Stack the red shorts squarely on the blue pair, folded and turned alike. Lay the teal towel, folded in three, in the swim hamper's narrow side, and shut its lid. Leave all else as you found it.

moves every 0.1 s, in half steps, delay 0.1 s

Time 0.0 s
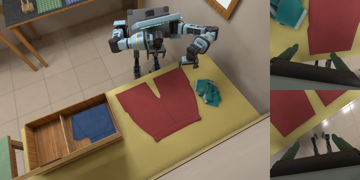C564 R530761453500600499400500492110e456727459 L590771432500600500400500492110e638737489

hold
R492496494
R480488486496502501500
R469478474492506500500
R458470466490508501500
R445464459490508501500
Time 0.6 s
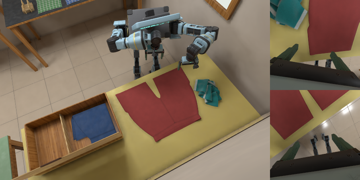C564 R522756447499600494400499497110e451725459 L590771432500600500400500492110e638737489

R439462453487508501500
R438462452486510503500
R439460453486510503500
R438460454487510501500e462484518
R437460453487510501500e463484520
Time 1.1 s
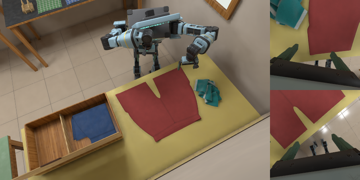C564 R507746435497598483400498505110e440722463 L590771432500600500400500492110e638737489

R437458453486510503500
R438458452486510503500
R438460452486508503500
R438460452487508501500
R438460452487510501500
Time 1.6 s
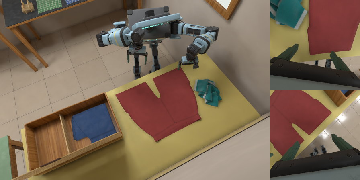C564 R489734421494595470401498515110e433720467 L590771432500600500400500491110e638737489

R438458452486510503500
R438460452486510503500
R438460454484510501500
R437458453484510501500
R437458453486510503500
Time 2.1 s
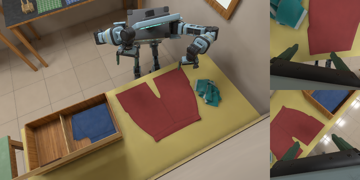C564 R473724409489591460403499523110e429718470 L590771432500600500400500492110e638737489

R442462456487508501500
R449466460489508503500
R459472467490506501500
R472480477493504501500
R482488487496504501500
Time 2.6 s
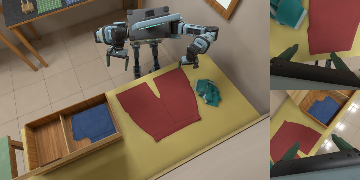C564 R461716400486587453404500529110e429716471 L590771432500600500400500492110e638737489

hold
hold
hold
Re496494504
L500502500
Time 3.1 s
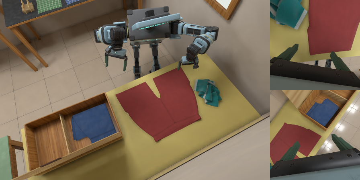C564 R460715399485587453405500530110e429715472 L590771432500600500400500492110e638737489

R500500500e491494503 Le501496501
R501504499e490494501
Re487490501 Le503488503
Re487490501 Le503486503
Re484488501 L500502500e501482504
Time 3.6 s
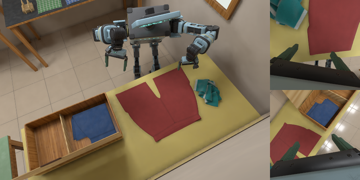C564 R460715399485587452405500530110e427713472 L590771432500600499400500491110e638734489

Re484486501 Le503482503
R500502500e483482503 Le503480503
Re483482503 Le503478503
Re483480503 Le503476503
Re483480503 Le503476503
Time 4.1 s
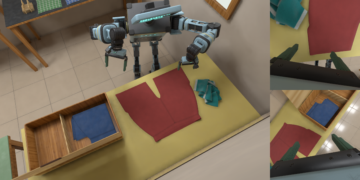C564 R460715399485587452405500530110e423708473 L590771432500600500400500491110e639728490

Re483480503 Le503476503
Re484480501 Le503476503
R500502500e484478501 Le501474501
Re484476504 Le500472503
Re486476503 Le500474503
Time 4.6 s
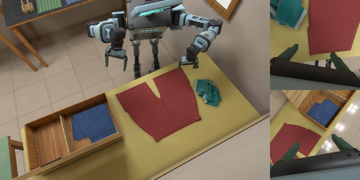C564 R460715399485587452405500530110e418702473 L590771432500600500400500492110e639721491

Re486476503 Le500474503
Re487474504 Le500472503
Re489476503 Le499472501
Re490476504 Le499472501
Re491476506 Le497474503
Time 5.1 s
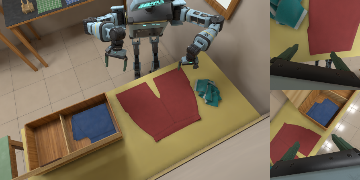C564 R460715399485587452405500530110e415695474 L590771432500600500400500492110e639714491

R499500501e493480504 Le499478501
Re493482504 L500498500e499480501
R501496501e496482504 Le499482501
Re497486503 Le499488501
R500498500 L500498500
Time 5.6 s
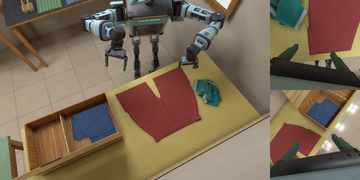C564 R460715399485587452405500530110e414690475 L590771432500600500400500492110e638709491

L500496500
hold
L500496500
hold
hold
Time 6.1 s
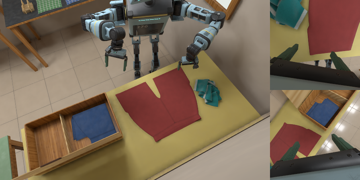C564 R460715399485587452405500530110e414690475 L590771432500600500400500492110e638709491

hold
B501499502
B502496505
B503493510
B504490514
B506487518
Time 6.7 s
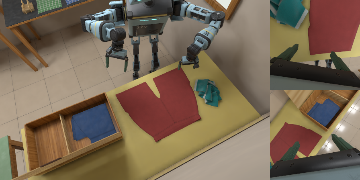C564 R462715396486587452404500528110e414690471 L591771433500600500401500489110e638709493

B507484522
B508481526
B510478530
B511476533
B512474536
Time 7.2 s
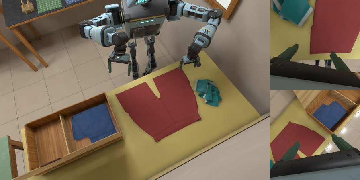C564 R468715386491587451402500518110e413690455 L593771435500600500402500479110e634709500

B513472539
B514470542
B515468545
B516466547
B517464549
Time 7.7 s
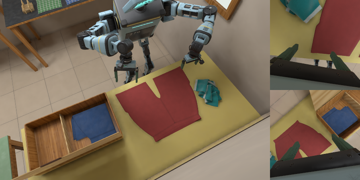C564 R482715371499587450400500502110e416690430 L597771439500600499407500463110e626709510

B518464550
B518463552
B518462553
B519461555
B519461555
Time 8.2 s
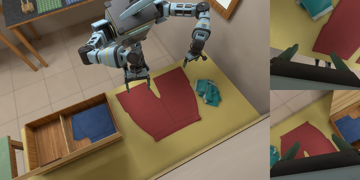C564 R500715355509587451402500482110e424690401 L600771445500600499416500446110e615709520

B519461555
B519462554
B518462553
B518462553
B518463551
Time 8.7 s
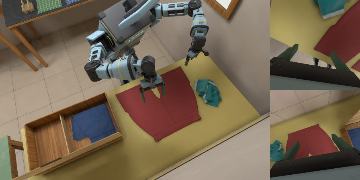C564 R525715343519587454408500461110e439690373 L602771452500600500430500428110e601709529

B517464550
B516465548
B516467546
B515469544
B514471541
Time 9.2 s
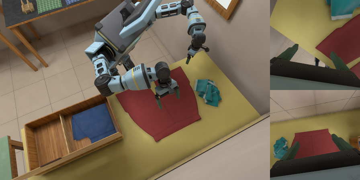C564 R544715337526587458415500447110e457690351 L603771458500600500442500418110e589709533

B513473538
B512475535
B510477532
B509480527
B508483524
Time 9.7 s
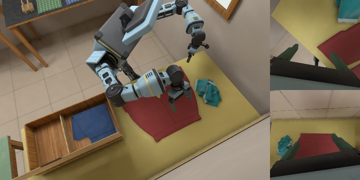C564 R560715335532587461423500436110e471690338 L603771462500600500453500412110e579709535

B506486520
B505488516
B504491512
B502494508
hold
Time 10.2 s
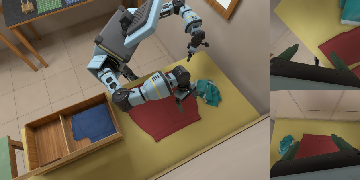C564 R567715334534587463427500432110e478690332 L603771464500600500458500409110e575709536

hold
hold
hold
hold
hold
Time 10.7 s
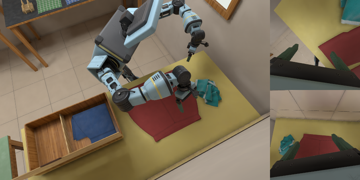C564 R567715335534587463427500432110e478690332 L603771464500600500458500409110e575709536

hold
R507514501500502500497 L499504499500504500497
R514530503 L494510497500508500491
R523548506500504500494 L490518493500510500500
R527558507500506500488 L489522491500512500494
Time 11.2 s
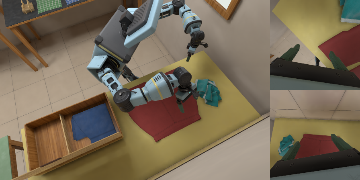C564 R570721335533587463425500433101e480692332 L601773463500600500454500411101e575710535

R531568509501508501500 L486524491500516500500
R534574506501508501493 L486526491500518500493
R535576507500508500500 L487526490500518500500
R535574507500506500493 L487526490500518500493
R534576509500506500500 L484526490500518500500
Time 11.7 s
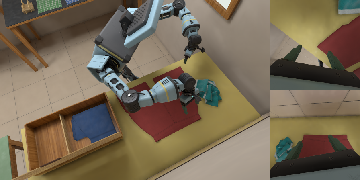C564 R579740337529587461421499439081e490700335 L598780461500600500440500420081e576713534

R534576509501508499494 L484526490500516500494
R534576509501508499500 L484526490500518500500
R535574507500508500493 L484526490500518500493
R534574509500508500500 L487526490500518500500
R534574509500506500493 L487526490499518501493
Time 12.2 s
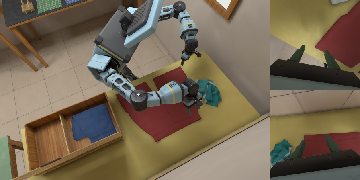C564 R588761339526588459416500445068e500710341 L594787458501600500428501431068e577716531

R534574509500506500500 L484526490499516501500
R535574507500508500494 L484524490500516500494
R535576510501508499500 L486526489500518500500e503504486
R534576509501506499493 L487526490500518500493
R535574507500506500500 L486524491500518500500
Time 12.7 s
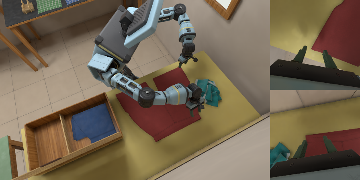C564 R598781342523588459413500451048e510722350 L590794455500600500417500444048e577718528

R535572507500508500495 L486526491500516500495
R531566509500506500500 L489524491500516500500
R527558507500506500500 L489520491500514500500
R521542504 L492514494500510500500
R516528504500502500500 L494510497500506500500
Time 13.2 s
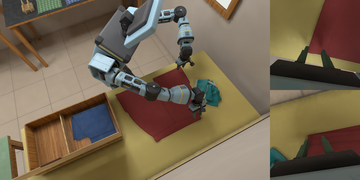C564 R606798343520588458410500456043e519734367 L587800453500600500410500456043e578721526

R507514501 L496506499500504500500
R503504503499500499497 L497502500500502500497
hold
hold
hold
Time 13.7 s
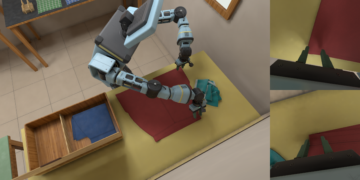C564 R606800344520588457410500456040e520736371 L586800453500600500410500457040e578722526

hold
R499508499 L499508499
R496514499503500500500 L497514497
R496518499 L497518497
R497514500 L497516497500498500500
R499510501 L497510500
hold
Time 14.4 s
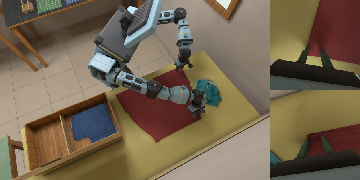C564 R606803344520589458410500456040e519738370 L586804452500600500410500456040e578724525

L500500500
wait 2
R500504500 L500502500
R500504497 L500506500
R500504497 L500508500
R500506497 L501506499
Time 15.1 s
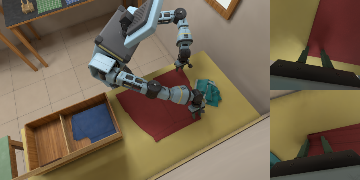C564 R606803344520589458410500456040e519738371 L586805452500600500410500456040e578724525

R501506499500502500500 L501506499
L500508500
hold
R501508499
hold
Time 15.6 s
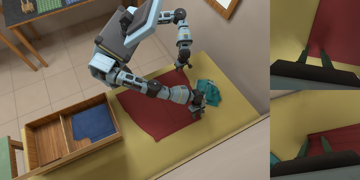C564 R606803343520588458410500457040e520738372 L586805452500600500410500456040e578725524

hold
hold
R500508497500500500494 L500506500500500500494
R499508499
R497508497501500501492 L499506499500500500492
R497508497 L499506499
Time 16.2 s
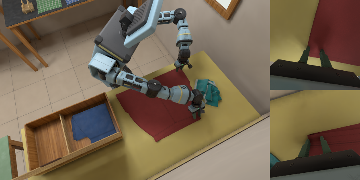C564 R605803343520588458410500457029e520738372 L585805452500600499410500456028e578725524

R497508497501500499496 L497508500501500501496
L496506499
R497508497500500500494 L496506499501500501494
R496508496 L496508499
R496508496501500501495 L497506500501500499495
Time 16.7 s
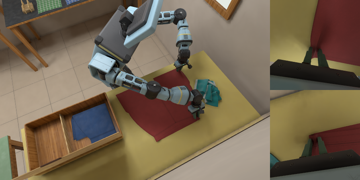C564 R605803343520588458410500457019e519738369 L585805452500600500410500456019e578725524

R494508497
R496508499500500500495 L497508500500500500495
R496508496 L494508500
R496508496501500501495 L494506500501500501497
R496508496 L494506500
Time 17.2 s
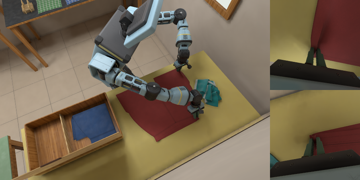C564 R604803343520588458410500457009e518737367 L584805451500600500410500456007e578725524

R494508494500500500495 L494508500
R493508496500500500495 L493506499
hold
R496510496
L497508500
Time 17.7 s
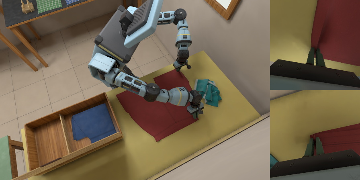C564 R603803342521588458410501456008e517737364 L583805451500600500410500456007e578725523

hold
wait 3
R496504496 L497494500
R496500496 L497480500501500499500
R494494494501500499500 L497462497
R493486496 L493450496503500497500
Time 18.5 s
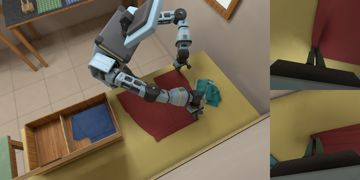C564 R603803342521589459410501456008e516736362 L583802451501600500410501456007e578723524

R492482494500498497500 L490440493503502497500
R493482496501496496500 L487440493501502496500
R493482496 L484442493503500494500
R493482496503498497500 L484446490
R493482499501498496500 L482450487503500497500e497464486
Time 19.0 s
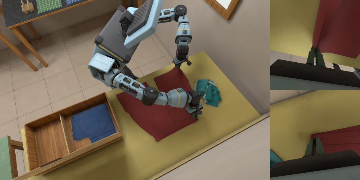C564 R601797341525588460411504454008e512732355 L579785448505600502410505457006e578715522

R492484497501498496500 L480454489504500496500
R492484497 L476454487504500496500
R493484496503498497500 L472456486503500497500
R494486497501498496500 L468458481501500496500
R492488497501498496500 L463460480503500494500
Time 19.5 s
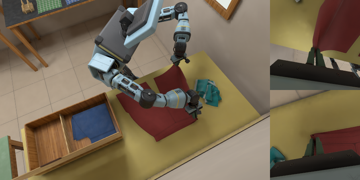C564 R599793340528588462412508453008e508729349 L573774445508600505410509457006e577706517

R492488497501498496500 L458460477
R492486497501496496500 L456462476501500496500
R492486497503496497500 L453466476501500496500
R492486497503498497500 L449468474503500494500
R493490496501498496500 L452474474e486470455
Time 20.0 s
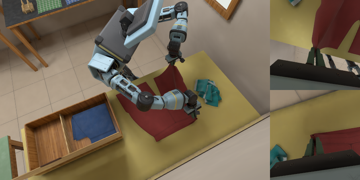C564 R596789339532588464414512451008e504726344 L560763438513599507411515457006e575699507

R493494496501498496500 L458478477503500497500
R494496497 L468484484
R497496500 L477490489
R499498501500500500500 L489496494
hold
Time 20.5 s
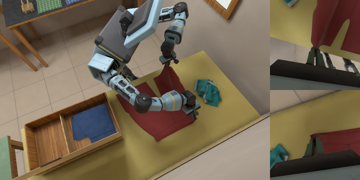C564 R595788339535587465414514450008e502725341 L552759434515599508411517457006e573695500

hold
hold
hold
B498498500
B494493500
B490487500
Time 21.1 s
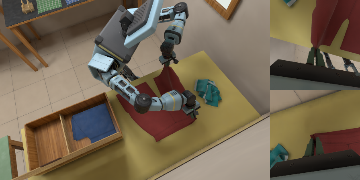C564 R595788339534587465414514450008e501725341 L552759433514599508411516457006e571695499

L494498497500500497500 B485481500
B481476500
B477472500
B475469500
B473466500
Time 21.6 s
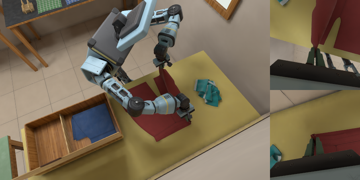C564 R579788331535587465414514450008e485725333 L535759426515599508411517457006e556695492

B472464500
B471464500
B471465500
B473467500
B475469500
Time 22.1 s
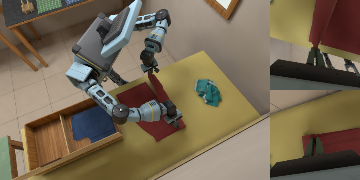C564 R558788321535587465414514450008e463725322 L515759415515598508411517457006e534695481

B478472500
B481476500
B484481500
B489486499
B494492500
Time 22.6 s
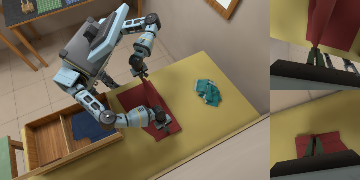C564 R542788313535587466414515450008e449725316 L499759408516598508411517457006e520695474

hold
hold
hold
hold
hold
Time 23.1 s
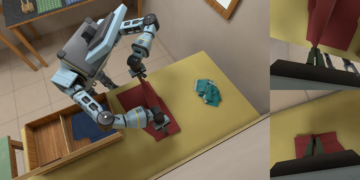C564 R542788313535587465414514450008e449725315 L499759408515599508411517457006e519695474

hold
hold
hold
hold
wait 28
R499502499501500499500 L492504497
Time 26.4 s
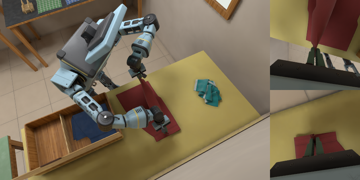C564 R542788313535587465414514450008e449725315 L499759407515599508411517457006e519695474

R497502500501498496500 L482510493501500499500
R496504499503496494500 L472516489501500496500
R494506497503496494500 L466520486501500496500
R494506497504496493500 L462524484501500496500
R493508499503496492500 L459526484501500496500
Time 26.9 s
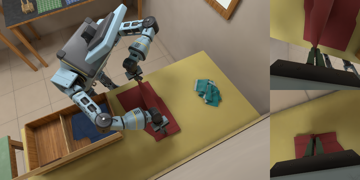C564 R541789312540586469417520448008e445726312 L491764404518598509412520457006e518696466

R493508499503496492500 L459528484501500496500
R492508497504494493500 L462528484501500496500
R494506497506494492500 L463530486501500496500
R494508497504496490500 L465532487503500497500
R494510497503496492500 L465534487503500497490
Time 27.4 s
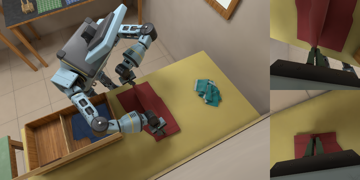C564 R539791312548584474421528446008e440728307 L481772400522597511413525458006e514698453

R494510497503496494500 L468534487
R493510496503496494500 L469536489500500497500e482510462
R493512493503496494500 L470538487
R493512490503498494500 L469538486
R494514489503498494500 L470540487501500499500
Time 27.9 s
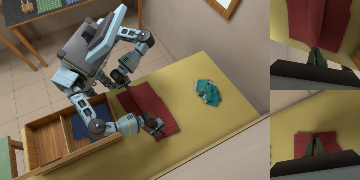C564 R538793312554581478425535443008e436730305 L472783397524596511413527458005e510703443

R493516490503498494500 L473542487
R490518487504498496500 L473544484
R490518484504498496500 L473546484501500499500
R492520483504498496500 L475546486
R492520486501500496500 L480542489
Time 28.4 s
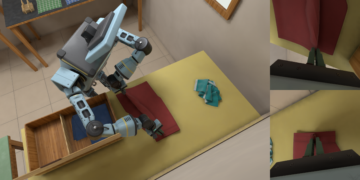C564 R537796312559579482429540442008e432733303 L465795395526596512414528458005e505710434

R492518486503500497500 L484538490501500499500
R494514486 L487530490
R496512484501500499500 L490520490
R496510487 L496512493
hold
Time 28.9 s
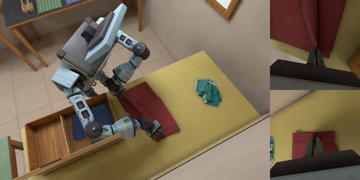C564 R536798311561578483431542441008e431734302 L463801394526596512414529458005e502715430

hold
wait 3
L500500492
hold
hold
R494510486500504503506 L499502493499500501510
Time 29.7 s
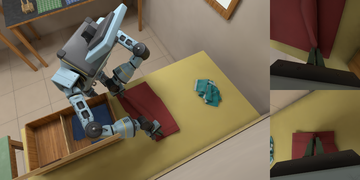C564 R536798311561578483430541441008e431734302 L463801393526596512414529458007e502715430

R492510486499506507510 L496502493500500503500
R490510487496506510506 L494500491499500504500
R493506490494506511508 L493500490499500507511
R494504491494508514500 L494500491497500508500
R493504493494510514517 L493500493496500510507
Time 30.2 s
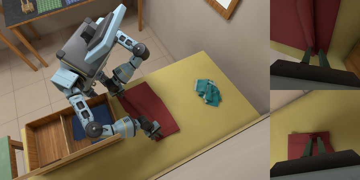C564 R533799309553582477424533444026e433733303 L460801392522597511413524458026e503716431

R490504493494510514500 L490498493496500510500
R486502494493508516500 L486498491494500511500
R483500494493508516500 L480498491493500513500
R480498494494508514500 L477498491493500516500
R479498493494508514500 L477498491493500516500
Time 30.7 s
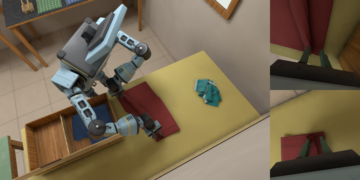C564 R529799307538587468416518450033e436731305 L456800389509600504410510457033e506718433

R476498490493508513500 L477496489491500517500
R477496491493508513500 L477496489491500517500
R477496491494508514500 L479496490493500516500
R482496493493508516500 L480496491493500516500
R486496494494508514500 L484494493493500516500
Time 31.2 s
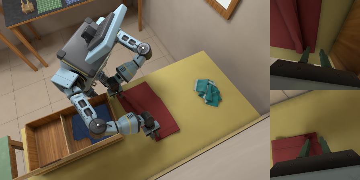C564 R523798305526588461411506455033e438728306 L450799387496600498410495457033e508722436

R493492499497506511500 L492492494496500513500
R496488501501504507503 L497488494497500508503
R499480507504500504500 L499482493
R499474513507500504500 L499476496e500480500
R501468518507500504500 L500468497
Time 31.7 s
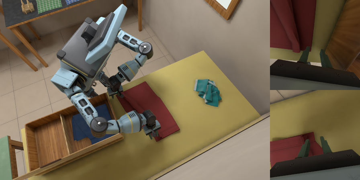C564 R522793307518591462410500457036e440726307 L449794385489599495411488457036e510721439

R500464523507500504500 L503464497
R503454525507500504500e506472506 L506458497
R503452528507500504503e508468509 L506454497500500500504
R505446531508500503500e508472509 L509448497
R505444534508500503504 L510446499
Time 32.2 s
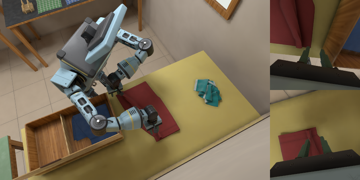C564 R523780315515594469410500457040e441720309 L451781385489599495411488457040e510714440

R507446533506500503500 L511448500
R507450530506500503500 L510454499
R506462523 L510466499
R506474514503500503500 L507476499
R503488509 L504488499
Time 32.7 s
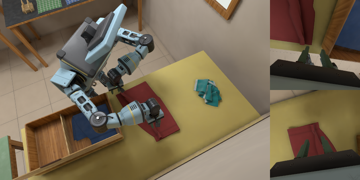C564 R525770321513595472410500457040e444715311 L453771384489599495411488457040e511709443

hold
R500500500 L500500500
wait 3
L500500503
L500500506
hold
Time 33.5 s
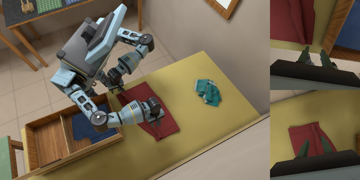C564 R525769321513595472410500457040e444714312 L453771385489599495411488457040e512709444

hold
hold
B500501498
B500505495
B500509490
B501513484
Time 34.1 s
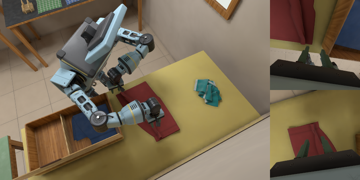C564 R524770321513595472409500458040e443714313 L453771386489599495410488458040e513709444

B501517479
B501520475
B501523471
B501527467
B501530463
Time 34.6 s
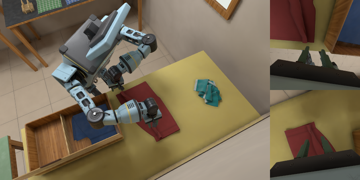C564 R518769319510595471406500466040e436714319 L453771390489599496407488466040e518709443

B502532460
B502534458
B502536456
B502537454
B503538452
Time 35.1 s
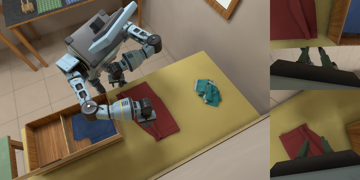C564 R507769318505595470402500481040e426714331 L455771399488599498403488481040e527709440

B503539452
B502539453
B502538454
B502537454
B502535455
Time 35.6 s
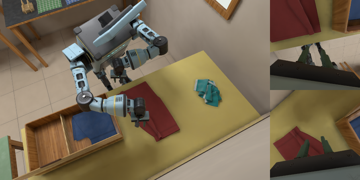C564 R494769320499595470400500501040e418714346 L458771409488599500401488500040e536709435

B502533458
B502532461
B502530464
B501527467
B501523471
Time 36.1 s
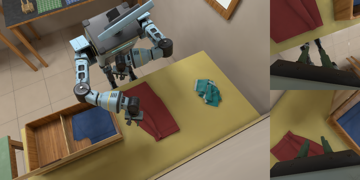C564 R485769322495595470401500515040e413714359 L462771415488599502402488515040e543709430

B501519475
B501516480
B500512485
B500508490
B500504495
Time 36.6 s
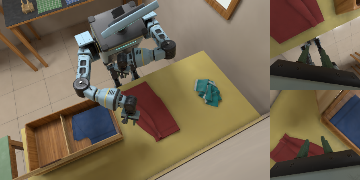C564 R481769324493595470403500522040e412714366 L464771418488599503403488522040e546709428

hold
hold
hold
hold
R501500501500500500503 L503500500
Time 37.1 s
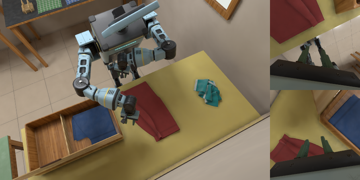C564 R480769323493595470403500522040e412714366 L464771418488599503403488522040e546709428

R504500507500502500500 L517500500500494500500
R508502514501506499503 L537500500501488499503
R517502523504508499500 L558500499500482497500
R521502530504510499503 L572500499500476497500
R524504533504512499500 L583498499501472496500
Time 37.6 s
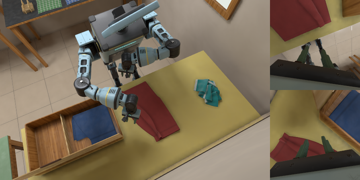C564 R483770328492596473404500528047e414714366 L476771418489599502401489509043e557708432

R522504534504514499503 L588498498501470496500
R522506534504514499500 L588500498501470496500e566488547
R522506534506514497503 L586500496501470496503
R521506533506514497500 L583500496501470496500
R522506531504514499503 L581500496501470496500
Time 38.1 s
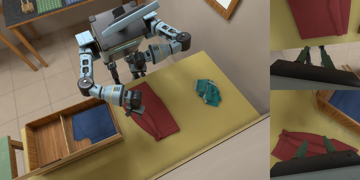C564 R489771337491597478408501540053e419715367 L499771417492600500402492481046e574707445

R522508531504514499500 L579500495501470496500
R520508531506514497503 L576500495501470496500
R518508530506514497500 L574500495500470494500
R518506527503514497503 L571500495500470494503e531494543
R520508526503514497500 L567500493501470496500e527492541
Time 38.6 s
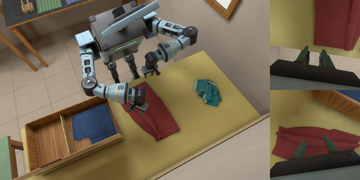C564 R495773345491598483415501552062e424717367 L519771416496600499411496454049e586707458

R518508527506512497500 L561500493501468496500
R515508524506512497500 L558498493501468496500
R514510523504514499505 L557500492501470496500
R515508521504514499500 L554500492501470496500
R515508518504512499503 L548500492500470497503
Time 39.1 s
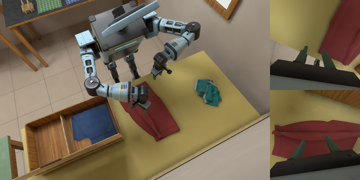C564 R499776352491599488422500562067e428719368 L535771414499600500428500430049e591707467

R514510517503512497500 L545500492499470499500
R514510520503512497500 L547502490500470500500
R514512520503510497500 L544504490501470499500
R514512517501510496505 L544506490501470499500
R513512516501510496500 L542506489500470500500
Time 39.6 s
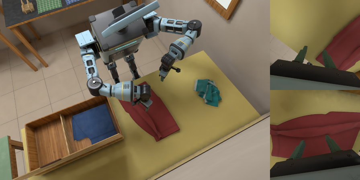C564 R503779357493599492429500570075e430721369 L548772412500600500451500413052e594708472

R511512517503512497503 L541506487500470500503e507498513
R511514517503512497500 L540506489499470499500
R513514516503510497500 L538506487499470499500
R513514516503510497500 L538508487500468500500
R511516514501510499505 L537510486500468500500
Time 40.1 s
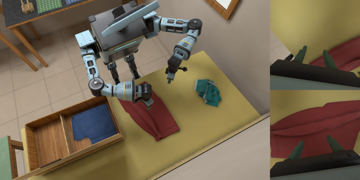C564 R507783362495600495437500578083e433723369 L559774408500600500481500402055e596709475

R510516513501512499500 L534510486500470500500
R510516513503512497500 L533510487500470500503
R510516513501510496500 L531510486500470500500
R510518513501510496505 L530512485500470500500
R510518513503510497500 L527512485499470499500
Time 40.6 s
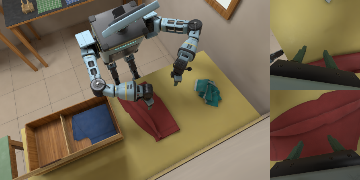C564 R509787365497600497445501583088e434726370 L567776405499600500507500400058e596711475

R508518511503512497503 L524512485499470499500
R507518510503512497500 L523512483500470500500e496498490
R506518509503510497500 L520514483500470500503
R506516506501508499500 L516512485500472500500
R506516506501508499500 L511512486500476500500
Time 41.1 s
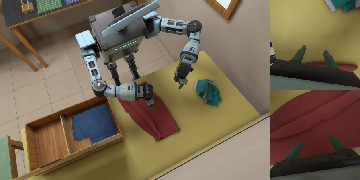C564 R511791367499600499453500588091e435729370 L573780401500600500534500406061e596712473

R504512504501506499500 L507508490500482500500
R501508501501506499503 L504504493500488500500
R500504500
L501500499499498499500
hold
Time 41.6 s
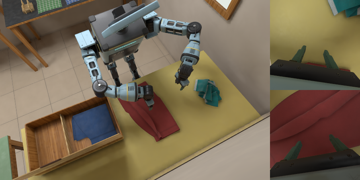C564 R512793368500600500457499590094e435731371 L574781399500600500543500410061e595713472

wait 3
R501502499
R504504496
R506508494
R506508494
R504510496499500499500
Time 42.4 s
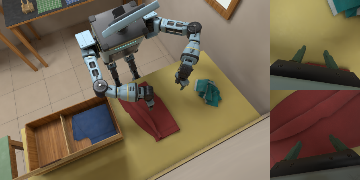C564 R513795367500600500457499590094e436732371 L574781399500600500543499410061e595713472

R504510496
R504510496
R506508494
R504510496
R503510497
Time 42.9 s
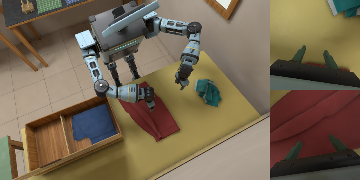C564 R514797365500600500457500590094e437733372 L574781399500600500543499410061e595713472

R503510497
R503510497
R501512499
R501512499
R501512499
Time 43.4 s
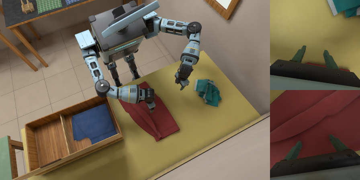C564 R514800365500600500457500590094e438735372 L574781399500600500543499410061e595713472

R500510500
R500512500
R500512500
R500512500
R500510500
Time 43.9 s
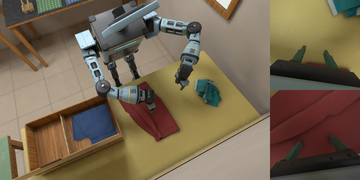C564 R514803365500600500457500590094e438736373 L574781399500600500543499410061e595713472

R500512500
R500500500
hold
hold
hold
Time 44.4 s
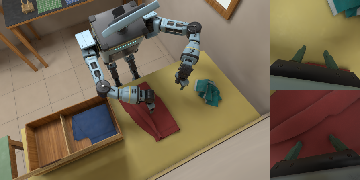C564 R514804365500600500457500590094e438736373 L574781399500600500543500410061e595713472

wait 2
R499500499
R494498497
R489496494500498500500
R482496493
R476498490
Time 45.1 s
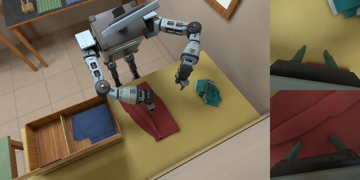C564 R513803364500600500456500590094e436736372 L574781399500600500543499410061e595713472

R475498489
R473500487
R472500486
R472500486
R472500486
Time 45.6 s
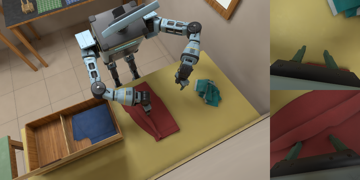C564 R505803360500600500456500590094e429736369 L574781399500600499543499410061e595713472

R470500487
R470500487
R470500484
R472500486
R472500486
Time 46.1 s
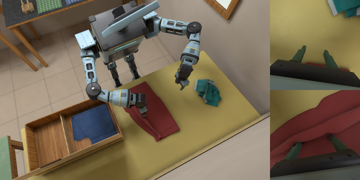C564 R497803356500600500456500590094e421735367 L574781399500600500543499410061e595713472

R472500486
R470500487
R469500486
R469500483
R468500481
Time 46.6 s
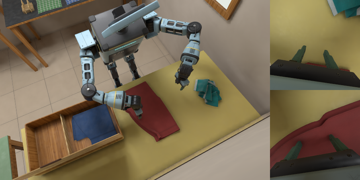C564 R489803352500600500456500590094e414735366 L574781399500600499543499410061e595713472

R468500481
R469500483
R468500484
R469500486
R473500487
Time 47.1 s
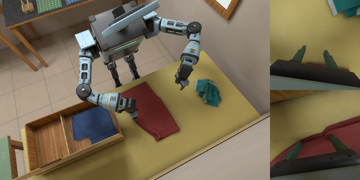C564 R480803348500600500456500590094e406734366 L574781399500600499543499410061e595713472

R476500490
R479498493501500501494
R480490497
R484480499500500500493
R487472501
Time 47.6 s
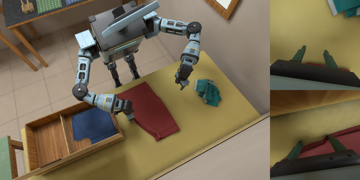C564 R475801346500600500456500590083e401733366 L574781399500600500543500410061e595713472

R490468501500500500495
R496470501
R501474504500500500494
R508478509
R513480513500500500495
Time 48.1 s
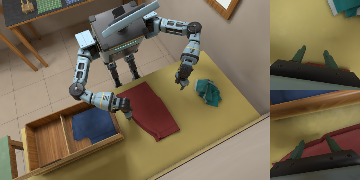C564 R474794347500600500456500590072e399730366 L574781399500600500543499410061e595713472

R520482517e517484497
R523484520500500500496
R525486520
R525488520
R521492516
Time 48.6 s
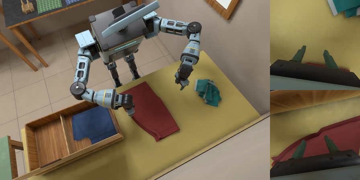C564 R480789352500600500456500590063e404727365 L574781399500600500543500410061e595713472

R514496511
R508500506
R503500503500500500497
hold
hold
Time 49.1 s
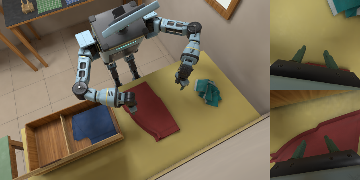C564 R482788354500600500456500590063e406727365 L574781399500600500543499410061e595713472

hold
hold
hold
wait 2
R500502500 L484500493
L468502484
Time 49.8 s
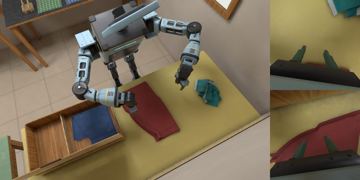C564 R482788354500600500456500590060e406727365 L573781399500600499543499410061e595713471

R500504500 L452504474
R500508500500500500497 L442508470500500500497
R500512500 L435514469
R499514499 L434518467
R499516499501502501500 L437520467e466502449
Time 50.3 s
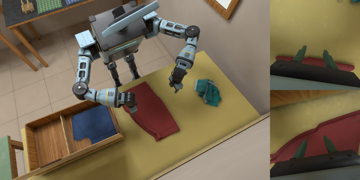C564 R482791354500600500456500590057e406728365 L558784391500600500543500410058e589714460

R500518500 L438524469
R501520501 L442528473
R500522500 L446532474
R500524500 L451536476500500500497
R497526500 L453542479
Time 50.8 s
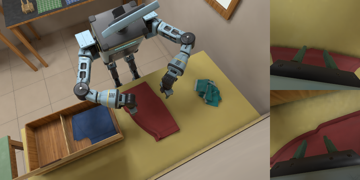C564 R482796354500600501457499590057e407731366 L544790384500600500543500410058e579718448

R497526500 L462546481
R500526500 L468546484
R501522501 L477538489
R500516500 L486528494
R500508500500500500497 L492514497
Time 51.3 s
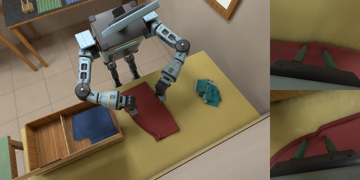C564 R482803354500600500457499590057e407734366 L535802379500600500543500410055e573724442

hold
hold
hold
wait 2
R500502500 L500502500
R500504500 L500504500
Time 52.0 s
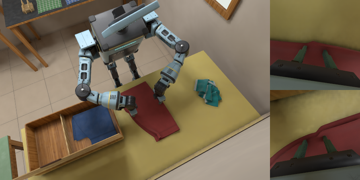C564 R482803354500600501457499590054e407734366 L534803379500600500543500410055e573725441

R500508500 L500508500
R500508500 L500508500
R500508500 L500508500
R500508500 L500508500
R500508500 L500508500
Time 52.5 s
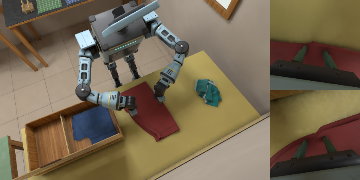C564 R482804354500600500457500590054e407735366 L534804379500600500543500410055e573725441

hold
hold
L500508500
R500508500500500500494 L501508501501500501493
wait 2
L500508500
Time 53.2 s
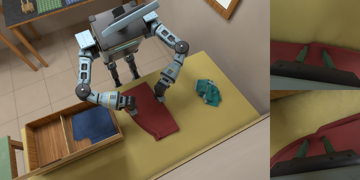C564 R482804354500600500457500590048e407735366 L535805379500600500543500410048e573726441

R500506500501500501494 L500508500500500500495
hold
hold
hold
R499508499500500500494 L501506501503500500493
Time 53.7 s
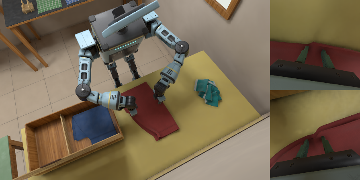C564 R482804354500600500457500590037e407735366 L535805379500600499543499410038e573726441

hold
L500508500
hold
R497508500500500503494 L501508501500500500495
hold
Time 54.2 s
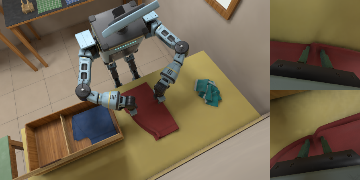C564 R482804354500600500457500590032e407735366 L535805379500600499543499410032e573726441

hold
hold
R500508500500500500494 L500508503503500500494
hold
hold
hold
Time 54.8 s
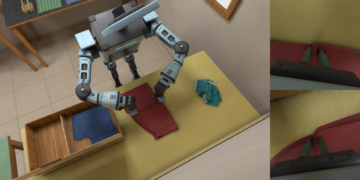C564 R482804354500600500457500590026e407735366 L535805379500600500543500410027e573726441

R497508500501500501494 L500510500500500500493
hold
L500508503
hold
R500508500501500501493 L500508503501500501494
hold
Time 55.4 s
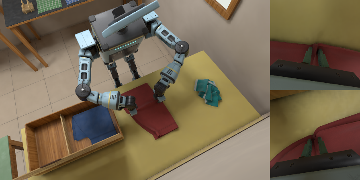C564 R482804354500600500457500590017e407735366 L535804379500600499543499410017e573726441

R497508500500498500492
R497508500500498500492
R497510500 L501510501503500500493
hold
L501508501
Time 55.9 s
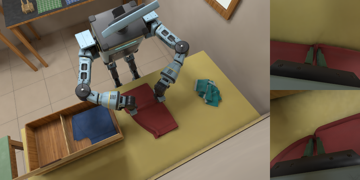C564 R482804354501600500457500590013e407735366 L535804379500600499543499410012e573726441

R497508500500500503508
R497508500500500503490 L501510501500500500494
hold
R497510500501500501494 L501508501
R497510500
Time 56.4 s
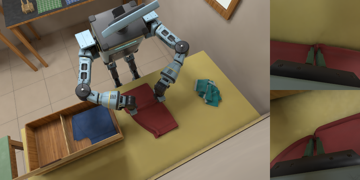C564 R482804354500600500457500590011e407735366 L534804379500600499543499410009e573726442

R497508500501500501494
R499508499501500501494
hold
R497510500
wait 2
R497502500 L501500501
R497492500 L501492501
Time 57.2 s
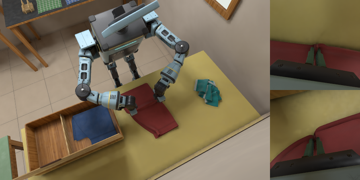C564 R482804354500600500457500590011e407735366 L534804379500600499543499410009e573725442

R499480499 L501480499
R499472499 L501468499501500499500
R497466500 L501462501
R499458499 L500460500
R500458500 L500458500
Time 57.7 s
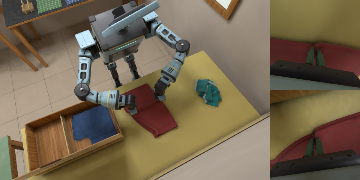C564 R482795354500600500457500590008e406731366 L535796379500600500543500410008e574721442

R500458500 L500458500501500501500
R500458500 L501460501
R500458500 L501458499
R500458500 L500458500501500499500
R499460499499502501500 L500458500
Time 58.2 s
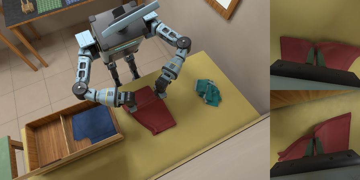C564 R482784354500600500457500590008e406726365 L535784379500600500543500410008e575716443

R499460499 L500460500
R500460500 L500460500
R500464500 L501462501
R500468500 L501468501
R500476500 L500476500
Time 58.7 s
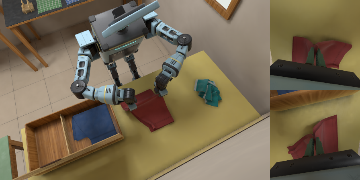C564 R482774354499600500457500590008e406721365 L535774379500600501543500410008e575711444

R500482500 L500484500
L500492500
hold
hold
hold
R500488500 L500488500
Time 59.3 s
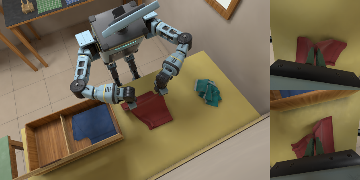C564 R482771354499600500457500590008e406720365 L535772379500600501543501410008e574710444

R500476500 L500476500e497480503
R500462500 L500464500
R500456500 L500456500
R499448499 L500448500
R499444499 L500442500
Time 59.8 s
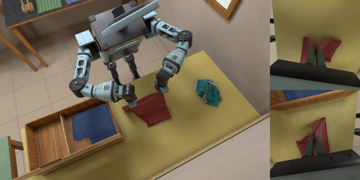C564 R482761354499600500457500590008e406715366 L535762379500600501544500410008e574704445

R500442500500498500500e504464504 L500442500
R500442500 L500442500
R500442500 L500444500
R500442500 L500440500
R501444499 L500442500
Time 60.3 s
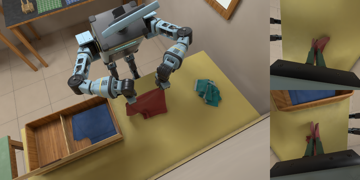C564 R482746354500600500457500590008e408707367 L535746379500600501544501410008e572697446

R500442500e507462510 L500442500e493486501
R500442500e504452513 L500442500e486466506
R500442500e504454513 L501444501e483462506
R500442500e507454516 L500440500
R500442500e504452518 L500444500
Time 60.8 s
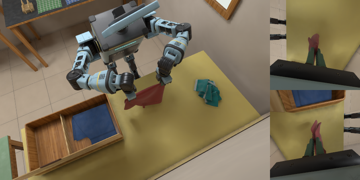C564 R482730354499600500456500590008e410696370 L535731379500600501543501410008e568690446

R501442499e508452520 L500442500
R500442500e507454521 L500442500
R500442500e510464518 L500442500
R499442499e513472516 L500442500
R500448500e514478514 L500448500
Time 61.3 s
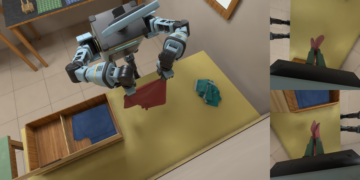C564 R482715354499600500457500590008e412685375 L535715379500600501544501410008e563683446

R501454499e513482513 L500456500
R500466500e510484510 L500466500
R500478500 L500476500
R500490500 L500488500
R500496500
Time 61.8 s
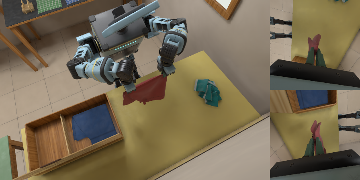C564 R482707354499600500457500590008e415681377 L535707379500600501544501410008e559680446

hold
hold
hold
hold
hold
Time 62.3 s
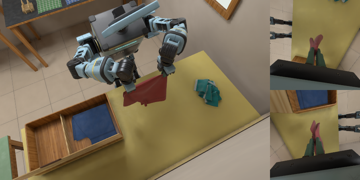C564 R482707354499600500457500590008e415681377 L535707379500600501544501410008e559680446

hold
hold
hold
hold
hold
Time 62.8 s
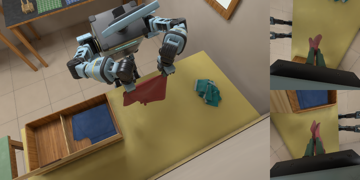C564 R482707354499600500457500590008e415681377 L535707379500600501544501410008e559680446

hold
R500498500
hold
hold
hold
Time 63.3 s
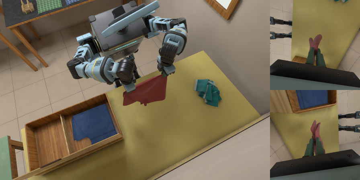C564 R482707354499600500457500590008e415681377 L535707379500600501544501410008e559680446

hold
hold
hold
hold
hold
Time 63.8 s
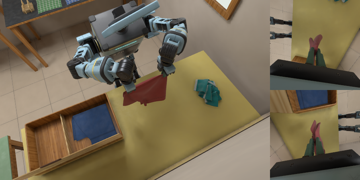C564 R482707354499600500457500590008e415681377 L535707379500600501544501410008e559680446

hold
hold
hold
hold
hold
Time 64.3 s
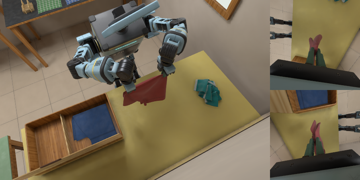C564 R482707354499600500457500590008e415681377 L535707379500600501544501410008e559680446

hold
R500496500497500497500 L500496500496500499500
R499494499496500496500 L500492500494500497500
R497490500493500496500 L501488501493500496500
R497486500490500496500 L501488501492500497500
R499484499489500494500 L501486501490500496500
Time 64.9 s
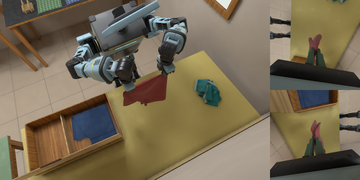C564 R482705354502600496457504590008e413680378 L535706379502600496543496410008e560679448

R500484500489500494500 L501482501489500494500
R499484499489500494500 L501482501487502493500
R499482499489500494500 L503484503489502494500
R499484499490500496500 L501484501490500496500
R497486500490500496500 L503486500490500496500
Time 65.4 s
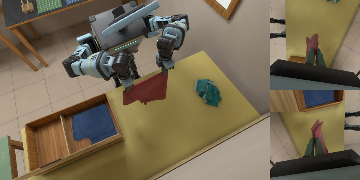C564 R482701353508599485457517589008e409678379 L535701379507599485542483411008e562676452

R497490500493500496500 L503490500493500496500
R499492499494500497500 L501492501494500497500
hold
hold
hold
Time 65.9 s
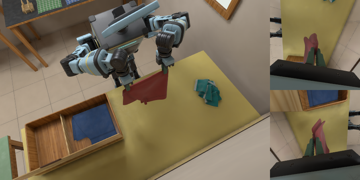C564 R482699353510598481457522588008e408678379 L535699379509598481542479412008e563675453

hold
R497500500
hold
B500498500
B500494500
B500490499
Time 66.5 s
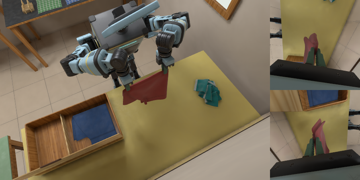C564 R481699353510598481457522588008e407678379 L535699379509598480542479412008e562675453

B500487499
B500484499
B500481498
B500479498
B500476498
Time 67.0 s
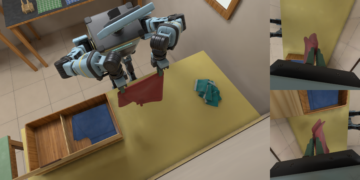C564 R471699348510598481458522588008e398678375 L524699374509598480541479412008e554675448

B500473498
B500470498
B499468498
B499467497
B500465497
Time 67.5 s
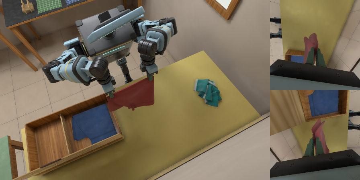C564 R454699341510598481459522589008e382678368 L508699366509598480541479411008e539675440

B500463497
B500462497
L500500500 B500462497
B500461497
B499460497
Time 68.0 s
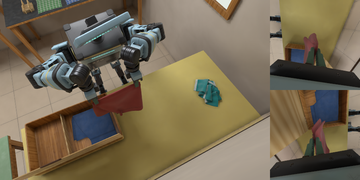C564 R436699333510598481460522589008e362678360 L490699357508598480540479411008e520675430

B499460497
B500461497
B500462497
B500463497
B500463497
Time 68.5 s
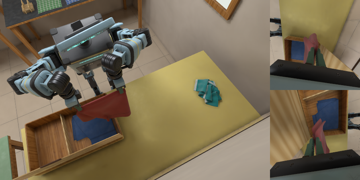C564 R415699324510598481461521589008e342678352 L470699347508598480539479410008e500675420

B500465497
B500467497
B500469497
B499470498
B499473498
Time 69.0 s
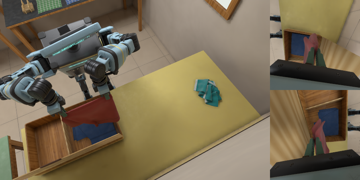C564 R396699316510598481462521590008e325678345 L451700339508598480538479410008e483675412

B500476498
B500479498
B500482499
B500484499
B500488499
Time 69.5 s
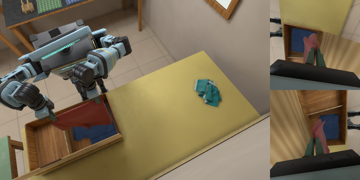C564 R387699312509598481462522590008e314678341 L441699334508598480537479410008e473675407

B500491499
B500495500
hold
hold
hold
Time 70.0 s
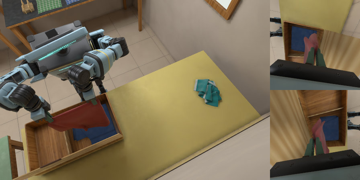C564 R384699311509598481462522590008e312678340 L439699334508598480537479410008e471675406

hold
hold
R500500500500500500500 L500500500
hold
hold
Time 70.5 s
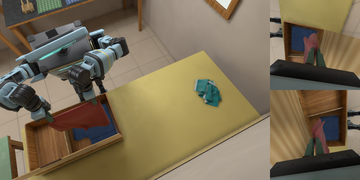C564 R384699311510598481462522590008e312678340 L439699333508598480537479410008e471675406

hold
hold
hold
hold
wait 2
R499506499 L500506500
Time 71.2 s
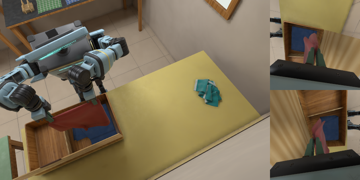C564 R384699311510598481462521590008e312678340 L439700333508598480537479410008e471675406

R499516496 L500516497
R500526492 L501524493
R501530490 L504530490
R503534489 L504534487
R504536487 L504536487
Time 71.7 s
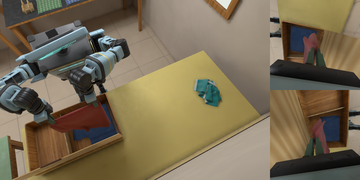C564 R385706309509598481462521590008e311681338 L439706331508598480537479410008e472678404

R504536484 L506536486
R506534483 L507534484501500499500
R506532483 L506532483
R504530482 L506530480
R506530480 L507528482
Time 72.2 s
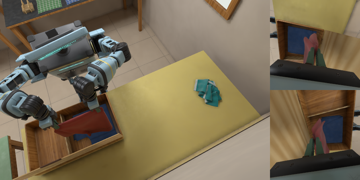C564 R386715304509598481462521590008e311686336 L441716327508598481537479409008e473683402

R507530479 L507528482500498500500
R507526479501502501500 L509528480
R507524479 L509526477
R510522476500500500500 L511522475
R511522472 L511520472
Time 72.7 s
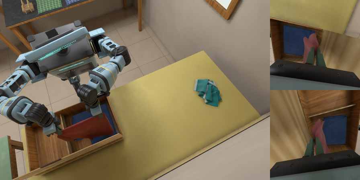C564 R389722298509598482462520590008e314690334 L443723321508598481538480410008e472687398

R513520468 L513520470
R513518468 L514518469
R514520469 L516518468
R513520470 L513520470
R510522473 L513522473
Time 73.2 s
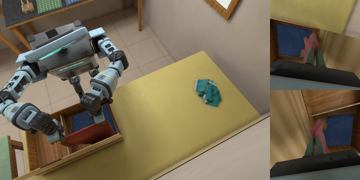C564 R393729289509598482462520590008e320693332 L447729312508598482538480410008e468691393

R510526476 L510526476
R509530480 L509530480
R507532484 L507532484
R501530496e496504499 L503530497
R496526510e482502498 L497526508
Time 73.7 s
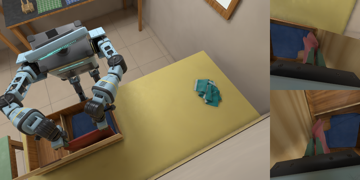C564 R395736285509598482462520590008e323697331 L449737308508598481538480410008e467696391

R489522523 L491524523
R487524530 L489524531
R484524532 L486524534
R484524532 L487522532e524498516
R487524530 L487524530e518496513
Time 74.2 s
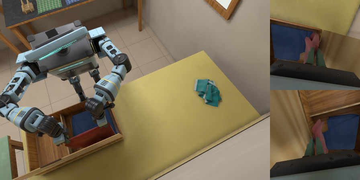C564 R391743293509598481462521590008e315698330 L446743315509598481538479410008e474697395

R487526527 L489524528
R489526525 L490526527
R489526525 L489526525
R489524525 L490526527501500499500
R489524525 L490526527
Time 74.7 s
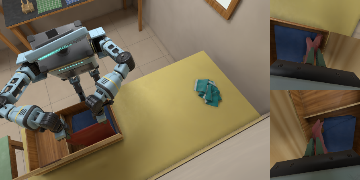C564 R388750300509598481462521590008e309701330 L443750322509598481538479410008e479698398

R487524527 L490524527
R487524527 L490524527
R489524528 L489522528
R487522530 L489520528
R486520531 L489518528
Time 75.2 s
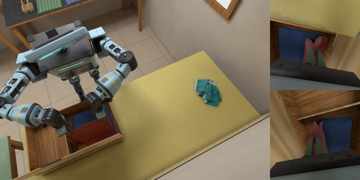C564 R385757308509598481462521590008e304703330 L439757330509598481538479410008e482699400

R486518531 L487518530
R486518531 L487518532
R487518530e489498503 L487518532
R487518530 L489520531
R487518530 L489520528
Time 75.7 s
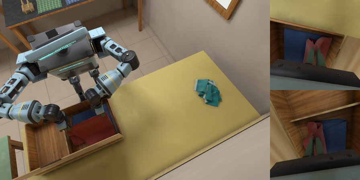C564 R382762315509598481462521590008e300704330 L436762338509598481538479410008e485701402

R486522528 L489520528
R486522528 L487522530e507498507
R486522528 L487524530
R489522528 L489522528
R489524528 L489524528
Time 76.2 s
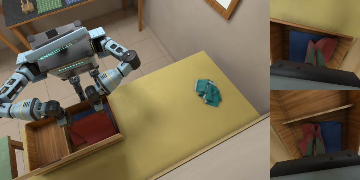C564 R378768324509598481462521590008e296706330 L432769346509598481538479410008e487701403

R487524527 L490524527
R487526527 L490526527
R487526527 L490524527
R489524525 L490524527
R490526524 L490526527
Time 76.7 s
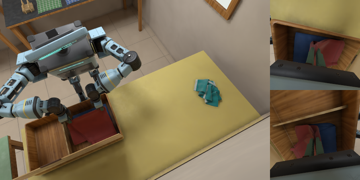C564 R375775330509598481462521590008e294709330 L429775353509598481538479410008e488704403

R490528524 L490528524
R490528524 L491528523
R490526521e503506500 L491526520
R491522517 L493522518
R496516513 L494518514
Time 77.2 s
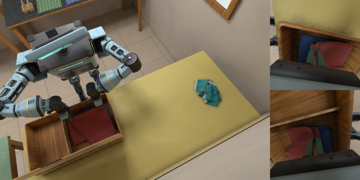C564 R373782336509598481462521590008e294712330 L427782358509598481538479410008e488707402

R496514510 L496514510
hold
hold
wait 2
R497502503 L500502503
R497506506 L499506507
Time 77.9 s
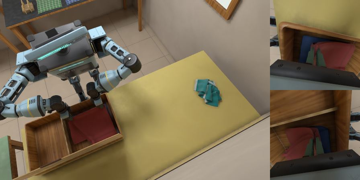C564 R372784337509598481462521590008e294713330 L426784360509598481538479410008e488708402

R496510510 L497510508
R494512511 L497512511
R494514511 L496516513
R493514513 L494516514
R493516513 L494516514
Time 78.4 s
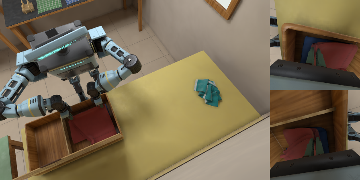C564 R371787340509598481462521590008e294715329 L425788363509598482538479410008e488710401

R493516513 L496514513
R493514513 L494514511
R494512511 L494512511
R496508507 L496510507
R497506506501500501500 L499506504
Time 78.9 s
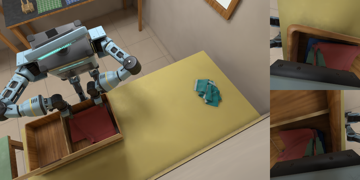C564 R370791343509598481462521590008e294717329 L424791365509598481538479410008e487712400

hold
L500500503
L499500501e499494499
Le499494499
hold
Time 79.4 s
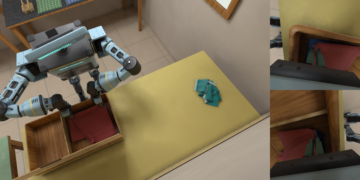C564 R370791343509598482462520590008e294718329 L423792366509598481538479410008e487712400

hold
hold
R499500501500500500508 L501500501500500500508
hold
R500500500 L500500500
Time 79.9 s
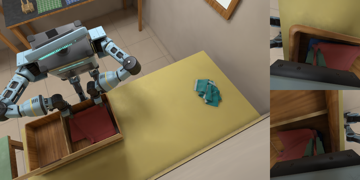C564 R369791343509598482462520590016e294718329 L424792366509598481538479410016e487712400

hold
R501500499500500500510 L500500500500500500510
R500500500 L500500500
hold
hold
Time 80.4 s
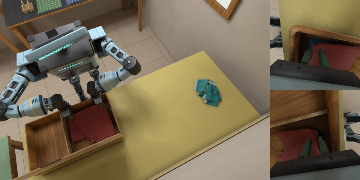C564 R369791343509598482462520590026e294718329 L424792366509598481538479410026e487712400

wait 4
R500492503501500501500e503488500 L499492504501500501500
R499482507504500501500 L499482507506502503500
R499470510507500504500 L499470510507502504500
R499464510510500504503 L499462510510500504503
R501456504508500503500 L500456506508500503500
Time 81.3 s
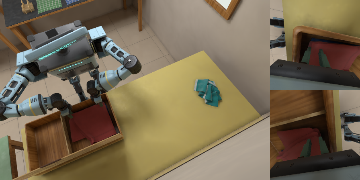C564 R369786345507599485462516591026e294714330 L423787368507599485537484409027e488709402

R500452500507500504503 L500452500507500504503
R501452496506500503500 L501452496507500504500
R504452493506500503504 L503452492506500503504e500472508
R504456490506500503500 L504456490504500501500
R506456489504500501504 L506456489504500501503
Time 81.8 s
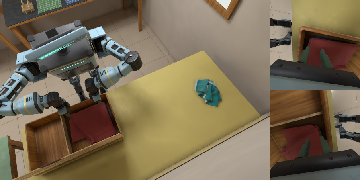C564 R370773344504600491462510592036e293707331 L424774367504600491538491408036e489702405

R506462486504500501500 L506462486506500503500
R509460480504500501503 L507460482504500501504
R509462477503500503500 L510462479504500501500
R511462475503500503504 L510462473504500501504
R513464470504500501500 L514464469
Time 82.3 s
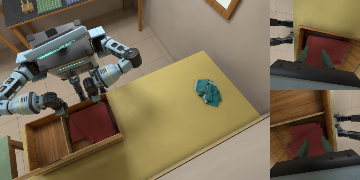C564 R372762339502600495461505592047e294703331 L426762361502600496538496408047e489699406

R514466466504500501504e513484501 L514466466501500501504
R516466462e517482500 L514466463504500501500e489486497
R517468460503500503503e520486500 L516468462504500501500e487488493
R517470463 L516470462
R514480466501500501500 L514480466501500501504
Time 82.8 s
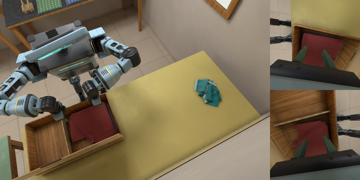C564 R376753329500600499461501592054e299700331 L430753352500600499538499407051e486697405

R511484472 L511484472
R509490480501500501500 L509490480501500501500
L504496490
hold
R500500500
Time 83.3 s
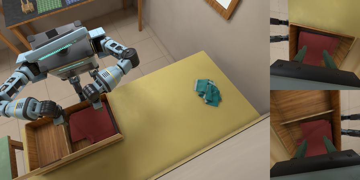C564 R378750325500600500461500592054e301699331 L432751347499600500538500407055e485697404

hold
hold
B500503500
B500508500
B501514500
B501519501
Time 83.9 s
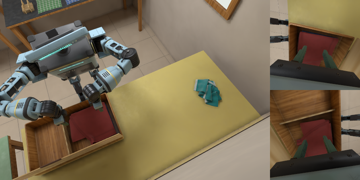C564 R379750325500600500461500592054e304699332 L434751348500600500538500407055e488697405

B501523501
B501528501
B502531501
B502533501
B502535501
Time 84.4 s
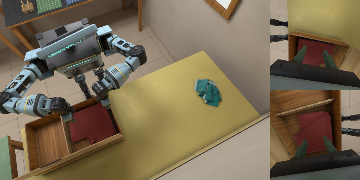C564 R394750331500600500461500592054e319699337 L448751353499600500538500408055e502697410

B501537501
B501537501
B501536501
B502533501
B502531501
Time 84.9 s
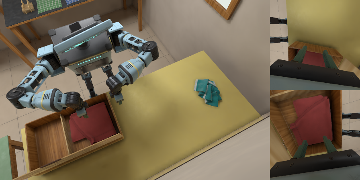C564 R413750338500600500461500592054e337699344 L467751361499600499539500408055e521697418

B502528501
B501524501
B501519501
B500514500
B500509500
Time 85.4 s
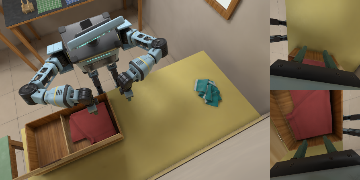C564 R426750343500600500460500592054e349699348 L479751366499600499539500408055e532697423

hold
hold
hold
hold
hold
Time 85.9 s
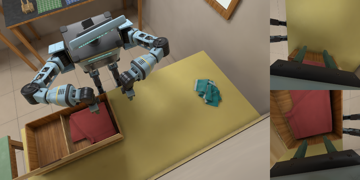C564 R426750343500600500460500592054e350699349 L480751366499600500539500408055e533697423

hold
hold
B500502500
B501505500
B501509500
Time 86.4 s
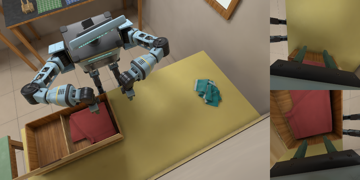C564 R427750343500600500460500592054e351699349 L481751366500600500539500408055e534697423

B502512501
B502514501
B503517501
B503519501
B503522501
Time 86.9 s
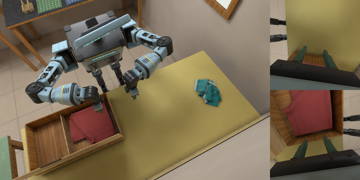C564 R434750345500600500460500592054e359699351 L488751369500600500539500408055e542697426

B503524501
B504526501
B504528501
B504530501
B505533501
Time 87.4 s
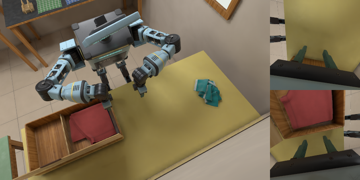C564 R448750349500600500460500592054e373699355 L502751373499600500540500408055e556697431

B505534502
B505535502
B505536502
B506538501
B506539502
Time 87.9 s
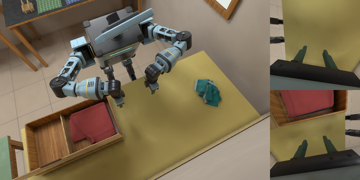C564 R468750355500600500459500591054e393699360 L521751379499600500540500408055e575697437

B506540502
B505540502
B505540502
B506539502
B506540501
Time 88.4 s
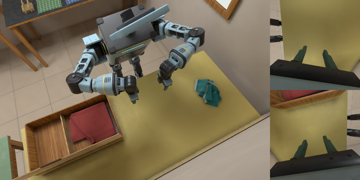C564 R490750361500600500458500591054e415699366 L543751386499600500541500409055e596697444

B506540501
B506539502
B506538502
B505537502
B505536502
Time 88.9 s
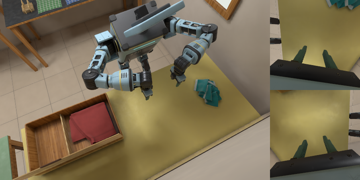C564 R511750367500600500458500591054e436699372 L564751392499600500541500409055e617697451

B505535502
B505533501
B504532501
B504530501
B504528501
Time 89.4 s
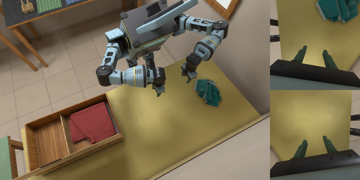C564 R529751373500600500457500590054e453699377 L582751398499600500542500409055e634697457

B504525501
B504523501
B503521501
B502518501
B502516501
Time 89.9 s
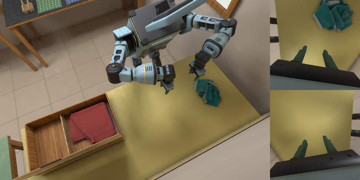C564 R542750377500600500457500590054e466699380 L595751402499600500542500409055e646697461

B502513501
B502510501
B501507500
B501504500
hold
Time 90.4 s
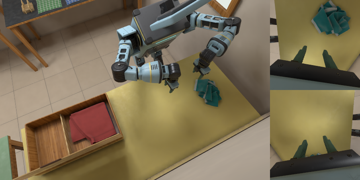C564 R548750379500600500457500590054e471699382 L601751404499600500542500409055e651697463

hold
L501500499
R507504504500502500500 L516500501500506500500
R514508509500506500497 L531502503500512500500
R524514513500510500500 L549504505501518499500
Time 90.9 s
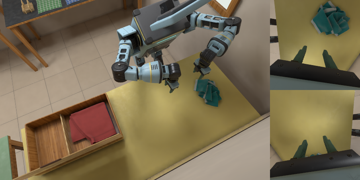C564 R548751379500600500458500591052e472700381 L603751404500600500540500408055e652698464

R531518514500512500500 L562504503500522497500
R535522516500514500500 L568504503500526497500
R538524519500514500495 L572506505500528497500
R538526519500514500500 L574506503500530497500
R540526517500514500500 L572506502500530497500
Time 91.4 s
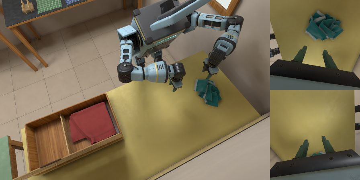C564 R557757384500600500469500595046e482701380 L620752405502600500518499402055e660702472

R541526519500514500500 L566508502500528497500e517506523
R541528519500514500495 L564510502500528497500
R541528519500514500500 L562508500500530497500
R542530517500516500497 L559508500500530497500
R542530517500516500500e545506506 L554508500500530497500
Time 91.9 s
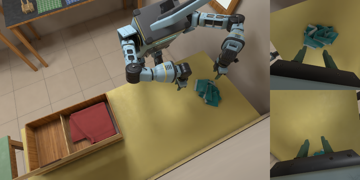C564 R569764389499600500482500598038e493704381 L638754406504600499490500401055e664704478

R544530516499514499500 L552510499500528497500
R545530517500514497500 L548510497499528496500
R545534517500514500500 L547512496499528496500
R547534516500514500500 L545512495499530496500
R547534516500514500497 L547512493496530496500
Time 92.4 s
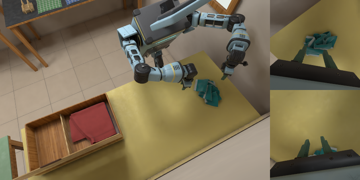C564 R582773394500600500498500600038e506708383 L653758405507600497461500408055e667707481

R545536517500514500500 L544514493496528496500
R548536517499514499500 L542514492497528497500
R549538516499516499500 L540516489497528497500
R549538516500516500500 L538516487496528496500
R551538517500514500500 L535516487496530496500
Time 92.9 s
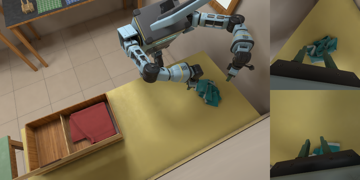C564 R595784398499600500512500599035e520714388 L664762403508599492438499422055e668711484

R552540516499514499497 L535518487497530494500
R552542516499514499500 L534518486497528494500
R551542514500514500500 L530518485497528497500e500506497
R547538513500512500500 L524518485497526497500e499504496
R540532512499512499500 L518516487497522497500
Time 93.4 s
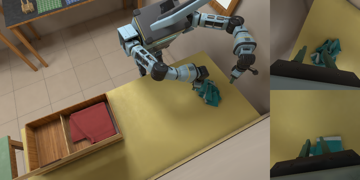C564 R607794402499600501524500597032e534723397 L672766399509599487420499439055e669713483

R531522509499508499500 L513510490497516497500
R521520507500506500500 L509510494499512499500
R511510503
R504504501
L500500500
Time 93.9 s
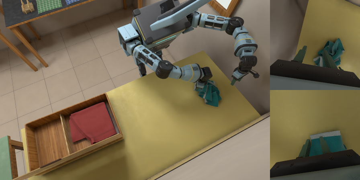C564 R614799404499600500529500596032e539726402 L675768397509598485414500449055e668714483

hold
hold
R504506504
R507514507500500497500
R507518507
R504516504
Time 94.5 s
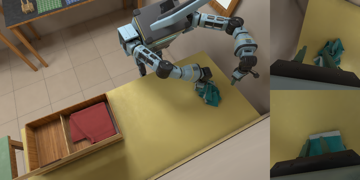C564 R615801405501600500529500596032e539728402 L675768397509598485414500449055e668714483

R503518503
R501518501
R500512500
R499504499500500500497
R499502499500500500509
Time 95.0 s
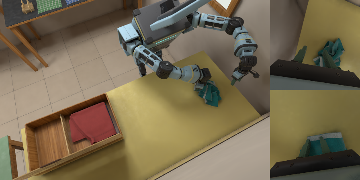C564 R615804405501600500529500596031e540730403 L675768397509598485414500449055e668714483

hold
hold
hold
R500502500
R500504500
hold
R500504500
R500506500
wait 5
R499506501500500500494
R500504503
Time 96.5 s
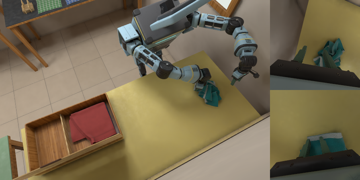C564 R615804405501600500529500596025e540730403 L675768397509598485414500449055e668714483

R500506503500500500493
R500506503
R500506503501500501496
hold
R501506504500500500494
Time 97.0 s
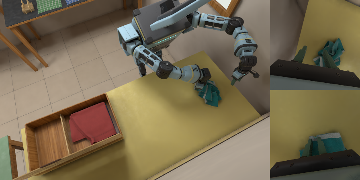C564 R615804405501600500529500596018e540730403 L675768397509598485414500449055e668714483

hold
R500506503500500500497
R500506506
R500506506501500501497
hold
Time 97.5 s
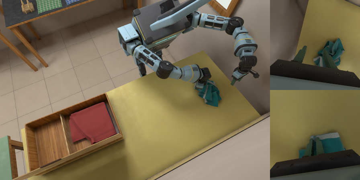C564 R615804406501600500529500596004e540730404 L675768397509598485414500449055e668714483

R500506503
hold
hold
R500506503
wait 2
R493496501500498500500 L500500497
R486484500 L499502493500500500497
R477470494500498500500 L496502490499502499500
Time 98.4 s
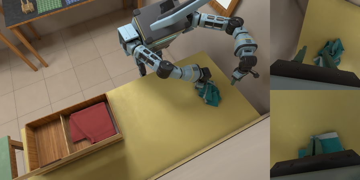C564 R614803407501600500529500596004e539729402 L675768397509598485414500449052e668714482

R473460493 L492504486
R468456493499496501500 L489506483499502499500
R466458494500496503500 L487508479499500499497
R463460494501496501500 L487508479497500497500
R462466496501496501500 L483510477497502497500
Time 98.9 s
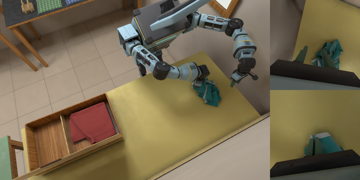C564 R607793405500600500526500597004e531720395 L672770393510598484414500450049e666715478

R458472497501494501500 L480512474496504499500
R456476498500494500500 L478516472496504499496
R453480498500494500500 L473520470496504499500
R449482500501492501500 L468524467496504499500
R448484501501492501500 L463528463496504499500
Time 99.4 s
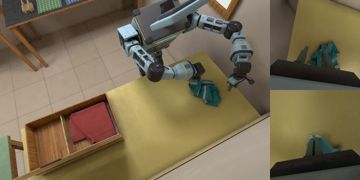C564 R595786404500600500521500598004e520715388 L666774385511597480412500453045e663717472

R448484501500492500500 L461532463494504497495
R450486501500492500500 L462536464494504497500
R458488503501492501500 L462536467496504499500
R466490503501492501500 L465538470496504499500
R473492501500492500500 L466540474496502499496
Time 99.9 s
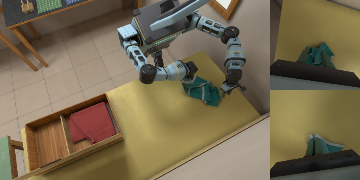C564 R581782405500600500512500599004e509711383 L655784375512596475410500456040e658722464

R480494500500494500500 L470540479497500497500
R483494500501496501500 L473542481497500497500
R489494500500496503500 L479540484
R492496500 L483538489
R496498501500498500500 L487530493497500500500
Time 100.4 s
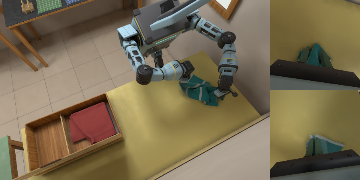C564 R577780405499600500508500600004e505710382 L648795370514595473410501456036e653728459

L490522496497500500497
R500500500500498500500 L494510497
hold
hold
hold
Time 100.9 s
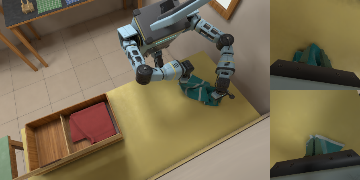C564 R577780405500600500507500600004e505710382 L647798369514595472410500456033e653729459

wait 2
L500508500
L500516500e497500497
L499520501
L497516500500502500500
L499518501
L500518500
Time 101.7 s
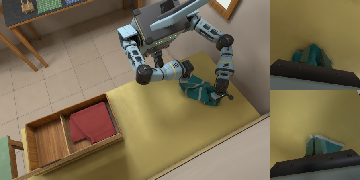C564 R577780405500600500507500600004e505710382 L647802370513595472410500457033e652731458

hold
hold
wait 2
L500502500
L500504500
L500506500
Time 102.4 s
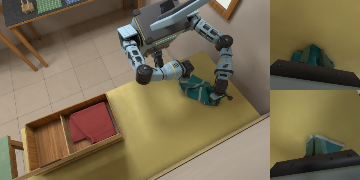C564 R577780405500600500507500600004e505710382 L647804370513595472410500457033e652732458

L500506497
hold
hold
L500506500
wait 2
L500508500
L500508500500500500495
hold
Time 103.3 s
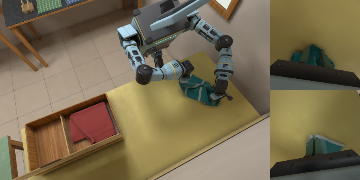C564 R577780405500600500507500600004e505710382 L647804369513595472410500457033e652732458

hold
hold
L500506500501500501494
hold
L500508500
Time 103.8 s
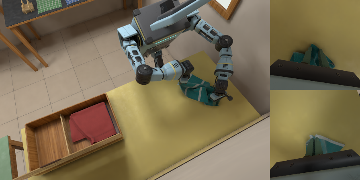C564 R577780405500600500507500600004e505710382 L647804369513595472410499457023e652732458

L500508500501500499500
L500508500501500499496
hold
hold
hold
L501508501500500500494
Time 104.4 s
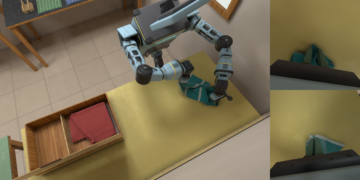C564 R577780405500600500507500600004e505710382 L647804369513595472410500457014e651732458

hold
hold
hold
L501508501501500499496
hold
hold
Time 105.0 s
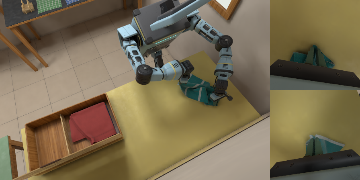C564 R577780405500600500507500600004e505710382 L647804369514595472410500457010e651732458

L500508500501500501500
L500508500501500501496
hold
hold
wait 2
L501508501500500500490
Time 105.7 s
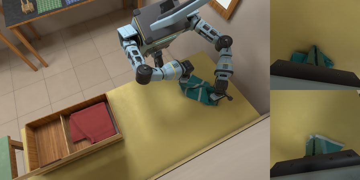C564 R577780405500600500507500600004e505710382 L647804369513595472410500457006e651732458

hold
hold
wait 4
R499496499 L500496503503500500500
R497488497500498500500 L500484506503498500500
R493480496 L499468507503496500500
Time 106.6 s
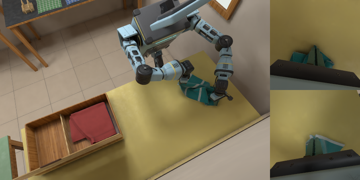C564 R577780405500600500507500600004e504710382 L647803369513595472410500457004e652731458

R490476496500496500500 L497454508503496500500
R487472493500496500500e483476500 L497444511503494500500
R486470491500496500500e479478498 L499442513501494501500
R483468491500496500500e482484498 L497442514503494503500
R483468491501494501500e477486497 L496444516504494501500
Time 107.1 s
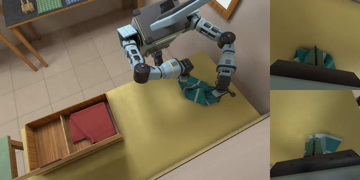C564 R574772403500600500504500600004e500705382 L646790372514596475412500452004e655723461

R482464490 L496442516503494500500
R480466489500496500500 L494446517504494501500
R479466490500494500500 L494448520504490501500
R476462487500492500500 L493446521503488503500
R472460486500492500500 L491448525503488503500
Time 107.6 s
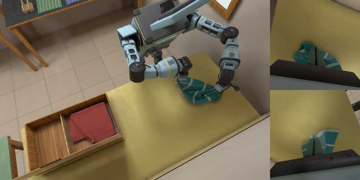C564 R568762400500600500498500600004e493701382 L645773378514597479416500445004e657715463

R470460484500492500500 L490448527504488501500
R466460483501492501500 L491448528504488501500
R465458481500492500500 L490448530503488503500
R465458481500492500500 L489448531503488503500
R465458481500492500500 L487450532506490503500
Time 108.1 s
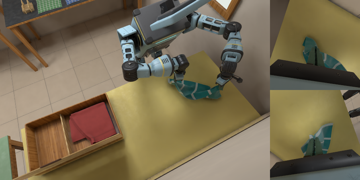C564 R559751395500600500490500600004e482697382 L642759385514597482423500437004e659708468

R465458479500492500500 L489450534506488503500
R463458480501492501500e465484507 L487452535504488501500
R465460481501492501500e466484508 L486452537504488501500e504470518
R466462483500492500500 L487452538503488503500e503470517
R468464481500490500500 L487454535504488504500e504474521
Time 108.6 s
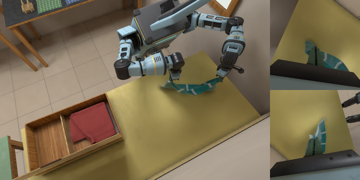C564 R550741390500600501483499599004e472694383 L638747394514598487429501430004e660701473

R470464481500490500500 L487456535504488504500
R473466481499490501500 L486458537506486506500
R473466481499490501500 L484458538506484506500
R473468484500490500500 L484458541506484506500
R473470484500490500500 L483458542506484509500
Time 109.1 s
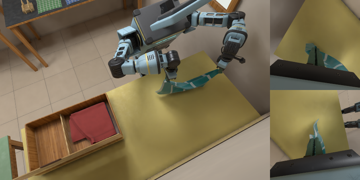C564 R542731386500600500474500597004e466692385 L634735404510599492438500421004e661695477

R475470483500490500500 L483462542506484509500
R476470481500490500500 L483462542507484507500
R476470481500490500500 L481462544506484506500
R475472483500490500500 L480462545504484507500
R477476486499490501500 L481468541504486507500
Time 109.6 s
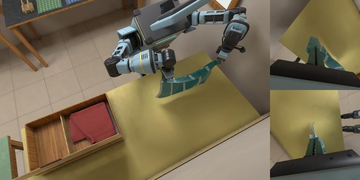C564 R534722381500600500464500593004e461692386 L629724417504600498452500412004e662691483

R485480487499492501500 L486472537506488506500e501484518
R489484489500494500500 L490480527504490504500e499484513
R490490493 L493486518503494503500
R494496497 L496494510
L499496504501498501500
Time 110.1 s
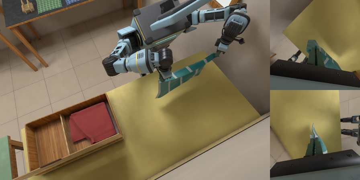C564 R531719378500600500460500592004e459691387 L626719423500600501458501409004e662689486

L500500500
hold
hold
hold
hold
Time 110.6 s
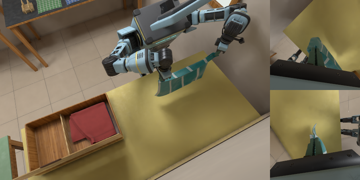C564 R531719378500600500460500592004e459691387 L626719424500600501459501409004e662689486

hold
hold
hold
hold
hold
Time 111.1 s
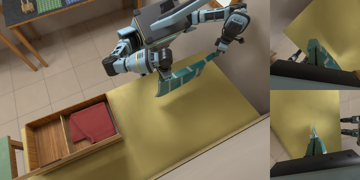C564 R531719378500600500460500592004e459691387 L626719423500600501458501409004e662689486

hold
hold
hold
hold
hold
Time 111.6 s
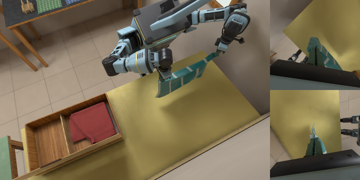C564 R531719378500600500460500592004e459691387 L626719423500600501458501409004e662689486

hold
hold
hold
hold
hold
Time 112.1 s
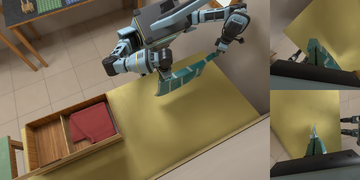C564 R531719378500600500460500592004e459691387 L626719423500600501458501409004e662689486

hold
hold
hold
hold
hold
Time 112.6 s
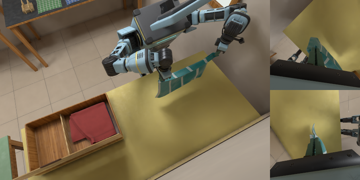C564 R531719378500600500460500592004e459691387 L626719423500600501458501409004e662689486

hold
hold
hold
hold
hold
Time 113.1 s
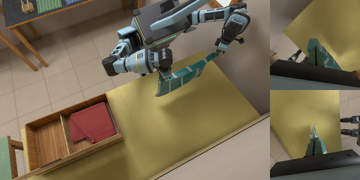C564 R531719378500600500460500592004e459691387 L626719423500600501458501409004e662689486

hold
hold
hold
hold
hold
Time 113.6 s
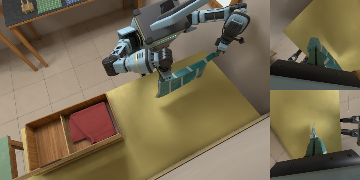C564 R531719378500600500460500592004e459691387 L626719423500600501458501409004e662689486

hold
hold
hold
hold
R494498508501498501500 L496500510
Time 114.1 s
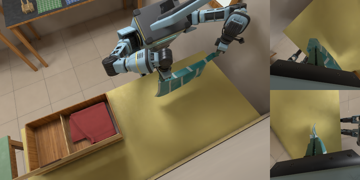C564 R531719378500600500460500592004e459691387 L626719423500600501458501409004e662689486

R490498518 L491500520
R486500528501500501500e480494508 L487500530
R481502535 L484500538501500501500
R479500541504500501500 L481500544504498501500
R477500545 L480502545504498501500
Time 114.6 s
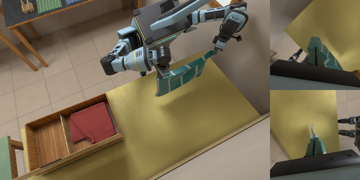C564 R528719385499600501460499592004e455690388 L623719431499600502459501409004e664689491

R477502545504500501500 L480502545
R476504544 L481502547503500503500e507496527
R477502545503500503500 L480502545
R477502545 L480504545
R479504544504498501500 L480506545504500501500
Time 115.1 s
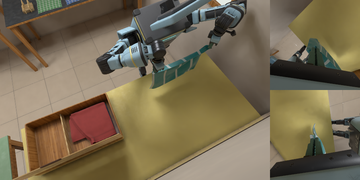C564 R522719397498600504460496591004e450691390 L617720443498600504459502409004e666689497

R479506544504498501500 L480504545
R479506544504500501500e483496511 L479504544504498501500
R477504545503500503500e483494511 L480506545
R474506548504500504500e482496510 L477508551504500501500
R474510551506500503500e480498511 L476510552506500503500
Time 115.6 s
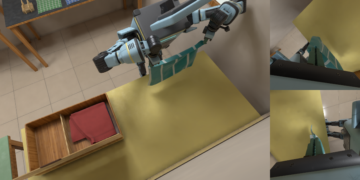C564 R515721409496600506459493591004e445690393 L612721455497600506459504409004e667689502

R474514554506500503500 L474514554506500503500
R474516554506500503500 L474516554506500503500e503500523
R477516548506500503500 L479518547506500503500e500496520
R481520538 L483520537
R490520521504500501500 L490522521504498501500
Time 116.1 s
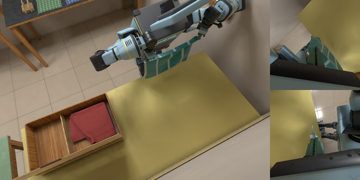C564 R509726423494599511460488591004e440690395 L605726470495599511459508409004e668689508

R497522506 L497524506504500501500
R504526487 L506526489
R511530475 L513528473
R519532465 L517530463
R521534459 L520532458
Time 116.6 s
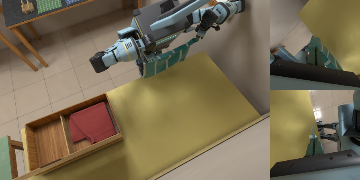C564 R510732421494599512460486590004e441695393 L606733467494599512459509409004e670693505

R521534456 L521534456
R520534458500500500500e509516489 L520534458e503514486
R517532460e509512492 L519532462
R516532465 L517530466
R517532466 L517530466
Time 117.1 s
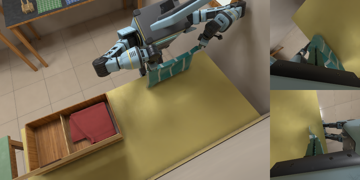C564 R516742409493599513460486590004e444699389 L612743455494599512459509409004e670697500

R517532466 L516532465
R516530465 L516530465
R516530465 L517530466
R517532466 L517532466
R517532466 L516532465
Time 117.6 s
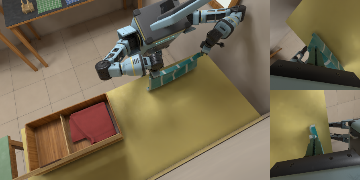C564 R520750400493599513460486590004e447704386 L616750446494599513459509409004e671702496

R517532466 L516532465
R514530466e513508493 L517530466e499508487
R514532466500500500500 L517530466
R516532468 L516530468500498500500
R517532466 L516532468501498501500
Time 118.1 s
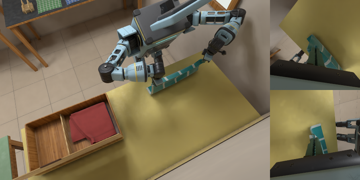C564 R524759391493599513460485590004e451708384 L620759437494599513459509409004e670706491

R517532466501500501500 L517534466501500501500
R516534468 L514534466
R516534468 L516532468501500501500
R516534468501500499500 L516532468
R516532468503500500500 L516532468
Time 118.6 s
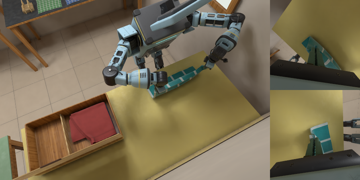C564 R529767382492599514460484590004e456712382 L625768428493599514459510409004e669711485

R514534469 L516534468501500499500
R514534469e524508493 L514534469
R513536470 L513536470
R514536472500500500500 L514536472501500501500
R513538473 L514538472
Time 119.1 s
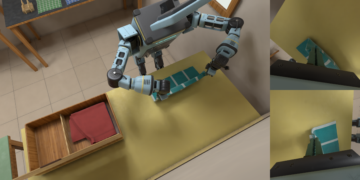C564 R533777374492598516460482590004e462716380 L629777420493599515459511410004e667715479

R514538472 L514538472e490514479
R513540473 L513538473e490508482
R511540475 L511540475e490516482
R511540475 L511540475
R511542475 L511542475
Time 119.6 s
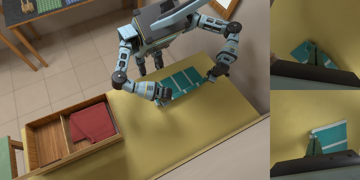C564 R536789366492598516460482590004e468721378 L633789412492598516458511410004e664720473

R511542477 L510542476
R511542477 L510542479
R509538480 L510538479
R507534484 L509534483
R506526489 L506524489
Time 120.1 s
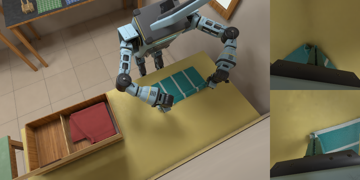C564 R539798361492598516460482590004e473727378 L635799406492598516459511410004e661726469

R504518493 L504516493
R501508496 L501508496
hold
hold
L500500500
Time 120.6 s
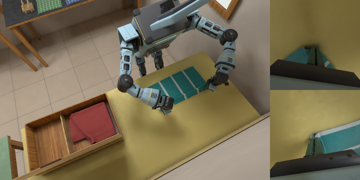C564 R540802359492598516460482590004e474728378 L636802405493599516458511410004e660727468

R500500500500500500509 L500500500500500500510
R500502500 L500502500
R500506500500500500516 L500506500500500500517
hold
hold
hold
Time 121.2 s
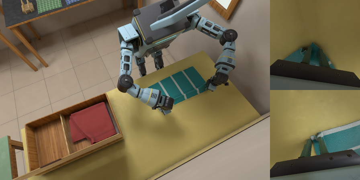C564 R540802359492598516460482590024e475729378 L636803405493599515458511410024e660728468

R500488500499500499500 L500488500499496499500
R501476499496500499507 L500476500497492497506
R501466499493500496500 L501464499496486496500
R500462500493500496503 L501460499494482494504
R501468501493500496500 L500468500494482494500
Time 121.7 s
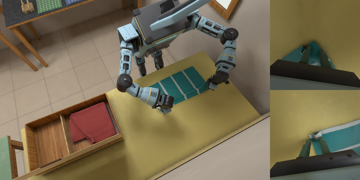C564 R540796359494599512460487591034e472725378 L636796405494599512468509406034e662724470

R501478501493500496500 L499478499494480494500
R504486504494500497500 L496488499493478496500e506484509
R508490506496498499504 L492492500494478497504
R511494511496498499500 L489494503497478497500
R513496513494498497500e500488500 L486494500497478497500
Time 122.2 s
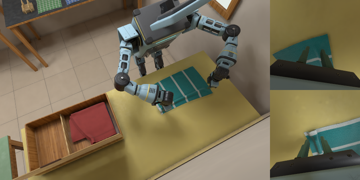C564 R541792360497600507459492591038e470723378 L635792405496600506485506401038e663721472

R514496514 L483494500497478497500
R515496516496498499504 L480496500496478496504
R518496516496498499500 L480496500496478496500
R518498516494500497500 L480498500496478499500
R518498516496500496500 L482498498496478499500
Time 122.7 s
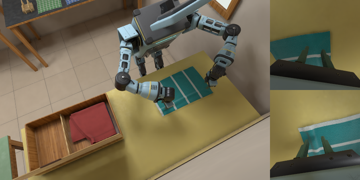C564 R546791365499600502457498590042e472721378 L629791405499600502508502400042e663720471

R517500514497498497503 L483500500497478497500
R517502514 L483502500497478497500
R517506514 L483506500499476499503
R518510513 L484512499500476500500
R518516513 L484516499500478500504
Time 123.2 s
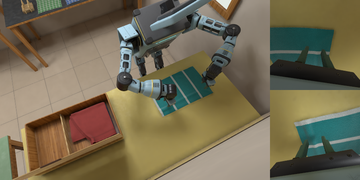C564 R550792368500600500457500590045e475722377 L625792404500600500528500404045e662720470

R517518511 L484516499500480500500
R516516510 L486514500500482500500
R511512509 L492512500500488500500e494500491
R508508506 L494510500500492500500e497496497
hold
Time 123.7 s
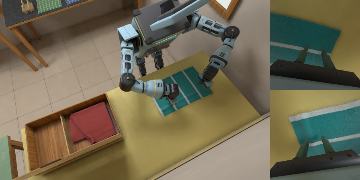C564 R554796371500600500457500590045e479724377 L622796404500600500542500409046e660721468

L497500500500498500500
R500502500
R500500500
hold
B499497506
B498492517
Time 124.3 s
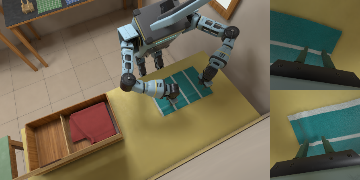C564 R555796371500600500456500590045e479724377 L622796405500600500544500410046e660721468

B496487529
B495481540
B494476550
B493472559
B492469566
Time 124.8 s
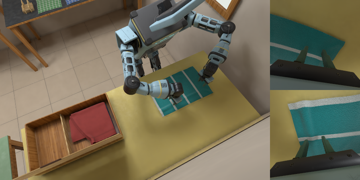C564 R565796374500600500442500582045e489724368 L625796418500600500558500418046e653721487

B492466572
B492464575
B492463578
B492463578
B492464577
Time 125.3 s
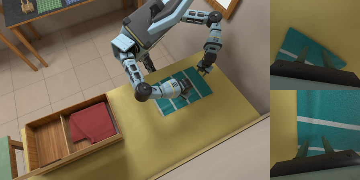C564 R579796382500600500424500565045e510724356 L627796440500600500577500436046e634721516

B492465573
B492468567
B493471560
B494476552
B495481542
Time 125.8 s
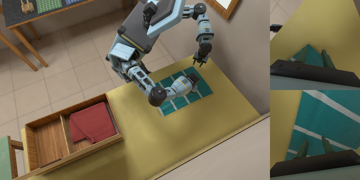C564 R591796394500600500409500542045e529724351 L621796462500600500591500459046e611721536

B496485532
B498491520
B499496508
hold
hold
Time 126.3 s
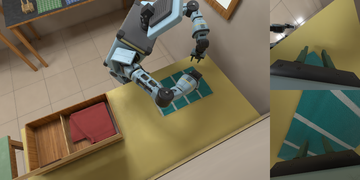C564 R594796397500600500407500535045e535724350 L620796468500600500594500465046e604721540

L500500500
hold
hold
R504498499500498500500 L500498500500506500500
R508496500497496500500 L500496500500512500500
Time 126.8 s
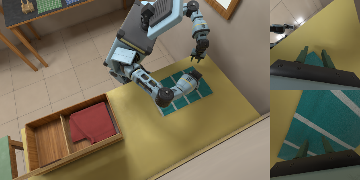C564 R594796397500600500406500535045e535724350 L620796468500600500593500463046e604721540

R514494500497494500500 L500494497500518500500
R517494500496490501500 L500492497500524500500
R518492499496488501500 L501492496500528500500
R521492499494490500500 L501492496500530500497
R523492497494490500500 L499492496500530500500
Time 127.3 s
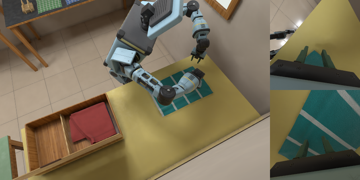C564 R599794397499600496404500527045e538723354 L620794467500600500582500443044e604720540

R521494499494488500500 L499492496500530500500
R521494499494488500500 L499494496500530500500
R521494499494490500497 L500494494500530500500
R521496499496490501500 L500496494500530500500
R521496499496488501500 L500496494500530500500
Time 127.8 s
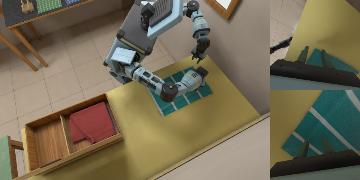C564 R604792397499600492401501517042e542722358 L620792465500600500563500422043e604720539

R521496499494488500500 L499496496500530500500
R521496499494488500500 L499496496500530500500
R521498499494490500500 L499498496500530500500
R521498499494490500500 L499498496500530500497e500494494
R521498499494488500500 L497498494500530500500
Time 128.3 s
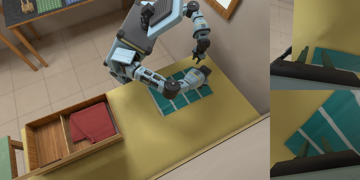C564 R610791396500599486400501507042e546722363 L619791464500600500539500408040e604719538

R521498499496488501497 L499498493500530500500
R521500499496490501500 L499500493500530500500
R523498500494490500500 L499498493500530500500
R523500500494488500500 L499500496500530500500
R520500500494488500500 L499500496500530500500
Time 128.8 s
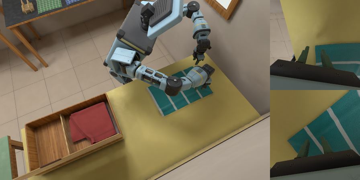C564 R616791396501598482400500496039e550722369 L619791462501600500511500401040e604720536

R520500500496490499500 L497500494500530500500
R523500500496490499500 L499500493500530500497
R523502500496490499500 L499502493500530500500
R521504499494490497500 L496504493500530500500
R521504499494490497500 L496504493500530500500
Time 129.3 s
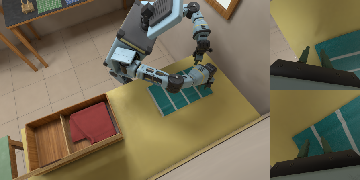C564 R622791396504597478401501486039e552723374 L618791461501600500483500401037e605720535

R521504499496490499497 L496504493500530503500
R521504502496490499500 L497506491499530501500
R521506502496490499500 L497506491500530500500e500496492
R523506500494490497500 L496506493500530500500
R523508500494490497500 L496506493500530500497
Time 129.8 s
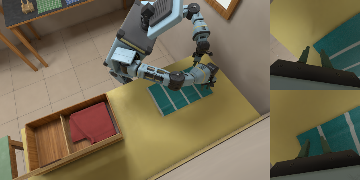C564 R627793396507596474403501477036e555724379 L617793459500600500456500410037e605721533

R521508502494490500500 L493510493500530500500
R521508502494490500500 L494510491500530500500
R521508499494490497500 L494510491500530500500
R521510499494490497497 L494510491500530500500
R520512500496490499500 L494510491500530500500
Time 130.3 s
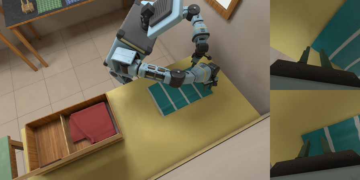C564 R634795396511595470406501467033e557726385 L615796456500600500430500428034e605722530

R521512502496490499500 L494512491500530500500
R523510500496490499500 L494512491500530500500
R521510502496490499500 L493512490500530500497
R518512502496492499500 L494510491499528499497
R517512500496492499500 L496510493499524499500
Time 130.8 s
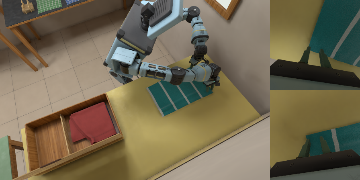C564 R639798396515593467409500459033e559730392 L614799454500600500413500450031e605725528

R514508500496494499500 L496508496500516500500
R508504500497496497500 L497506497500512500500
R504502501499498499500
hold
hold
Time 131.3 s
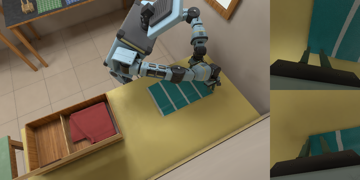C564 R641799397516593466410500457033e559731395 L613800453500600500410500457031e605725527

hold
R500508500 L500510500
R500516500 L501518499501500501500
R501520501 L501522499
R503516500 L500518500
R501512501 L501512501
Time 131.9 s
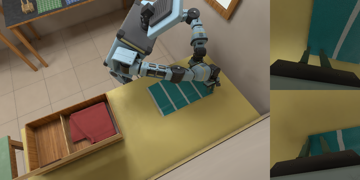C564 R641802397516593466410500457033e559734397 L614803453500600500410500457031e605728526

R499504501500500500497
L500500500
hold
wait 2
R500504500 L500502500
R501504499500500500503 L500504500
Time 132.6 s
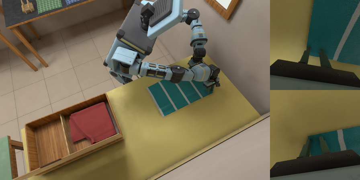C564 R641803397516593466410500457030e559734397 L614804453500600500410500457031e605728527

R501506499 L500506500
L500508500
R500506500501498501497
hold
R500506500500500500500
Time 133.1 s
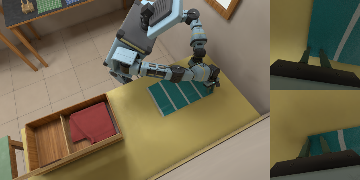C564 R641803397516593466410500456030e559734397 L614805453500600500410500457031e605728526

R500508500
hold
hold
R499506499501500501496 L500506500500500500495
L499506499
R497508497500500500490 L497506497500500500490
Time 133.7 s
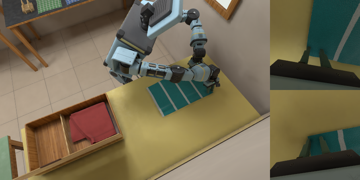C564 R641803397516593466410500457027e559734397 L614805453500600500410500457026e605728526

R497508497 L496506499
R496508496500500500497 L496506499501500501497
R494506497 L496506499
R494508497501500501495 L496508499500500500495
R496508496 L496506499
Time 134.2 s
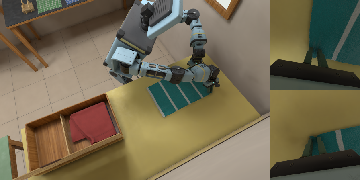C564 R640803396517593466410501457013e559733394 L613805453500600500410500457013e605728526

R496508496500500503496 L496506499500500500496
R496508496
R494508497500500500497 L496508499501500501497
R493508496 L496506499
L496506499
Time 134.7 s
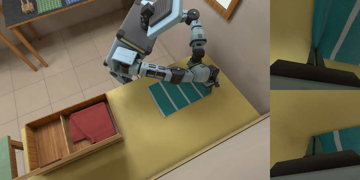C564 R639803396517593466410501456005e559733392 L612805452500600500410500456005e605728525

R496508496 L494506497
R496508496
R496508496500500503490 L496508499500500500490
R497508497
hold
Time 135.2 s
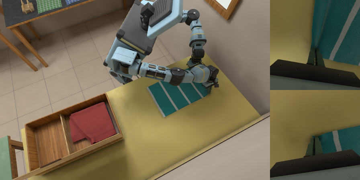C564 R639803395517593466410500456004e558733392 L611805452500600500410501456004e605728525

hold
hold
Le499524507
Le499534507
R499506499 L500506500e497532508
R497498497501500499500 L497498500e499514504
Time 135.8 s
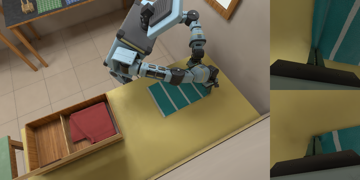C564 R639803395517593466410500456004e558733391 L611805452500600500410500456004e604733526

R493490496 L496488499501500499500e501488499
R489476491503502497500 L490472496501500496500
R486462491503502494500 L486460494503500494500
R483458491503500494500 L483458494503502494500
R480462491503500494500 L480460491503502494500
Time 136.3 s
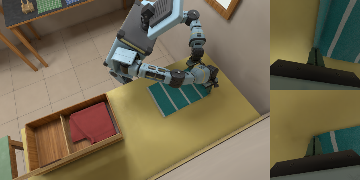C564 R636797394520593468410504457003e556726382 L609798451503600502410504457004e605728525

R477466489504502493500 L479464490504500493500
R476468487504502493500 L477468489506500492500
R472472486504500493500 L473472487506500492500
R470472484506500492500 L469474486506500492500
R466476483506500492500 L466474486504500490500
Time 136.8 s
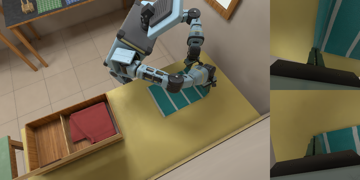C564 R629788391526592471410512457003e549719368 L602789448510599505410511457004e604722520

R463476483504500490500 L463474483504500490500
R460478483504500490500 L462478481504500490500
R461480480504500490500 L459480481507500490500
R461486480506500492500 L459484481506500489500
R459490481506500492500 L459488481504500490500
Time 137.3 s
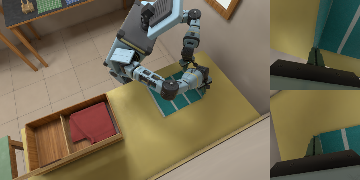C564 R619782386535590475412522458003e538715354 L592783443519598510412522458004e602718510

R459494481504500490500 L460494483504500490500
R462500481504500490500 L462500481506500489500
R462506481506502489500 L462506481506500489500
R461512480506502489500 L462510481506500489500
R462518481506500489500 L462516481506500489500
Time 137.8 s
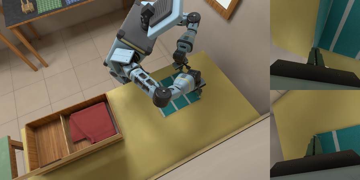C564 R607782380544587479415534460003e526716343 L580783437530594514415533459004e598716497

R462522481506500489500 L460520483506500489500
R463524483506500489500 L462524484506500489500
R465524484506500489500e456514476 L463524483506500489500
R466526486506500489500 L468526484506500489500
R469528486504500490500 L469528486504500490500
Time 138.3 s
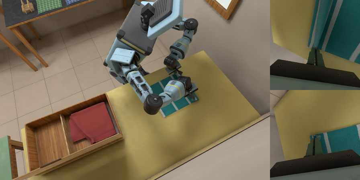C564 R598788376553583484419544462003e513720336 L571789433539590519419544461004e591719483

R472532486506500492500 L470530487504502490500
R475534489506500492500 L475532489504502490500
R479534490503500492500 L479534490503500492500e478532472
R483530491501500493500 L483530491503500494500e485544484
R487524496503500494500 L487524496501500496500e487542487
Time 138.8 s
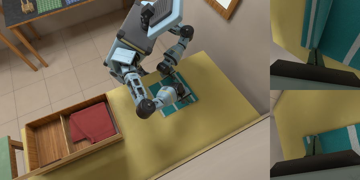C564 R591797373559580486422551463003e505726332 L564797430546586522422551463004e585727475

R492516497 L492518497501500496500e492532494
R494512497 Le494516494
hold
L500502500
hold
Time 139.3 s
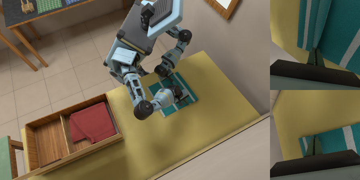C564 R590799372560579487423553464003e503728332 L563800429547585523423553464004e583731474

hold
R500500500499500501510 L499500499500500503509
R499498499497500506507 L497500497497500506510
R497498497494500508500 L497500497494498508505
R494498497494500511507 L494500497494498511504
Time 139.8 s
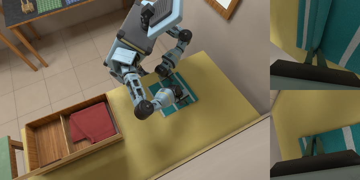C564 R590799372557581485421549463010e504727332 L563800429544587521421549462012e584731475

R494500497494498514500 L494500497494500514500
R494500497494498514508 L493500496494500514508
R493500496493500513500 L493500496493500513500
R493500496493500513500 L493502496493500513500
R494502497493500516500 L493504496494500514500
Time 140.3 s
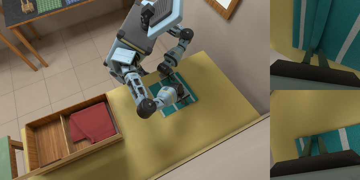C564 R588799371547586481416537459022e508724333 L561800428533593516416536460022e588732479

R494502497493500516503 L493504496493500516503
R492504497494500514500 L493504496493500516500
R490504496493500513500 L490504496494500514500
R492504494491500514500e520486509 L490504496493498513500
R490504496493500516500 L490504496491500514500
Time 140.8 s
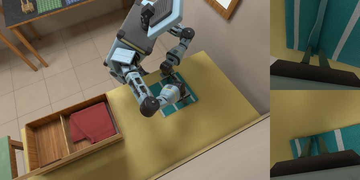C564 R586800370534590474412521457025e513722336 L558801426519598509412521457025e590735484

R490504496494500514500 L490504496493500516500
R487504493494500514503 L489502494494500514503
R480502489494500514500 L482502490493500513500
R472502489493500513500 L473502487493500513500
R462502484493500513500 L460502483494500514500
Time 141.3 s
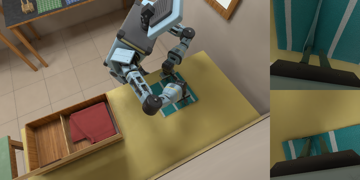C564 R580801367522592469410507456028e515720337 L553802424506600503410507457028e592739487

R453502479494500514500 L453500479494500514500
R455498477496500510500 L456496479496500510500
R462492481497500506503 L462492481499500504503
R468482484499500501503 L466482483499500501500
R472472486 L469472486
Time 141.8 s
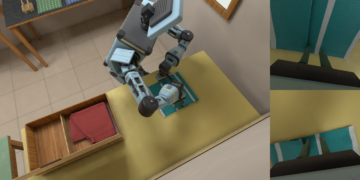C564 R570798362517593466410500456031e508719333 L542799419500600500410500456031e588740481

R475468489 L475468489
R480466491 L480468491
R484474493 L487474493
R492480494e486486497 L492480494
L496490499
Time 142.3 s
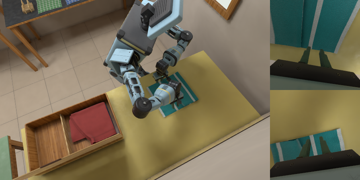C564 R565791360517593466410501456031e500716331 L538792417500600500410500456031e585737477

hold
hold
hold
R500498500
B496495500
B488487500
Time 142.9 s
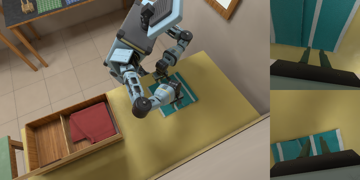C564 R565791360517593466410500456031e500715331 L538792417500600500410500456031e585736477

B481479500
B478475499
B478476499
B483481500
B491489501
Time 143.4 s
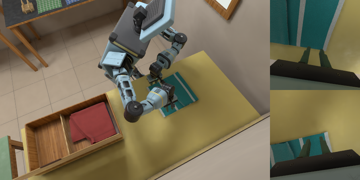C564 R551791352517593466410501457031e486715324 L524792409500600500410500457031e571736470

hold
hold
hold
hold
hold
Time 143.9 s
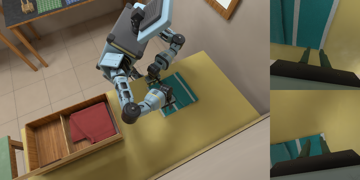C564 R550791352517593466410500456031e485715323 L523792409500600500410500456031e570736469

hold
hold
hold
R499506499 L497506500
R496512499 L494512497
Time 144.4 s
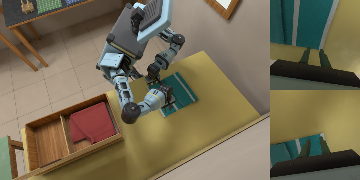C564 R550791352517593466410500456031e485716323 L523793409500600500410500456031e570737469

R494520497 L492518497
R493524496 L492522497
R493526496 L490524496
R493522496 L490522496
R494518497 L492518497
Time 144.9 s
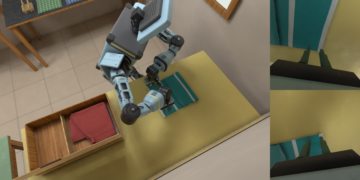C564 R548797351517593466410500456031e484718323 L520798408500600500410500457031e568740468

R496514499 L494512500
hold
hold
hold
R500508500501502501500 L500508500
R499514501 L500516500
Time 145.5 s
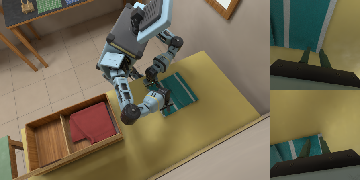C564 R548799350516593466410500457031e484719323 L519800408500600500410500456031e568741467

R499518504 L500520500
R499518504 L499518499
hold
L500504500
hold
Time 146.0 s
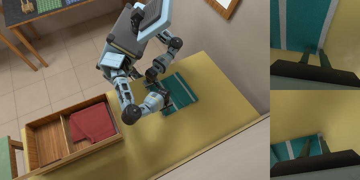C564 R548803351516593467410500457031e486721323 L519804407500600500410500456031e567742467

R500500500
hold
R501502499 L500502500
R501506499 L500504500
R501506499 L500506500
R500506497 L500506500
R500506497
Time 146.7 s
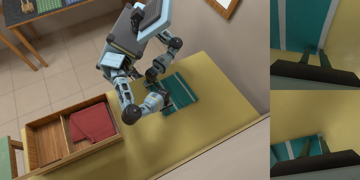C564 R548803351516593467410500457031e486721323 L519805408500600500410500456031e567743467

L500506500
hold
L500504500
hold
R500506497499500501495 L500504500500500500495
R501506499 L503504500
R503508500501500501495 L504506501500500500492
R503506500
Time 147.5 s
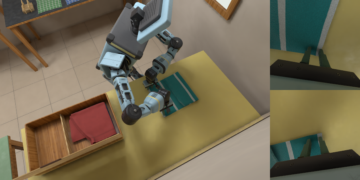C564 R548803351516593466410500457022e486721323 L519805408500600500410500457022e567743468

R503506500500500500496 L504504501500500500496
R504506501 L506504503
R504506501499500501495 L506506503500500500494
L506506503
R503508500501500501497 L507506501501500499495
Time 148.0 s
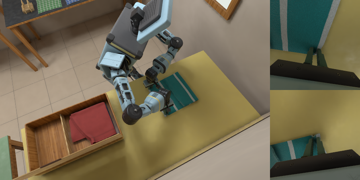C564 R549803351516593466410500457012e488721323 L520805408500600499410500457014e568743468

R504508501 L507506501
R504506501500500500497 L506506503501500501496
L507504504
R503508500 L506506503
R504508501 L507506501
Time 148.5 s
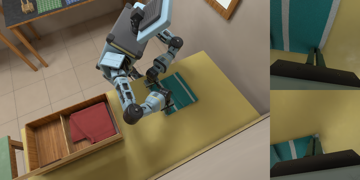C564 R550803352516593466410500457005e488721324 L521805409500600500410499457008e568743469

R504506501
hold
L504506501
hold
hold
R503498500 L506496503
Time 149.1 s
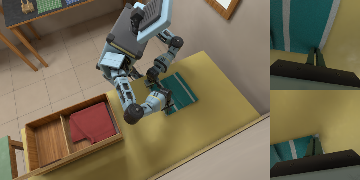C564 R550803352516593466410500457005e489721324 L522805409500600500410499457008e569743469

R506488503500500503500 L507486504499500501500
R510474504499500504500 L511474506
R513464507497500506500 L513464507499500504500
R516460507497500506500 L514458509497502506500
R517460509497500506500 L518460510497502506500
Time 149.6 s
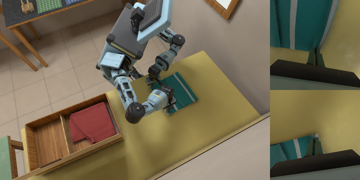C564 R553795354512593465410495457005e492718325 L525796411496600498410496457004e572739473

R520464511497500506500 L520464511497500506500
R523468511496500507500 L523466511497500506500
R525472511497500508500 L527470513497500508500
R528472514497500508500 L528472514497500508500
R531472517496500510500 L530474516496500510500
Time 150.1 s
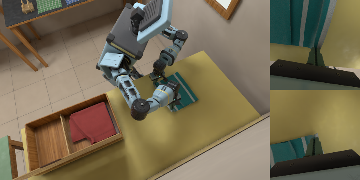C564 R560787357505592462410488457005e500714329 L532787414490599495410488457004e578736481

R534474517494500508500 L534474517496500510500
R538476519494500508500e548482531 L538476519496500510500
R540478517496500510500e549484536 L538478519497500508500
R541480519496500510500e546490536 L539482520497500508500
R541482519496498507500e546492538 L541482519496500510500
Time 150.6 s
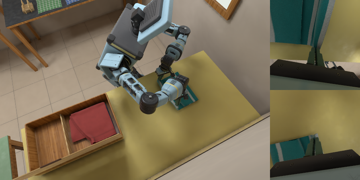C564 R570780362498591458412479458005e513709338 L541781419482598491411480458004e584736493

R537494520496498510500e542494537 L539492520496500510500
R538494519494500508500e544496541 L538492519497500508500
R538496519493500510500e546506544 L538496519496500510500
R538504519493500513500e546512547 L537504520494500514500
R537510520494500514500 L537510520493500516500
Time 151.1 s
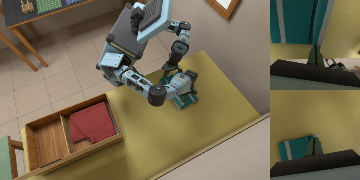C564 R579780367489588454415468459005e525710349 L551780424472595487414469459004e587739505

R538510519493500513500 L537510517491500514500
R537518517491500514500 L535518519494500514500
R537522517491498514500 L535522519494500514500
R535524519494498514500 L537524517494500514500
R532524519494500514500 L534524517493500516500
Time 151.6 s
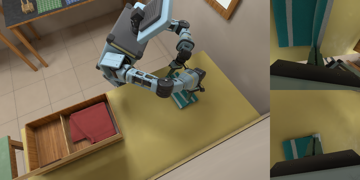C564 R589784372478583448420454461005e537717365 L561785429459589481419455462004e587745516

R530524516493500513500 L530526516493498513500
R528528514493500510500 L528526514494500511500
R527532513494498508500 L527530513496500510500
R525534511496498507500 L524534513496500507500
R523532511497500506500 L521534510497500506500
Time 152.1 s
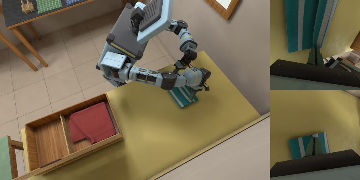C564 R597793376469577444425444464004e544727383 L569794433450583476425445465004e585751522

R518530510497500506500 L517530509497500506500
R513524507 L511522506499500504500
R507518504497498503500 L510516504
L504508501499500501500
R501504501
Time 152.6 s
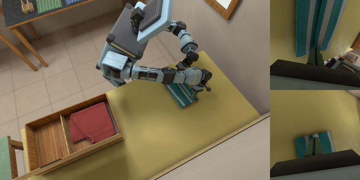C564 R600798378467575443428441464004e545736395 L572798434448581475426442465004e584754523

hold
hold
hold
R501498499501500496500 L500500500503500497500
R503498500503502494505 L501500501503500494505
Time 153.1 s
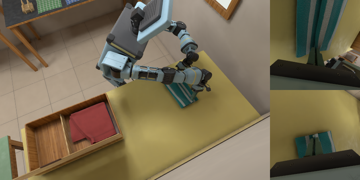C564 R600798378468576443426443464004e545735394 L572798435449582476426443465004e584754523

R503498500504502490500 L503500500504500490500
R504500504506500489511 L504502501506500489509
R506498503506500486500 L503502503507500487500
R504500504507500484506 L504502504509500486506
R506500503507500484500 L506500503507498484500
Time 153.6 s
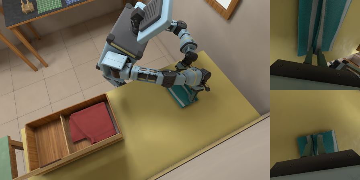C564 R601797378477581447421452462021e544730385 L573799435457588480420453462022e585751522

R506500503507500484500 L506500503507498484500
R507502504509500486500 L507502504507500484500
R507500504509500486503 L507502504507500484503
R507502504507500484500 L507504504509500486500
R507502504507502484500 L507502504509500486500
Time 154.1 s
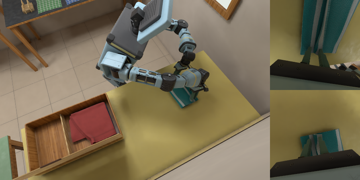C564 R603798379489587453415467459024e542726376 L574799436471595486415467458025e586748521

R508502503507502484500 L508500503507500484500
R508502503507500484500 L508502503507500484500
R510502504509498486500 L510502504507502484500
R511502506509500486503 L511502506507500484503
R513502507507500484500 L513502507507500484500
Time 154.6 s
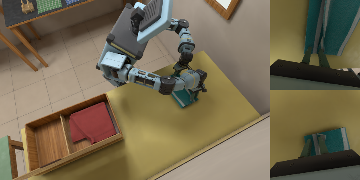C564 R606798381502591460411484458027e539725370 L577800437486599493411484457028e587745518

R517502509507500484500 L517502509506500486500
R530500513507500484500 L528500514507500484500
R540500517507500484500 L538500519509500486503
R532498519507500487500 L535496516506500489500
R520490514509500492510 L525488509504500490507
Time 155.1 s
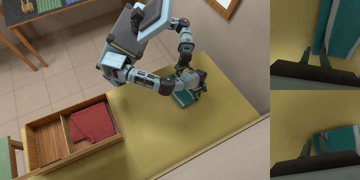C564 R613798384514593465410497457027e539725370 L585799441497600499410497456031e588741518

R507468510509500497500 L513470499
R496454507508500500514 L504456490501500499504
R484462501508500503500 L494464483
R475482497507500504503 L485482479501500499503
R466494491506500503500 L475492477
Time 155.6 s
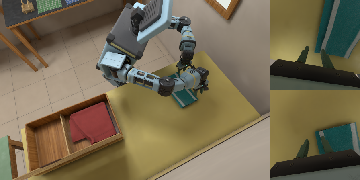C564 R611790385514595472410500457044e537721365 L585792438500600500410500456045e588737514

R462498490506500503500 L469494477500500500500
R466498491 L469498480
R473498493503500503500 L476500487
R484500496 L487500493
hold
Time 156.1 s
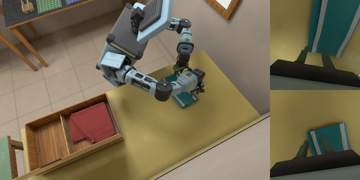C564 R603790383512596475410500457044e533719358 L578791434500600500410500456045e588737510

hold
hold
R503506500e501496504 L499506501
R503512500 L500512503
R504520499501498501500 L500520503
R504526499 L499526504500498500500
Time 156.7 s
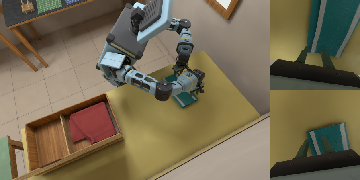C564 R604791383512596475410500457044e533720359 L578793434500600500410500456045e588738510

R504528499503498500500 L499530504
R504528499503498500500 L499530504
R504528499 L499526504499498499500
R504524499501498501500 L499524504
R501518499 L499518504
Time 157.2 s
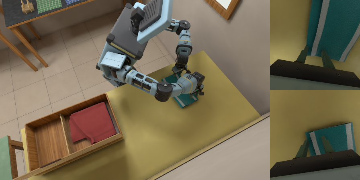C564 R605799383511597477411500455044e534724360 L578800435501600500411500455045e587742511

R501512499 L500512503
R501506499
hold
L500502500
hold
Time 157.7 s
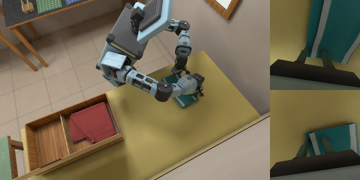C564 R605801383511597478411500455045e534725360 L578802435501600500411500455045e587743512

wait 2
R500502500
R501504499 L500504500
R501508499 L500506500
R501508499
R501508499 L500504500
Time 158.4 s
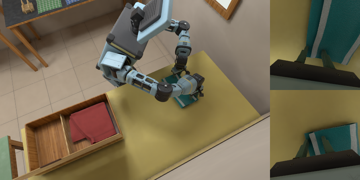C564 R605802383511597478411500455045e534726360 L578803435501600500411500455045e587743512

R500508497 L500504500
L500506500
hold
R501508499 L500506500
hold
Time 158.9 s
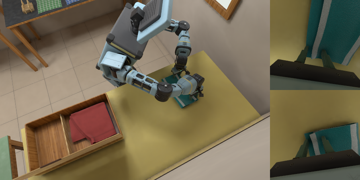C564 R605803382511597478411500455045e534726361 L578803435501600500411500455045e587744512

R500508497501500499494 L500506500501500501494
hold
L500506500500500500500
R501508499500500500500
R501508499500500500495 L501506501500500500495
hold
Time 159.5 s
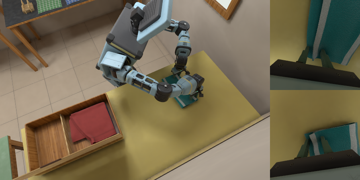C564 R605803382511597478411500455034e534726360 L577804435500600499411500455034e587744512

L501508501
hold
R501508499500500500494 L501506501501500499494
hold
hold
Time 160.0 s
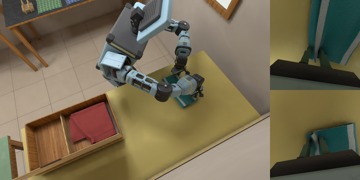C564 R605803382510597478411499455029e534726360 L577803435500600499411500455029e587744512

hold
R501508499501500499495 L503508503501500501495
hold
hold
L501506501501500499500
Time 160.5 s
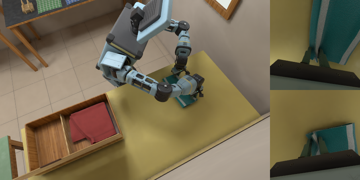C564 R605802382511597479411500455024e534726360 L577804435499600499411499455024e587744512

R501508499500500500494 L501506501501500499494
hold
L503508503
hold
R501510499500500500494 L503508503501500499494
hold
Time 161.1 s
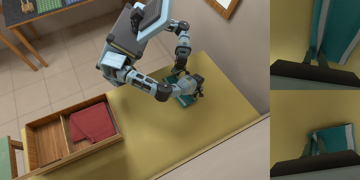C564 R605803382511597479411500455016e534726360 L577804435500600499411500455016e587744512

R501508499
hold
R501508499500500500493 L501506501501500501493
hold
L501508501
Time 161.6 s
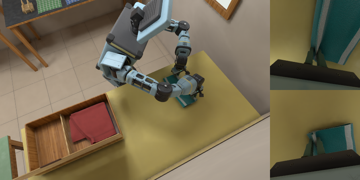C564 R605802382511597479411500454012e534726360 L578804435500600500411500455012e587744512

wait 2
R500510497500502500490 L501508501500500500490
hold
R500508497500500500496 L500506500500500500497
R500508497500500500495 L500506500503500500495
R500510497500500500495 L500508500503500500494
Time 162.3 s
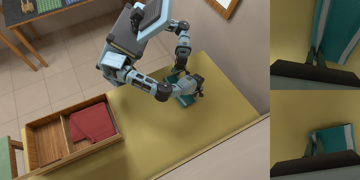C564 R605802382511597479411500454011e534726360 L578803435500600499411500455011e587744512

hold
R500508497
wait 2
R497498497 L497498500
R496488496 L494486500
R493474496 L493472499
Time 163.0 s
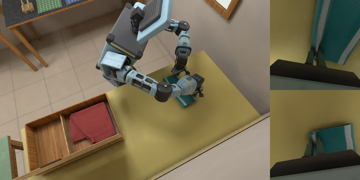C564 R605802382511597479411500454009e534726359 L577803435500600500411500455010e587743511

R490460496 L489462497
R486454494499502501500 L484454496
R483454494 L483454494
R482454493 L483454494
R480456491 L480454494501498501500
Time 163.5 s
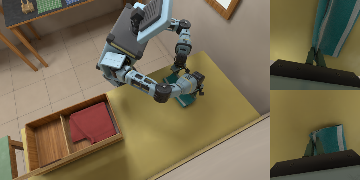C564 R602791381511597478411500455009e530719355 L574792434500600500411500455010e588738509

R476458493 L476458493
R473460490 L472460491
R469460489 L468460490
R468460487 L466462489
R466462489 L466462489
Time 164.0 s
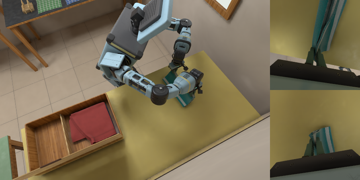C564 R594780379511597478411500455009e524712348 L567780432500600500411500454010e587732504

R468462490 L466462491
R469460491 L469460494
R472458494 L472458494
R473456496e479470487 L475456497e497460486
R476456496 L475458497e497446489
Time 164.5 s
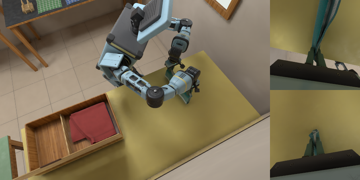C564 R585767376511597478411500455009e518706343 L558768429500600500411500454010e587725499

R476456496 L476456498e497452491
R477456497 L477456497
R477454497 L477454497
R477454497 L477454497e493458490
R480452497 L479454498e490442493
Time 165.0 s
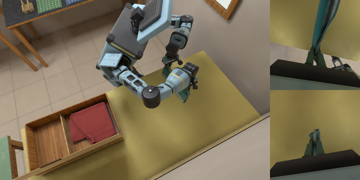C564 R580756376511597478411500455009e512700340 L552757428500600500411500454010e585714496

R482452498 L479454498e489448491
R482458498 L482458498
R487464499 L484462499
R490474499 L490472499
R493480499 L494480500
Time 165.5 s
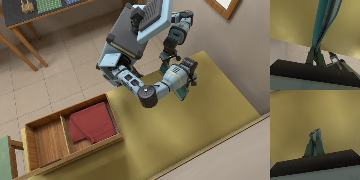C564 R575745375511597478411500455009e508695339 L547746428500600500411500454010e583705494

hold
R500496500
L500500500
hold
hold
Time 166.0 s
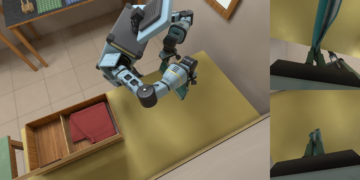C564 R574743375511597478411500455009e508694339 L547744428500600500411500454010e583704494

hold
L500498500
R500488500e501500501 L500488500500502500500e496478504
R500476500e496486504 L499476501e491460508
R499470499 L499470501e491466506
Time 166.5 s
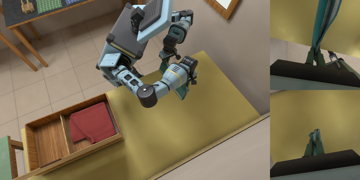C564 R574741375511597478411500455009e508693340 L547742428500600500411500455010e582700495

R500472500 L500472500e494480503
R501484499 L500484500
R501496499
hold
hold
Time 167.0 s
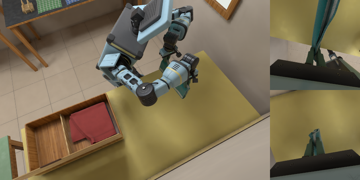C564 R574737375511597478411500455009e508691340 L547738428500600500411500455010e581697495

hold
hold
B499499500
B497497500
B494495500
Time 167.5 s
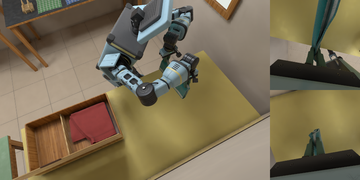C564 R574737375510597478411500455009e507691340 L546738428500600500411500455010e580697495

B491492499
B488490499
B485487499
B482485499
B479482499
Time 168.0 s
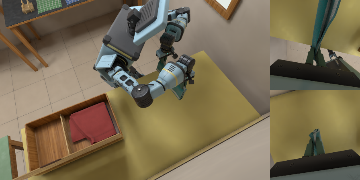C564 R565737372510597478411500455009e498691337 L537738424500600500411500455010e572697491

B477480499
B475478499
B473477499
B470475499
B468472498
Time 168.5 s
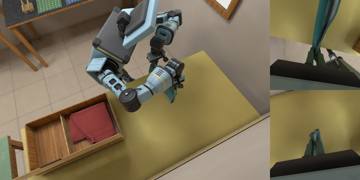C564 R549737365510597478410500456009e480691330 L522738418500600500411500455010e554697485

B466470498
B464469498
B462468499
B460466498
B458464498
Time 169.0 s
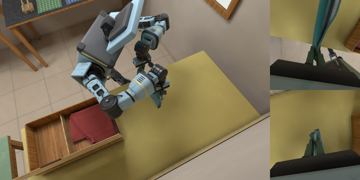C564 R525737356510597478410500456009e454691321 L498738409500600500410500456010e530697475

B457463498
B457463498
B456462498
B455461498
B454461498
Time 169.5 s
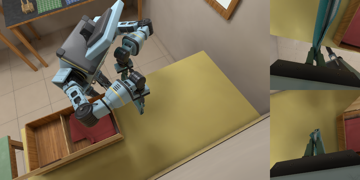C564 R492737344510597478410500457009e424691310 L465738397500600500410500457010e501697464

B453460498
B453460498
B453460497
B453460497
B454460498
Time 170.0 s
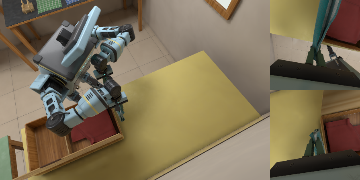C564 R462737333510597478409500458009e391691299 L436738387500600500410500457010e469697452

B454460498
R501500499500500500500 B454460498
B455461498
B456462498
B457464498
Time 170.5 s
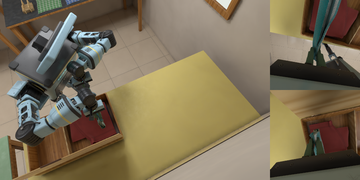C564 R430737322510597478409500458009e359692288 L404738375500600500409500458010e439697440

B458464498
B459465498
B461467498
B463468498
R501500501 B465470498
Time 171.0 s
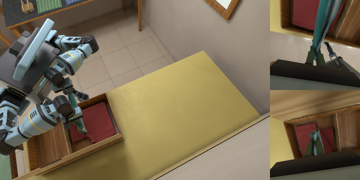C564 R402737312510597478409500459009e331692279 L376738366500600500409500459010e412697431

B467472498
B469474499
B471475499
B474477499
B476479499
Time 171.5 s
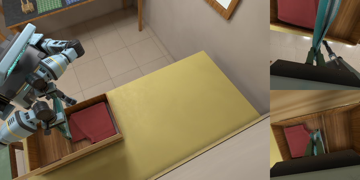C564 R380737305510597478409500459009e310692273 L355738359500600500409500459010e391697424

B478481499
B481484499
B484486499
B487489499
L503500500 B489491499
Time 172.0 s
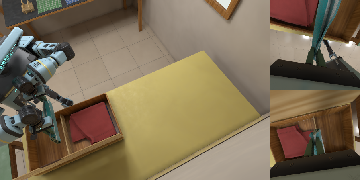C564 R366737300510597478409500459009e297692269 L341738354500600500409500459010e379697419

B492493500
B495495500
hold
hold
hold
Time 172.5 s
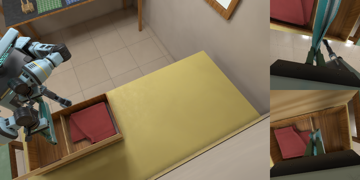C564 R362737299510597478409500460009e294692268 L337738353500600500409500460010e376697418

hold
hold
R499500499500500500500
R500500500
hold
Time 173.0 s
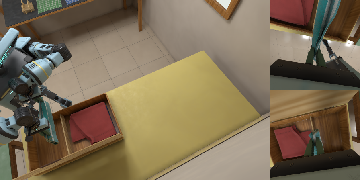C564 R362737299510597478409500459009e294692268 L338738353500600500409500460010e376697418

hold
hold
hold
L500500500
hold
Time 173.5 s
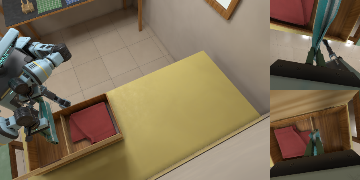C564 R362737299510597478409500459009e294692268 L338738353500600500409500460010e376697418

hold
hold
hold
hold
hold
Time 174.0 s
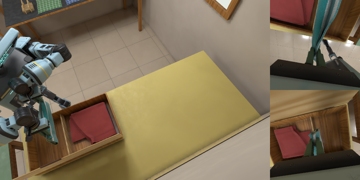C564 R362737299510597478409500459009e294692268 L338738353500600500409500460010e376697418

hold
hold
hold
hold
hold
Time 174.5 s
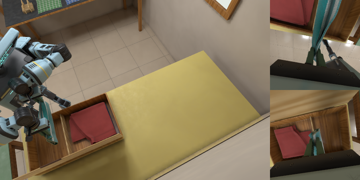C564 R362737299510597478409500459009e294692268 L338738353500600500409500460010e376697418

R499500487499500501500 L497500489499500501500
R496500473497500503500 L494500475499500504500
R492502458497502506500 L493500459499500504500
R488502448497502506500 L490502450497502506500
R485502445496500507500 L488504448496502507500
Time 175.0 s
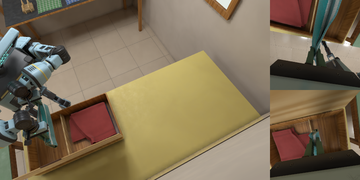C564 R360737289506597476409496460009e291693265 L336738344496600498409496460010e374698412

R485504445494500508500 L486504446494500508500
R485504448496502510500 L485504448494500508500
R482506450496502510500 L485506453496502510500
R482506456494500508500 L483508457496502510500
R480508463494500508500e484500493 L480508463494500508500
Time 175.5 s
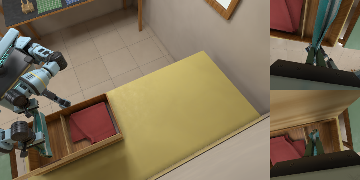C564 R356738277499596473409488460009e287695262 L333740332489599495409488461010e369702403

R480508472496500507500e486498494 L480508472494500508500
R479510479496500507500 L479510479496500510500
R476516481494500508500 L476516481496500510500
R475524483496502510500 L473524484497500508500
R472532486497500508500 L470534487496500507500
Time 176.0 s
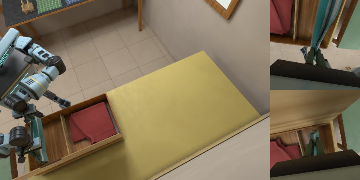C564 R350743271492595469410480461009e283696260 L327744325482598491410480461010e367706399

R469540489496500507500 L469540489496500507500
R469546489494500508500 L470544490496500510500e501528493
R472550489496500510500 L472548491496500510500e501530493
R477550491497500508500 L476550493496500510500e504534499
R479550493496500507500 L479550493497502508500
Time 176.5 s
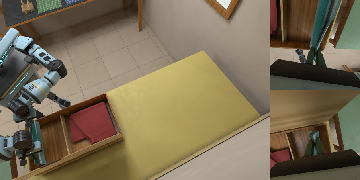C564 R343755268485593466412472462009e280702257 L319756323475596488412472462010e368714397

R484548496497500506500 L486550494497500506500
R490550496 L490550496
R494548497 L493548499499500501500
R496548499 L494548500
R500548500 L499546501
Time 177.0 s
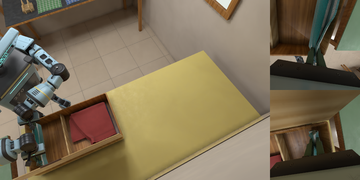C564 R340768267483592465413470462009e279707255 L316769322473595487412470463009e368722396

R504546501 L506544503500500500500
R516542507500500497500e518510504 L518542507501500499500
R525540511501500496500 L528542511501500496500
R532540513503500494500 L531540514503500494500
R532540513503500492500 L531540514504500493500
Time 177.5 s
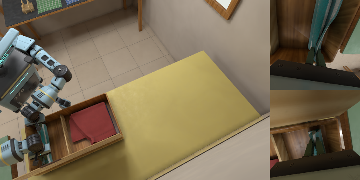C564 R345780269486593467412473462009e284711257 L321781324476596488411473462009e370727399

R532540513506500489500 L532540513504500490500
R532540513506500486500 L532540513506500489500
R532538516506500486500 L531538514507500487500
R531536514507500484500 L531536514507500484500
R528532511507500484500 L530532513507500484500
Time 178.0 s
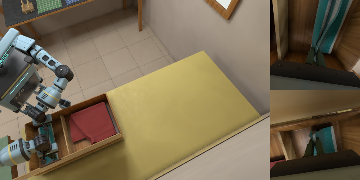C564 R354790273496596472409485461009e288717258 L330792327486599493409485461009e371729400

R524530510507500484500 L525530511509500483500
R521524510507500484500 L523524509507500484500
R518520507506500486500 L518518507506500486500
R513514504504500490500 L514514506504500490500
R508510503504500493500 L507510504504500493500
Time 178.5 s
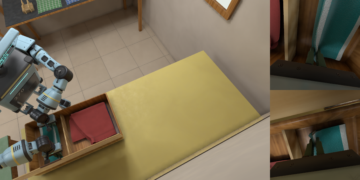C564 R359797275508597477408498460009e288721257 L336798330498600499408498461009e369729398

hold
hold
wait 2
R500500500500500500510 L500504500500500500510
R500500500500500500506 L500504500500500500506
hold
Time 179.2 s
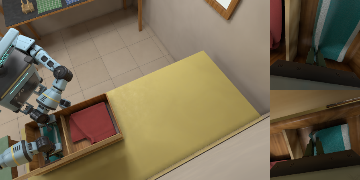C564 R359797275509597478408500460018e287721257 L336798330500600499408500461019e369729398

hold
R500500500500500500508 L499500501500500500508
R500502500
R503502500500500500517 L501502501500500500514
L503502500
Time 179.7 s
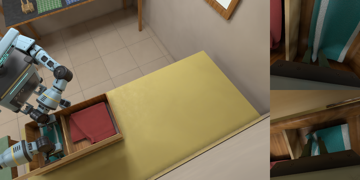C564 R360797276509597478408500460030e287721257 L336798330500600500408500461031e369729398

R501500501499500499508 L503502500500500500508
R501502501
R501502501500500500509 L501500501500500500509
L503500500
R503500500 L503500500
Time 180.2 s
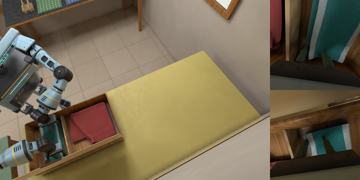C564 R360798276510597478408500460049e288722257 L337799330500600500408500461050e369729398

hold
R501500501 L501500501
hold
hold
R501492501 L501492501
R504482501e501484501 L504482501
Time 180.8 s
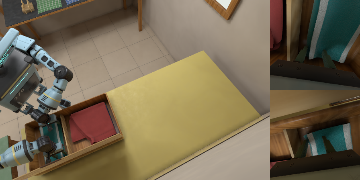C564 R361797276510597478408500460049e288721257 L337798331500600500408500461049e370728399

R507472501 L506472503
R506466503 L506466503503498500500
R504460501 L503460500
R501456499 L501456499500500500500
R500454500 L500456500
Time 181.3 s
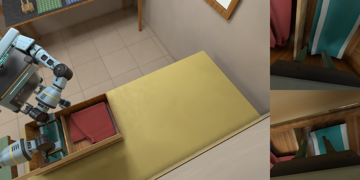C564 R362789276510597478408500460049e288716257 L338790331500600501408500460049e370723400

R500456500 L500456500
R500458500 L500460500
R500464500 L500464500
R501474499 L500474500
R501482499 L500482500
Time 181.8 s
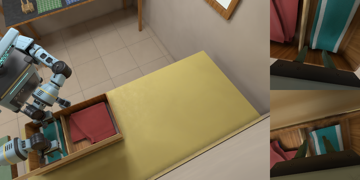C564 R362778276510597478408500460049e287713257 L338779331500600500408500460049e371718400

L501490499
R500498500
L500500500
hold
R500496503 L501498501500500500494
R500476508 L506480503e501482504
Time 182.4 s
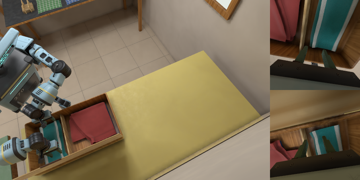C564 R362776276510597478408500460049e287712257 L338777331500600500408500460049e371717400

R499456516 L511460503500500500489
R497446520e501470504 L514450503
R497446520e503468509 L516450504500500500483e501482504
R500446520 L514450503e503476511
R497452517 L513456504
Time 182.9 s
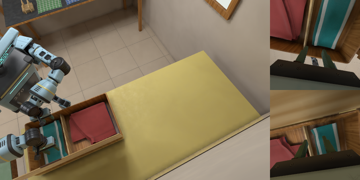C564 R361763281509597478408500460049e287705259 L342765332500600500408500460032e371711403

R500462511 L507468501
hold
hold
hold
hold
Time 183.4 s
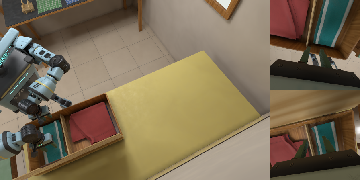C564 R361758283510597478408500460049e287703260 L343761332500600500408500460032e371708403

hold
B501502497
B503506492
L501500501 B505510487
B506514481
B508517476
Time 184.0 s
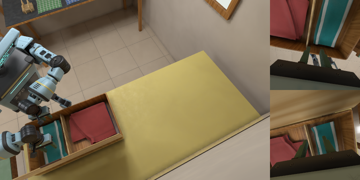C564 R360758282509597478407500463049e285703262 L343761332500600500407500463032e375708402

B510521471
B512524466
B513527461
B515530458
B516532455
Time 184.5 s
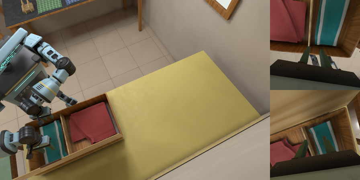C564 R356758280506597477403500475049e279703269 L346761332500600500403500475032e386708397

B517534452
B518535450
B519536448
B519537447
B519538446
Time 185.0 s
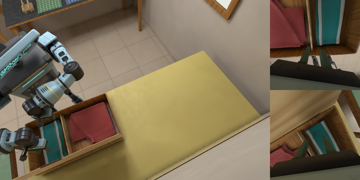C564 R349758277501597476400500495049e272703282 L349761330500600500400500495032e401708386

B519538446
B519537447
B518536449
B518535450
B517533453
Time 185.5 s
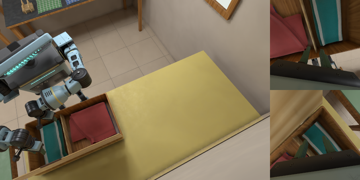C564 R342758276497597476401500515049e267703296 L352761328500600500401500515032e414708373

B515531456
B514529459
B513526463
B511523468
B509520472
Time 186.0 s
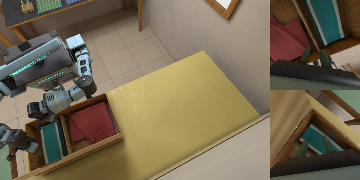C564 R337758276493597477404500528049e265703307 L354761326500600500404500528032e422708361

B508516477
B506512482
B504508488
B502505494
hold
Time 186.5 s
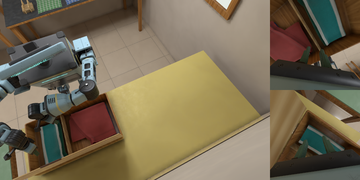C564 R334758276492597477406500535049e265703311 L355761325500600500406500535032e425708356

hold
hold
hold
hold
hold
R503500500500498500500 L514500500500496500500
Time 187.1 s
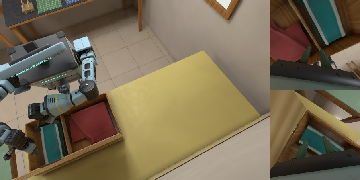C564 R334758276492597477406500535049e265703311 L355761325500600500406500535032e425708356

R504500499500494500497 L531500500497492500497
R507502499500492500500 L548502500497488500500
R511502500500490500496 L559502497497486500495
R511504500500488500500 L566504496496484501500
R513506499500488500500 L569504496494482500497
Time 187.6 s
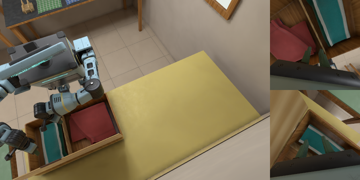C564 R336759276493597477404500528045e266703311 L366761325500600498403501526027e437708360

R514508500503488500500 L568506495494480500500
R516508501503486500495 L567508493494480500497
R517508500500486500500 L565510492497482500500
R518508499500488500500 L561510490497482500497
R517510500500488500500 L559510489494480500500
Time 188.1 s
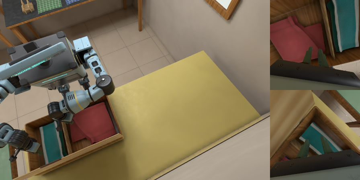C564 R340761276496597477401500517040e269705309 L384763323500600493400501508018e451710367

R517512500500486500496 L558510488494480500497
R517514500501486499500 L555512488494482500500e531500523
R518514499501488499500 L551514486494482500497
R520514500500488500500 L548512486496480501500
R520514500500486500494 L547514485496482501500
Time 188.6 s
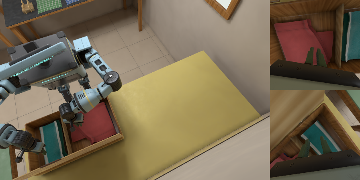C564 R345764276499597477400500505036e272706308 L399767320502599488401500490012e460711373

R523514500500484500500 L545516483496484499500
R524516499500482500496 L544518482496486499497
R525518500500480500500 L544522479496486499500
R530520502500480500496 L544526476496486499500
R533524502500478500500 L543530472496488499500
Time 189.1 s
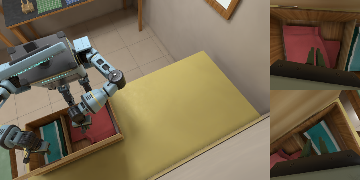C564 R352769276503597478401499486022e276709307 L413772314504599484403500474007e465715377

R534528500500478500496 L541534471496488499500
R531530500501478499500 L537536472496488499500
R528532500500478500496e518512496 L531538472496488499493
R524534502499478499500e518512496 L523540475496488499500
R520540503500480500500 L516542479496490499500
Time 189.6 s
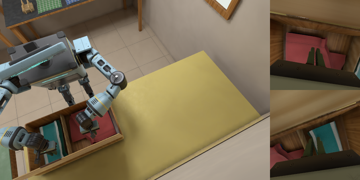C564 R360777276506597479405499468014e282713305 L422781307507598482406500465000e465720377

R510548501500488500500 L507546484497492500500
R504556501500494500500 L500552489
R503556503 L493544490
R506552503 L486530489
R506542503 L473516484
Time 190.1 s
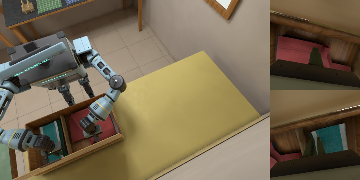C564 R362790277508598479408499460014e285720304 L422793303508598481408500460000e462727374

R501534501 L462506481
R500520500 L460500483e469494474
R501512501 L470500487
R501506501 L483498491
L494500497
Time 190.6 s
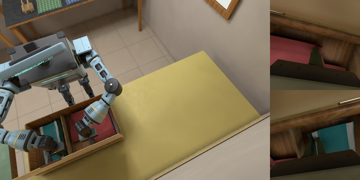C564 R363797277508597479408499460014e286723304 L414795299508598481408500460000e456726369

hold
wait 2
L500502500
R501502499 L500504500
L501504499
L501504499
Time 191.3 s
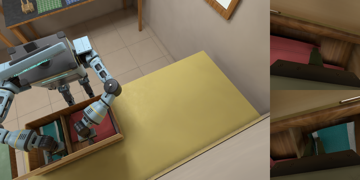C564 R363797277508597479408499460014e286723304 L413795299508598481408500460000e456727369

R500502500
R500504500 L500504500
hold
hold
L499502499
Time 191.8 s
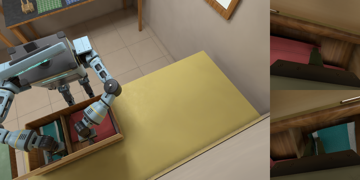C564 R363797277508597479408499460014e286723304 L414796299508598481408500460000e456727369

hold
L501504499
R499504499
hold
hold
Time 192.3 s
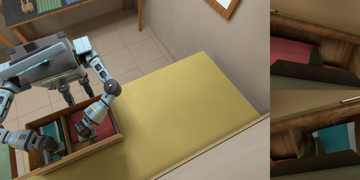C564 R363797277508597479408499460014e286723304 L414797299508598481408500460000e456728369

R500502500 L500502500
hold
R500504500
L501502499
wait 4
R500490500 L499488499
R500474500 L497474500
R499456501500500497500 L497460503
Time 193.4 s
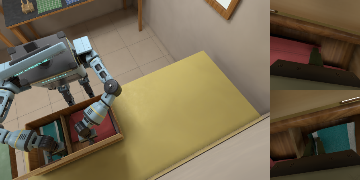C564 R363796277508598479408499460014e285722304 L414795299508598481408500460000e456726369

R499448504500500497504 L499450504501500499510
R497446508 L499446510501502499507
R496446513503500500510 L499446513503504500504
R490450521506500503500 L500450523504506501500
R486452528506500503506 L498450530504508501507
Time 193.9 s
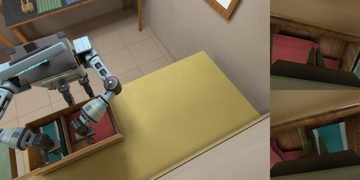C564 R362782279509598480408501460024e282716305 L413782301508598482407501462012e458719370

R483454537504500501500 L497454540504508501500
R480458545504500501506e482470507 L497454548504506501507
R476462552506500503500 L498456558504506501500
R473466558506500503505 L498460564504508501505
R473474558 L498468564504508501500
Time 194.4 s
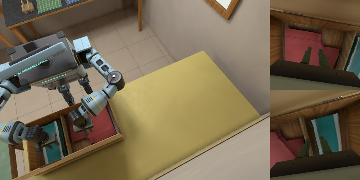C564 R357771291507599485408501460041e275709307 L412769314506599485405500469030e465713377

R476478552504500501500 L497472557503506500500
R480486542 L498482547503504500500
R487492530 L498488533
R493496516501500501500 L500494517
R497500506501500501503 L500498506501500501503
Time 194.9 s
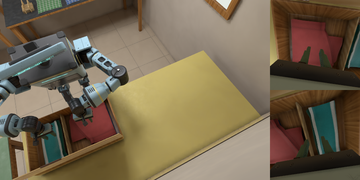C564 R351766303507599487408501460041e271707308 L412763326504599486404500473030e469710383

Le499490501
hold
hold
hold
hold
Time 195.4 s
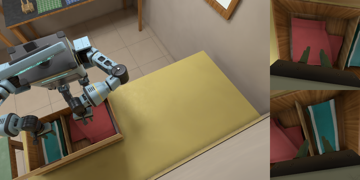C564 R351767303506599487408500460044e271707308 L412763327504599487404500473033e469709383

R504486499499506499500 L508498509500502500500
R507474499499512496500 L518496516501504499500
R511460500497518494500 L531492526501506499500
R513452499496522493500 L535490533501508501500
R517442497496526490500e506464509 L541490538501510501500
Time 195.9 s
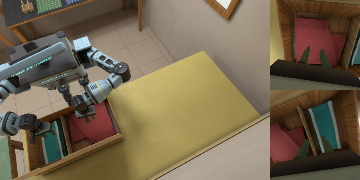C564 R354757303509598484403505474044e271704309 L419762333503599487403500478033e474709389

R518438496496528490500e506464509 L544490538503510500500
R517438494494528489500e508468509 L544492538503510500500
R517440494494528489500 L544492538503510500500
R517440494496530490500 L541494538506510500500
R518440493494530491500 L541492538506510500500
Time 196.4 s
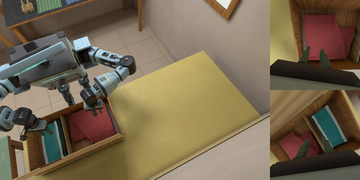C564 R358742302513596477401513498044e274695311 L429760342502599490401501486033e482710403

R520442492494528491500 L541494536503510500500
R520442492496528490500 L538494536503510500500
R518442490494528489500 L538496536503510500500
R518442490494528489500 L537498534503510500500
R521444490494528489500e520466514 L535500533503510500500
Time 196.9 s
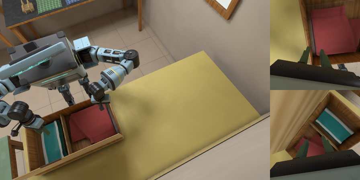C564 R363726299515594469406523523044e278687314 L439758352501600492400501496033e487712416

R523444489494528489500e518466516 L535498533503510500500
R523444486494526486500e515474513 L534498531500508500500
R523444483493524482500e511478511 L532500530500508500500
R523446480493524482500 L532500530500510500500
R524446476494524480500 L531500531500510500500
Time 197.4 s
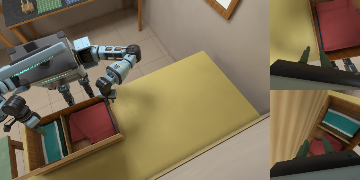C564 R369711295520589460418538544044e283680317 L448758360500600492400500505033e489715429

R524446473494524480500 L531502528500508500500
R524446470493524482500 L530502527500508500500
R527446468492524480500 L530502527500510500500
R528448466493522479500 L528504528500510500500
R527448462494522480500 L528504528500510500500
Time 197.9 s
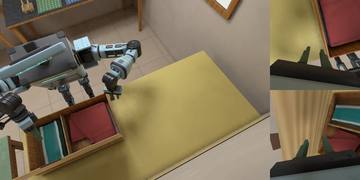C564 R377695286527582449440555558044e289676320 L457759369499600492401500515033e490718441

R526448461493524482500 L528502526500510500500
R527448459493524482500 L527504524500508500500
R527450459493524482500 L524506524500508500500
R526456461493522482500 L521506521500508500500
R521462465493518484500 L518504518500508500500
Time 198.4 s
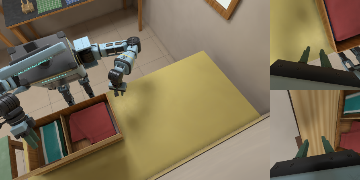C564 R383683277527575440462566565044e298672322 L463760375498600492402500522033e489720451

R516472473494512489500 L514504514
R510480482497510491500 L508504509500504500500
R507490490 L504502504
hold
hold
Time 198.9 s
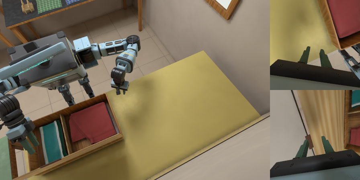C564 R386678272528572436472569566044e303671324 L465761377498600492403500525033e488721454

hold
hold
R501504493
R504508484501500501505
R510514476503500503500
R511520472504500501506
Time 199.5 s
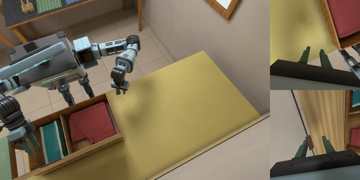C564 R387680269527573437471568567049e305673323 L465761377498600492403500525033e488721454

R513524468504500501500
R511526466504500501505
R511528469504500501500
R511528472504500501500
R513530473
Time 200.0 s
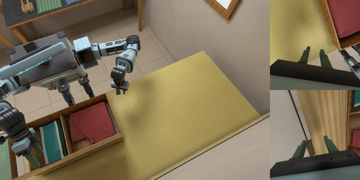C564 R390687261526576441470565570058e311677322 L465761377498600492403500525033e488721454

R513534473501500501500
R513546468
R514554469
R511556475
R509556480
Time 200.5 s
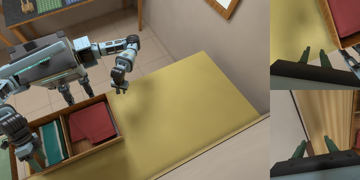C564 R392689257528573437472569567062e312680320 L465761378498600492403500525033e488720454

R507554484
R507554487514500509507
R506552489516500510500
hold
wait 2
R506548492
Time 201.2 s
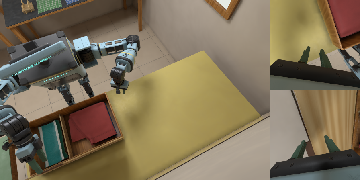C564 R392689256529571436473571566063e312680320 L465761378498600492403500525033e488721454

R506544492
R504540493
R504534493
R504528493
R504522493
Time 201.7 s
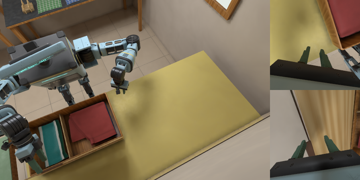C564 R392689256528573438472568567061e314680321 L465760378498600492403500525033e488721454

R504518493
R504512493
R506508494
R504504496
R503498497
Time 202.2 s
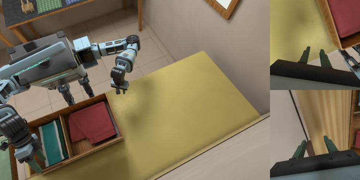C564 R392688257526576440470565570059e316679322 L465760377498600492403500525033e488721454

R504494499
R503492497
R501494499
R501494499
R500494506
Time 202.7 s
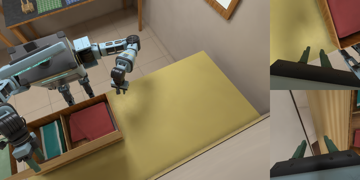C564 R392685258525577441469564570060e317678323 L466761377498600492403500525033e488721454

R496486513
R491488514
R494492511
R496494507
R497494506
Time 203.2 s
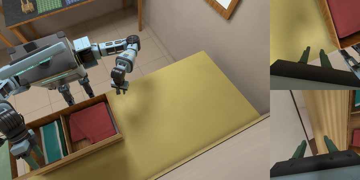C564 R391683260526576441469564570060e315676324 L465761377498600492403500525033e488721454

R497496506
hold
hold
hold
hold
R516500507
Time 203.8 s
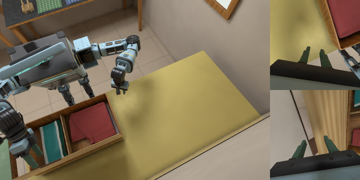C564 R390682261526577441469564570060e315676324 L465761377498600492403500525033e488721454

R530498513500500500503
R537496517
R537496517500500500505
R535496516
R532498513
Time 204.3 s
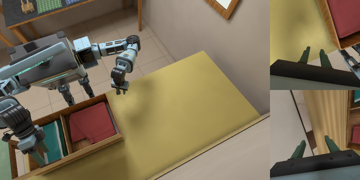C564 R400681266526577441469564570065e325676328 L465761377498600492403500525033e488721454

R520498509
R508500503
hold
hold
hold
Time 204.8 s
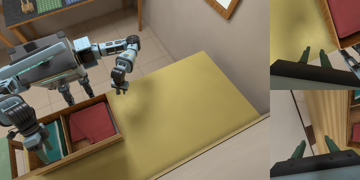C564 R402681266526577441470564570065e328676330 L465761377498600492403500525033e488721454

R501504499
R503508494
R503510492
R503510492
R503508494
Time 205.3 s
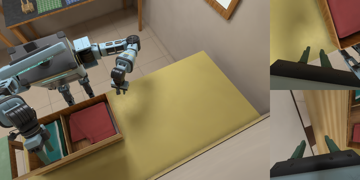C564 R402683265526577441470564570065e329677330 L465761377498600492403500525033e488721454

R503508494
R504510493
R504510493
R503510494
R501508493
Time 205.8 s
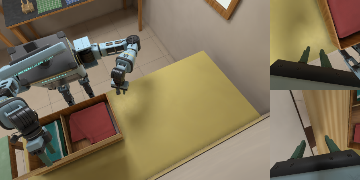C564 R403685263526577441469564570065e329678329 L465761377498600492403500525033e488721454

R501508493
R504508493
R504510493
R503510492
R501508493
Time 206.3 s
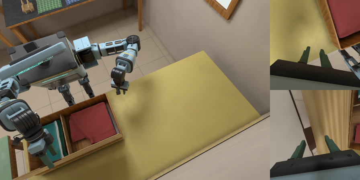C564 R404687261526577441469564570065e331680329 L465761377498600492403500525033e488721454

R503508494
R503510494
R504510493
R503508492
R503508494
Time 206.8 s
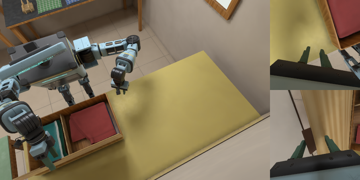C564 R405690259526577441470564570065e332682329 L465761377498600492403500525033e488721454

R501506496
hold
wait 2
R500498503
R499498504
R496498507500500500497
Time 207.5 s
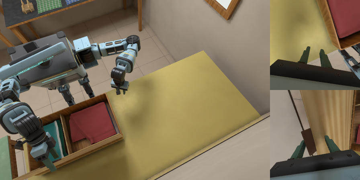C564 R405690259526577441469564570065e332682329 L465761377498600492403500525033e488721454

R494498508
R493498510
R493498510
R496498510
R496498510
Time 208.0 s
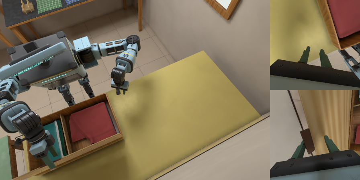C564 R403690262526576441469564570062e327680327 L465761377498600492403500525033e488721454

R494498511500500500497
R494498511
R493498510
R494500508e487490501
R494500508
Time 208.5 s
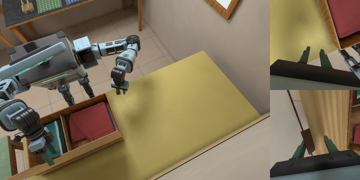C564 R402689264526576441470565570059e323678326 L465761377498600492403500525033e488721454

R496498507
R497498506
hold
hold
hold
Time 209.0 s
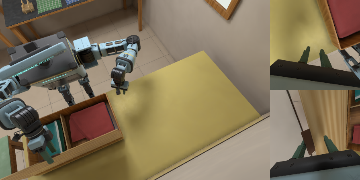C564 R401689266526576441470564570059e322677326 L465761377498600492403500525033e488721454

hold
B499500500
B497500500
B495500500
B494500500
B493500500
B492500500
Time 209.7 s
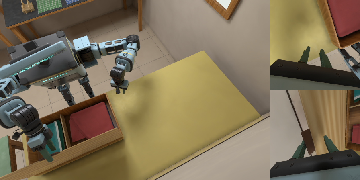C564 R400689268526576441470565570059e321677328 L464761380498600492403500525033e487721456

B491500500
B490500500
B489500500
B489500500
B490500500
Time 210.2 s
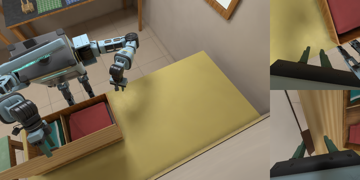C564 R398689274526576441470565570059e319677333 L462761385498600492403500525033e485721461

B491500500
B491500500
B492500500
B493500500
B494500500
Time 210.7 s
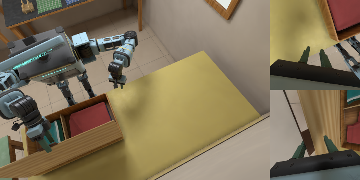C564 R396689278526576441470565570059e317677338 L460761389498600492403500525033e483721465

B496500500
B497500500
hold
hold
B498500500
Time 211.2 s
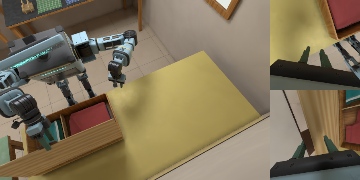C564 R396689279526576441469565570059e317677339 L460761390498600492403500525033e483721467

B496500500
B495500500
B493500500
B492500500
B491500500
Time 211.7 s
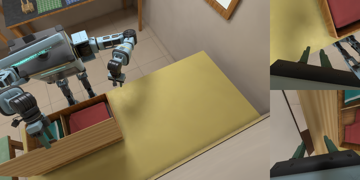C564 R395689281526576441469564570059e315677342 L459761393498600492403500525033e482721470

R500500500 B491500500
B490500500
B489500500
B490500500
B490500500
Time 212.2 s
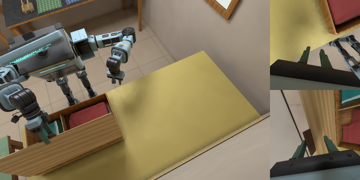C564 R393689286526576441469564570059e313678347 L457761398498600492403500525033e480721475

B491500500
B491500500
B493500500
B494500500
B495500500
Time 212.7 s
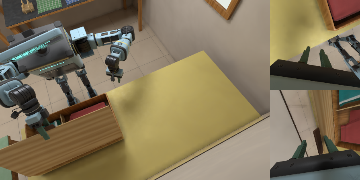C564 R391689291526576441469564570059e312678351 L455761402498600492403500525033e478721479

B496500500
hold
B499500500
B497500500
B493500500
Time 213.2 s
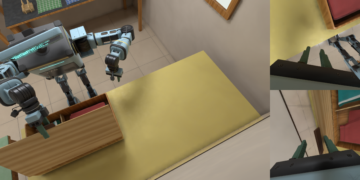C564 R390689292526577441469564570059e311677352 L454761403498600492403500525033e477721480

B492500500
B494500500
hold
hold
hold
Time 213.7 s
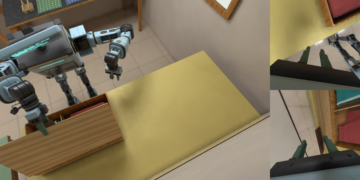C564 R390689294526576441470564570059e310677354 L454761405498600492403500525033e476721482

hold
hold
R497502508
R493504516
R489506523
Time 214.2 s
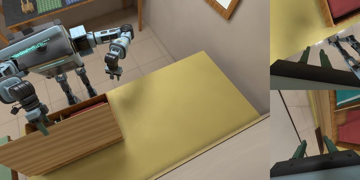C564 R389690296526576441469564570059e308677354 L454761405498600492403500525033e477721482

R484508530
R483512534
R483514537
R483516537
R484518535
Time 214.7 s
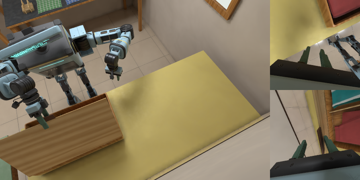C564 R385693305526576441470565570059e298675351 L454761405498600492403500525033e477721482

R484518535
R484520535
R484520535
R486522534
R486522534
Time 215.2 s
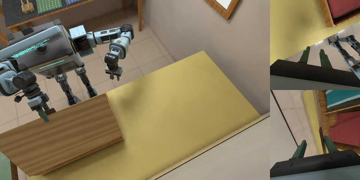C564 R380699315526576440470565570059e291674350 L454761405498600492403500525033e477721482

R486524531
R486524531
R486526531500500500500
R486526531
R486526531
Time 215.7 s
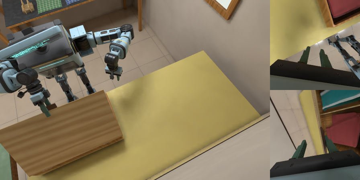C564 R377705323526576440470565570059e286675349 L454761405498600492403500525033e477721482

R487528530497500500500
R487528530e487496501
R489530528
R489530528500500500500e494512491
R489532525499500499500e497524483
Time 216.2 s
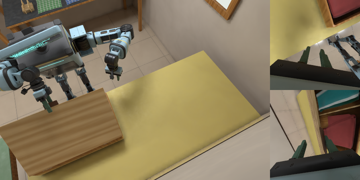C564 R373713331527575439470567568059e283676348 L454761405498600492403500525033e477721482

R489530525e497520486
R490528521497500500500
R491526520
R494520514
R496514510500500500500
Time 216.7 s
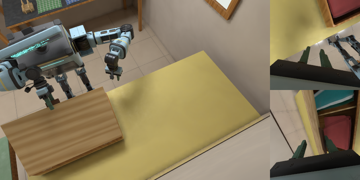C564 R371721337527573438471568567059e283679346 L454761405498600492403500525033e477721482

hold
hold
hold
R499506504
R496514510499500499500
R494522514
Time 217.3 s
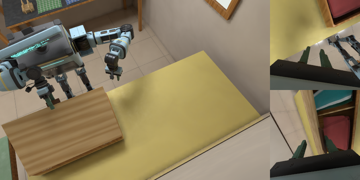C564 R370723338527573437471569567059e283679346 L454761405498600492403500525033e477721482

R493526516497500500500
R493532518
R491534520
R491536520499500499500
R491536517
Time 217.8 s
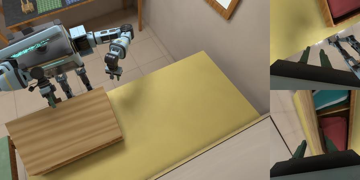C564 R368731343528572436472570566059e284681344 L454761405498600492403500525033e477721482

R491536517497500500500
R491538517497500500500e513504499
R491538517497500500500
R493538516
R494538514499500499500
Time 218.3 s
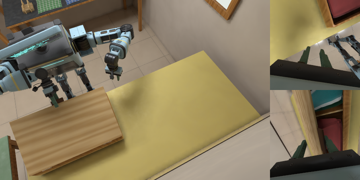C564 R366741348528570434472572564059e288684343 L454761405498600492403500525033e477721482

R494538514499500499500
R493538513497500500500
R493540513
R494540511
R496540510499500499500
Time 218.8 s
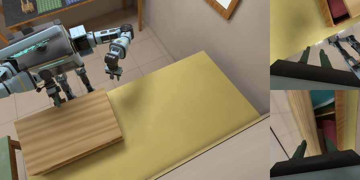C564 R364752351529568433473573563059e293689341 L454761405498600492403500525033e477721482

R496540510e521514499
R496540510497500500500
R497540508
R497540506
R497536506
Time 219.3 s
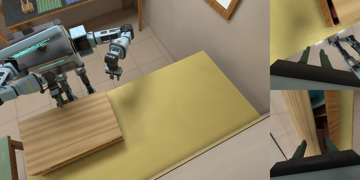C564 R363764354529567432474575561060e299695340 L454761405498600492403500525033e477721482

R497532506
R499524504
R499516501
hold
R500502500
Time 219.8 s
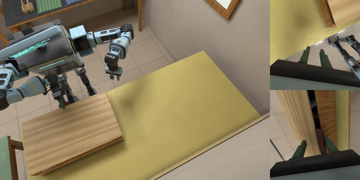C564 R363770354529567432474574561060e302699340 L454761405498600492403500525033e477721482

hold
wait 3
R500500500
R500502500
R500506500
R500506500
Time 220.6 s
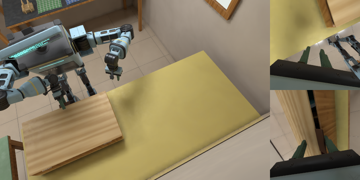C564 R363771354529567432474574561060e302699340 L454761405498600492403500525033e477721482

R500506500
R500506500
R500506500
R500504500
R500504500
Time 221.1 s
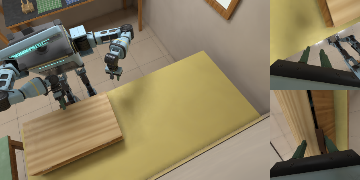C564 R363773355529567432474574561059e303701339 L454761405498600492403500525033e477721482

R500506500
R500506500
R500506500
R500506500
R500506500
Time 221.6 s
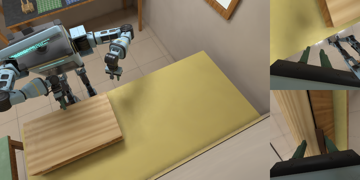C564 R363775355529567432474574561059e304702339 L454761405498600492403500525033e477721482

R500506500
R500506500500498500500
R500506500
R499504501
R499504501
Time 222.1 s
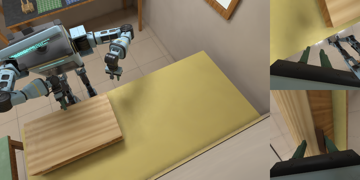C564 R363776355530567432473575561059e304703339 L454761405498600492403500525033e477721482

hold
R500504500
hold
hold
hold
R496500510501500501500 L500500500500500500506
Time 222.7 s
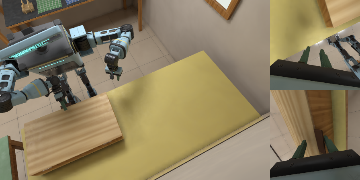C564 R363777355530567432473574561059e304704339 L454761405498600492403500525033e477721482

R490502521503500500506 L500500500500500500518
R484502532504500501500e517500506
R481502538504502501511 L500500500500500500515
R483500534506502503500
R486500525507500504508 L500500500500500500509
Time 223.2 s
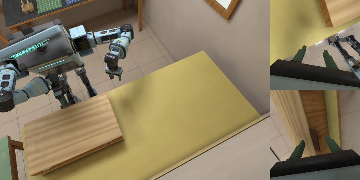C564 R359777362529569434473572564071e307705340 L454761405498600492403500525064e477721482

R487492518510500504500
R486486514511500506507 L500500500500500500509
R487478513511500506500
R489470511513500504508 L500500500500500500509
R489460508513500504500
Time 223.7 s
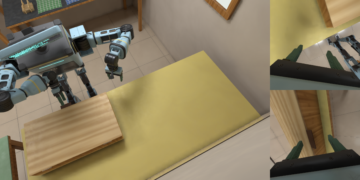C564 R356774367525576441470564570092e302701339 L454761405498600492403500525089e477721482

R490452507513500504508 L500500500500500500509
R493444507513500507500e462460504
R494444506511500506500e463456508
R497464503e476450515
Re491440525
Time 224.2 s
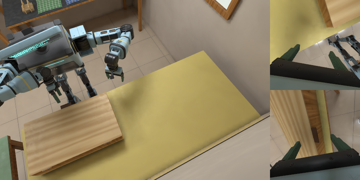C564 R354760368522583450467555577102e293691341 L454761405498600492403500525100e477721482

R500498500501500501500e498436533
Re501438535
Re503438540
Re504440544
Re505444545
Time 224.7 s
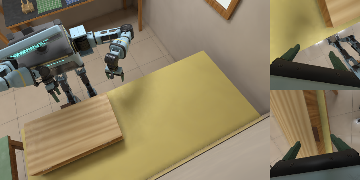C564 R353760368521584450466554577102e293674351 L454761405498600492403500525100e477721482

Re507446550
R500494500500502500505e500454542 L500498500500500500507
R497472500504502501500e474476520 L500500500
R497456503508500503503e456490501 L500500500500500500504
R499458501507500501500e459498493 L499500499
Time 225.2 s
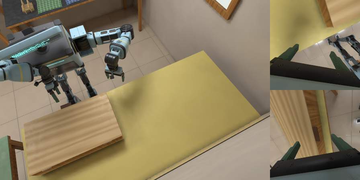C564 R353754369520586452466552579110e289664358 L454761405498600492403500525110e477721482

R499472501504500501500e476506490
Re487504493
R500496500501500501500
R500500500
hold
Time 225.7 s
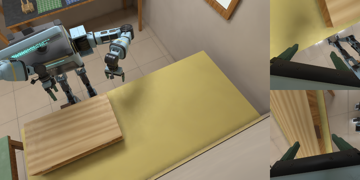C564 R353751369520587455466549580110e286665357 L454761405498600492403500525110e477721482

hold
hold
hold
hold
hold
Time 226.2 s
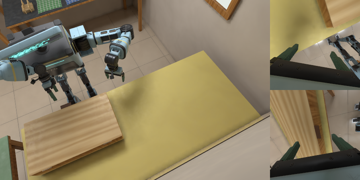C564 R353751369520587454466550580110e286665357 L454761405498600492403500525110e477721482

hold
hold
hold
hold
hold
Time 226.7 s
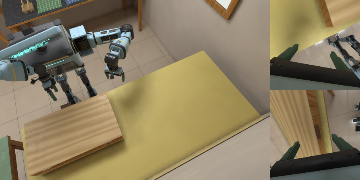C564 R353751369520587454466550580110e286665357 L454761405498600492403500525110e477721482

done
